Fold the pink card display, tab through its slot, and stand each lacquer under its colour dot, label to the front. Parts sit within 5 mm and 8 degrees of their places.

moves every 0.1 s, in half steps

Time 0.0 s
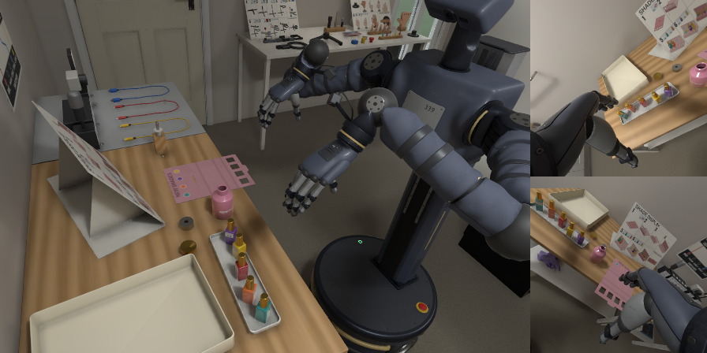C538 R520628484500600500412500453096t515488623i521606624m504606625r487607622l472604602e533631556 L531619386500600500589500546096t515512623i521394624m504394625r487393622l472396602e609599346

hold
B505500498
B516500492
B532500484
B545499477
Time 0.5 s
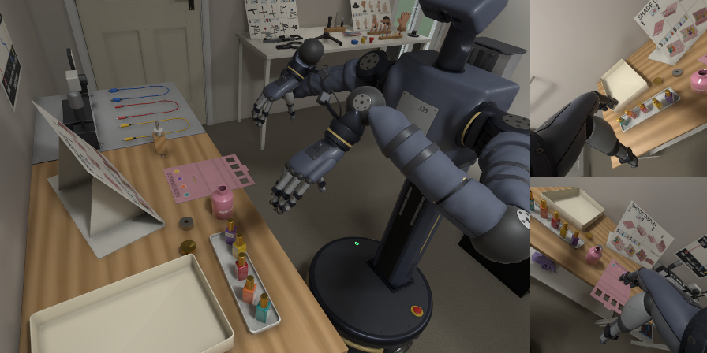C538 R513627484499600500410499456096t515488623i521606624m504606625r487607622l472604602e529631556 L521618386499600500590501544096t515512623i521394624m504394625r487393622l472396602e600599344

B554499473
L494504501 B556499472
R501500502 B553499474
B546499477
B534499483
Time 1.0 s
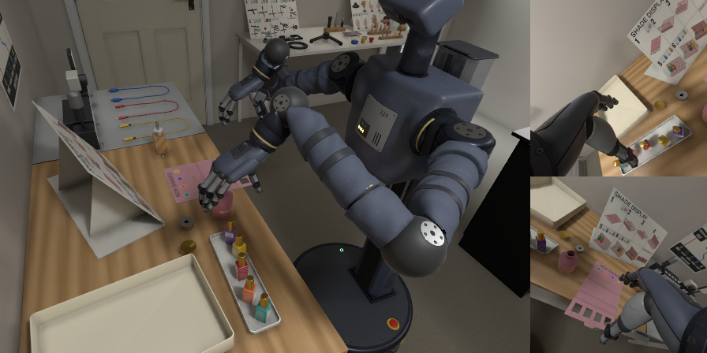C538 R488628484500600500406500465096t515488623i521606624m504606625r487607622l472604602e512631554 L487619385500600500594500535096t515512623i521394624m504394625r487393622l472396602e562599337

L504496500 B518500491
hold
hold
hold
hold
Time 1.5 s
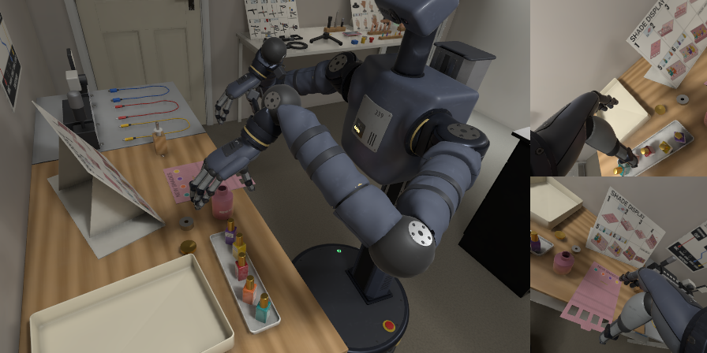C538 R487628484500600500406500466096t515488623i521606624m504606625r487607622l472604602e509631554 L485618386500600500594500534096t515512623i521394624m504394625r487393622l472396602e556599336

R495502498
hold
hold
hold
hold
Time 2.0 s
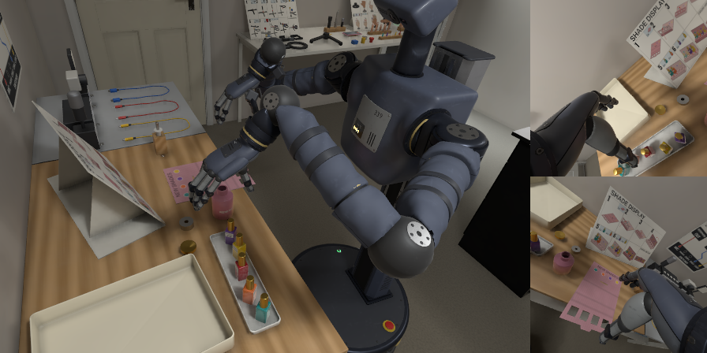C538 R487628484500600500406500466096t515488623i521606624m504606625r487607622l472604602e509631554 L484618386500600500594500534096t515512623i521394624m504394625r487393622l472396602e556599336

hold
Lm500502500
Li498500500m500519499r500511501l500502501
Li496500500m500544485r500542494l502524507
Li495500500m501555462r502563467l506554496
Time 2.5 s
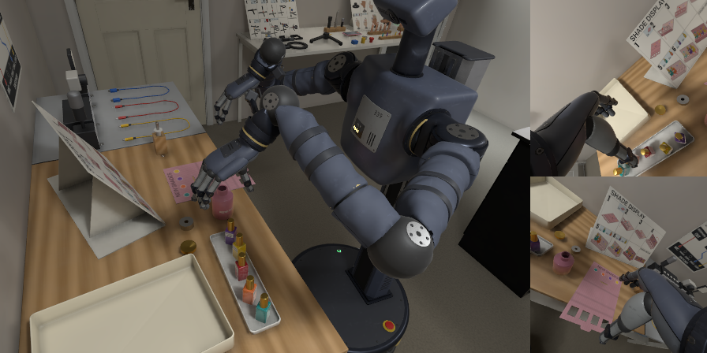C538 R486628484500600500406500466096t515488623i521606624m504606625r487607622l472604602e509631554 L484618386500600500594500534085t515512623i518395624m504429617r487424620l473412608e556599336

Lm502540457r503550448l507561468
Li498500500m502517470l505538455
Lm501504488l501510465
Lm500501494l500500486
Lm500500495r500499495l500499494
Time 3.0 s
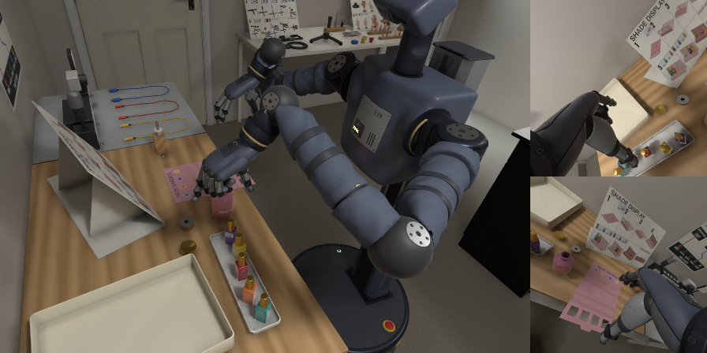C538 R486628484500600500406500466096t515488623i521606624m504606625r487607622l472604602e509631554 L484618386500600500594500534071t515512623i515395624m506457577r490461570l478462562e556599336

Rm500498500
Ri498500500m500481499r500489501l500498501
Ri496500500m500456485r500458494l502476507
Ri495500500m502445462r502437467l506446496
Rm502460457r503450448l507440468
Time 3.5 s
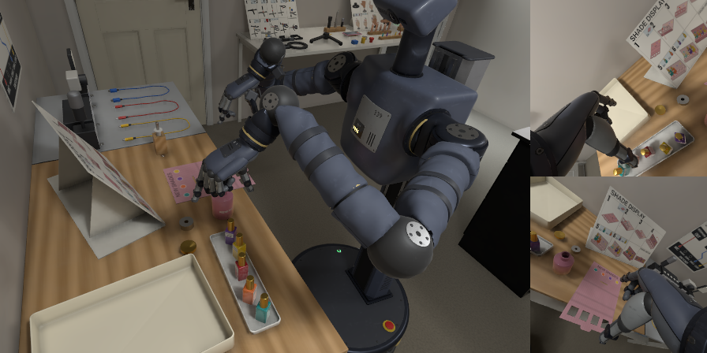C538 R486628484500600500406500466076t515488623i517605624m505552599r488549602l476561605e509631554 L484618386500600500594500534072t515512623i515394624m506457574r490460566l479461560e556599336

Ri498500500m502483470l505462455
Rl501489465
Rm500499494l500500486
Rt500501500i500499500m500500495r500501495l500501494 Lt500499500i500501500
R500492504499496503500t500509501i500491501e505488513 L497496508500504500500t500491502i500509502
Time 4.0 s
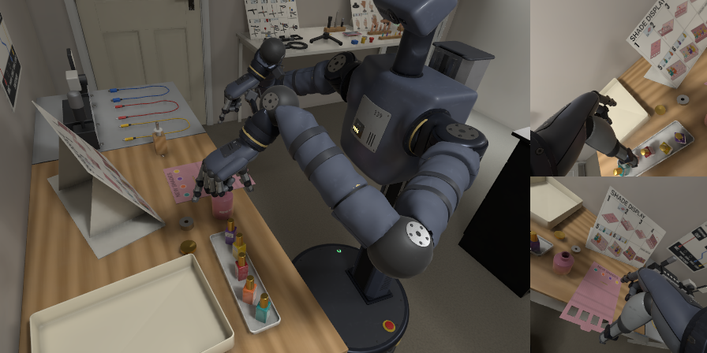C538 R486628484500600500406500465070t515489623i515604624m506543575r490540568l478538561e509631554 L484618386500600500594500534070t515511623i515396624m506457574r490460566l479461560e556599336

R500478509497490506500t500513501i500488501e512470532 L491492522500512500500t500488501i500512501
R498470519495478512500t500514499i500485495e537456567 L482488543500524500500t500492501i500508501
R499470528490468516500t500512494i500486489e567466587 L476484562499534498500t500496500i500505500
R499474532486462521500t500513486i500486483e585500573 L473484570501538497500t500498500i500501500
R499484532486460521500t501511485i500496493e582550536 L474490567502536499500t500491501i500510501m500500499r500500499l500499499
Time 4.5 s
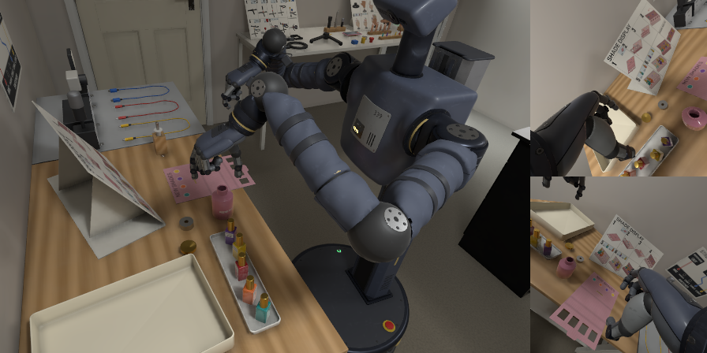C538 R486621489489599492417486446037t515510618i516581614m506544574r490540566l479539560e521625570 L479615398502600500599498511053t515501625i515407625m506457574r490460566l479461560e549597341

R498494530487464518500t500504491i501497494 L475496560500534500500t500497500i500502500m500499500r499500500l501500500
R496500531486466516500t499501498i500500499 L476500558500532500500t500492500i500509500m500500499r500500499l500500499
R493502539480458517500t499504500i500495498m500500499r500500498l500501499 L471500571502538499500t500503499i500497499
R492504549473446521500t500501499i499500500m501500500r500500499l500501500 L464498591501550497500t500502500m500500501r500500501l500500501
R491514552472446519500t501504499i501496499m500500499r500500499l501500499 L459498603499556498500m500500501r500500501l500500501
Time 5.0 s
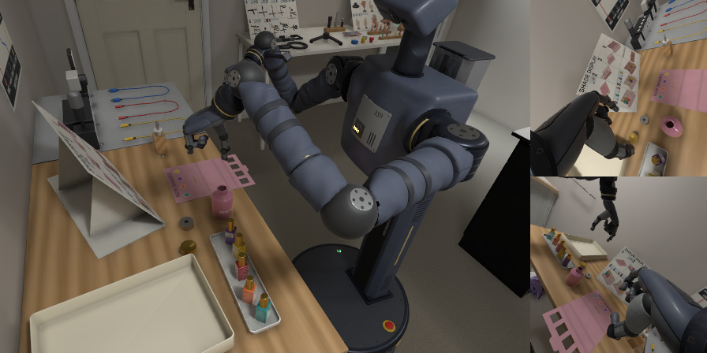C538 R484620499479591464453458422028t515517609i516577609m506544574r490540565l478539559e539649564 L470615420503600499595496469048t515497625i515410625m506456574r490460566l478461559e539597353

R491530548474452516500t501508498i501493497m500500497r500500497l501500497 L458500605500556500500
R494556532480464510500t501510498i502490497 L459506600500554500500
R498582517488476506500t500497499i499504500m500500502r500500502l500500501 L461512594500552500500
R498600510493486504500m500500503r500500502l500500502e549548456 L469532579500544500500
R499610507496492502500r500500502e552542457 L477558559500532500500
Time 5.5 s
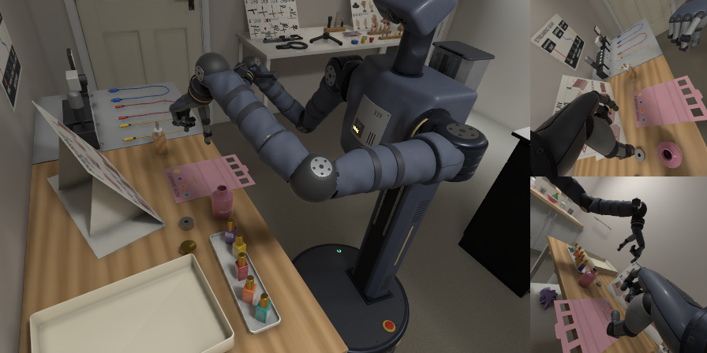C538 R483640506484583446476444421027t516518607i516576608m506544574r490540565l479539559e551664552 L461620445504600497571495430049t515497625i515410625m506456574r490460566l478461560e528598375

R499614503498494501500i500502500r500500501l500500501 L483584540500522500500
R499614503498494501500 L489600526500516500500e497546520
R500612504498494501500 L492608520500512500500e501544511
R500610504498496501500 L493608522501512502500e500532509
R499600503500496500500 L492608524501512502500e497516513
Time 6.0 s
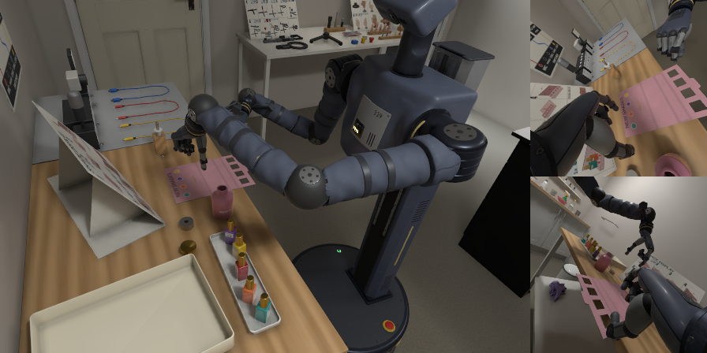C538 R483671506486581443481442421029t516517607i516577607m506544574r490540566l479539560e563671543 L458647452503600496560495420049t515497625i515410625m506456574r490460566l478461560e527608381

R499584503500496500500 L491606522500512500500e499508516
R499560503 L493596517500510500500e496510522
R501538502500500500500 L495584512500506500500e501522520
R500518500 L497562506501504502500
L499538503
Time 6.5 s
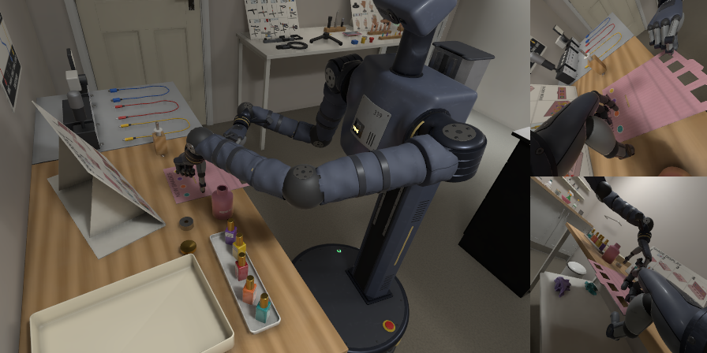C538 R483683507487581443482441421029t516517607i516577607m506544574r490540566l479539560e565672540 L456669456503600495554494416049t515497625i515410625m506456574r490460566l478461560e526613386

L500516500
L500506500
L500500500
hold
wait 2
R499504494 L500510500
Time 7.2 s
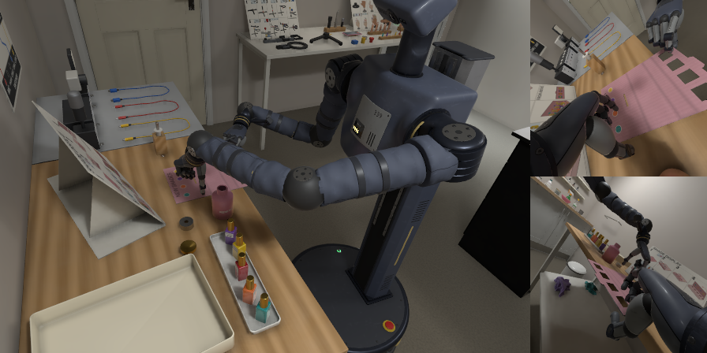C538 R483682507487581443482442421029t516517607i516577607m506544574r490540566l479539560e565672540 L456671456503600495555495416049t515497625i515410625m506456574r490460566l478461560e527614387

R495508487 L500522500
R492506480 L500534500
R489502474 L500538500
R491500478 L503534501
R493496483 L502522499
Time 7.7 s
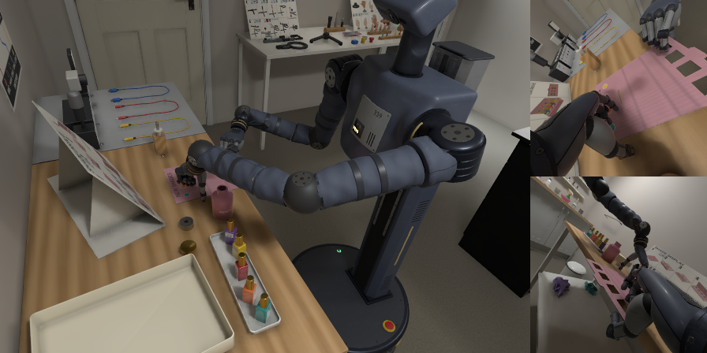C538 R481684502487581443482442421029t516517607i516577607m506544574r490540566l479539560e563673538 L456678456502600496555495416048t515497625i515410625m506456574r490460566l478461560e528619388

L502516499
Li500499501
hold
Rt499501499
R496500497 Li501497500
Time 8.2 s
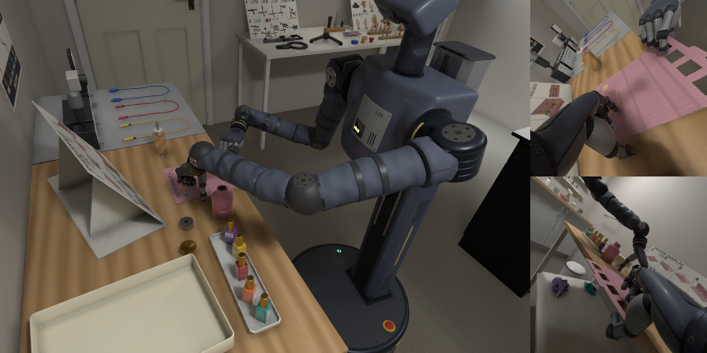C538 R481683501487581443482441421029t516516607i516577607m506544574r490540566l479539560e563673537 L456678457501600497555497416048t515497625i515411626m506456574r490460566l478461560e528619388

R498492496506500499500 Li501496500
R497482495512500498500 L501514497
R496468493521500493500
R494456492529500492500 Li501496500
R486442487534502491500 Li501496500
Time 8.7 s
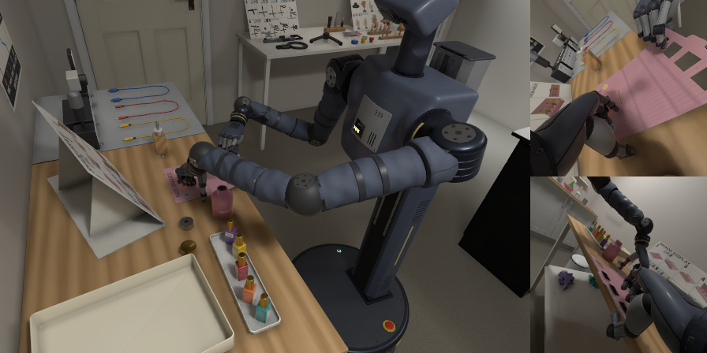C538 R480677500490589456479455413028t516517607i516577607m506544574r490540566l479539560e560671542 L456678456501600497555497416048t515497625i515410626m506456574r490460566l478461560e528619388

R476434481534508491500 Li501496499
R464426469533518490500e419474517
R453424457530528489500t500499500
R441428447527534491500
R432438443522538491500 Li501496500
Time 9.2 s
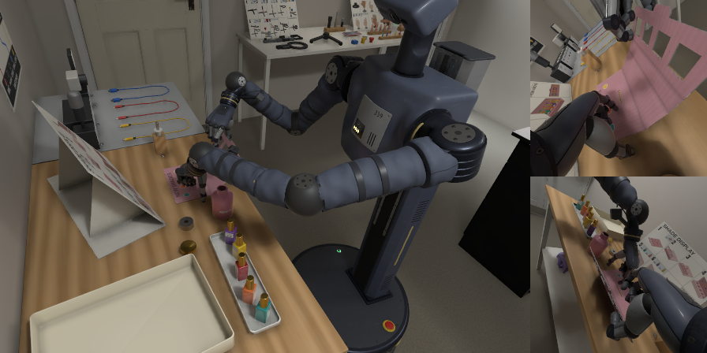C538 R470658492494599485459484410029t516516607i516577607m506544574r490540566l479539560e537663546 L456678456501600497555497416049t515497625i515410625m506456574r490460566l478461560e528619388

R425452442519538488500e391462455 Li500496500
R420466442515536490500e402462441
R431478450512530492500
R454490468508520494500
R494500497500502500500
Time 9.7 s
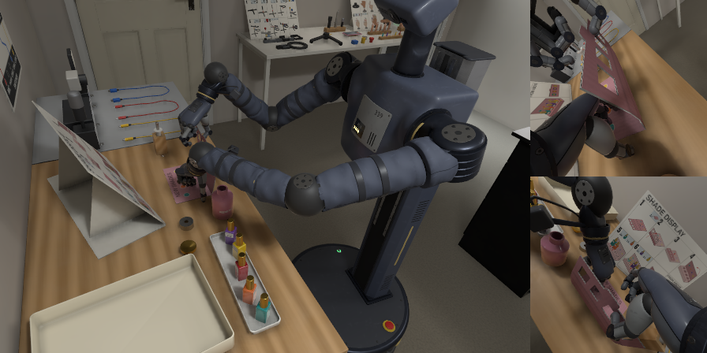C538 R453649479501600500434501425029t516516607i516577607m506544574r490540566l479539560e514653534 L456678456501600497555497416049t515497625i515410625m506456574r490460566l478461560e528619388

R528508524492484506500t500501500
R553518545487472509500
R564528555483466511500 Li500496500
R564536555482466509500e594536546
R556540552482466509500e590534530
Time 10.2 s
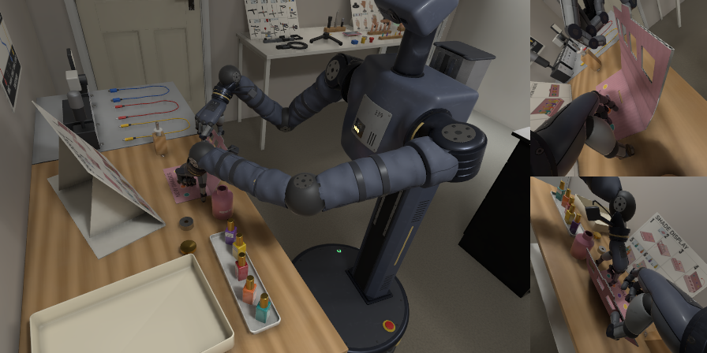C538 R467654489494599488454487412028t516517607i516577607m506544574r490540566l479539560e531660545 L456678456501600497555497416049t515497625i515410625m506456574r490460566l478461560e528619388

R542538541483472507500
R529532530488478504500 Li501495500
R515520517494488501500
hold
hold
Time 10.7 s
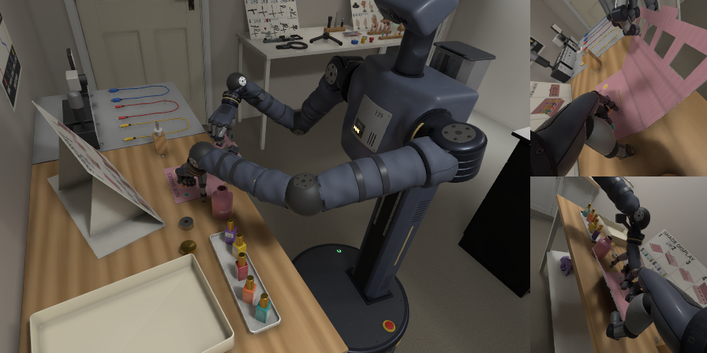C538 R474660496492597478469477408028t516517607i516577607m506544574r490540566l479539560e543664548 L456678456501600497555497416049t515497625i515409626m506456574r490460566l478461560e528619388

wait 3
R494504501
hold
hold
R498502501
Li500495499
R499504503498498501500t500505499i500496500 L500512500
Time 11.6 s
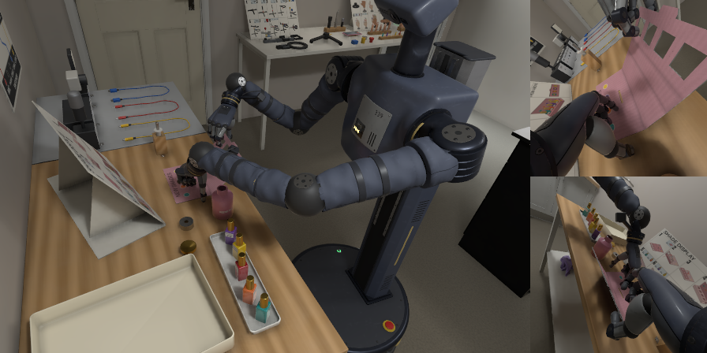C538 R474661496493597478469477408028t516517607i516577607m506544574r490540566l479539560e543664548 L456678456501600497555497416049t515497625i515409626m506456574r490460566l478461560e528619388

R507516514494494501500t501506499i501490500 L501506502
R517534525486488503500t501505500i501495500 L503496501
R524552528480486506500i501495500 L509476504
R527564526480490506500i500497500 L516456510498502496500i500501500e494470489
R521560518t500501500 L528450515502504495500i500504501e495470487
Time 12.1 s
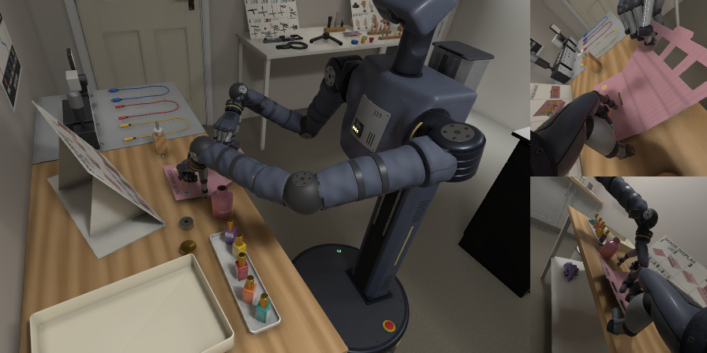C538 R478671501492593465478464409018t517523607i517568608m506544574r490540566l479539560e555668547 L458674457503600496554495416051t515497625i515405625m506456574r490460566l478461560e527616386

R512548510t500503500 L536458522504506491500e499482489
R505528504502498499500t500501500i500498500 L544476529509510486500e498494496
Rt500504498i501495498m500500498r500500498l500500499 L548490536510514481500i500501500e501508506
Rt500501500i500499500m500500499r499500500l501500500 L544502533510514481500
Rt500504499i500498499m500500499r500500499l500500499 L533514525508512485500
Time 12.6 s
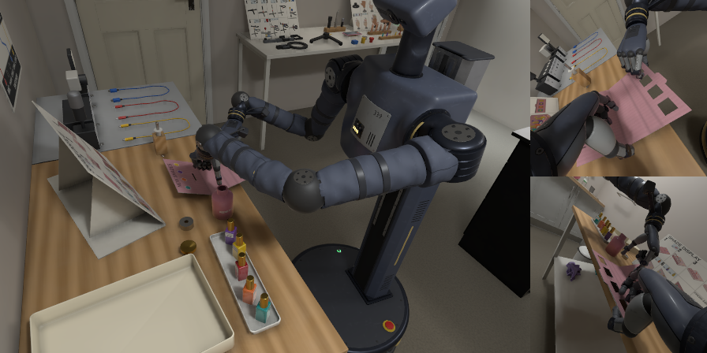C538 R480678502492593464479463409013t517526606i518564607m506544573r490540565l479539559e558669546 L470668465515599502545495411049t515497625i515409626m506456574r490460566l478461560e527616386

Rt500505499i500497499m500500497r500500497l501500497 L515528512504506491500
Rt500503499 L501540502
Ri500498500m500500497r500500497 L494542497
Ri500499501m500500497r500501498l500500498 L496538497
Rt501500500l500501499 L499530498
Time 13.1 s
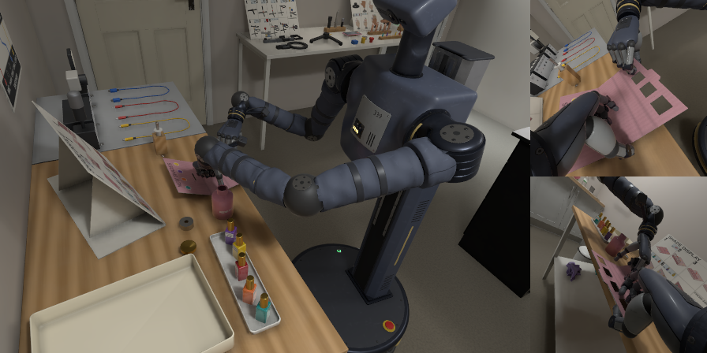C538 R480678502492593464479463409009t517529606i518562606m506544569r490540561l479539556e558669546 L471677467520598504542495410049t515497625i515409626m506456574r490460566l478461560e528622389

Ri500500501m500500499 L499522498
Rt500498501i499505501m500500506r500498503l500499503 L499516498
hold
Rt500498500r500499503 Li499499500
Rl500500502 L501514497496500497500
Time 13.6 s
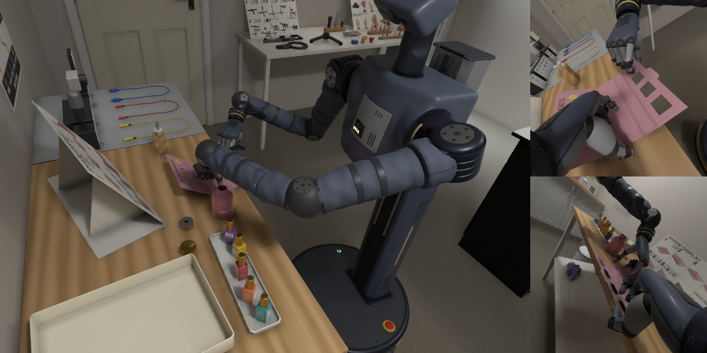C538 R480678502492593464479463409014t517526607i517567608m506543574r490539564l479539558e558669546 L471678467519598505542497409049t515497625i516410626m506456574r490460566l478461560e529623390

Rr500501501
Rt499500499r500501501 Li498499500
Rr500501501
R497498499r500501501
Li499498499
Rt500501500
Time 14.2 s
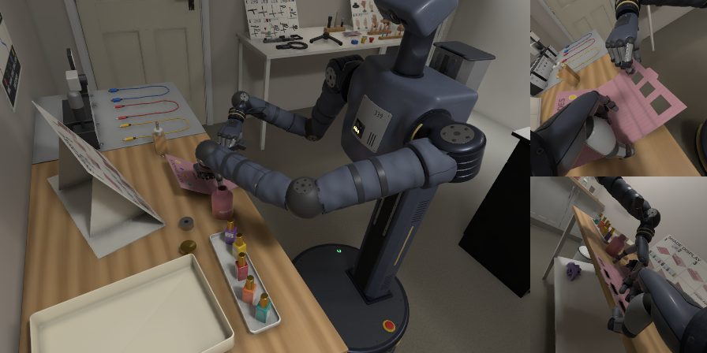C538 R480677502492593464479463409015t517526606i517567608m506544574r490540566l479539559e558669546 L471678467519598505542497409049t515497625i515410626m506456574r490460566l478461560e529623390

hold
R498500501t500502499 Li499498500
R496496500504500498500 L499512498
R487486497512498496500
R480476492518504495500t500502499
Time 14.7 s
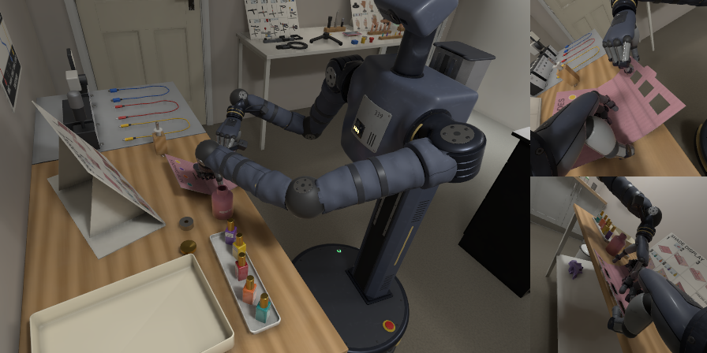C538 R478675502494595469479469407014t517526606i517567608m506544574r490540566l479539559e556668547 L471678467519598505542497409049t515497625i515410625m506456574r490460566l478461560e529623390

R476470488522518495500
R473468482521532493500 Li499498501
R471470479519544493500e473498491
R467474476518550491500e470500482
R465478475517552489500e458498479
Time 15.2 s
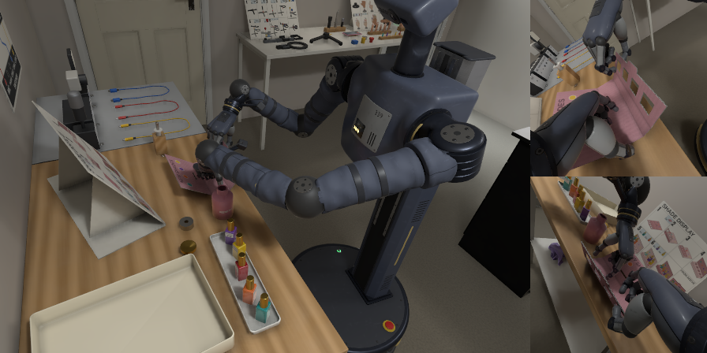C538 R471668498494599490445488417014t517527606i517567608m506544574r490540566l479539559e547666547 L471678467519598505542497409049t515497625i515410626m506456574r490460566l478461560e529623390

R460484476519554485500e442494476 Li500497499
R458490475523556479500t500502500e424488467
R459494476523552475500e418482459
R463500476518544475500
R469502480514532479500 Li499497500
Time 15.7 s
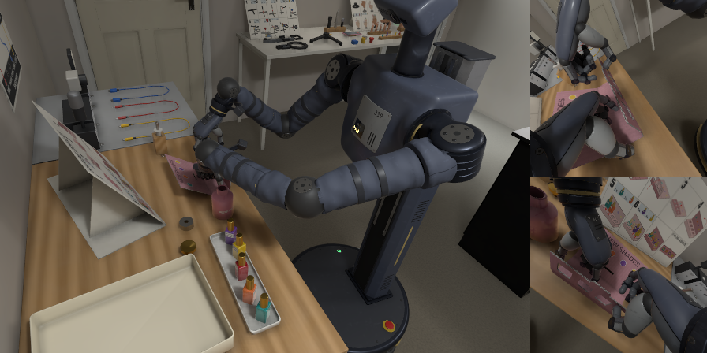C538 R462666492514599507415515450013t517527606i517567608m506544574r490540566l479539559e529663538 L471678467519598505542497409049t515497625i515410625m506456574r490460566l478461560e529623390

R477504487511520486500e457480482
R485504492506510490500e474484498
hold
R496502500
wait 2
Rt500501500 Li500497500
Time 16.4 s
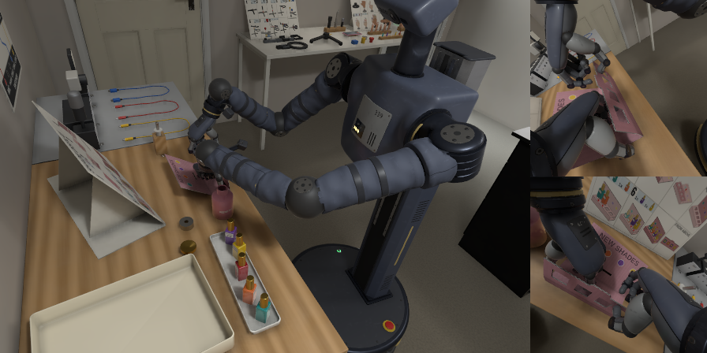C538 R460666491520598510413522456013t517527607i517567608m506544574r490540566l479539559e522660536 L471678467519598505542497409049t515497625i515409626m506456574r490460566l478461560e529623390

hold
Rt501500500
R497504499
hold
Rt500501499
R498502501
Ri501495500 Li499496499
R499500503
R502500504i501495500e499492516
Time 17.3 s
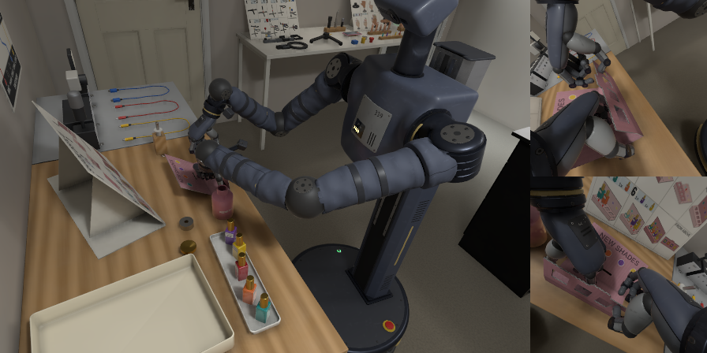C538 R460666491520598510413522456011t517527606i518563608m506544574r490540566l479539559e522660536 L471678467519598505542497409049t515497625i515409625m506456574r490460566l478461560e529623390

R502500504i500495500e499488523
R502498504500498500500i500495500e499488523
R502498504i501495500e498490519
R502500504i501494499e498488519
R502500504i501495499e498488519
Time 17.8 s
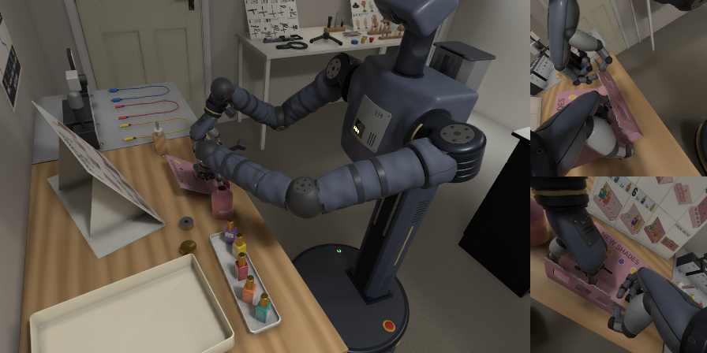C538 R461665492520598510413522456007t517527606i519555608m506544574r490540566l479539559e522657541 L471678467519598505542497409049t515497625i515409625m506456574r490460566l478461560e529623390

R502498504i500495500e500488518
R501500502t500503499i500499499
Rt501509497i501495496m500500498r500500498l500501498 Li500497500
R500502500503498492500t501515494i502490492m500500497r500500497l501500497e486486507
R500504500508498485500t502517492i503487490m500500497l501501497e473470514
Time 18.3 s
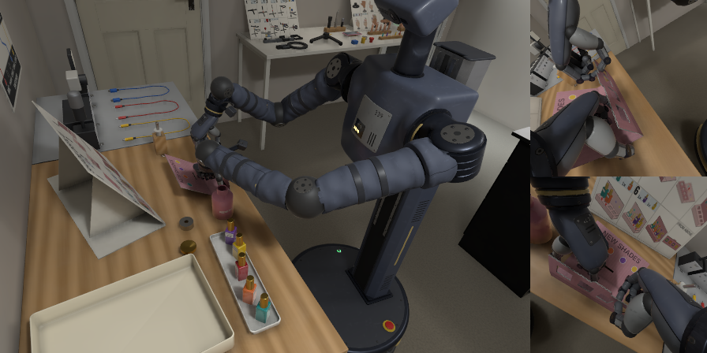C538 R462665492523597512414526455000t518535604i520549604m506544571r491540564l479539557e521654544 L471678467519598505542497409049t515497625i515409625m506456574r490460566l478461560e529623390

R499506503510500481500t502512494i502490493m500500497r500500497l501501497e468464512
R502510504511500478500t502515492i503486492m500500497r499500497e472468508
R505514506510500479500t502515492m500500497l500500498e478476505
R508518507509500482500m500500497r500500497l500500498e487482505 Li499498500
R508524507508500485500t502516491i503486492m500500497l500500498e491488505
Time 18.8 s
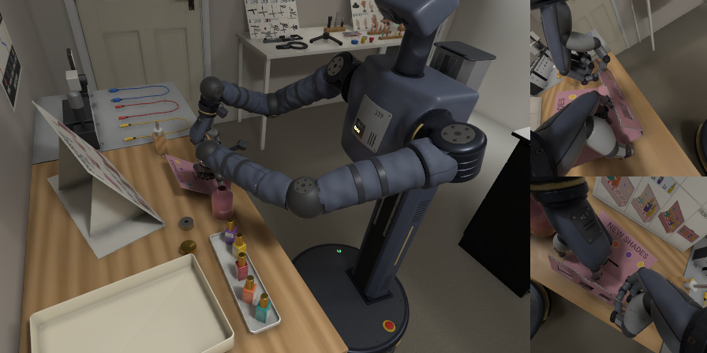C538 R464666493538590520420543458000t518535605i520549605m507544567r490540559l479540554e514646546 L471678467519598505542497409049t515497625i515408625m506456574r490460566l478461560e529623390

R508526507508500485500e493490504
R507526505507502487500i503486491m500500497r500501498l500501498e496492505
R503522505504502491500e497490506
R502520504503500492500e498492505
R502516504503500494500t502516489m500501499r499501499l500501499e498492505
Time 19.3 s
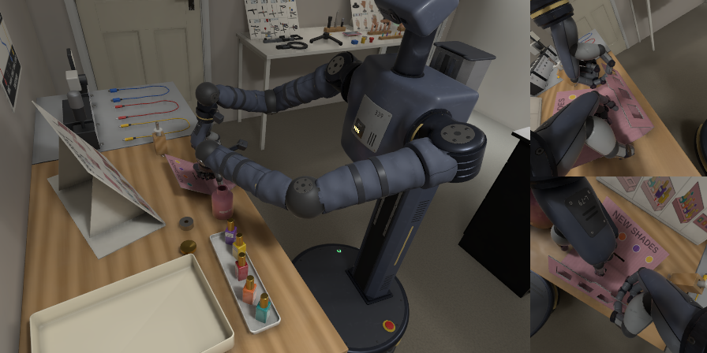C538 R466670494546586523424552461000t518535606i520548606m507544564r490541557l478541551e513643547 L471678467519598505542497409049t515497625i515409625m506456574r490460566l478461560e529623390

R502514504e497490508 Li500498500
R499510503e498490510
Rr500501499 Li500498500
hold
hold
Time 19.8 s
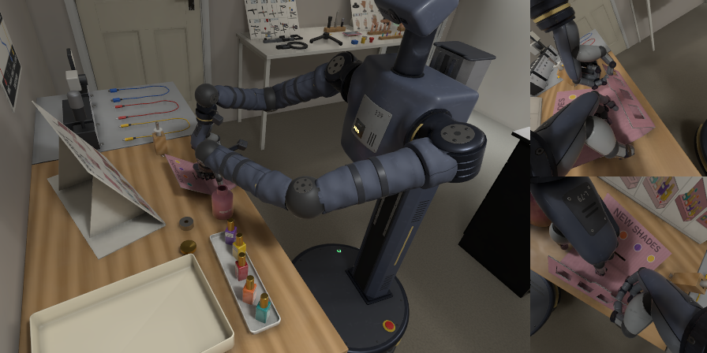C538 R466671494547585524424553461000t518535606i520548606m507545563r490543556l478542551e512641549 L471678467519598505542497409049t515497625i515409626m506456574r490460566l478461560e529623390

R499500503497500504500t501513492i502489493 Li499499500
R499496503494500510500t501511493i502491494r500501500e510490524
R498492501493498513500t501509494i502492495
R496490500495498512500t500508495i501493496e505484522
R492492497497500506500t500507496i501494497e499486512
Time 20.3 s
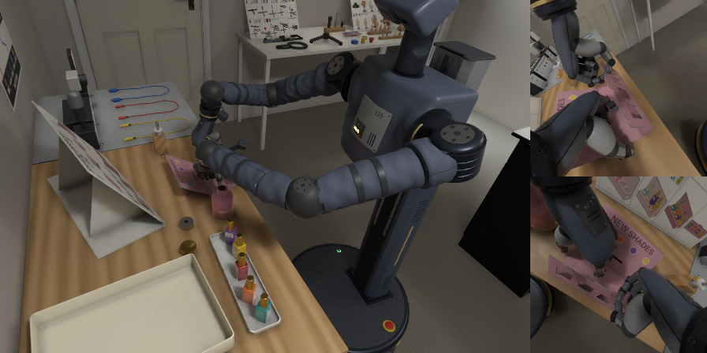C538 R465668494539590521420544459000t518535606i520549606m507545563r490543556l478542551e513639553 L471678467519598505542497409049t515497625i515409626m506456574r490460566l478461560e529623390

R492494497t500506496 L501512497
R495498498i501495497 L500502496
Rt500505497 L502488495495496498500
L504466491496488502500
L510444488498480505500i501501500e498460449
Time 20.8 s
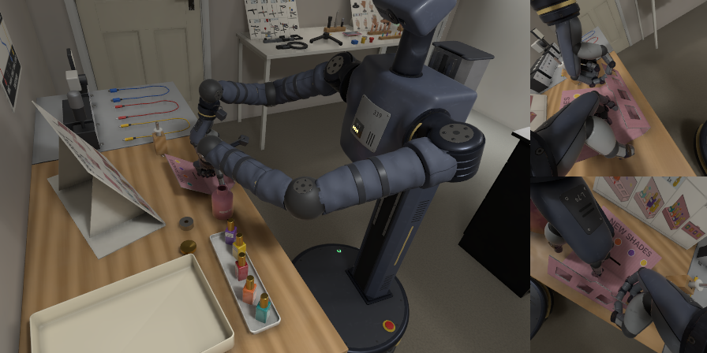C538 R464668494539590520420544459000t517535606i520549606m507545563r490543556l478542551e513638553 L471673465518598505548496412050t515497625i514408625m506456574r490460566l478461560e529621387

Rt501504497i501495497 L521434480496466513500e504446426
L534434478493452522500e515460420
R496504497503500496500 L539442489494442523500i500501500e517494446
R490506494504500491500 L535450507496434522500e507508487
R484510490507500487500 L526476536498428519500
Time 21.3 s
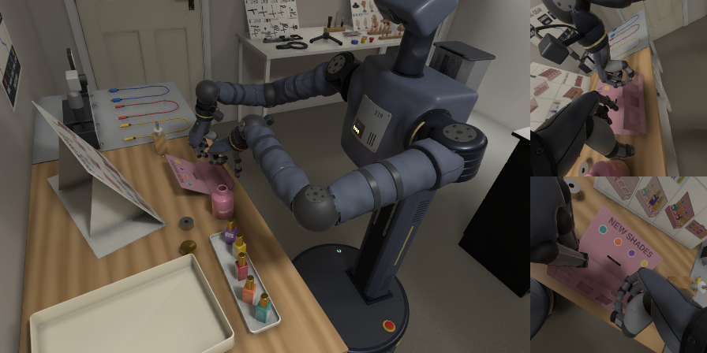C538 R463668493542588521422547459000t518535606i520549606m507545563r490543556l478542551e511638551 L479659462498600503580503441049t515497625i515409626m506456574r490460566l478461560e531614372

R479514490508500485500e472494467 L516502566502426517500
R480516492507500487500e474488475 L508520577505436513500
R483514493504500491500e482488482 L500524570504448512500
R488512495e489494488 L490528546501466506500
R491512496501500497500e494498492 L483530524499486503500
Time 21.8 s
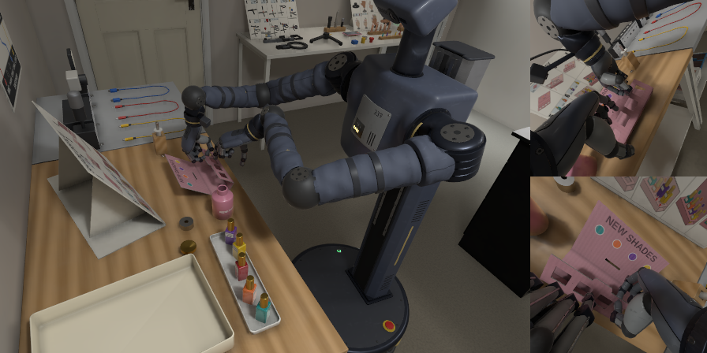C538 R459671491551582526427557462000t518535605i520550607m507545563r490543556l478542551e505636544 L479663479485599502598515490049t515497625i515410626m506456574r490460566l478461560e527621394

Re498502496 L482526509
Rt500503498i501493495 L486518503
hold
hold
L500502500
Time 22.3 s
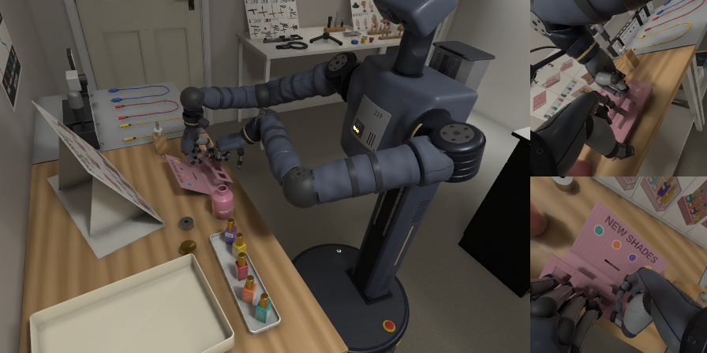C538 R459672491551582526427558463000t518535605i520551608m507545563r490543556l478542551e505636544 L477666480485599502598515490049t515497625i515410626m506456574r490460566l478461560e528622397

hold
hold
hold
R500502500t500502499i500495496 L497502499500498500500
Rt500501500i500499500 L496504500500496500500
R499500498t500499500i500501500 L496504500
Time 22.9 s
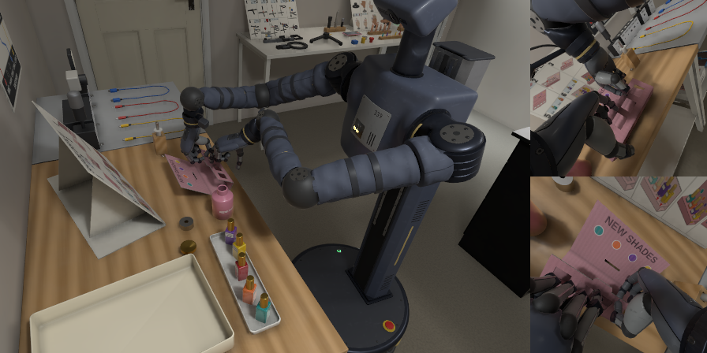C538 R459672490551582526427558463000t518535605i519551608m507545563r490543556l478542551e505636544 L476667479485599501598515491049t515497625i515410626m506456574r490460566l478461560e528623397

R497498499t500497500i500502500 L497504499500498500500
R496494497t500495501i500503500 L497502499500498500500
R494486497t500493502i500509500m500500502r500499501l500499501 L499502498500498500500
R490478494t499488501i499520499m500499506r500500503
R485474492499498503500t498483505i497528498r500499504l501498505e487478496
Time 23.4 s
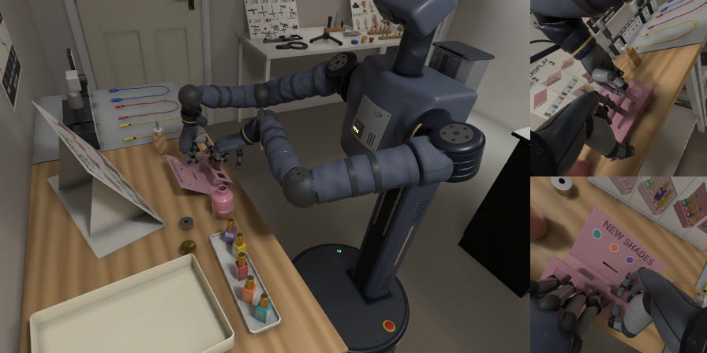C538 R457669490551582526427557462012t518526607i519562608m507544565r490543557l478541551e503635542 L475667479484599501598516492049t515497625i515409625m506456574r490460566l478461560e528623398

R478468484495486512500t497484512i496526512m500500506r500497505l501499503e486470503 L499502498500502500500
R474464475488474520500t498480516i497518517m500500506r500498506l501499506e489476506 L497504499
R469462466480462526500t501488512i499508514 L495506498500502500500
R465462462474454532500r500500503l500499504 L492506497500502500500
R461466464469452532500t500500501i500499501r500500502 L490510494
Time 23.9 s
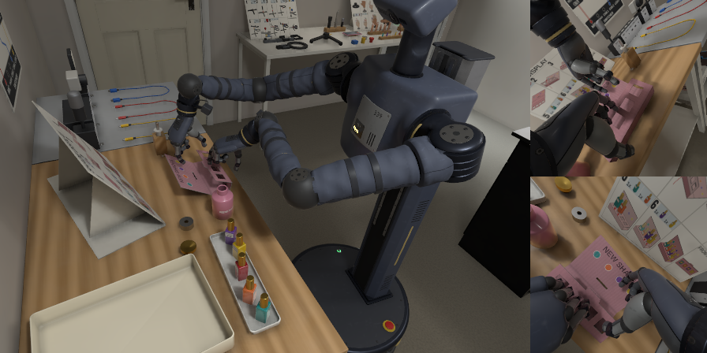C538 R450661483531591526430541441050t516502624i515591625m507544574r490541564l479539558e501630543 L475668479484599501598516491049t515497625i515410625m506456574r490460566l478461560e528623397

R458476467467452528500e507514501 L489512492
R456494471469456523500 L487512493
R455514474472462519500 L488512495
R461518482476472515500 L491512496
R474516489482480509500 L494512497
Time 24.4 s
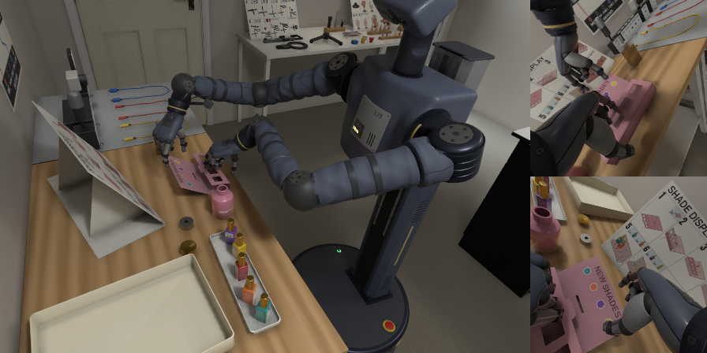C538 R436659474502600504457504410049t515503624i515590625m507544574r490540566l478539559e502634542 L471672477484599501598516491049t515497625i515410625m506456574r490460566l478461560e528624397

R486508494 L496508497
R496504497498496501500 L499506498
hold
hold
R500500500
hold
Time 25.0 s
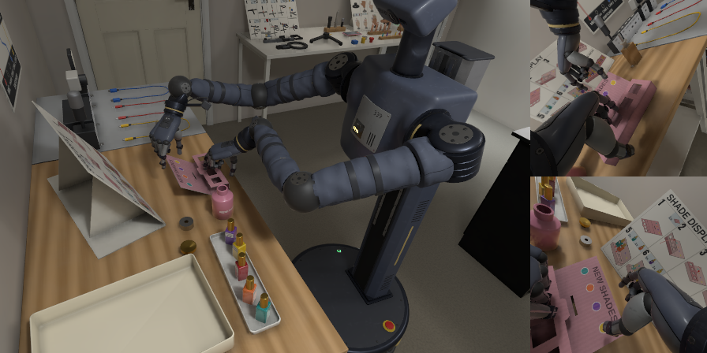C538 R434661473500600500462500408049t515503624i515590625m507544574r490540566l478539559e502634541 L471673477484599502598516491049t515497625i515409625m506456574r490460566l478461560e529625397

hold
hold
R502498499
hold
R502498499
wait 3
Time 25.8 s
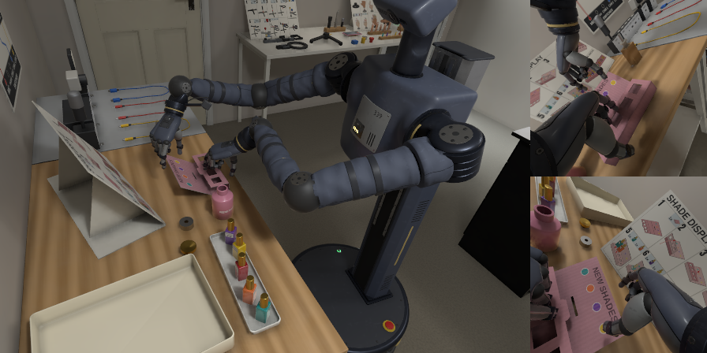C538 R434660473500600500462500408049t515503624i515590625m507544574r490540566l478539559e502634541 L471673477484599501598516491049t515497625i515409625m506456574r490460566l478461560e529625397

R506514503 L500502500
R513528507 L500504500
R510534506 L500506500
R506528503497500499500 Le504510500
R515508508 L500504500
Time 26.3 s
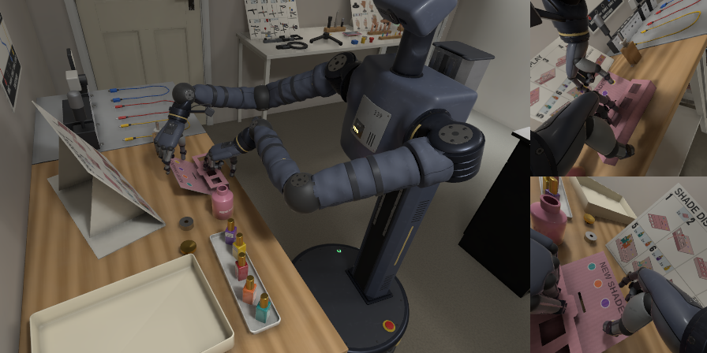C538 R437667474501600499462500408049t515503624i515590625m507544574r490540566l478539559e505637543 L471674477484599502598516491049t515497625i515409625m506456574r490460566l478461560e529626397

R524484512500500500500
R528472515
R527474513
R525478514i500500501 Li500501499
R524480512i500499501
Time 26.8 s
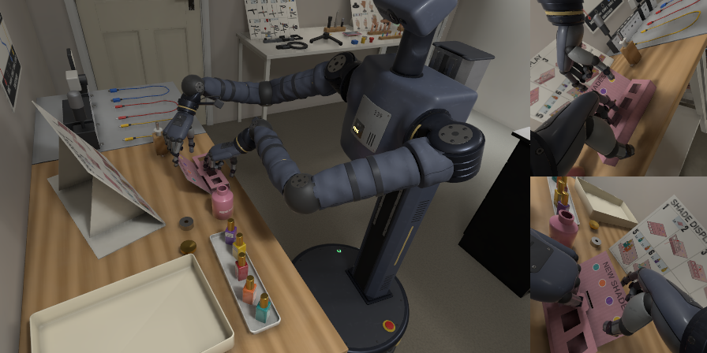C538 R444660478500600500462500408050t515503624i515592625m507544574r490540566l478539559e508636549 L471674477484599502598516491049t515497625i515410625m506456574r490460566l478461560e529627397

R525480514
R527482513
R522488511i500498500 Li500500501e503508501
R515492508i500497500 L500498500
R510496506 Le504510500
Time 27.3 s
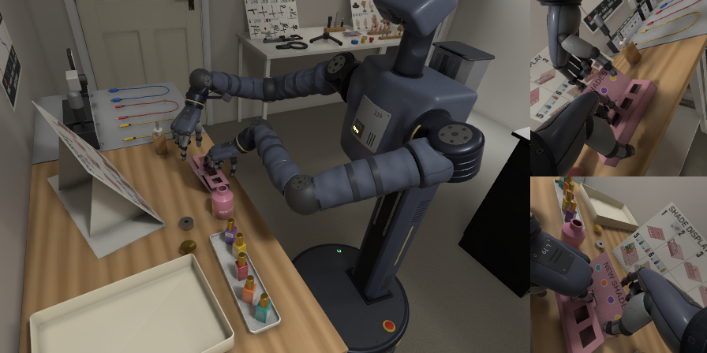C538 R449657481500600500462500408049t515503624i515591625m507544574r490540566l478539559e511634554 L471673477484599502598516491049t515497625i515410625m506456574r490460566l478461560e530628397

R509496504 L499498498
R512496505 Li500499500
R512496505 L500498500
R510496506
R510496506 L500498500
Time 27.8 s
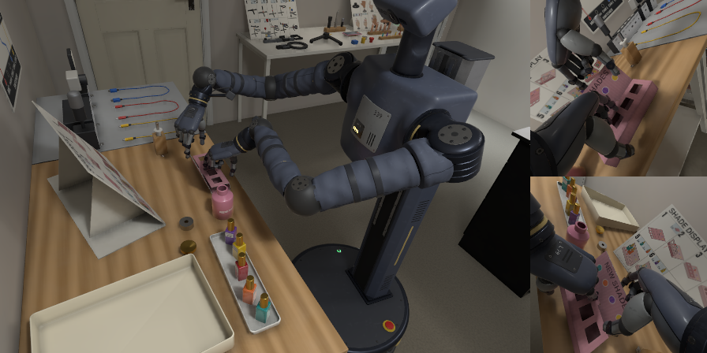C538 R452656482500600500462500408049t515503624i515590625m507544574r490540566l478539559e513633557 L471673477484599501598516491049t515497625i515409625m506456574r490460566l478461560e530628397

R515496508i501499500
R518496509
R519496510
R518496509
R518498509
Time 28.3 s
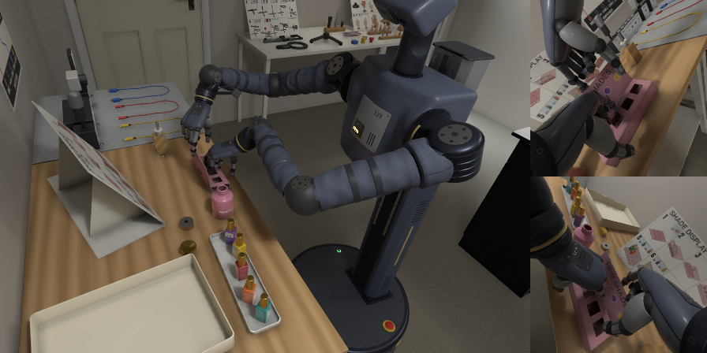C538 R457654485500600500462500408049t515503624i515591625m507544574r490540566l478539559e516632561 L471673477484599502598516491049t515497625i515409625m506456574r490460566l478461560e530628397

R518500509
R512502505
R505502502i501497501
L499506498499500498500
hold
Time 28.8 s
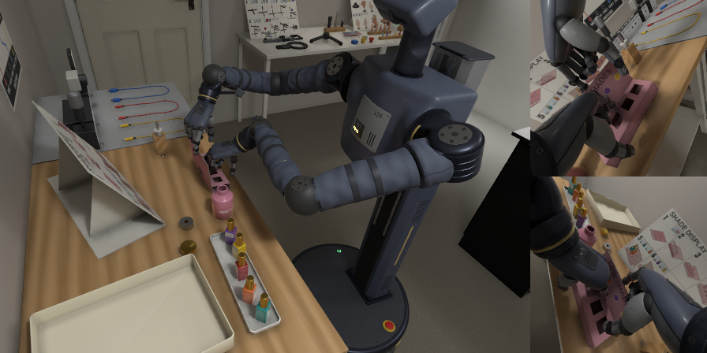C538 R458654486500600499461499408050t515503624i514593625m507544574r490540566l478539559e517631563 L471672477484599502598516490049t515497625i515410625m506456574r490460566l478461560e530628397

Ri502495501
L499508498
R503502501i502494501 L499512498
R504502503 L500512500
R505500504500500500500i502494501 L502512499
R507500505 L502512499
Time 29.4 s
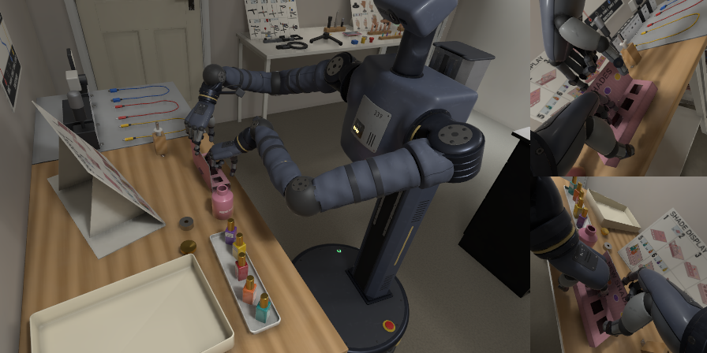C538 R459654486500600500461500408050t515503624i515592625m507544574r490540566l478539559e518631564 L471673477483599502598517490049t515497625i515410625m506456574r490460566l478461560e530629397

R509500504i502494501
R510500506 L502510499
R509500504
R506500503i501494500
R501500502i501493500
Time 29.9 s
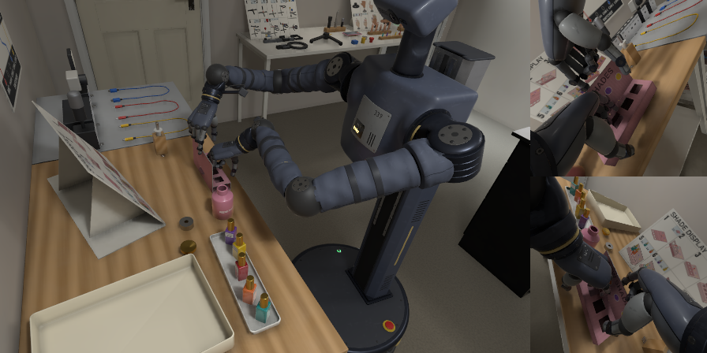C538 R461654487500600500461500408049t515503624i515592626m507544574r490540566l478539559e519630566 L472673478483599502598517490049t515497625i515409625m506456574r490460566l478461560e530629397

R497500499
R492500497
R487490497
R484476499
R485460506 Li499500501
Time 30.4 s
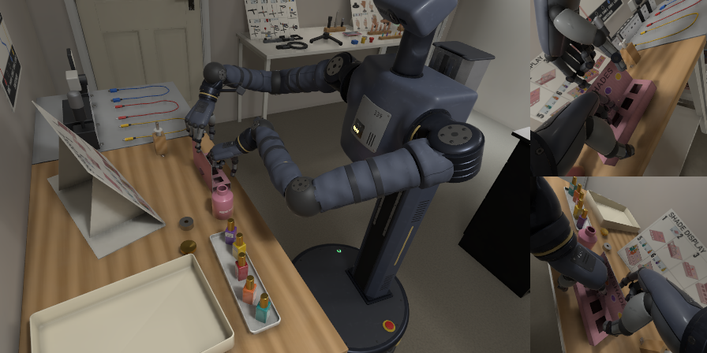C538 R459652487500600500461500408047t515503624i516587626m507544574r490540566l478539559e517630564 L472673478483599502598517490049t515497625i515409625m506456574r490460566l478461560e530629397

R486452516i500499500
R486460525i499503500
R490474523i499505500
R492486515
hold
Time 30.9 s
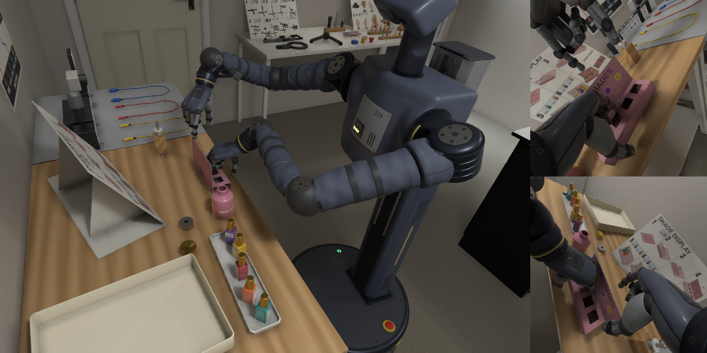C538 R456643492500600499461499408048t515503624i515590626m507544574r490540566l478539559e516626564 L472673478483599502598517490049t515497625i514409626m506456574r490460566l478461560e530629397

Li501501499
Ri500501500
hold
Li500502500
hold
R497502499
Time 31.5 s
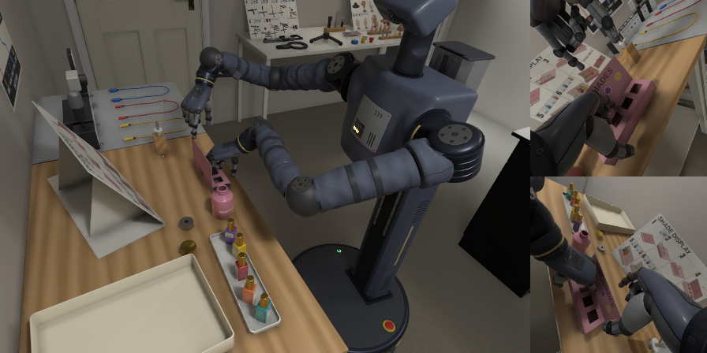C538 R456643492500600499461500408049t515503624i515591626m507544574r490540566l478539559e516626564 L472673477483599502598517490049t515497625i515408625m506456574r490460566l478461560e530629397

hold
Li500503500
R500500500
Li500503501
L499502498
L499494498
L502486499
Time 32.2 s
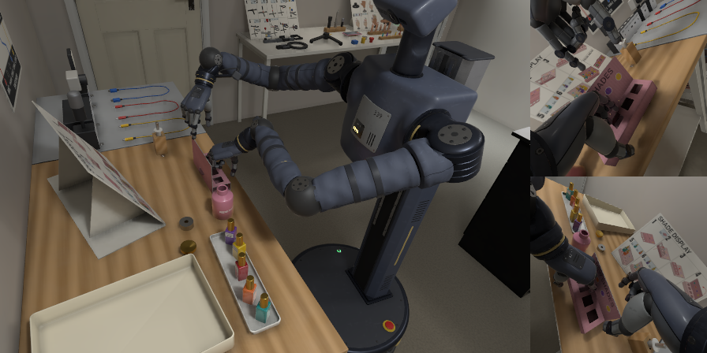C538 R456643492500600499461500408049t515503624i515591626m507544574r490540566l478539559e516626564 L472673477484599501598516491048t515497625i515411626m506456574r490460566l478461560e530629397

L504478500
L512468494i500499500
L521456484
L531446473e495476464
L538442460
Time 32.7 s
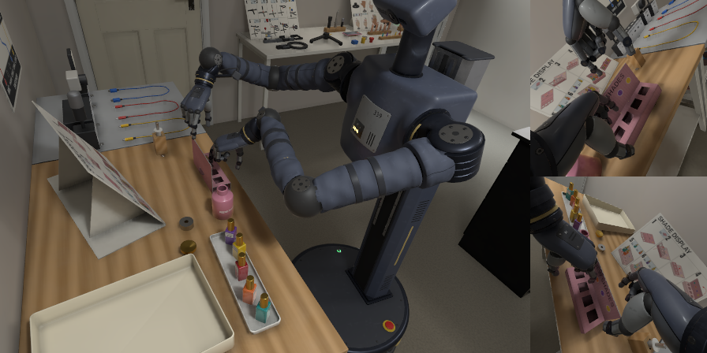C538 R456643492500600499461500408049t515503624i515591626m507544574r490540566l478539559e516626564 L477662473484599501598516491049t515497625i515410626m506456574r490460566l478461560e529625392

L539448457e499474451
L533460463e496462457
L521476476e496466471
Le498482488
hold
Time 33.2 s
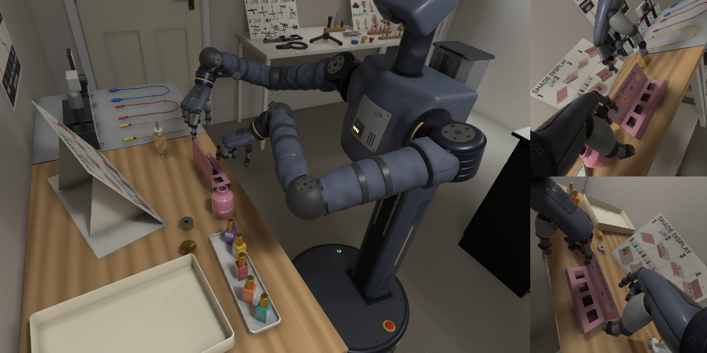C538 R456643492500600499461500408049t515503624i515591626m507544574r490540566l478539559e516626564 L483654466484599501598516491049t515497625i515410626m506456574r490460566l478461560e528618383

hold
L502500499
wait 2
Li500498500
Lt500504500i500495500
Lt500509499i500490499
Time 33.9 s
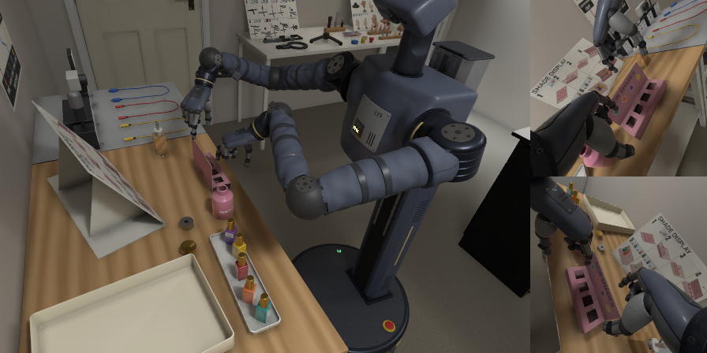C538 R456643492500600499461500408049t515503624i515591626m507544574r490540566l478539559e516626564 L483654466485599501598515491049t515497625i515409626m506456574r490460566l478461560e528618383

Lt500513498i500488498
Lt500511498i500490498
hold
hold
hold
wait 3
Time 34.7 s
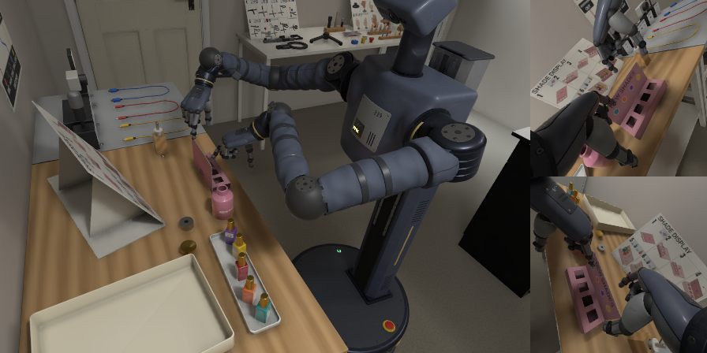C538 R456643492500600499461500408049t515503624i515591626m507544574r490540566l478539559e516626564 L483654466485599501598515491071t515512623i515394624m506456574r490460566l478461560e528618383

L503492487500504500500t500494502i500502501
L507486469497506499500t500483502i500510502
L513476442495510498500i500511501
L518468421490516498500t500489500i500511500
L521470406490518498500t499492499i500506499e532470409
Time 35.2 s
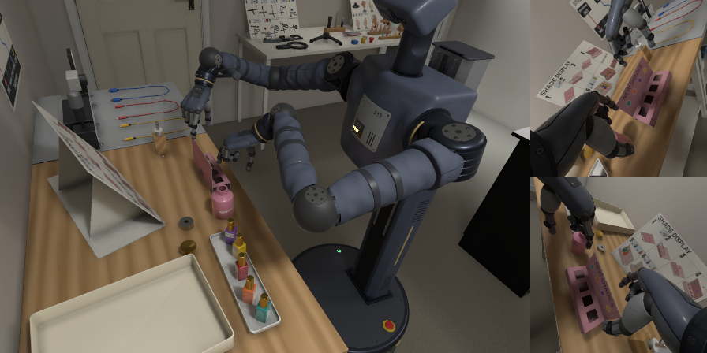C538 R456643492500600499461500408049t515503624i515591626m507544574r490540566l478539559e516626564 L486649452485599498597514480047t515495625i515409625m506456574r490460566l478461560e531615371

L525478399489520497500t500489500i500510500e543468401
L524490395487520497500t500488500i500512500e554472400
L524496393488520499500t500489500i500511500
L526500394488522499500t500493500i500511500
L526498394487522500500t500499500i500503500r500500499
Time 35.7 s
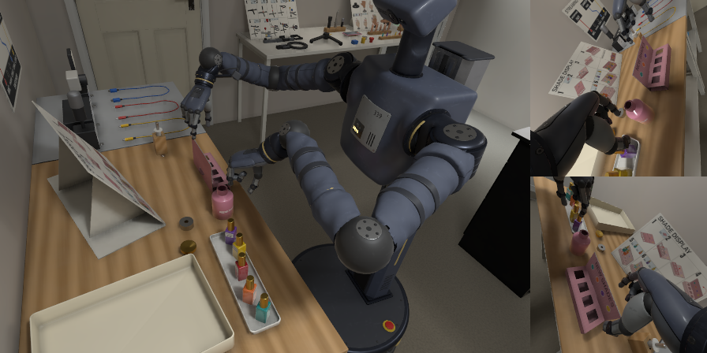C538 R456643492500600499461500408049t515503624i515591626m507544574r490540566l478539559e516626564 L493647424485598490591510460024t515480625i515425626m506456574r490460566l478461560e547608345

L524500393487522500500t501494499i501508499m500500498r500500498l501500498
L524500393488522499500t500501500i500502500m500501500r500500499l501500500
L525500392489520501500t500496499i500507499m500500499l501500500e602476436
L526500394488520502500t499501500i499499500m500500501r500500501l500500501
L526500394488522502500i500499500
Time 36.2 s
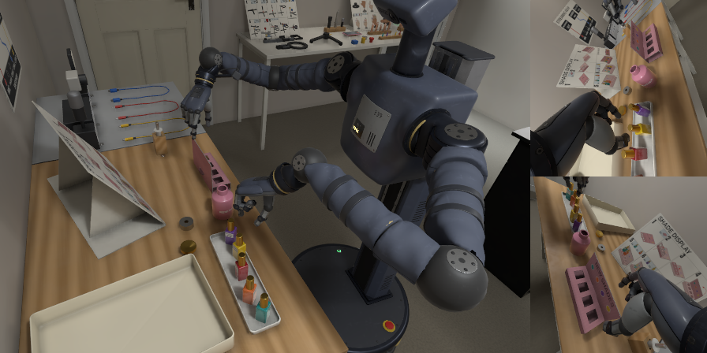C538 R456643492500600499461500408049t515503624i515591626m507544574r490540566l478539559e516626564 L499647395480596482581506442019t515477624i515429625m506457574r490460566l479461559e574603326

L525502392488522502500i500498500
L525502392488522504500
L525504392488522504500
L526510394488522504500
L524516398489522506500
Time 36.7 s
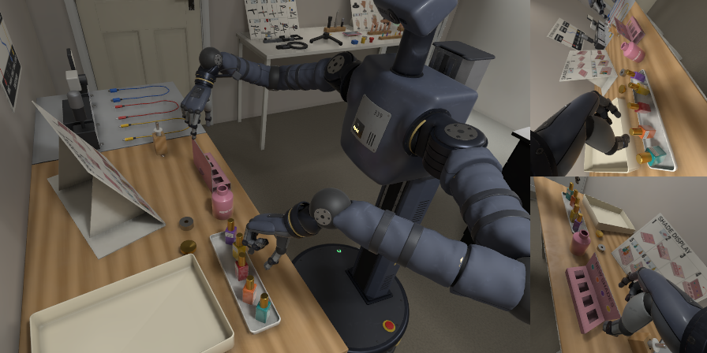C538 R456643492500600499461500408049t515503624i515591626m507544574r490540566l478539559e516626564 L506648365472593477568502427021t515478624i515428625m506457574r490460566l479461560e601601319

L520524413491520505500
L517528433493514504500
L508526460495508503500
L504520482
L502510495499502498500
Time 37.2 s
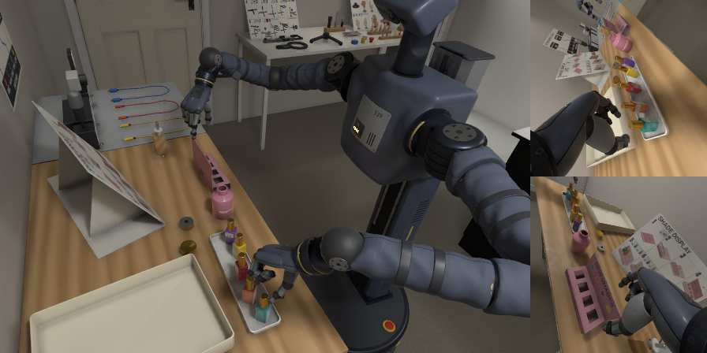C538 R456643492500600499461500408049t515503624i515591626m507544574r490540566l478539559e516626564 L509654353468591475561500421021t515478624i515428625m506457574r490460566l479461560e611601319

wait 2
L500500500
L500502500t500496500i499503500
L500508500t500495500
L501518502i500504500
L501528502498500501500t500496500i500504500
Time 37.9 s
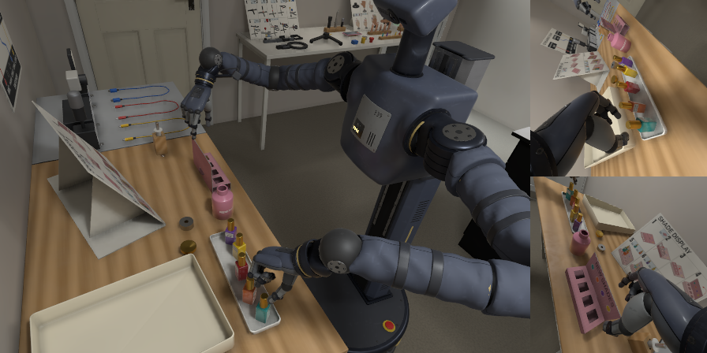C538 R456643492500600499461500408049t515503624i515591626m507544574r490540566l478539559e516626564 L509656353468592476560500420015t515474624i515430625m506457574r490460566l479461560e611601319

L500534500t500496500i500504500
L502530499i500504500
L502522499t500496500i500504500
L500512500i500504500
Lt500496500i500504500
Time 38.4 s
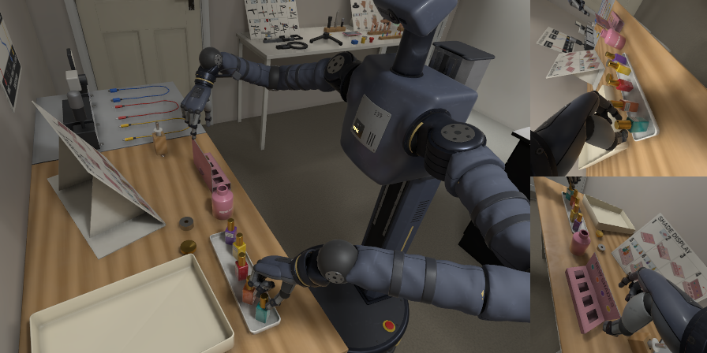C538 R456643492500600500461500408049t515503624i515591626m507544574r490540566l478539559e516626564 L509663353468591475560499420007t515469624i515436625m506457574r490460566l479461560e611603319

Lt500496500i500504500
L500498500t500501500
L500490500t501497499i501504499
L501478502t501492497i501508497m500500497r500500497l500500498
L506464511t501488496i502510496l501500497e508484498
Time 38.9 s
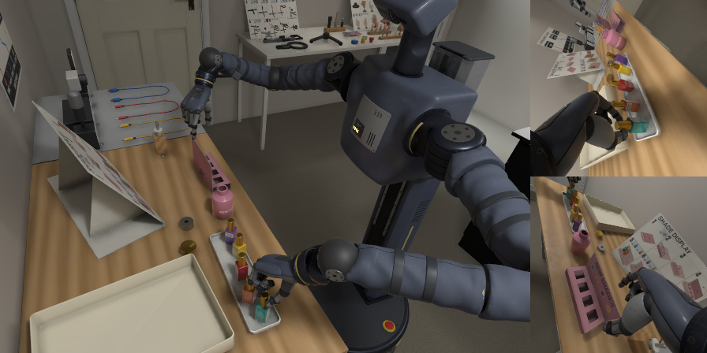C538 R456643492500600500461500408049t515503624i515591626m507544574r490540566l478539559e516626564 L509661353468591475560500420005t515468624i516439625m506457573r490460565l479461559e611603319

L513456525500502500500m500500497r500500497
L525454548497506499500m500500497r500500497l501499497
L537462571497510499500m500500497r500500497
L537470589497512499500m500500497r500500497l500500498
L532476596495514498500m500500497r500500497l500500498
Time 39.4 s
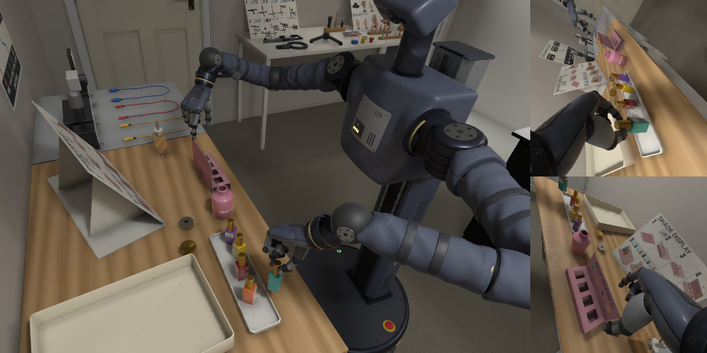C538 R456643492500600500461500408049t515503624i515591626m507544574r490540566l478539559e516626564 L516650367466591475555498417004t515467624i516439625m506456568r490460560l479460555e612600319

L514484601495516498500
L493490605495516498500m500500497r500499498l500499498
L479496608495518498500e382502512
L471500610495520498500m500500497r499499498l500499498
L468500609495518498500
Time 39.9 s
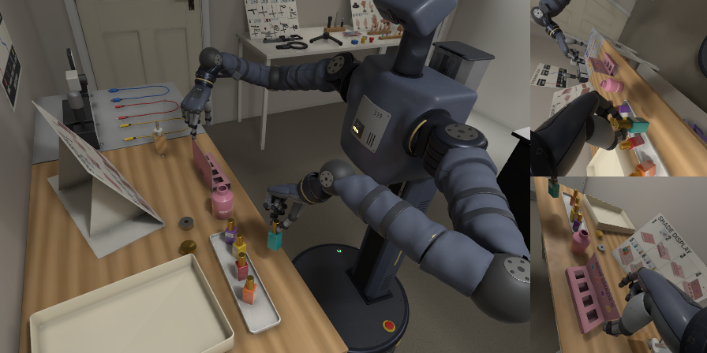C538 R456643491500600500461500408049t515503624i515591626m507544574r490540566l478539559e516626564 L515648393464590476543493410004t515467624i516439625m507456565r490459558l479460552e587601321

L468498607495518498500
L468498607493518499500i501510497m500499499r500498499l500499499
L468500609494520501500
L468500609494520501500e391492577
L468500607494518501500
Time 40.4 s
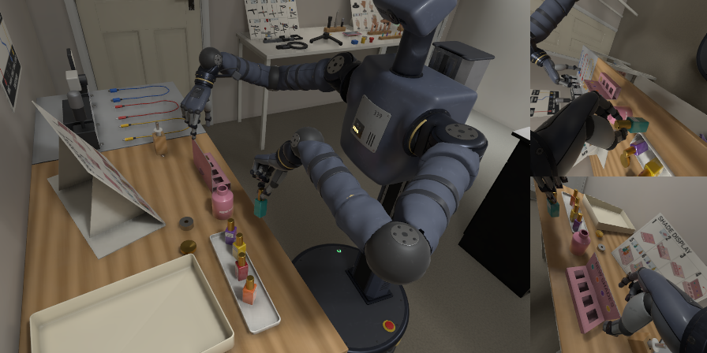C538 R456643492500600500461500408049t515503624i515591626m507544574r490540566l478539559e516626564 L505648425461589476525486404004t515467624i515439625m507455563r490457556l478458550e554601338

L464500604494518501500
L460502602496518500500
L448504595496518502500
L437508587495518503500
L426510579495518503500
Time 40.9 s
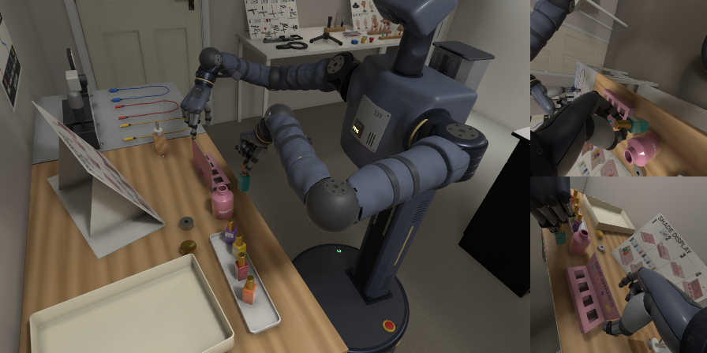C538 R456643492500600500461500408049t515503624i515591626m507544574r490540566l478539559e516626564 L492649452456587478509480402004t515466624i515439625m507455562r490457556l478458550e533601362

L421510574496516502500
L427514567496514502500e471502578
L437516557496512502500
L458514537499510503500
L478512518
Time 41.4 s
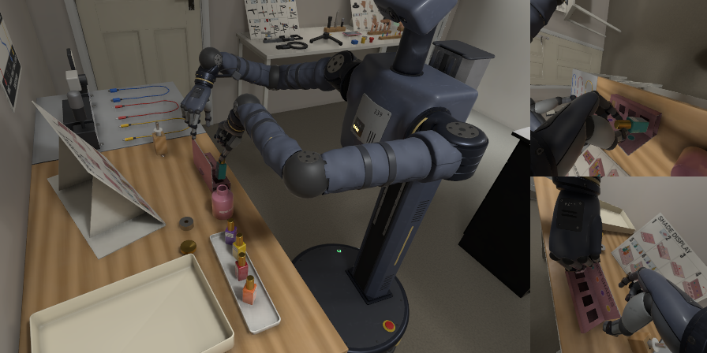C538 R456644492500600500461500408049t515503624i515591626m507544574r490540566l478539559e516626564 L475653468454586480498476403004t515466624i515439625m507455562r490457556l478458550e526602383

L489506506501502502500
hold
hold
hold
L499500498501498497500
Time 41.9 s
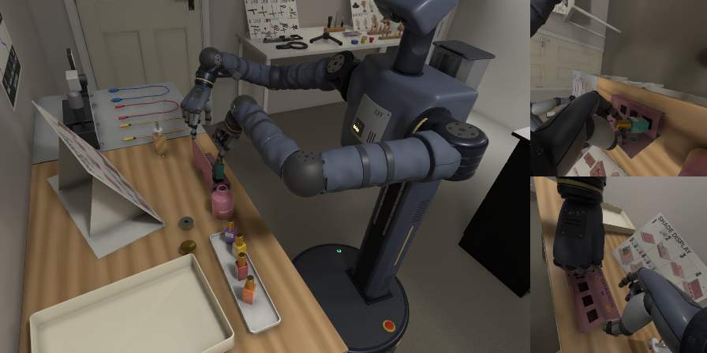C538 R456643492500600499461500408049t515503624i515591626m507544574r490540566l478539559e516626564 L473654470453586481496476403004t515466624i515439625m507455562r490457556l478458550e526603384

L496502497502498495500
L497506499
L500510500
L501508502
L501504502
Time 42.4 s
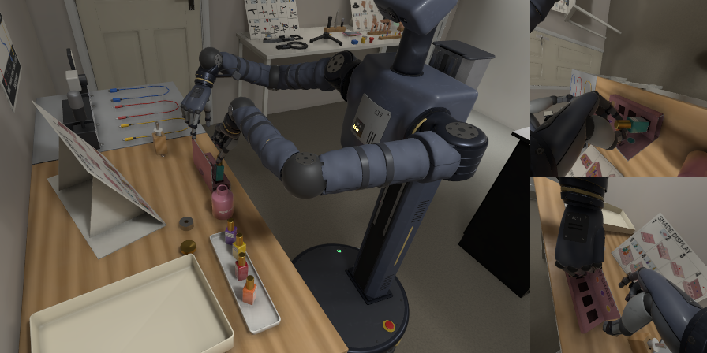C538 R456643492500600499461500408049t515503624i515591626m507544574r490540566l478539559e516626564 L473656470455587481496477403004t515466624i515439625m507455562r490457556l478458550e526604385

L502502504
L502502504
L501508502
L499514498502500499500
L495514487512500496500
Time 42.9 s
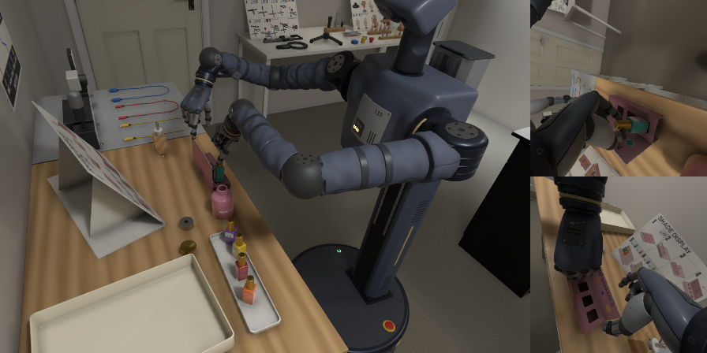C538 R456643492500600499461500408049t515503624i515591626m507544574r490540566l478539559e516626564 L473657470455587481496477403004t515466624i515439625m507455562r490457556l478458550e526605385

L494514476523500493500
L493516474528500492500
L493520479526500493500
L495518487520500494500
L499514494512500496500
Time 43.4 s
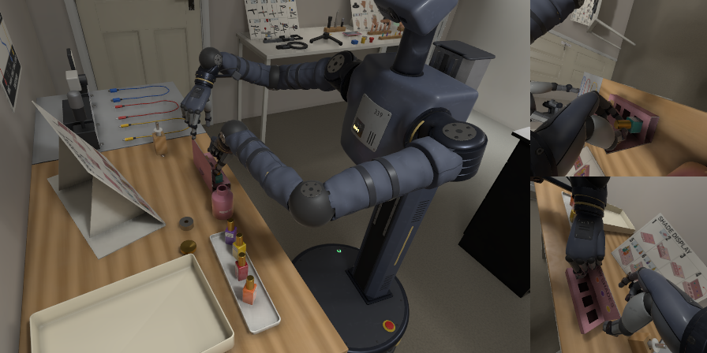C538 R456643491500600499461500408049t515503624i515591626m507544574r490540566l478539559e516626564 L472662466461592500496499400004t515466624i515439625m507455562r490457556l478458550e530616376

hold
L500502500
hold
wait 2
Rt500498500i500502500
Rt500493501i500507500
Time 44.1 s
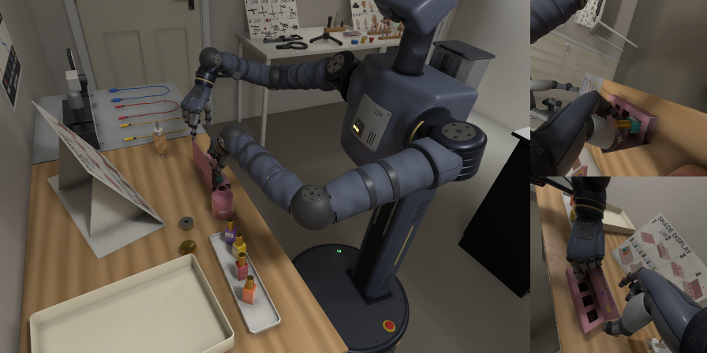C538 R456643492500600499461500408051t515502624i515592626m507544574r490540566l478539559e516626564 L472663466461592502496500400004t515466624i515439625m507455562r490457556l478458550e531617375

Rt500488500i500512499
Rt500488498i500512498
Rt500492498
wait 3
Rt500504501i500496501 Lt500493498i501508498
Rt500512502i500489502 Lt500498499i500503499
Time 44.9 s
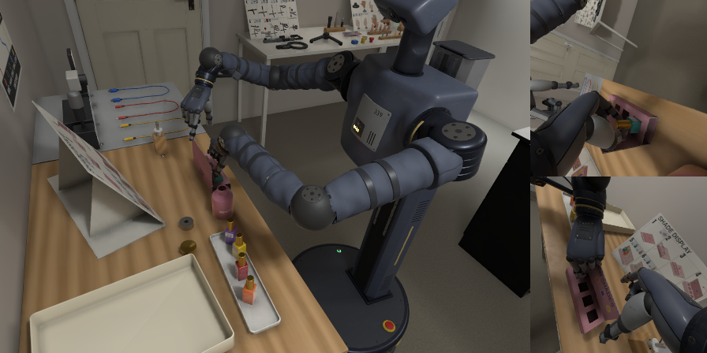C538 R456643492500600499461500408068t515490624i515603625m507544574r490540566l478539559e516626564 L472663466461592502496500400005t515467624i515439625m507455562r490457556l478458550e531617375

Rt500513501i500489501 Lt500501500i500499500
Rt500513500i500487500 Lt500502500i500498500
Rt500510500i500489500 Lt500503500i500497500
Rt500512500i500488500 Lt500504500i500496500
Rt500513500i500488500
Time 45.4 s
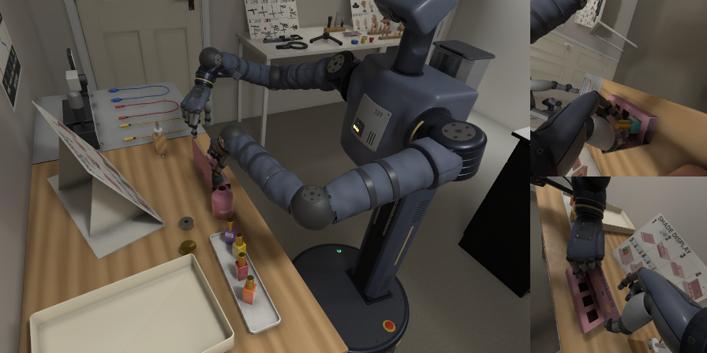C538 R456643492500600499461500408037t515510625i515582625m507544574r490540566l478539559e516626564 L472663466461592502495500400011t515471624i515434625m507455562r490457556l478458550e531617375

Rt500511500i500488500 Lt500503500i500497500m500501505r500502504l500502504
Rt500509500i500495500 Lt500503500m500501506r500501504l500501503
Rt500501500i500496500 Li500498500m500500507r500502507l501502505
Rt500502500 Lt500502501m500500506
Rt500501499i500496499 Lm500500505r500500504l500500502
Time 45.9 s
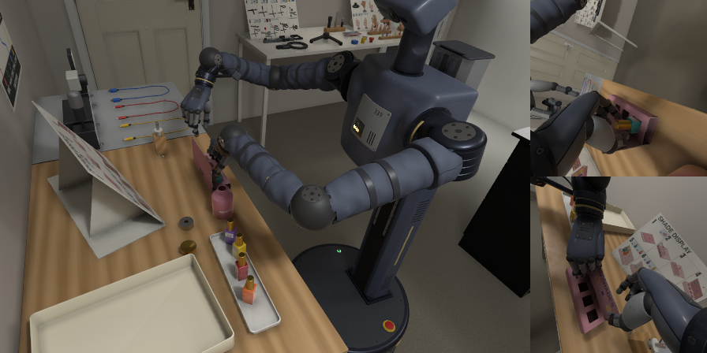C538 R456643492500600499461500408024t515519625i515573625m507544574r490540566l478539559e516626564 L472663466461592502496500400016t515475624i515431625m507456571r490460563l479461556e531617375

Rt500507499i500492499m500500498r500500498l501501499 Lr500500502l500500502
Rt500502500i500498500m499500500r500499500l501500500 Lm500500502r500500502
Rt500505499i500496499m500500499r500500499l500500499 L500498500
Rt500498501i500504501m500500502r500500501l500500501 L500490500r500500501l500500502
L502478499501498497500
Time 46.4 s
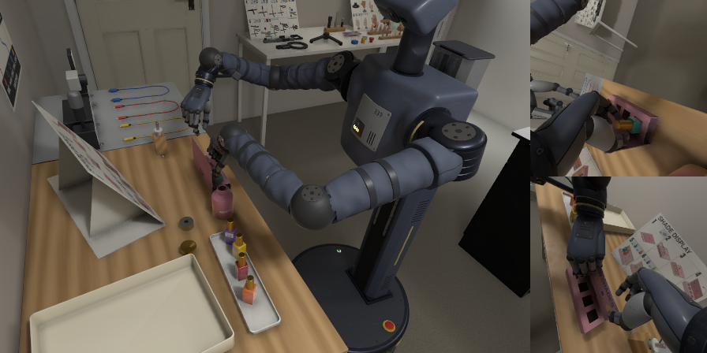C538 R456643492500600499461500408018t515523624i515570625m507544574r490540565l479539559e516626564 L472662466462592502496500400016t515475625i515431625m507457574r490460566l478461559e531617375

L511460494501494497500
Rt500499500 L522446491500490496500l501500501e499460476
L543438482499480494500e505452461
R503500496 L561434475499470489500
R507500483501498502500 L574432469503464487500
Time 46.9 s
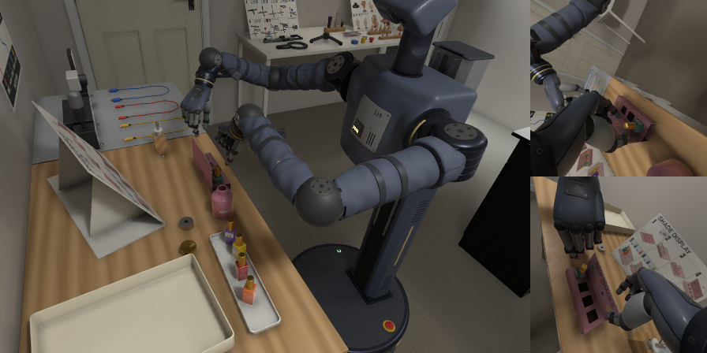C538 R456644491500600499461500408021t515522625i515572626m506544575r490540566l479539560e516626564 L482647461468595496514500401016t515475625i515431625m507457574r490460566l479461560e531607368

R514502466502498504500 L579432466503462485500
R521502437503496505500 L580432463503462485500
R532504414504494507500 L581432465503460485500
R537504398503492510500 L581434465504460487500
R539504392503492510500 L580434463506460486500
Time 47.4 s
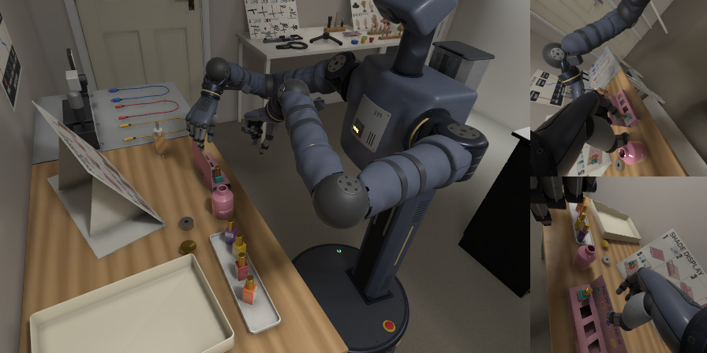C538 R463645470494600502466500406021t515521625i515572626m506544575r490540566l479539560e510631555 L505629451482598491548501412016t515475625i515431625m507457574r490460566l479461560e537595357

R540504391503492510500 L580432463506460486500e524448467
R540506391503492510500 L580432463507462487500e526442473
R539506392503492510500 L583432464507462487500e527444475
R540504391503492510500 L583434464509460486500e531442477
R540504391501492511500 L578436464510462488500
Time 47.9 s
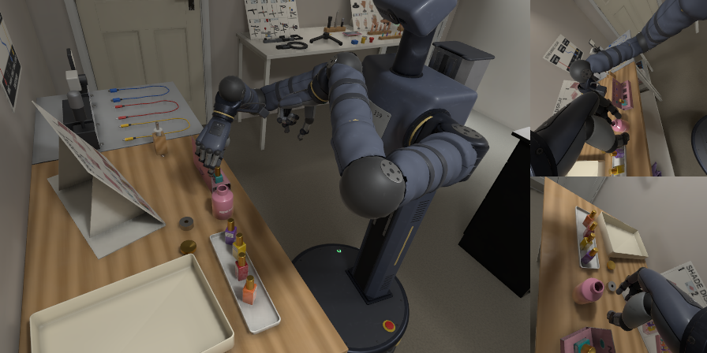C538 R473646441485599504474500404021t515521625i515572626m506544575r490540566l479539560e500636533 L527611441495600495577501436016t515475625i515431625m507457574r490460566l479461560e544581349

R540506391501492511500 L571440468509466491500
R540506394503492510500 L555454476507474492500
R540504394501492511500 L535470484503484494500
R539506392501492511500 L517486493503492496500
R539506392501492511500
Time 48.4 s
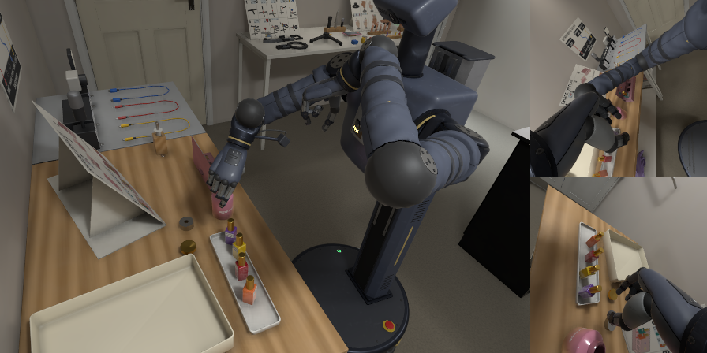C538 R484648412475597505481500402021t515521625i515572626m506544575r490540566l479539560e496638506 L538602437499600500587501450016t515475625i515431625m507457574r490460566l479461560e551572345

R540506394500492509500 L500498500499500498500
R540506394500492509500
R541506393501492511500
R540504391499492512500
R540506391499492512500e512456415
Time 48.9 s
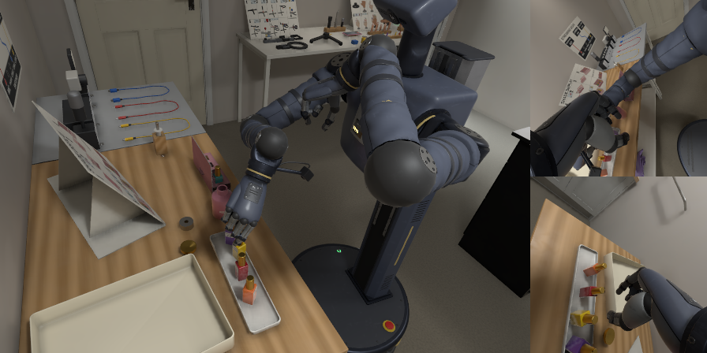C538 R494649382466594504488500401021t515521625i515572626m506544575r490540566l479539560e500634479 L538602437500600499587500450016t515475625i515431625m507457574r490460566l479461560e551571345

R539508397500492509500e503432424
R531512412499492507500e504432437
R525516431498494505500e508448451
R515518459497498504500e505466470
R506518481e501482488
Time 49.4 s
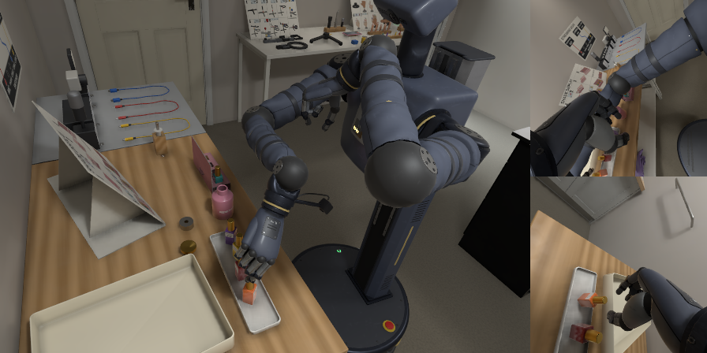C538 R501653364460591503492500400021t515521625i515572626m506544575r490540566l479539560e501619463 L538602436500600500587500450016t515475625i515431625m507457574r490460566l479461560e551571345

R502512495498498501500
hold
hold
hold
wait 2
R499498503
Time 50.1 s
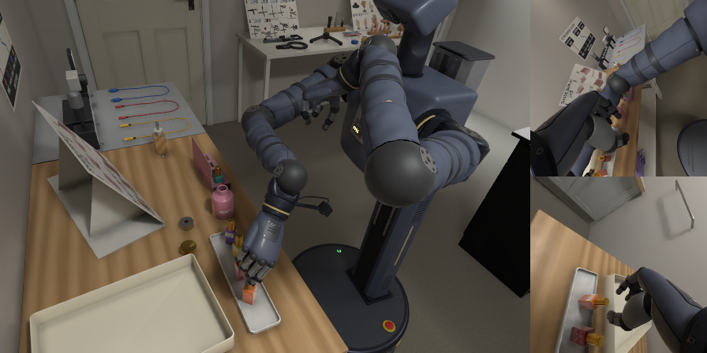C538 R501654363459591502493499400021t515521625i515572626m506544575r490540566l479539560e501619463 L538602437500600500587500450016t515475625i515431625m507457574r490460566l479461560e551571345

hold
hold
hold
R502508499t500506500i500494500
R502518499e499496498
R502530499t500506500i500493500e496488500
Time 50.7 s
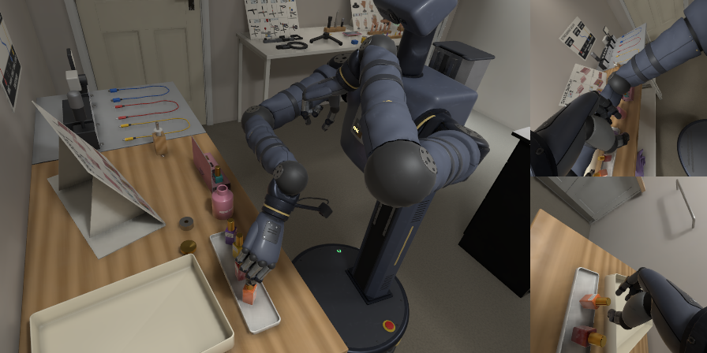C538 R501656363459591502493499400015t515526625i515568626m506544575r490540566l479539560e501619464 L538602437500600500587500450016t515475625i515431625m507457574r490460566l479461560e551571345

R500534500502500499500t500505500i500493500e496486500
R503532501t500505500i500493500e497490499
R502522499t500505500i501493500e499494498
R500512500t500505500i501493500e499494498
Rt500503499i501495498e500500500
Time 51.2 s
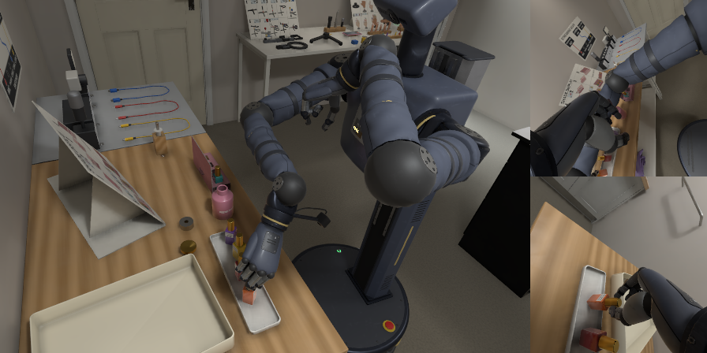C538 R501662363460591503493500400006t515531625i516560627m506544575r490540566l479539560e500616463 L538602437500600500587500450016t515475625i515431625m507457574r490460566l479461560e551571345

Rt501508497i501491496m500500498r500500498l500500498
Rt502512496i502488495m500500497r500500497
R498492501t502513496m500500497r500500497l501500497
R501476502m500500497r500500497
R501452502m500500497r500500497l501501497
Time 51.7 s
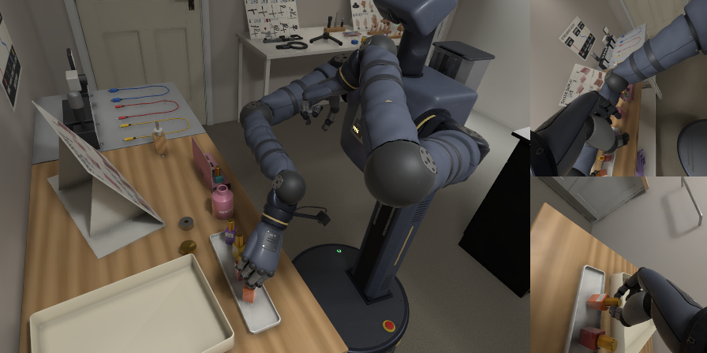C538 R501661363460592503493500400005t515531624i516559626m507544572r490540563l479539557e500615464 L538602436500600500587500450016t515475625i515431625m507457574r490460566l479461560e551571345

R499430503t501512497m500500497r500500497e490456498
R498410505e485422501
R497398511501498502500m500500497r500501497l500500498e485406506
R492406529503494501500e481412524 Le502496499
R488424547503490501500e473448548
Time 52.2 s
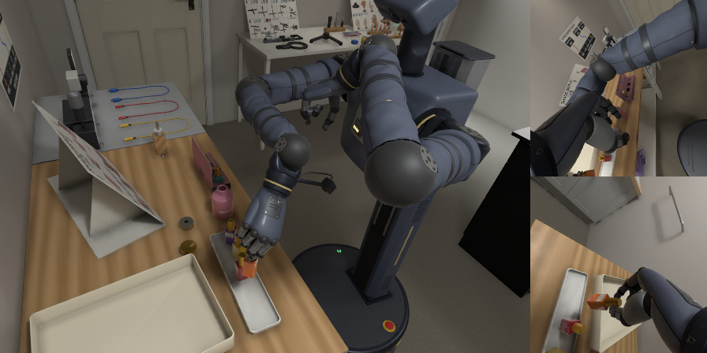C538 R500637366459591503495501400005t515532624i516559626m507544567r490541558l479540553e496596466 L538602436500600500587500450016t515475625i515431625m507457574r490460566l479461560e551571345

R480454574504486503500m500500497r499501498l500501498e464486570
R473480595505482502500e460498593
R468496609506478503500
R469500615506476503500m500501498r500501499l500501499
R471500614506476503500
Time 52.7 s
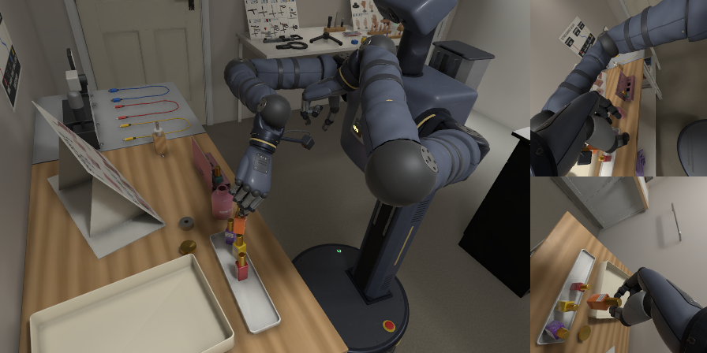C538 R493631391456590498513505401005t515532624i516559626m507544564r490542556l478541551e487595491 L537602437500600500587500450016t515475625i515431625m507457574r490460566l479461560e551571345

R471502614508478503500
R469502615508478503500
R469502613507476505500
R469502615505476506500e516502622
R469502615505476504500e526500624
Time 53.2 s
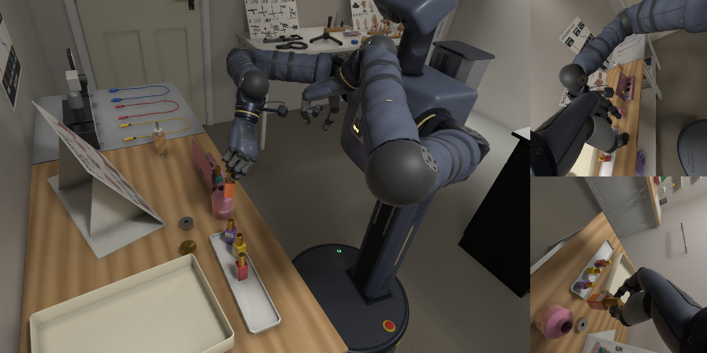C538 R486631419453588494532511406006t515532624i516559626m507545563r490542556l478542551e487597524 L537602437500600500587500450016t515475625i515431625m507457574r490460566l479461560e551571345

R469502615506476503500
R469500615505478506500
R469502613505478506500
R469504613505476504500t502512496r500501500
R469504613505476504500
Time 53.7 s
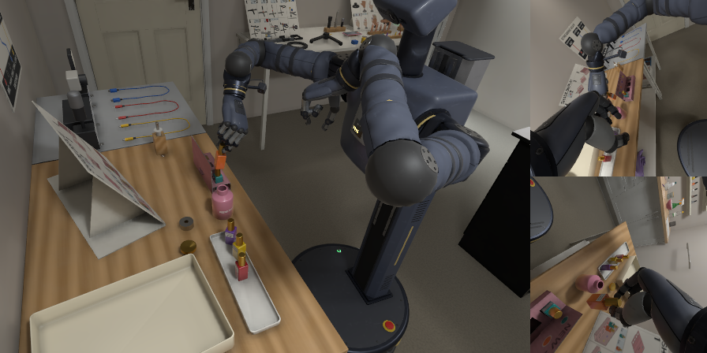C538 R477631452450585486552517416006t515532624i516559626m507545563r490543556l478542551e499599554 L538602437500600500587500450016t515475625i515431625m507457574r490460566l479461560e551571345

R470512608505478504500
R475534587505482504500
R480560566502486504500
R488580542501492502500e530510527
R492586524503496501500
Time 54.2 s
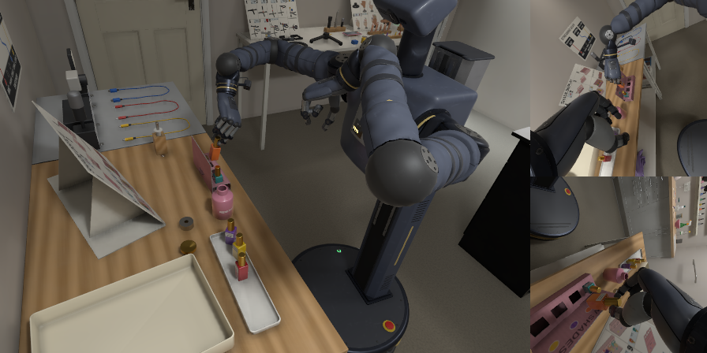C538 R472643473450584480564520426005t516532624i516559626m507545563r490543556l478542551e512601569 L538602437500600500587500450016t515475625i515431625m507457574r490460566l479461560e551571345

R497568513
R499544507
R501520502
hold
hold
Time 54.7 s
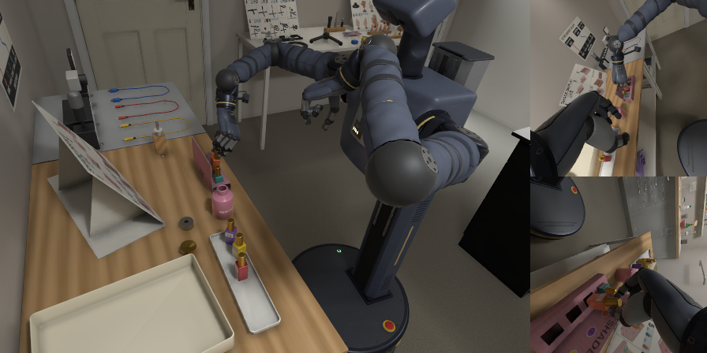C538 R471653475450584480564521426005t516532624i516559626m507545563r490543556l478542551e514604569 L538602437500600500587500450016t515475625i515431625m507457574r490460566l479461560e551571345

hold
hold
R499502498500498504500
R498504496498496505500
R501508497499496503500
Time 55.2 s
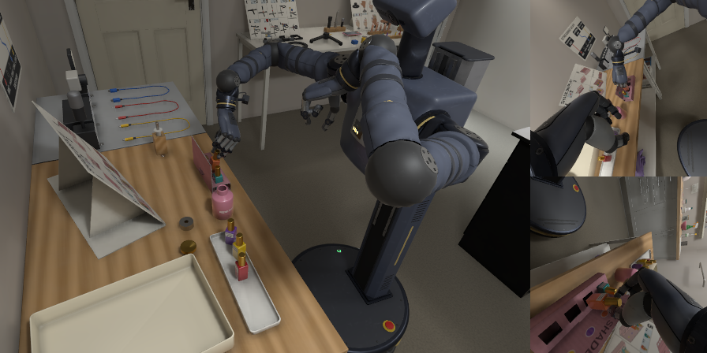C538 R471654474448583479565522427005t516532624i516559626m507545563r490543556l478542551e514604569 L538602437500600500587500450016t515475625i515431625m507457574r490460566l479461560e551571345

R500512500
R502510499
R504504498
R505500497
R504502498
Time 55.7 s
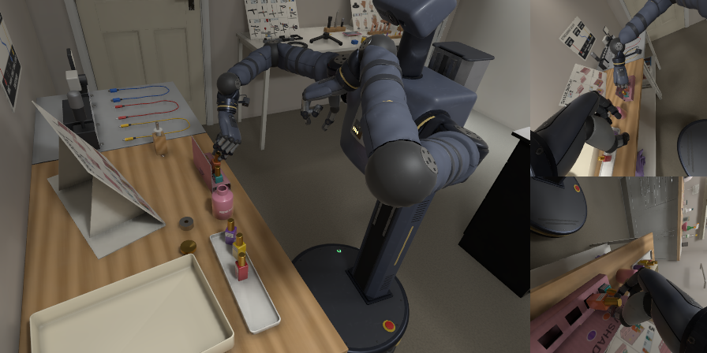C538 R472656474448583479565522428005t516532624i516559626m507545563r490543556l478542551e514604569 L538602437500600500587500450016t515475625i515431625m507457574r490460566l479461560e551571345

R502508499
R498514501499500498500
R488514504496500488500
R479514507493500479500
R477516507491500473500
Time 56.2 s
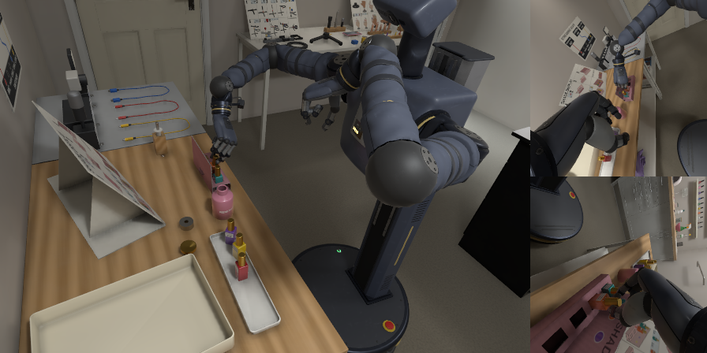C538 R469659474457587476567513427005t516532624i516559626m507545563r490543556l478542551e513606568 L538602437500600500587500450016t515475625i515431625m507457574r490460566l479461560e551571345

R480518506492500475500
R488518504494500480500
R495514503496500488500
hold
R500502500
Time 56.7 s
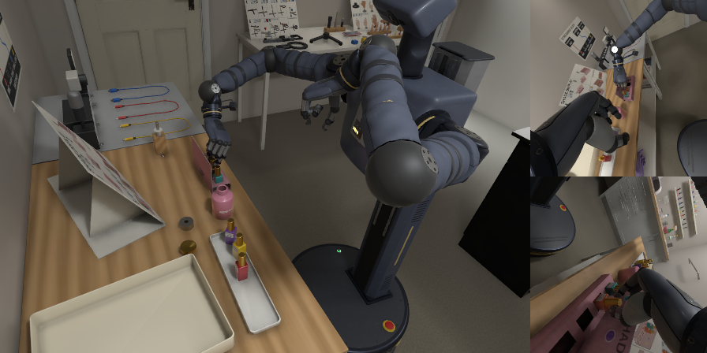C538 R467663475468590472568501427006t515532624i516559626m507545563r490543556l478542551e511609566 L538602437500600500587500450016t515475625i515431625m507457574r490460566l479461560e551571345

hold
hold
Rt501506499i500494499
Rt500499500i500499500
Rt500498500i500501500
Rt500498500i500503500
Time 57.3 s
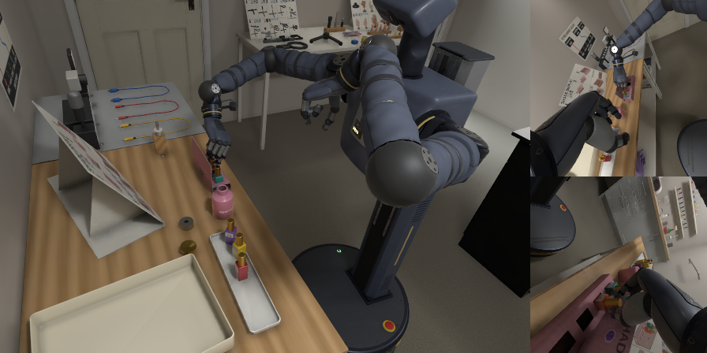C538 R467663475468591472568501427008t515529624i516560626m507545562r490543556l478542551e511609566 L538602437500600500587500450016t515475625i515431625m507457574r490460566l479461560e551571345

R500502500t501497500i500504500
Rt501494500i500508500m500500502r500499502l500499501
Rt500495500m500497504r500500504l501498505
Rt499498500i499505500m500500505r500499504l500499503
Rm500500506r500498506l501499505
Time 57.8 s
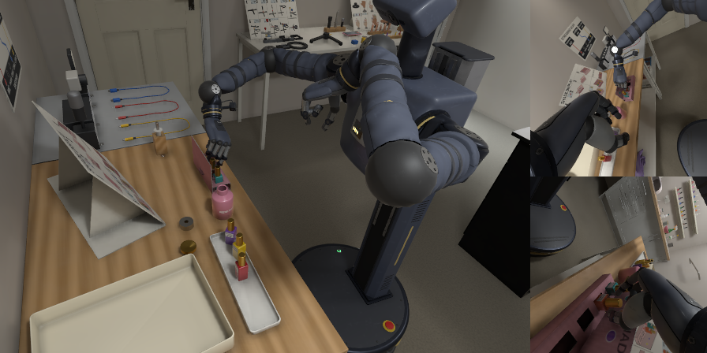C538 R467663475468591472568501427017t515524624i516568626m507543566r490542560l478540554e511609566 L538602437500600500587500450016t515475625i515431625m507457574r490460566l479461560e551571345

Rm499500506r500498505l500499504
R500494500m499499505r500499504
R500486500m500499503l500500502
R503472496500504500500m500500502r500500502
R505456488500512500500m500501502l501500501
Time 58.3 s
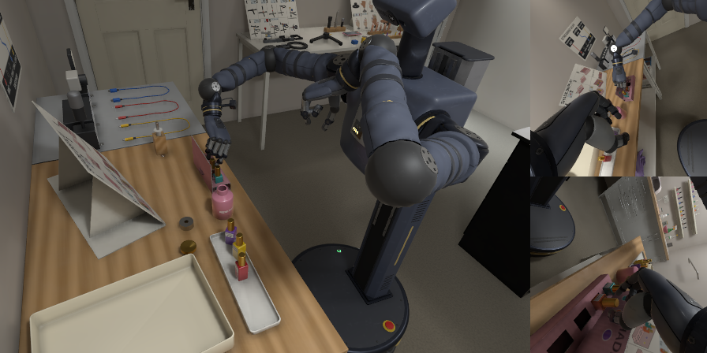C538 R467660475468590472567501426017t515524624i515569626m506543573r490540565l478540559e511608566 L537602437500600500587500450016t515475625i515431625m507457574r490460566l479461560e551571345

R510446472500526500500
R514444452500544500500
R519454441502554499500e487478489
R521468435501558497500e476482476
R521480435499560498500
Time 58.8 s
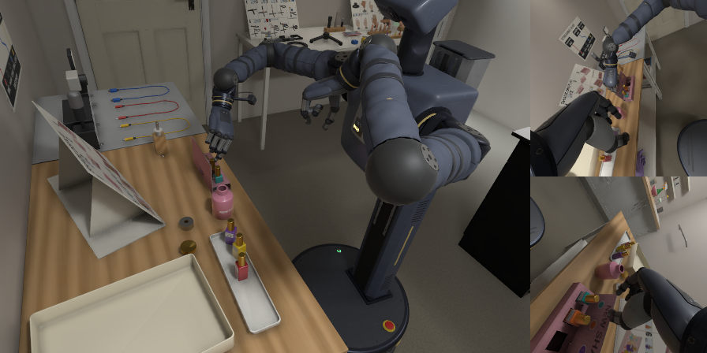C538 R471648463460591488534502406017t515524624i515569626m506544574r490540566l479539559e508603564 L538602437500600499587500450016t515475625i515431625m507457574r490460566l479461560e551570345

R521492435498560501500 L500502500
R520496434498562501500
R519498427500566500500
R520500425500570500500
R519500423498572501500
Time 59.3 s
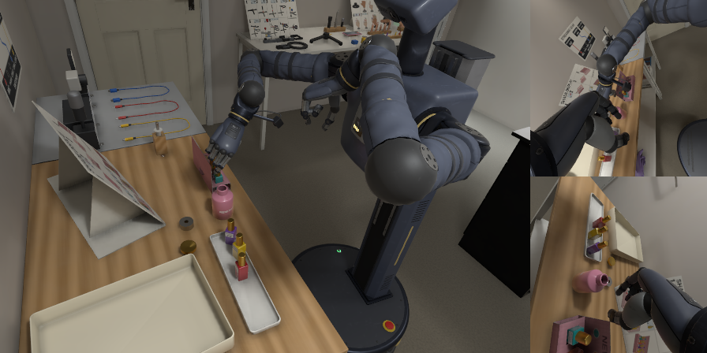C538 R476647445460591512475502403017t515524624i515569626m506544574r490540566l479539559e494606543 L538602437500600499587500450016t515475625i515431625m507457574r490460566l479461560e551570345

R519500423498574501500
R519500423500574500500
R520500425500572500500e481506337
R520502425500572500500e496490340
R520502425502572499500e509468347
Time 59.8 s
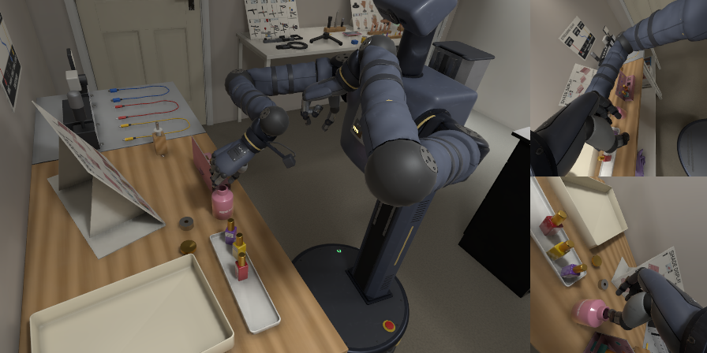C538 R481647428474592531425500434017t515524624i515569626m506544574r490540566l479539559e486609501 L538602437500600499587500450016t515475625i515431625m507457574r490460566l479461560e551571345

R519506427503570501500e522456356
R518512430501570502500e535456367
R516522440501560502500e539464388
R513528451498548501500e537486415
R507526469498530501500e526506450
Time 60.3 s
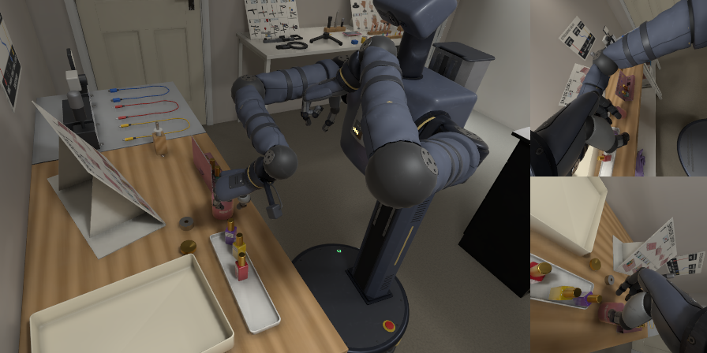C538 R486651408498591541400500493017t515524624i515569626m506544574r490540566l479539559e494600469 L538602436500600499587500450016t515475625i515431625m507457574r490460566l479461560e551571345

R503518487500514500500e514506475
R501514497500504500500
R500504500
hold
hold
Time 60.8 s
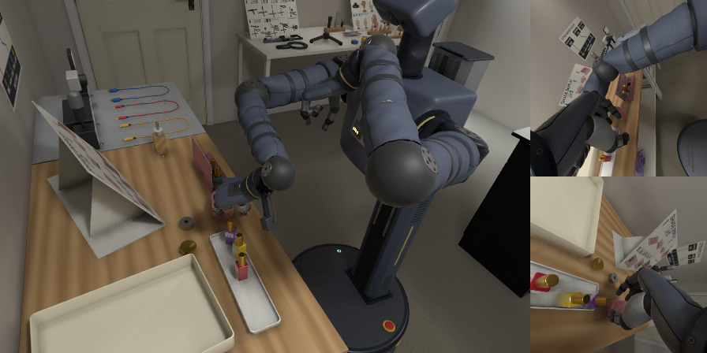C538 R487654407500591541400500500017t515524624i515569626m506544574r490540566l479539559e496601466 L537602437500600500587500450016t515475625i515431625m507457574r490460566l479461560e551571345

R500508500t500503500i500495499
R500518500t500505500i500493500
R500528500t500505500
R500534500t500505500i500494500
R498532501t500504500i501493500
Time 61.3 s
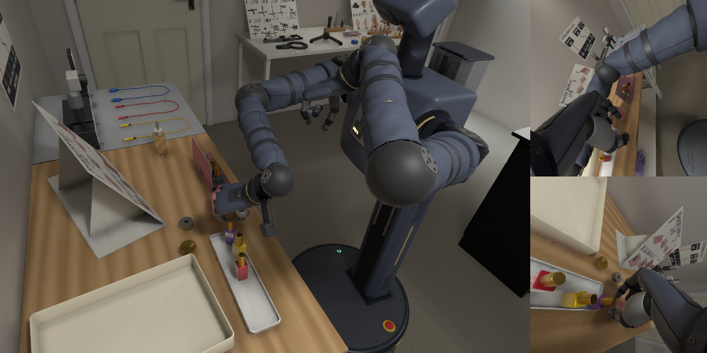C538 R487659407500591541400500500008t515530624i515562626m506544574r490540566l479539559e497605466 L538602437500600500587500450016t515475625i515431625m507457574r490460566l479461560e551571345

R498524501t500504500i501493500
R500512500t500501500i500497499
Rt501506498i501493497m500500499r500500499l500500499
Rt502510497i502490496m500500497r500500497l500500497
Rt502513496i502488496
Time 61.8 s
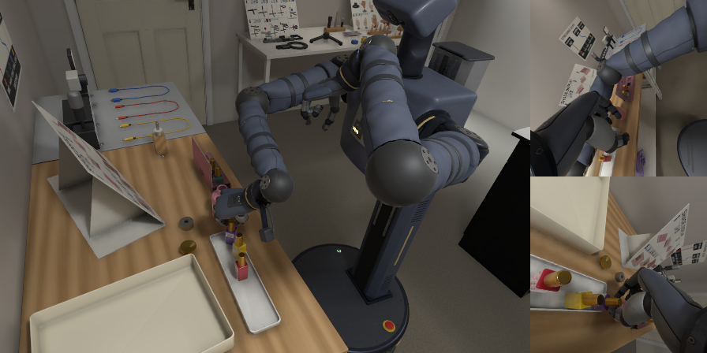C538 R487662407500591541400500500006t515531624i516559626m506544573r490540565l479539558e497606466 L538602437500600500587500450016t515475625i515431625m507457574r490460566l479461560e551571345

R500490500i502489496m500500497r500500497l501500497
R500476500t502511497m500500497r500500497
R501452502t501511497m500500497r500500497l500501498
R500430504500498500500m500500497r500500497l500500498e494458505
R498410505500496500500e493430508 Le501494497
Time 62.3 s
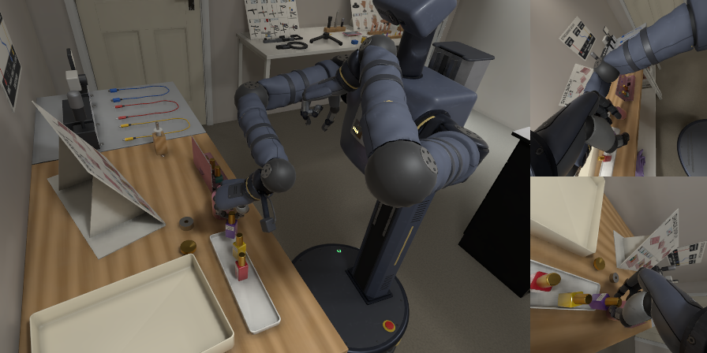C538 R487653407500591541400500499005t515531624i516559625m506544569r490540560l479540554e496601466 L538602437500600500587500450016t515475625i515431625m507457574r490460566l479461560e551571345

R497400508500494500500m500500497r500501497l500501498e494410514
R495408521501482497500e488416533
R492424536503468496500m500500497l500501498e479432560
R486454559504452495500m500500497r499501498
R483480576504438495500
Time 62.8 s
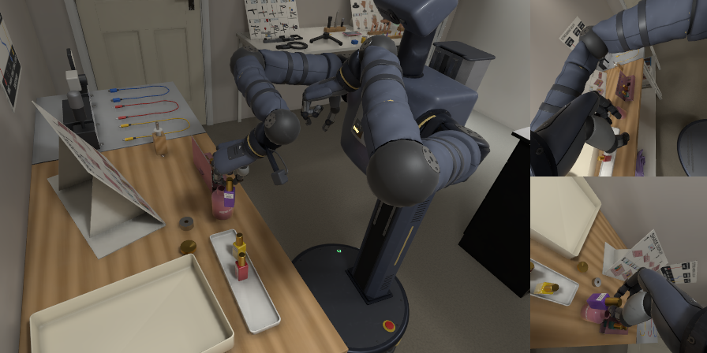C538 R484632415492591541403502475005t515531624i516559625m506544564r490541557l479541552e491582479 L538602436500600500587500450016t515475625i515431625m507457574r490460566l479461560e551571345

R480494587506430495500
R481498589507426496500
R481500589507426496500m500501499r500502499l500501499
R482500591508426498500e510504666
R480502592508424498500
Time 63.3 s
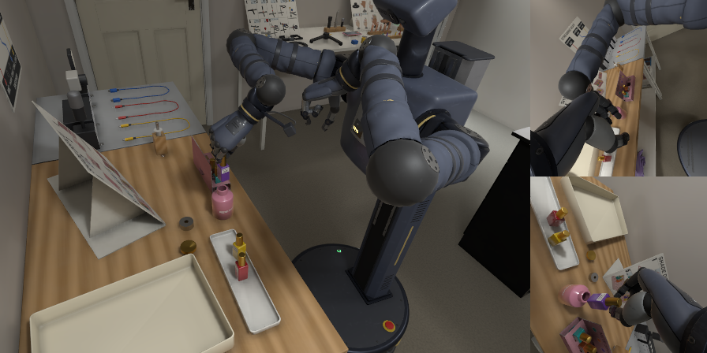C538 R478631438468589533440508420006t515531624i516559625m506545563r490543556l478542551e487582520 L538602437500600500587500450016t515475625i515431625m507457574r490460566l479461560e552571345

R480500592509424500500
R478500592509426500500
R478500592508426503500
R478500588506428503500
R478500584506432503500
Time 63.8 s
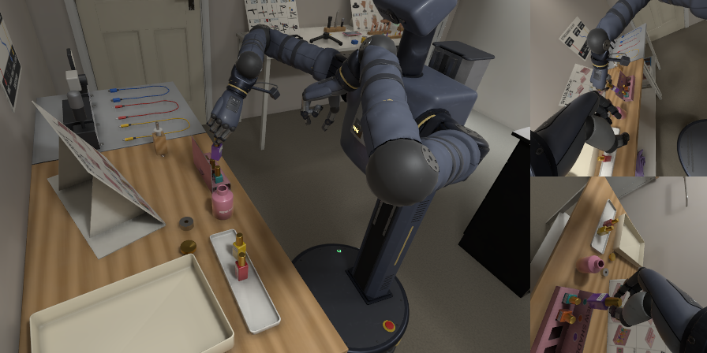C538 R472631462450586510505515401006t515531624i516559625m506545563r490543555l478542550e503589559 L538602437500600500587500450016t515475625i515431625m507457574r490460566l479461560e551571345

R477502582506434503500
R476506580506434503500
R479522572505440504500
R484544560502450504500
R488568542504464503500
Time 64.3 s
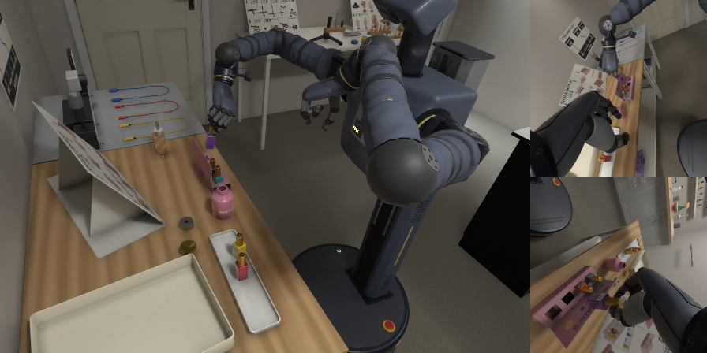C538 R467636481448584484556519419006t515531624i516559625m506545563r490543555l478542550e517595572 L538602437500600500587500450016t515475625i515431625m507457574r490460566l479461560e551571345

R492586524503478501500
R497582513503490501500e501512502
R499558507501496502500e500506500
R499530503e500502500
hold
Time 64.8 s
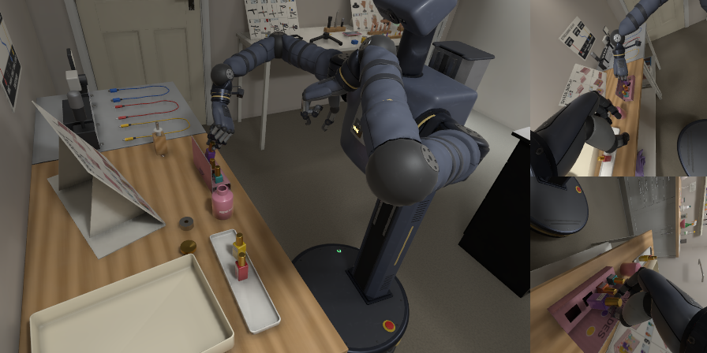C538 R466653484449584479564521426006t515531624i516559625m506545563r490543555l478542550e518598573 L538602437500600499587500450016t515475625i515431625m507457574r490460566l479461560e551571345

hold
hold
hold
Rt502512497
R502498499
hold
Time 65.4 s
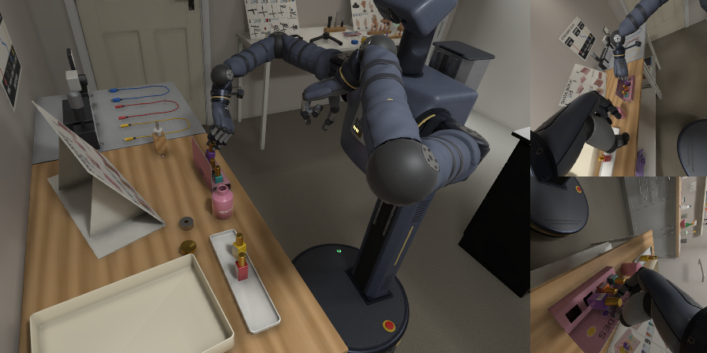C538 R466654484449584480564521426006t516532624i516559625m506545563r490543555l478542550e518597573 L538602437500600500587500450016t515475625i515431625m507457574r490460566l479461560e551570345

hold
hold
R499500498504494503500
R499502498506492508500
R501508497
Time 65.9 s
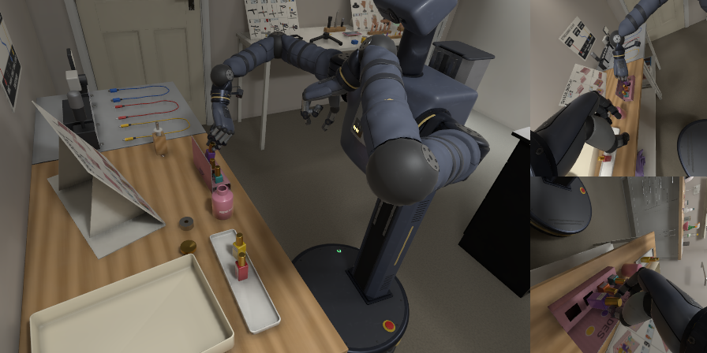C538 R466654484447583480566524429006t516532624i516559625m506545563r490543555l478542550e517597573 L538602437500600500587500450016t515475625i515431625m507457574r490460566l479461560e551570345

R502512499
R504510498
R504504498
R505502497
R504502498
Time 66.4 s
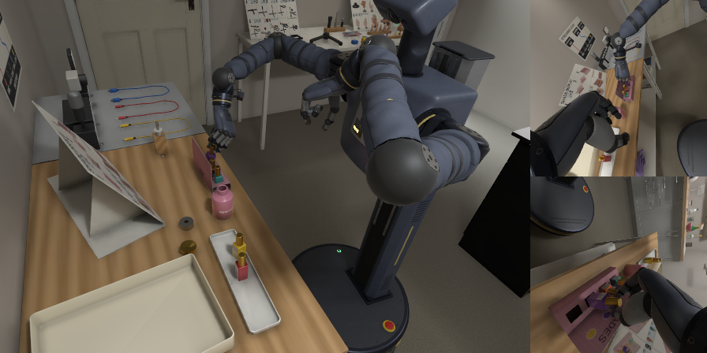C538 R466656483447582480566525429006t516532624i516559625m506545563r490543555l478542550e517598573 L538602437500600500587500450016t515475625i515431625m507457574r490460566l479461560e551570345

R502508499
R498512501499498498500
R488514504496498488500
R479514507495500478500
R475516508492500472500
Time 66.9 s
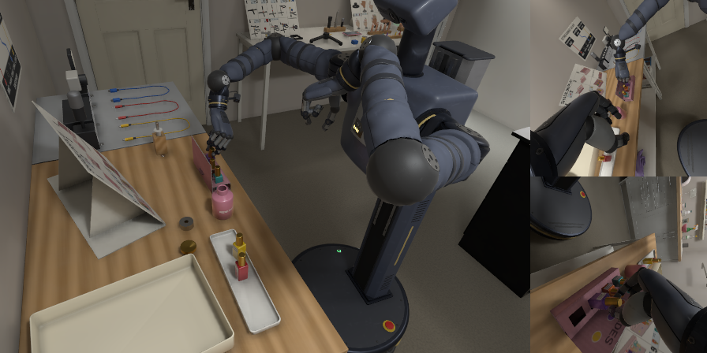C538 R465659484454586478568518429005t516532624i516559625m506545563r490543555l478542550e515599571 L538602437500600500587500450016t515475625i515431625m507457574r490460566l479461560e551570345

R479520507491500473500
R488518504493500481500
R494512501497500490500
R498506501
hold
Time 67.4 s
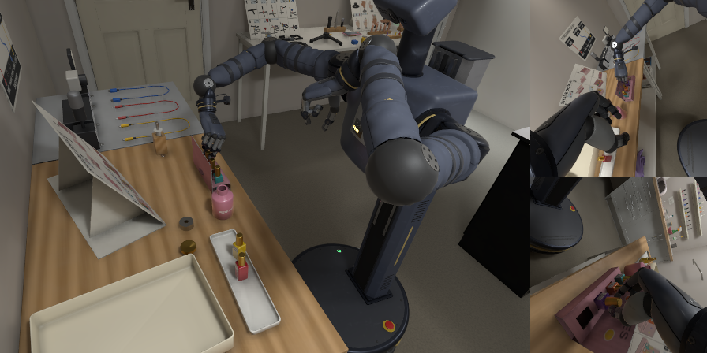C538 R462663485467591474570504428006t516532624i516559625m506545563r490543555l478542550e511601568 L538602437500600499587500450016t515475625i515431625m507457574r490460566l479461560e551570345

hold
hold
Rt500506498i501495498 L498504483
R500500500t501500500i500499500 L497508463
R500490500t500498500i500501500 L494514436
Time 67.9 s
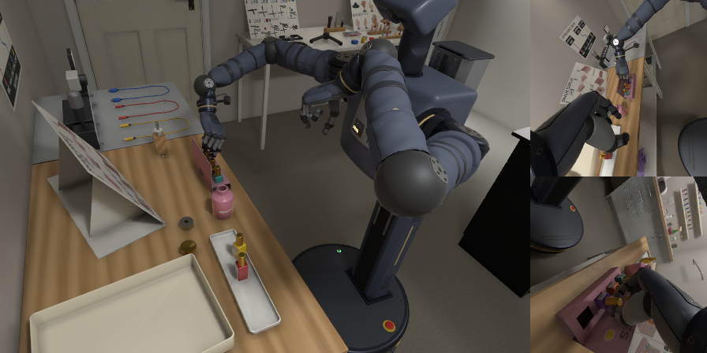C538 R462663485467591474570504428007t516531624i516560626m506545563r490543555l478542550e511601568 L537603432500600500587500450016t515475625i515431625m507457574r490460566l479461560e554573342

R501476497500502500500t500497500i499502500 L491518412
R503456489499508498500t500496500i500503500 L490522397
R509438478499516498500t500494500i500508500m500500502r500499502l500499501 L490524390
R516430460501532497500t500496500i500507500m500497504r500496504l501498505e503474505 L489524388
R521430444503546496500t499498500m500499505r500499505l500498504e498470496 L489524391
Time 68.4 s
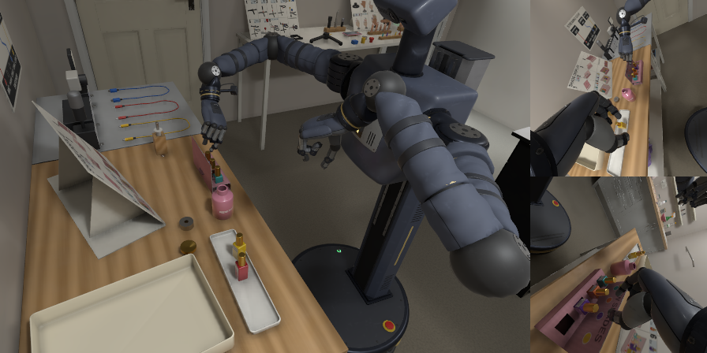C538 R464649479464591480556504417016t516525624i516568626m507544566r490541559l478540553e512598569 L534609403500600500587500450016t515475625i515431625m507457574r490460566l479461560e581590323

R524450433503554496500m500499508r500499503l501499506e487476489 L491522399
R524472429502558495500r500501504e481476481 L489520404
R524484429499560494500m500500502l501499504e471478470 L488520412
R524492429499558494500m500500502r500501503l500500502 L489520413
R524498429499558494500m500500502r500500502l500500501 L490518415
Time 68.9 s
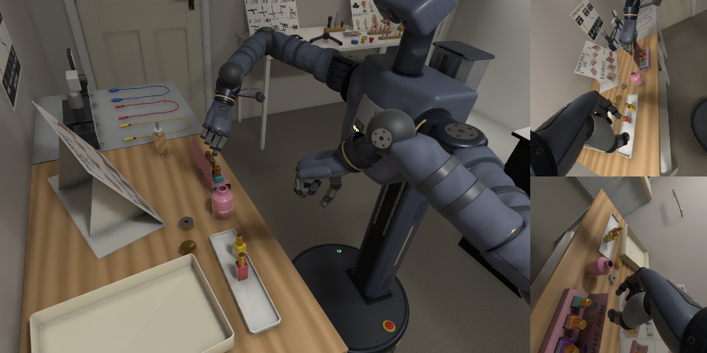C538 R470643461464593501507504400017t515524624i516569626m507543572r490542564l479539559e506591562 L531615378500600500587500450016t515475625i515431625m507457574r490460566l479461560e607597319

R524500429498560496500 L491520412
R524498425496562497500r500499501 L490520411
R524500420495568496500m500500501r500499501 L491520408
R526500415495572496500 L489520404
R527498409495574496500r500499501 L491518417
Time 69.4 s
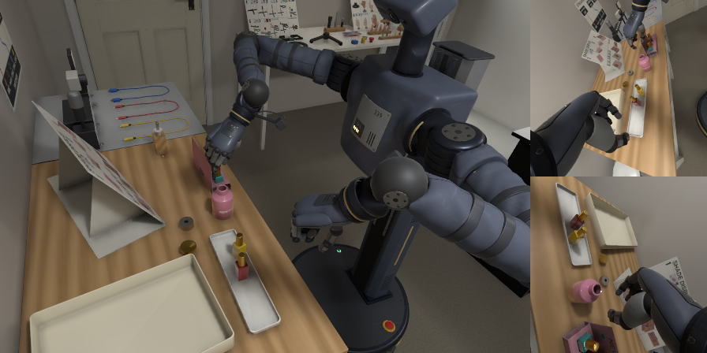C538 R477643440474595518448502415017t515524624i516569626m507543574r490540565l479539559e491589536 L528620354500600500587500450016t515475625i515431625m507457574r490460566l479461560e619597320

R527500409495576496500 L494514440
R528500411495576496500 L497506468
R527500414494576497500 L499502489
R527500414495576498500e514498344
R529500413495576498500e530482349
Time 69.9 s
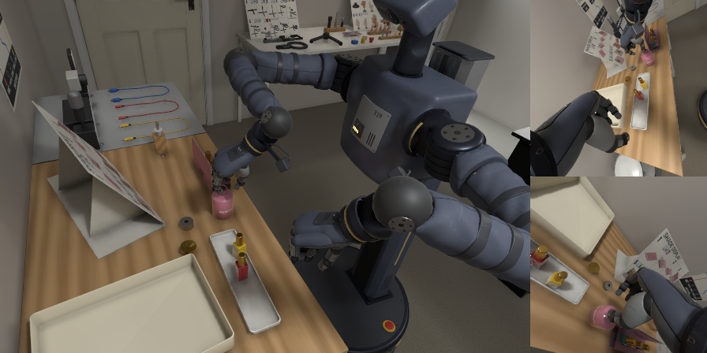C538 R485643416493597525405502469017t515524624i516569626m507543574r490540566l479539559e486589493 L527622348500600500587500450016t515475625i515431625m507457574r490460566l479461560e621598320

R529504413494574501500e543492356
R527516414495574503500e553512367
R526532424495566503500
R521544437496554502500
R513544460496538502500
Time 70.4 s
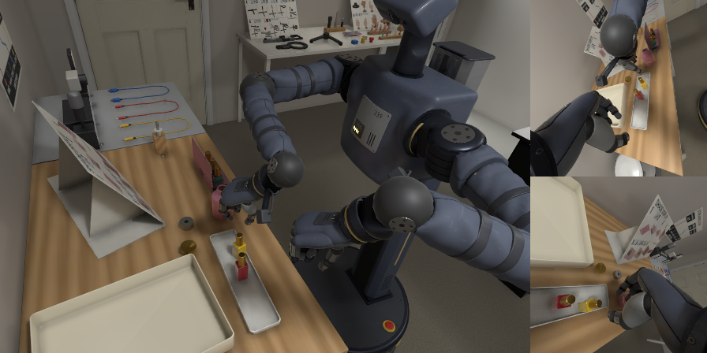C538 R493650396506598521404500528017t515524624i516569626m507543574r490540566l479539559e500594460 L527622347500600499587500450016t515475625i515431625m507457574r490460566l479461560e621598320

R508534480496520502500
R502520495498508501500
hold
hold
hold
R499508498t500505500i500495500
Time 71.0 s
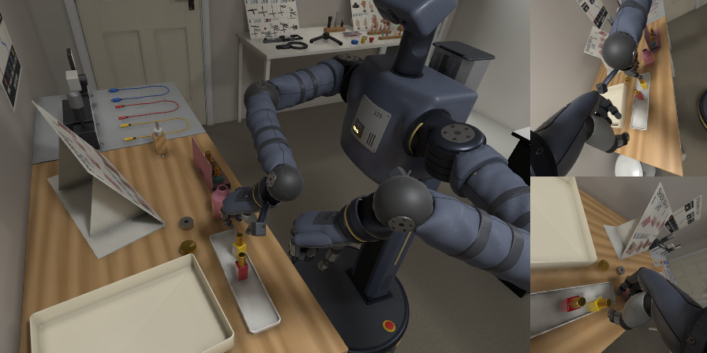C538 R493654394507598520406500534017t515524624i516569626m507543574r490540566l479539559e503598456 L527622348500600500587500450016t515475625i515431625m507457574r490460566l479461560e621598320

R500518500
R500528500t500505500i500495500
R500534500498498501500t500505500i500494500
R500532500t500504500i500494500
R498522501t500504500i500494500
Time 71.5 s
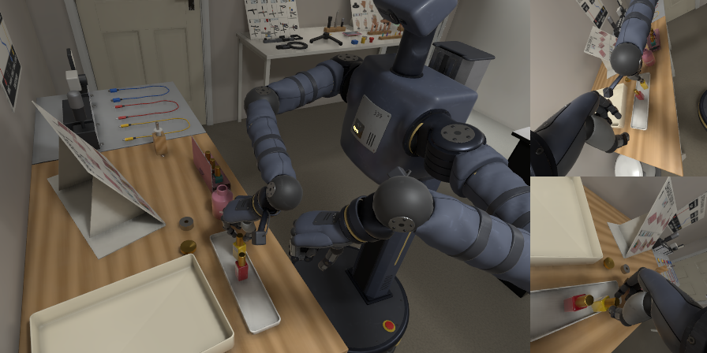C538 R493661394506598519406500533006t515531625i515561626m507543574r490540566l479539559e503602456 L527622348500600500587500450016t515475625i515431625m507457574r490460566l479461560e621598320

Rt500502499i500497499
R501504502t500506498i501493497m500500499r500500499
Rt501510497i502489496m500500497r500500497l500500497
R500500500t501512496i502488496l501500497
R500490500m500500497r500500497
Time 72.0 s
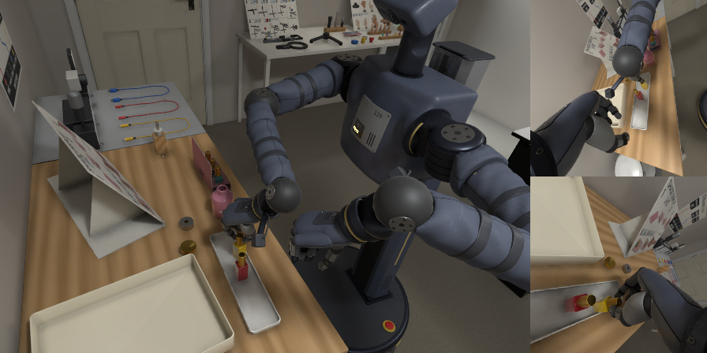C538 R493662394506598519405500533005t515532624i516560625m507543572r490540564l478539558e503602456 L527622348500600500587500450016t515475625i515431625m507457574r490460566l479461560e621598320

R500476500m500500497r500500497l501501498
R499452503t501511497m500500497l500500498
R500430504500498500500m500500497r500500497l500500498e492456506
R499408507500494500500m500500497r500500497l500500498e492440511
R497398511499490498500e491428518 Le501498502
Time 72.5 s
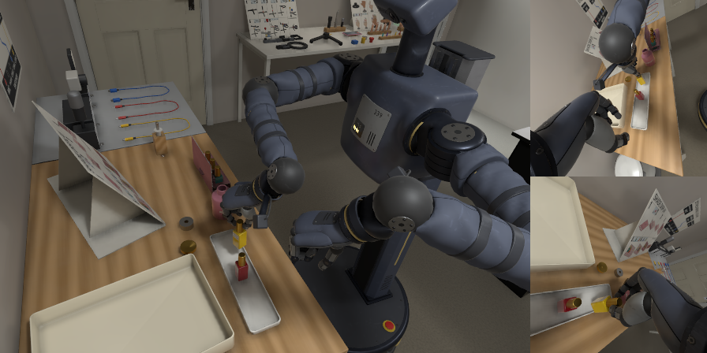C538 R493648395506598519405500531005t515532624i516560625m507544567r490540560l479540554e502593457 L527622348500600500587500450016t515475625i515431625m507457574r490460566l479461560e621598320

R492408524501480497500m500500497r500501498l500501498e483424536
R486426539501468497500e471434558
R480458562502452495500e457456590
R474480576502436495500m500501498r500501499l500501499e453454619
R473494586502428495500e456464637
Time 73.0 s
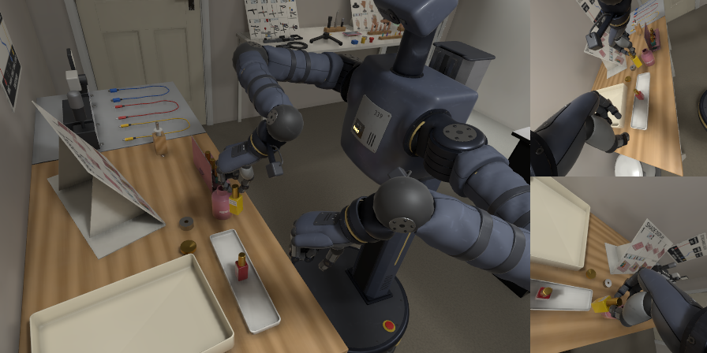C538 R488632407501598521400503494005t515532624i516560625m507544564r490541557l478541552e493577477 L527622347500600500587500450016t515475625i515431625m507457574r490460566l479461560e621597320

R473498591503426494500e464484645
R473500591503426494500r499501499e473510652
R472500589504426495500e484528652
R472500589505424497500
R473500591507424496500
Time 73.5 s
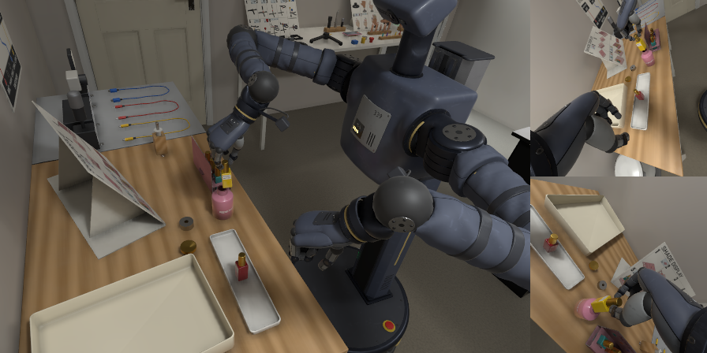C538 R481631429491597522423508437005t515532624i516560625m507545563r490542556l478542551e487580518 L527622348500600500587500450016t515475625i515431625m507457574r490460566l479461560e621597320

R473500591507424496500
R473500591506424499500
R473500591506424499500
R471500592507424501500
R471500592507424501500e544518576
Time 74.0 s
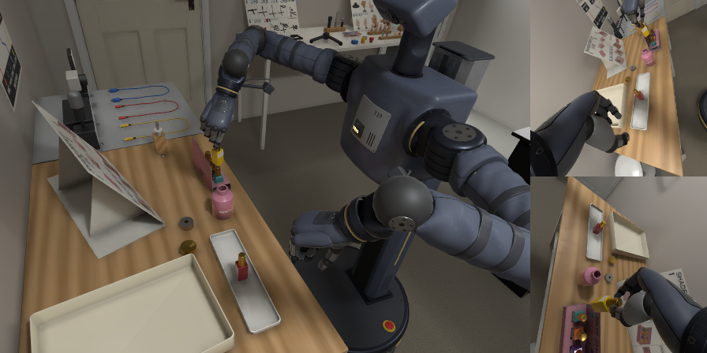C538 R473632456477596516489514402005t515532624i516560625m507545563r490542556l478542551e497588550 L527622348500600500587500450016t515475625i515431625m507457574r490460566l479461560e621597320

R471500592508424503500
R471500592506424503500
R471502592506424503500
R470504590506424503500
R473510586506428503500
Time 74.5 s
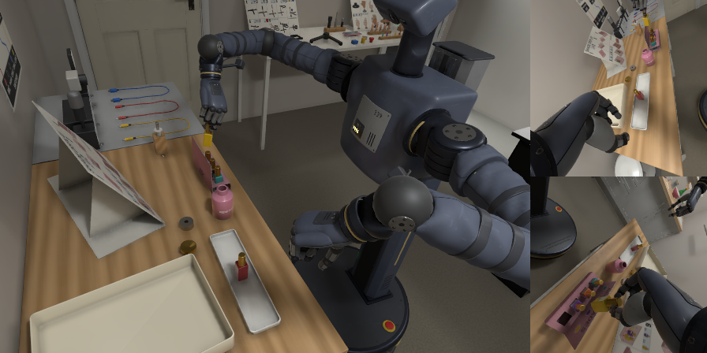C538 R464632480467594501554519418005t515532624i516560625m507545563r490542556l478542551e506592562 L527622348500600500587500450016t515475625i515431625m507457574r490460566l479461560e621597320

R479532572505440504500
R481556555505454504500e505514506
R487580536504468503500e502516504
R492588520503482501500e501518502
R497570511503490501500
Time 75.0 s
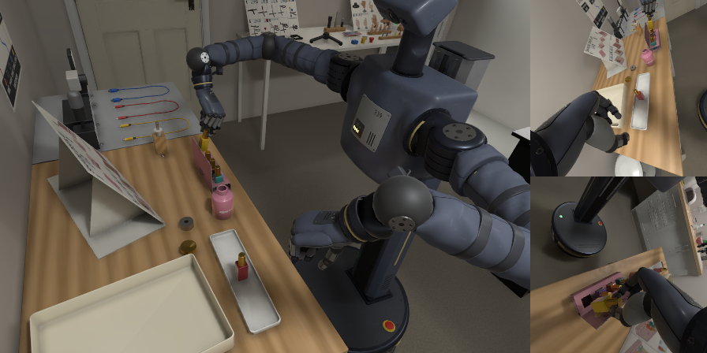C538 R460648493466594490580523445005t515532624i516560625m507545563r490542556l478542551e508597565 L527622348500600499587500450016t515475625i515431625m507457574r490460566l479461560e621597320

R498542505
R501520502
hold
hold
hold
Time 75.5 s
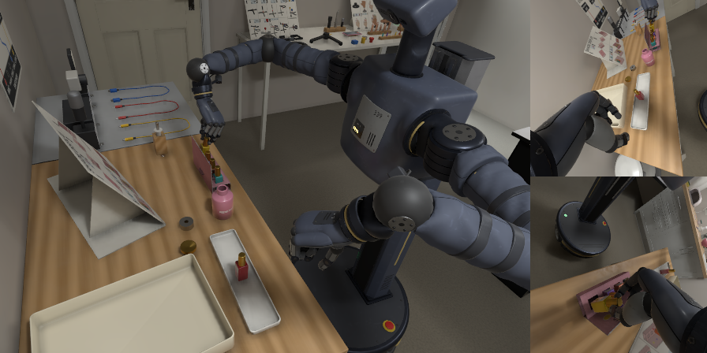C538 R460654494466594490581523447005t515532624i516560625m507545563r490542556l478542551e508599565 L527622348500600500587500450016t515475625i515431625m507457574r490460566l479461560e621597320

R504498503496506502500
R508498503492512502500
R506506503
R503512501
R502510499
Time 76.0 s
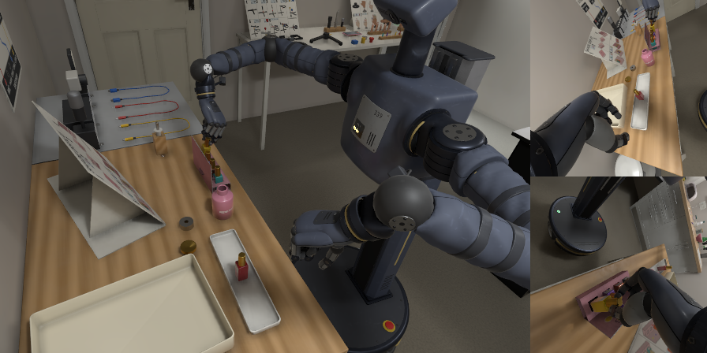C538 R461655494465593488578522442005t515532624i516560625m507545563r490542556l478542551e510599567 L527622348500600499587500450016t515475625i515431625m507457574r490460566l479461560e621597320

R504504498
R506500499
R504502500
R502508499
R498514501499500498500
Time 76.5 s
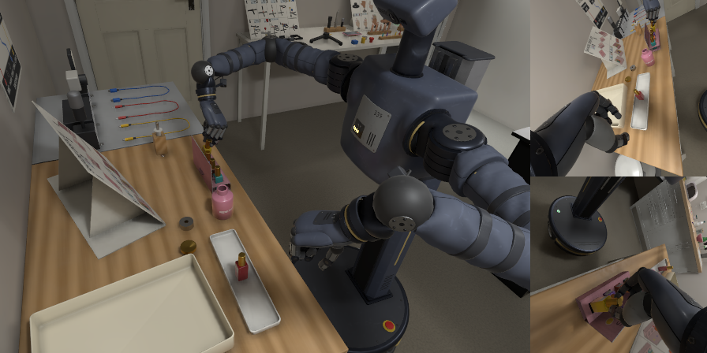C538 R462656494465593488578522442005t515532624i516560625m507545563r490542556l478542551e511600567 L527622348500600499587500450016t515475625i515431625m507457574r490460566l479461560e621597320

R487516505496500488500
R477514507493500477500
R476514506491500473500
R480518506492500475500
R487518505495500482500
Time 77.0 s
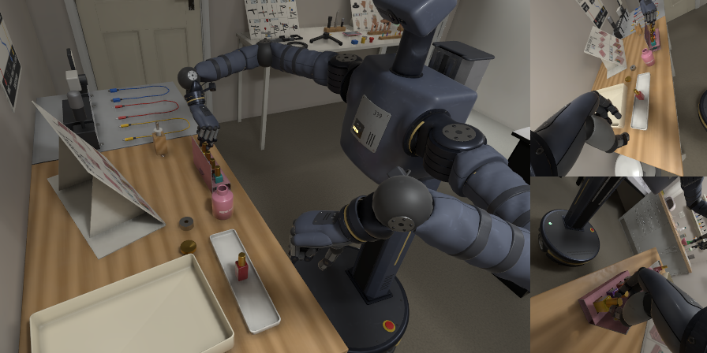C538 R458661495482597482580504441005t515532624i516560625m507545563r490542556l478542551e506603562 L527622348500600499587500450016t515475625i515431625m507457574r490460566l479461560e621597320

R494514501497500490500t502512497i501490497r500501499
R498506501
R500502500499500498500
hold
hold
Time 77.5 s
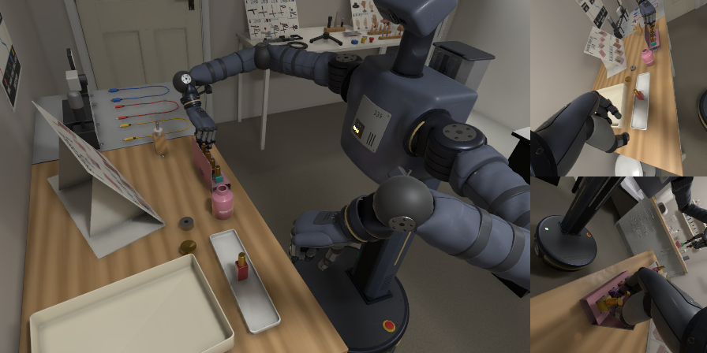C538 R457663495487597481581499441005t515533624i515560626m507545563r490543556l478542551e504604559 L527622348500600499587500450016t515475625i515431625m507457574r490460566l479461560e621597320

Rt501508498i501491498
Rt500503499i500497499
Rt500499500i500501500
Rt500498500i500502500
Rt500497500i499503500
Rt500496500i499504500
Rt501494500i500507500m500501503r500500503l501498502
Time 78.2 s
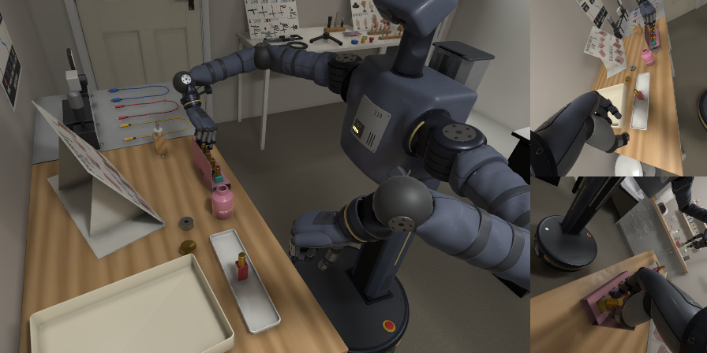C538 R457663495487597481581499441012t515528624i515565626m507545563r490543556l478542551e504604559 L527622348500600500587500450016t515475625i515431625m507457574r490460566l479461560e621597320

Rt500496500m500499504r500499504l501497503
Rm499499508r500498507l500499504
Rm499499508r500499504l500499503
R500498500m500500502r500500504
R500488500m500500502r500500502l500500502
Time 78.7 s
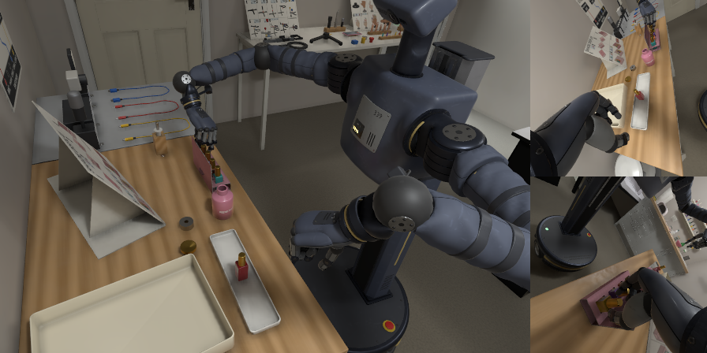C538 R457663495488597481581499441017t515525624i515570626m506544571r490541563l478539556e504604559 L527622348500600500587500450016t515475625i515431625m507457574r490460566l479461560e621597320

R501476502m500500502r500500502l501500502
R507460510r500500502
R515446519m500500502l501500502e516474521
R531438538r500499501
R545436556r500499501
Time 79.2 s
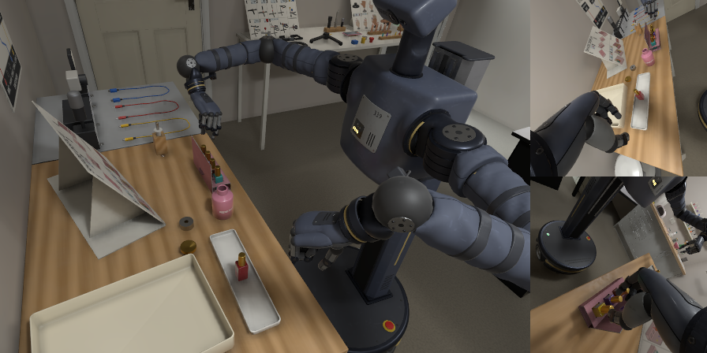C538 R462650501487597481581499441017t515524624i515570626m506543574r490540566l479539559e508599565 L527622348500600500587500450016t515475625i515431625m507457574r490460566l479461560e621597320

R552438565l500500501
R551444564
R540458551
R525472532
R512486514
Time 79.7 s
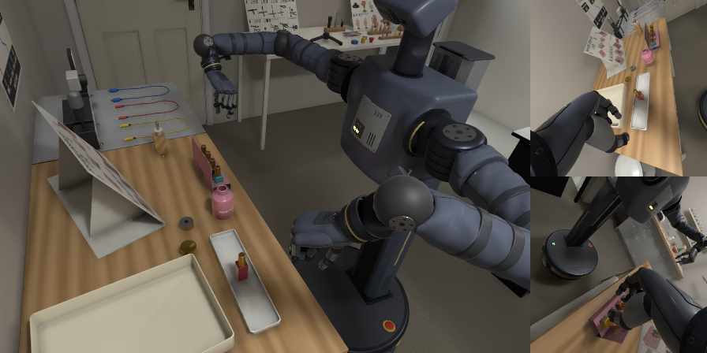C538 R472638514487597481581499441017t515524624i515570626m506543574r490540566l479539560e521597576 L527622348500600500587500450016t515475625i515431625m507457574r490460566l479461560e621597320

R503496505
hold
hold
hold
hold
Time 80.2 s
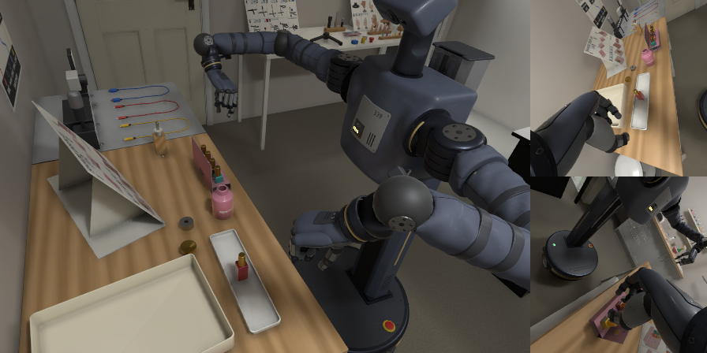C538 R472638515487597481581499441017t515524624i515570626m506543574r490540566l479539560e522597576 L527622348500600500587500450016t515475625i515431625m507457574r490460566l479461560e621597320

hold
hold
hold
hold
hold
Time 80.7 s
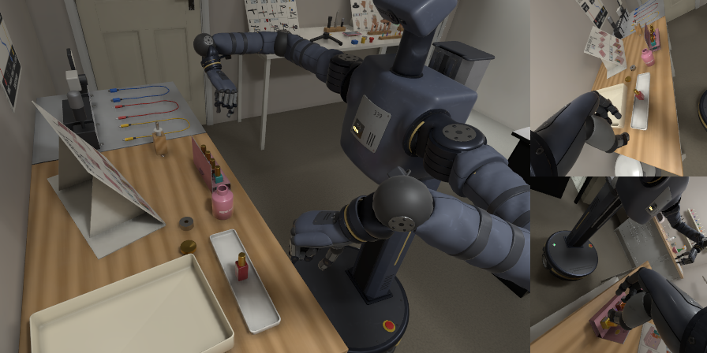C538 R472638515487597481581499441017t515524624i515570626m506543574r490540566l479539560e522597576 L527622348500600500587500450016t515475625i515431625m507457574r490460566l479461560e621597320

done
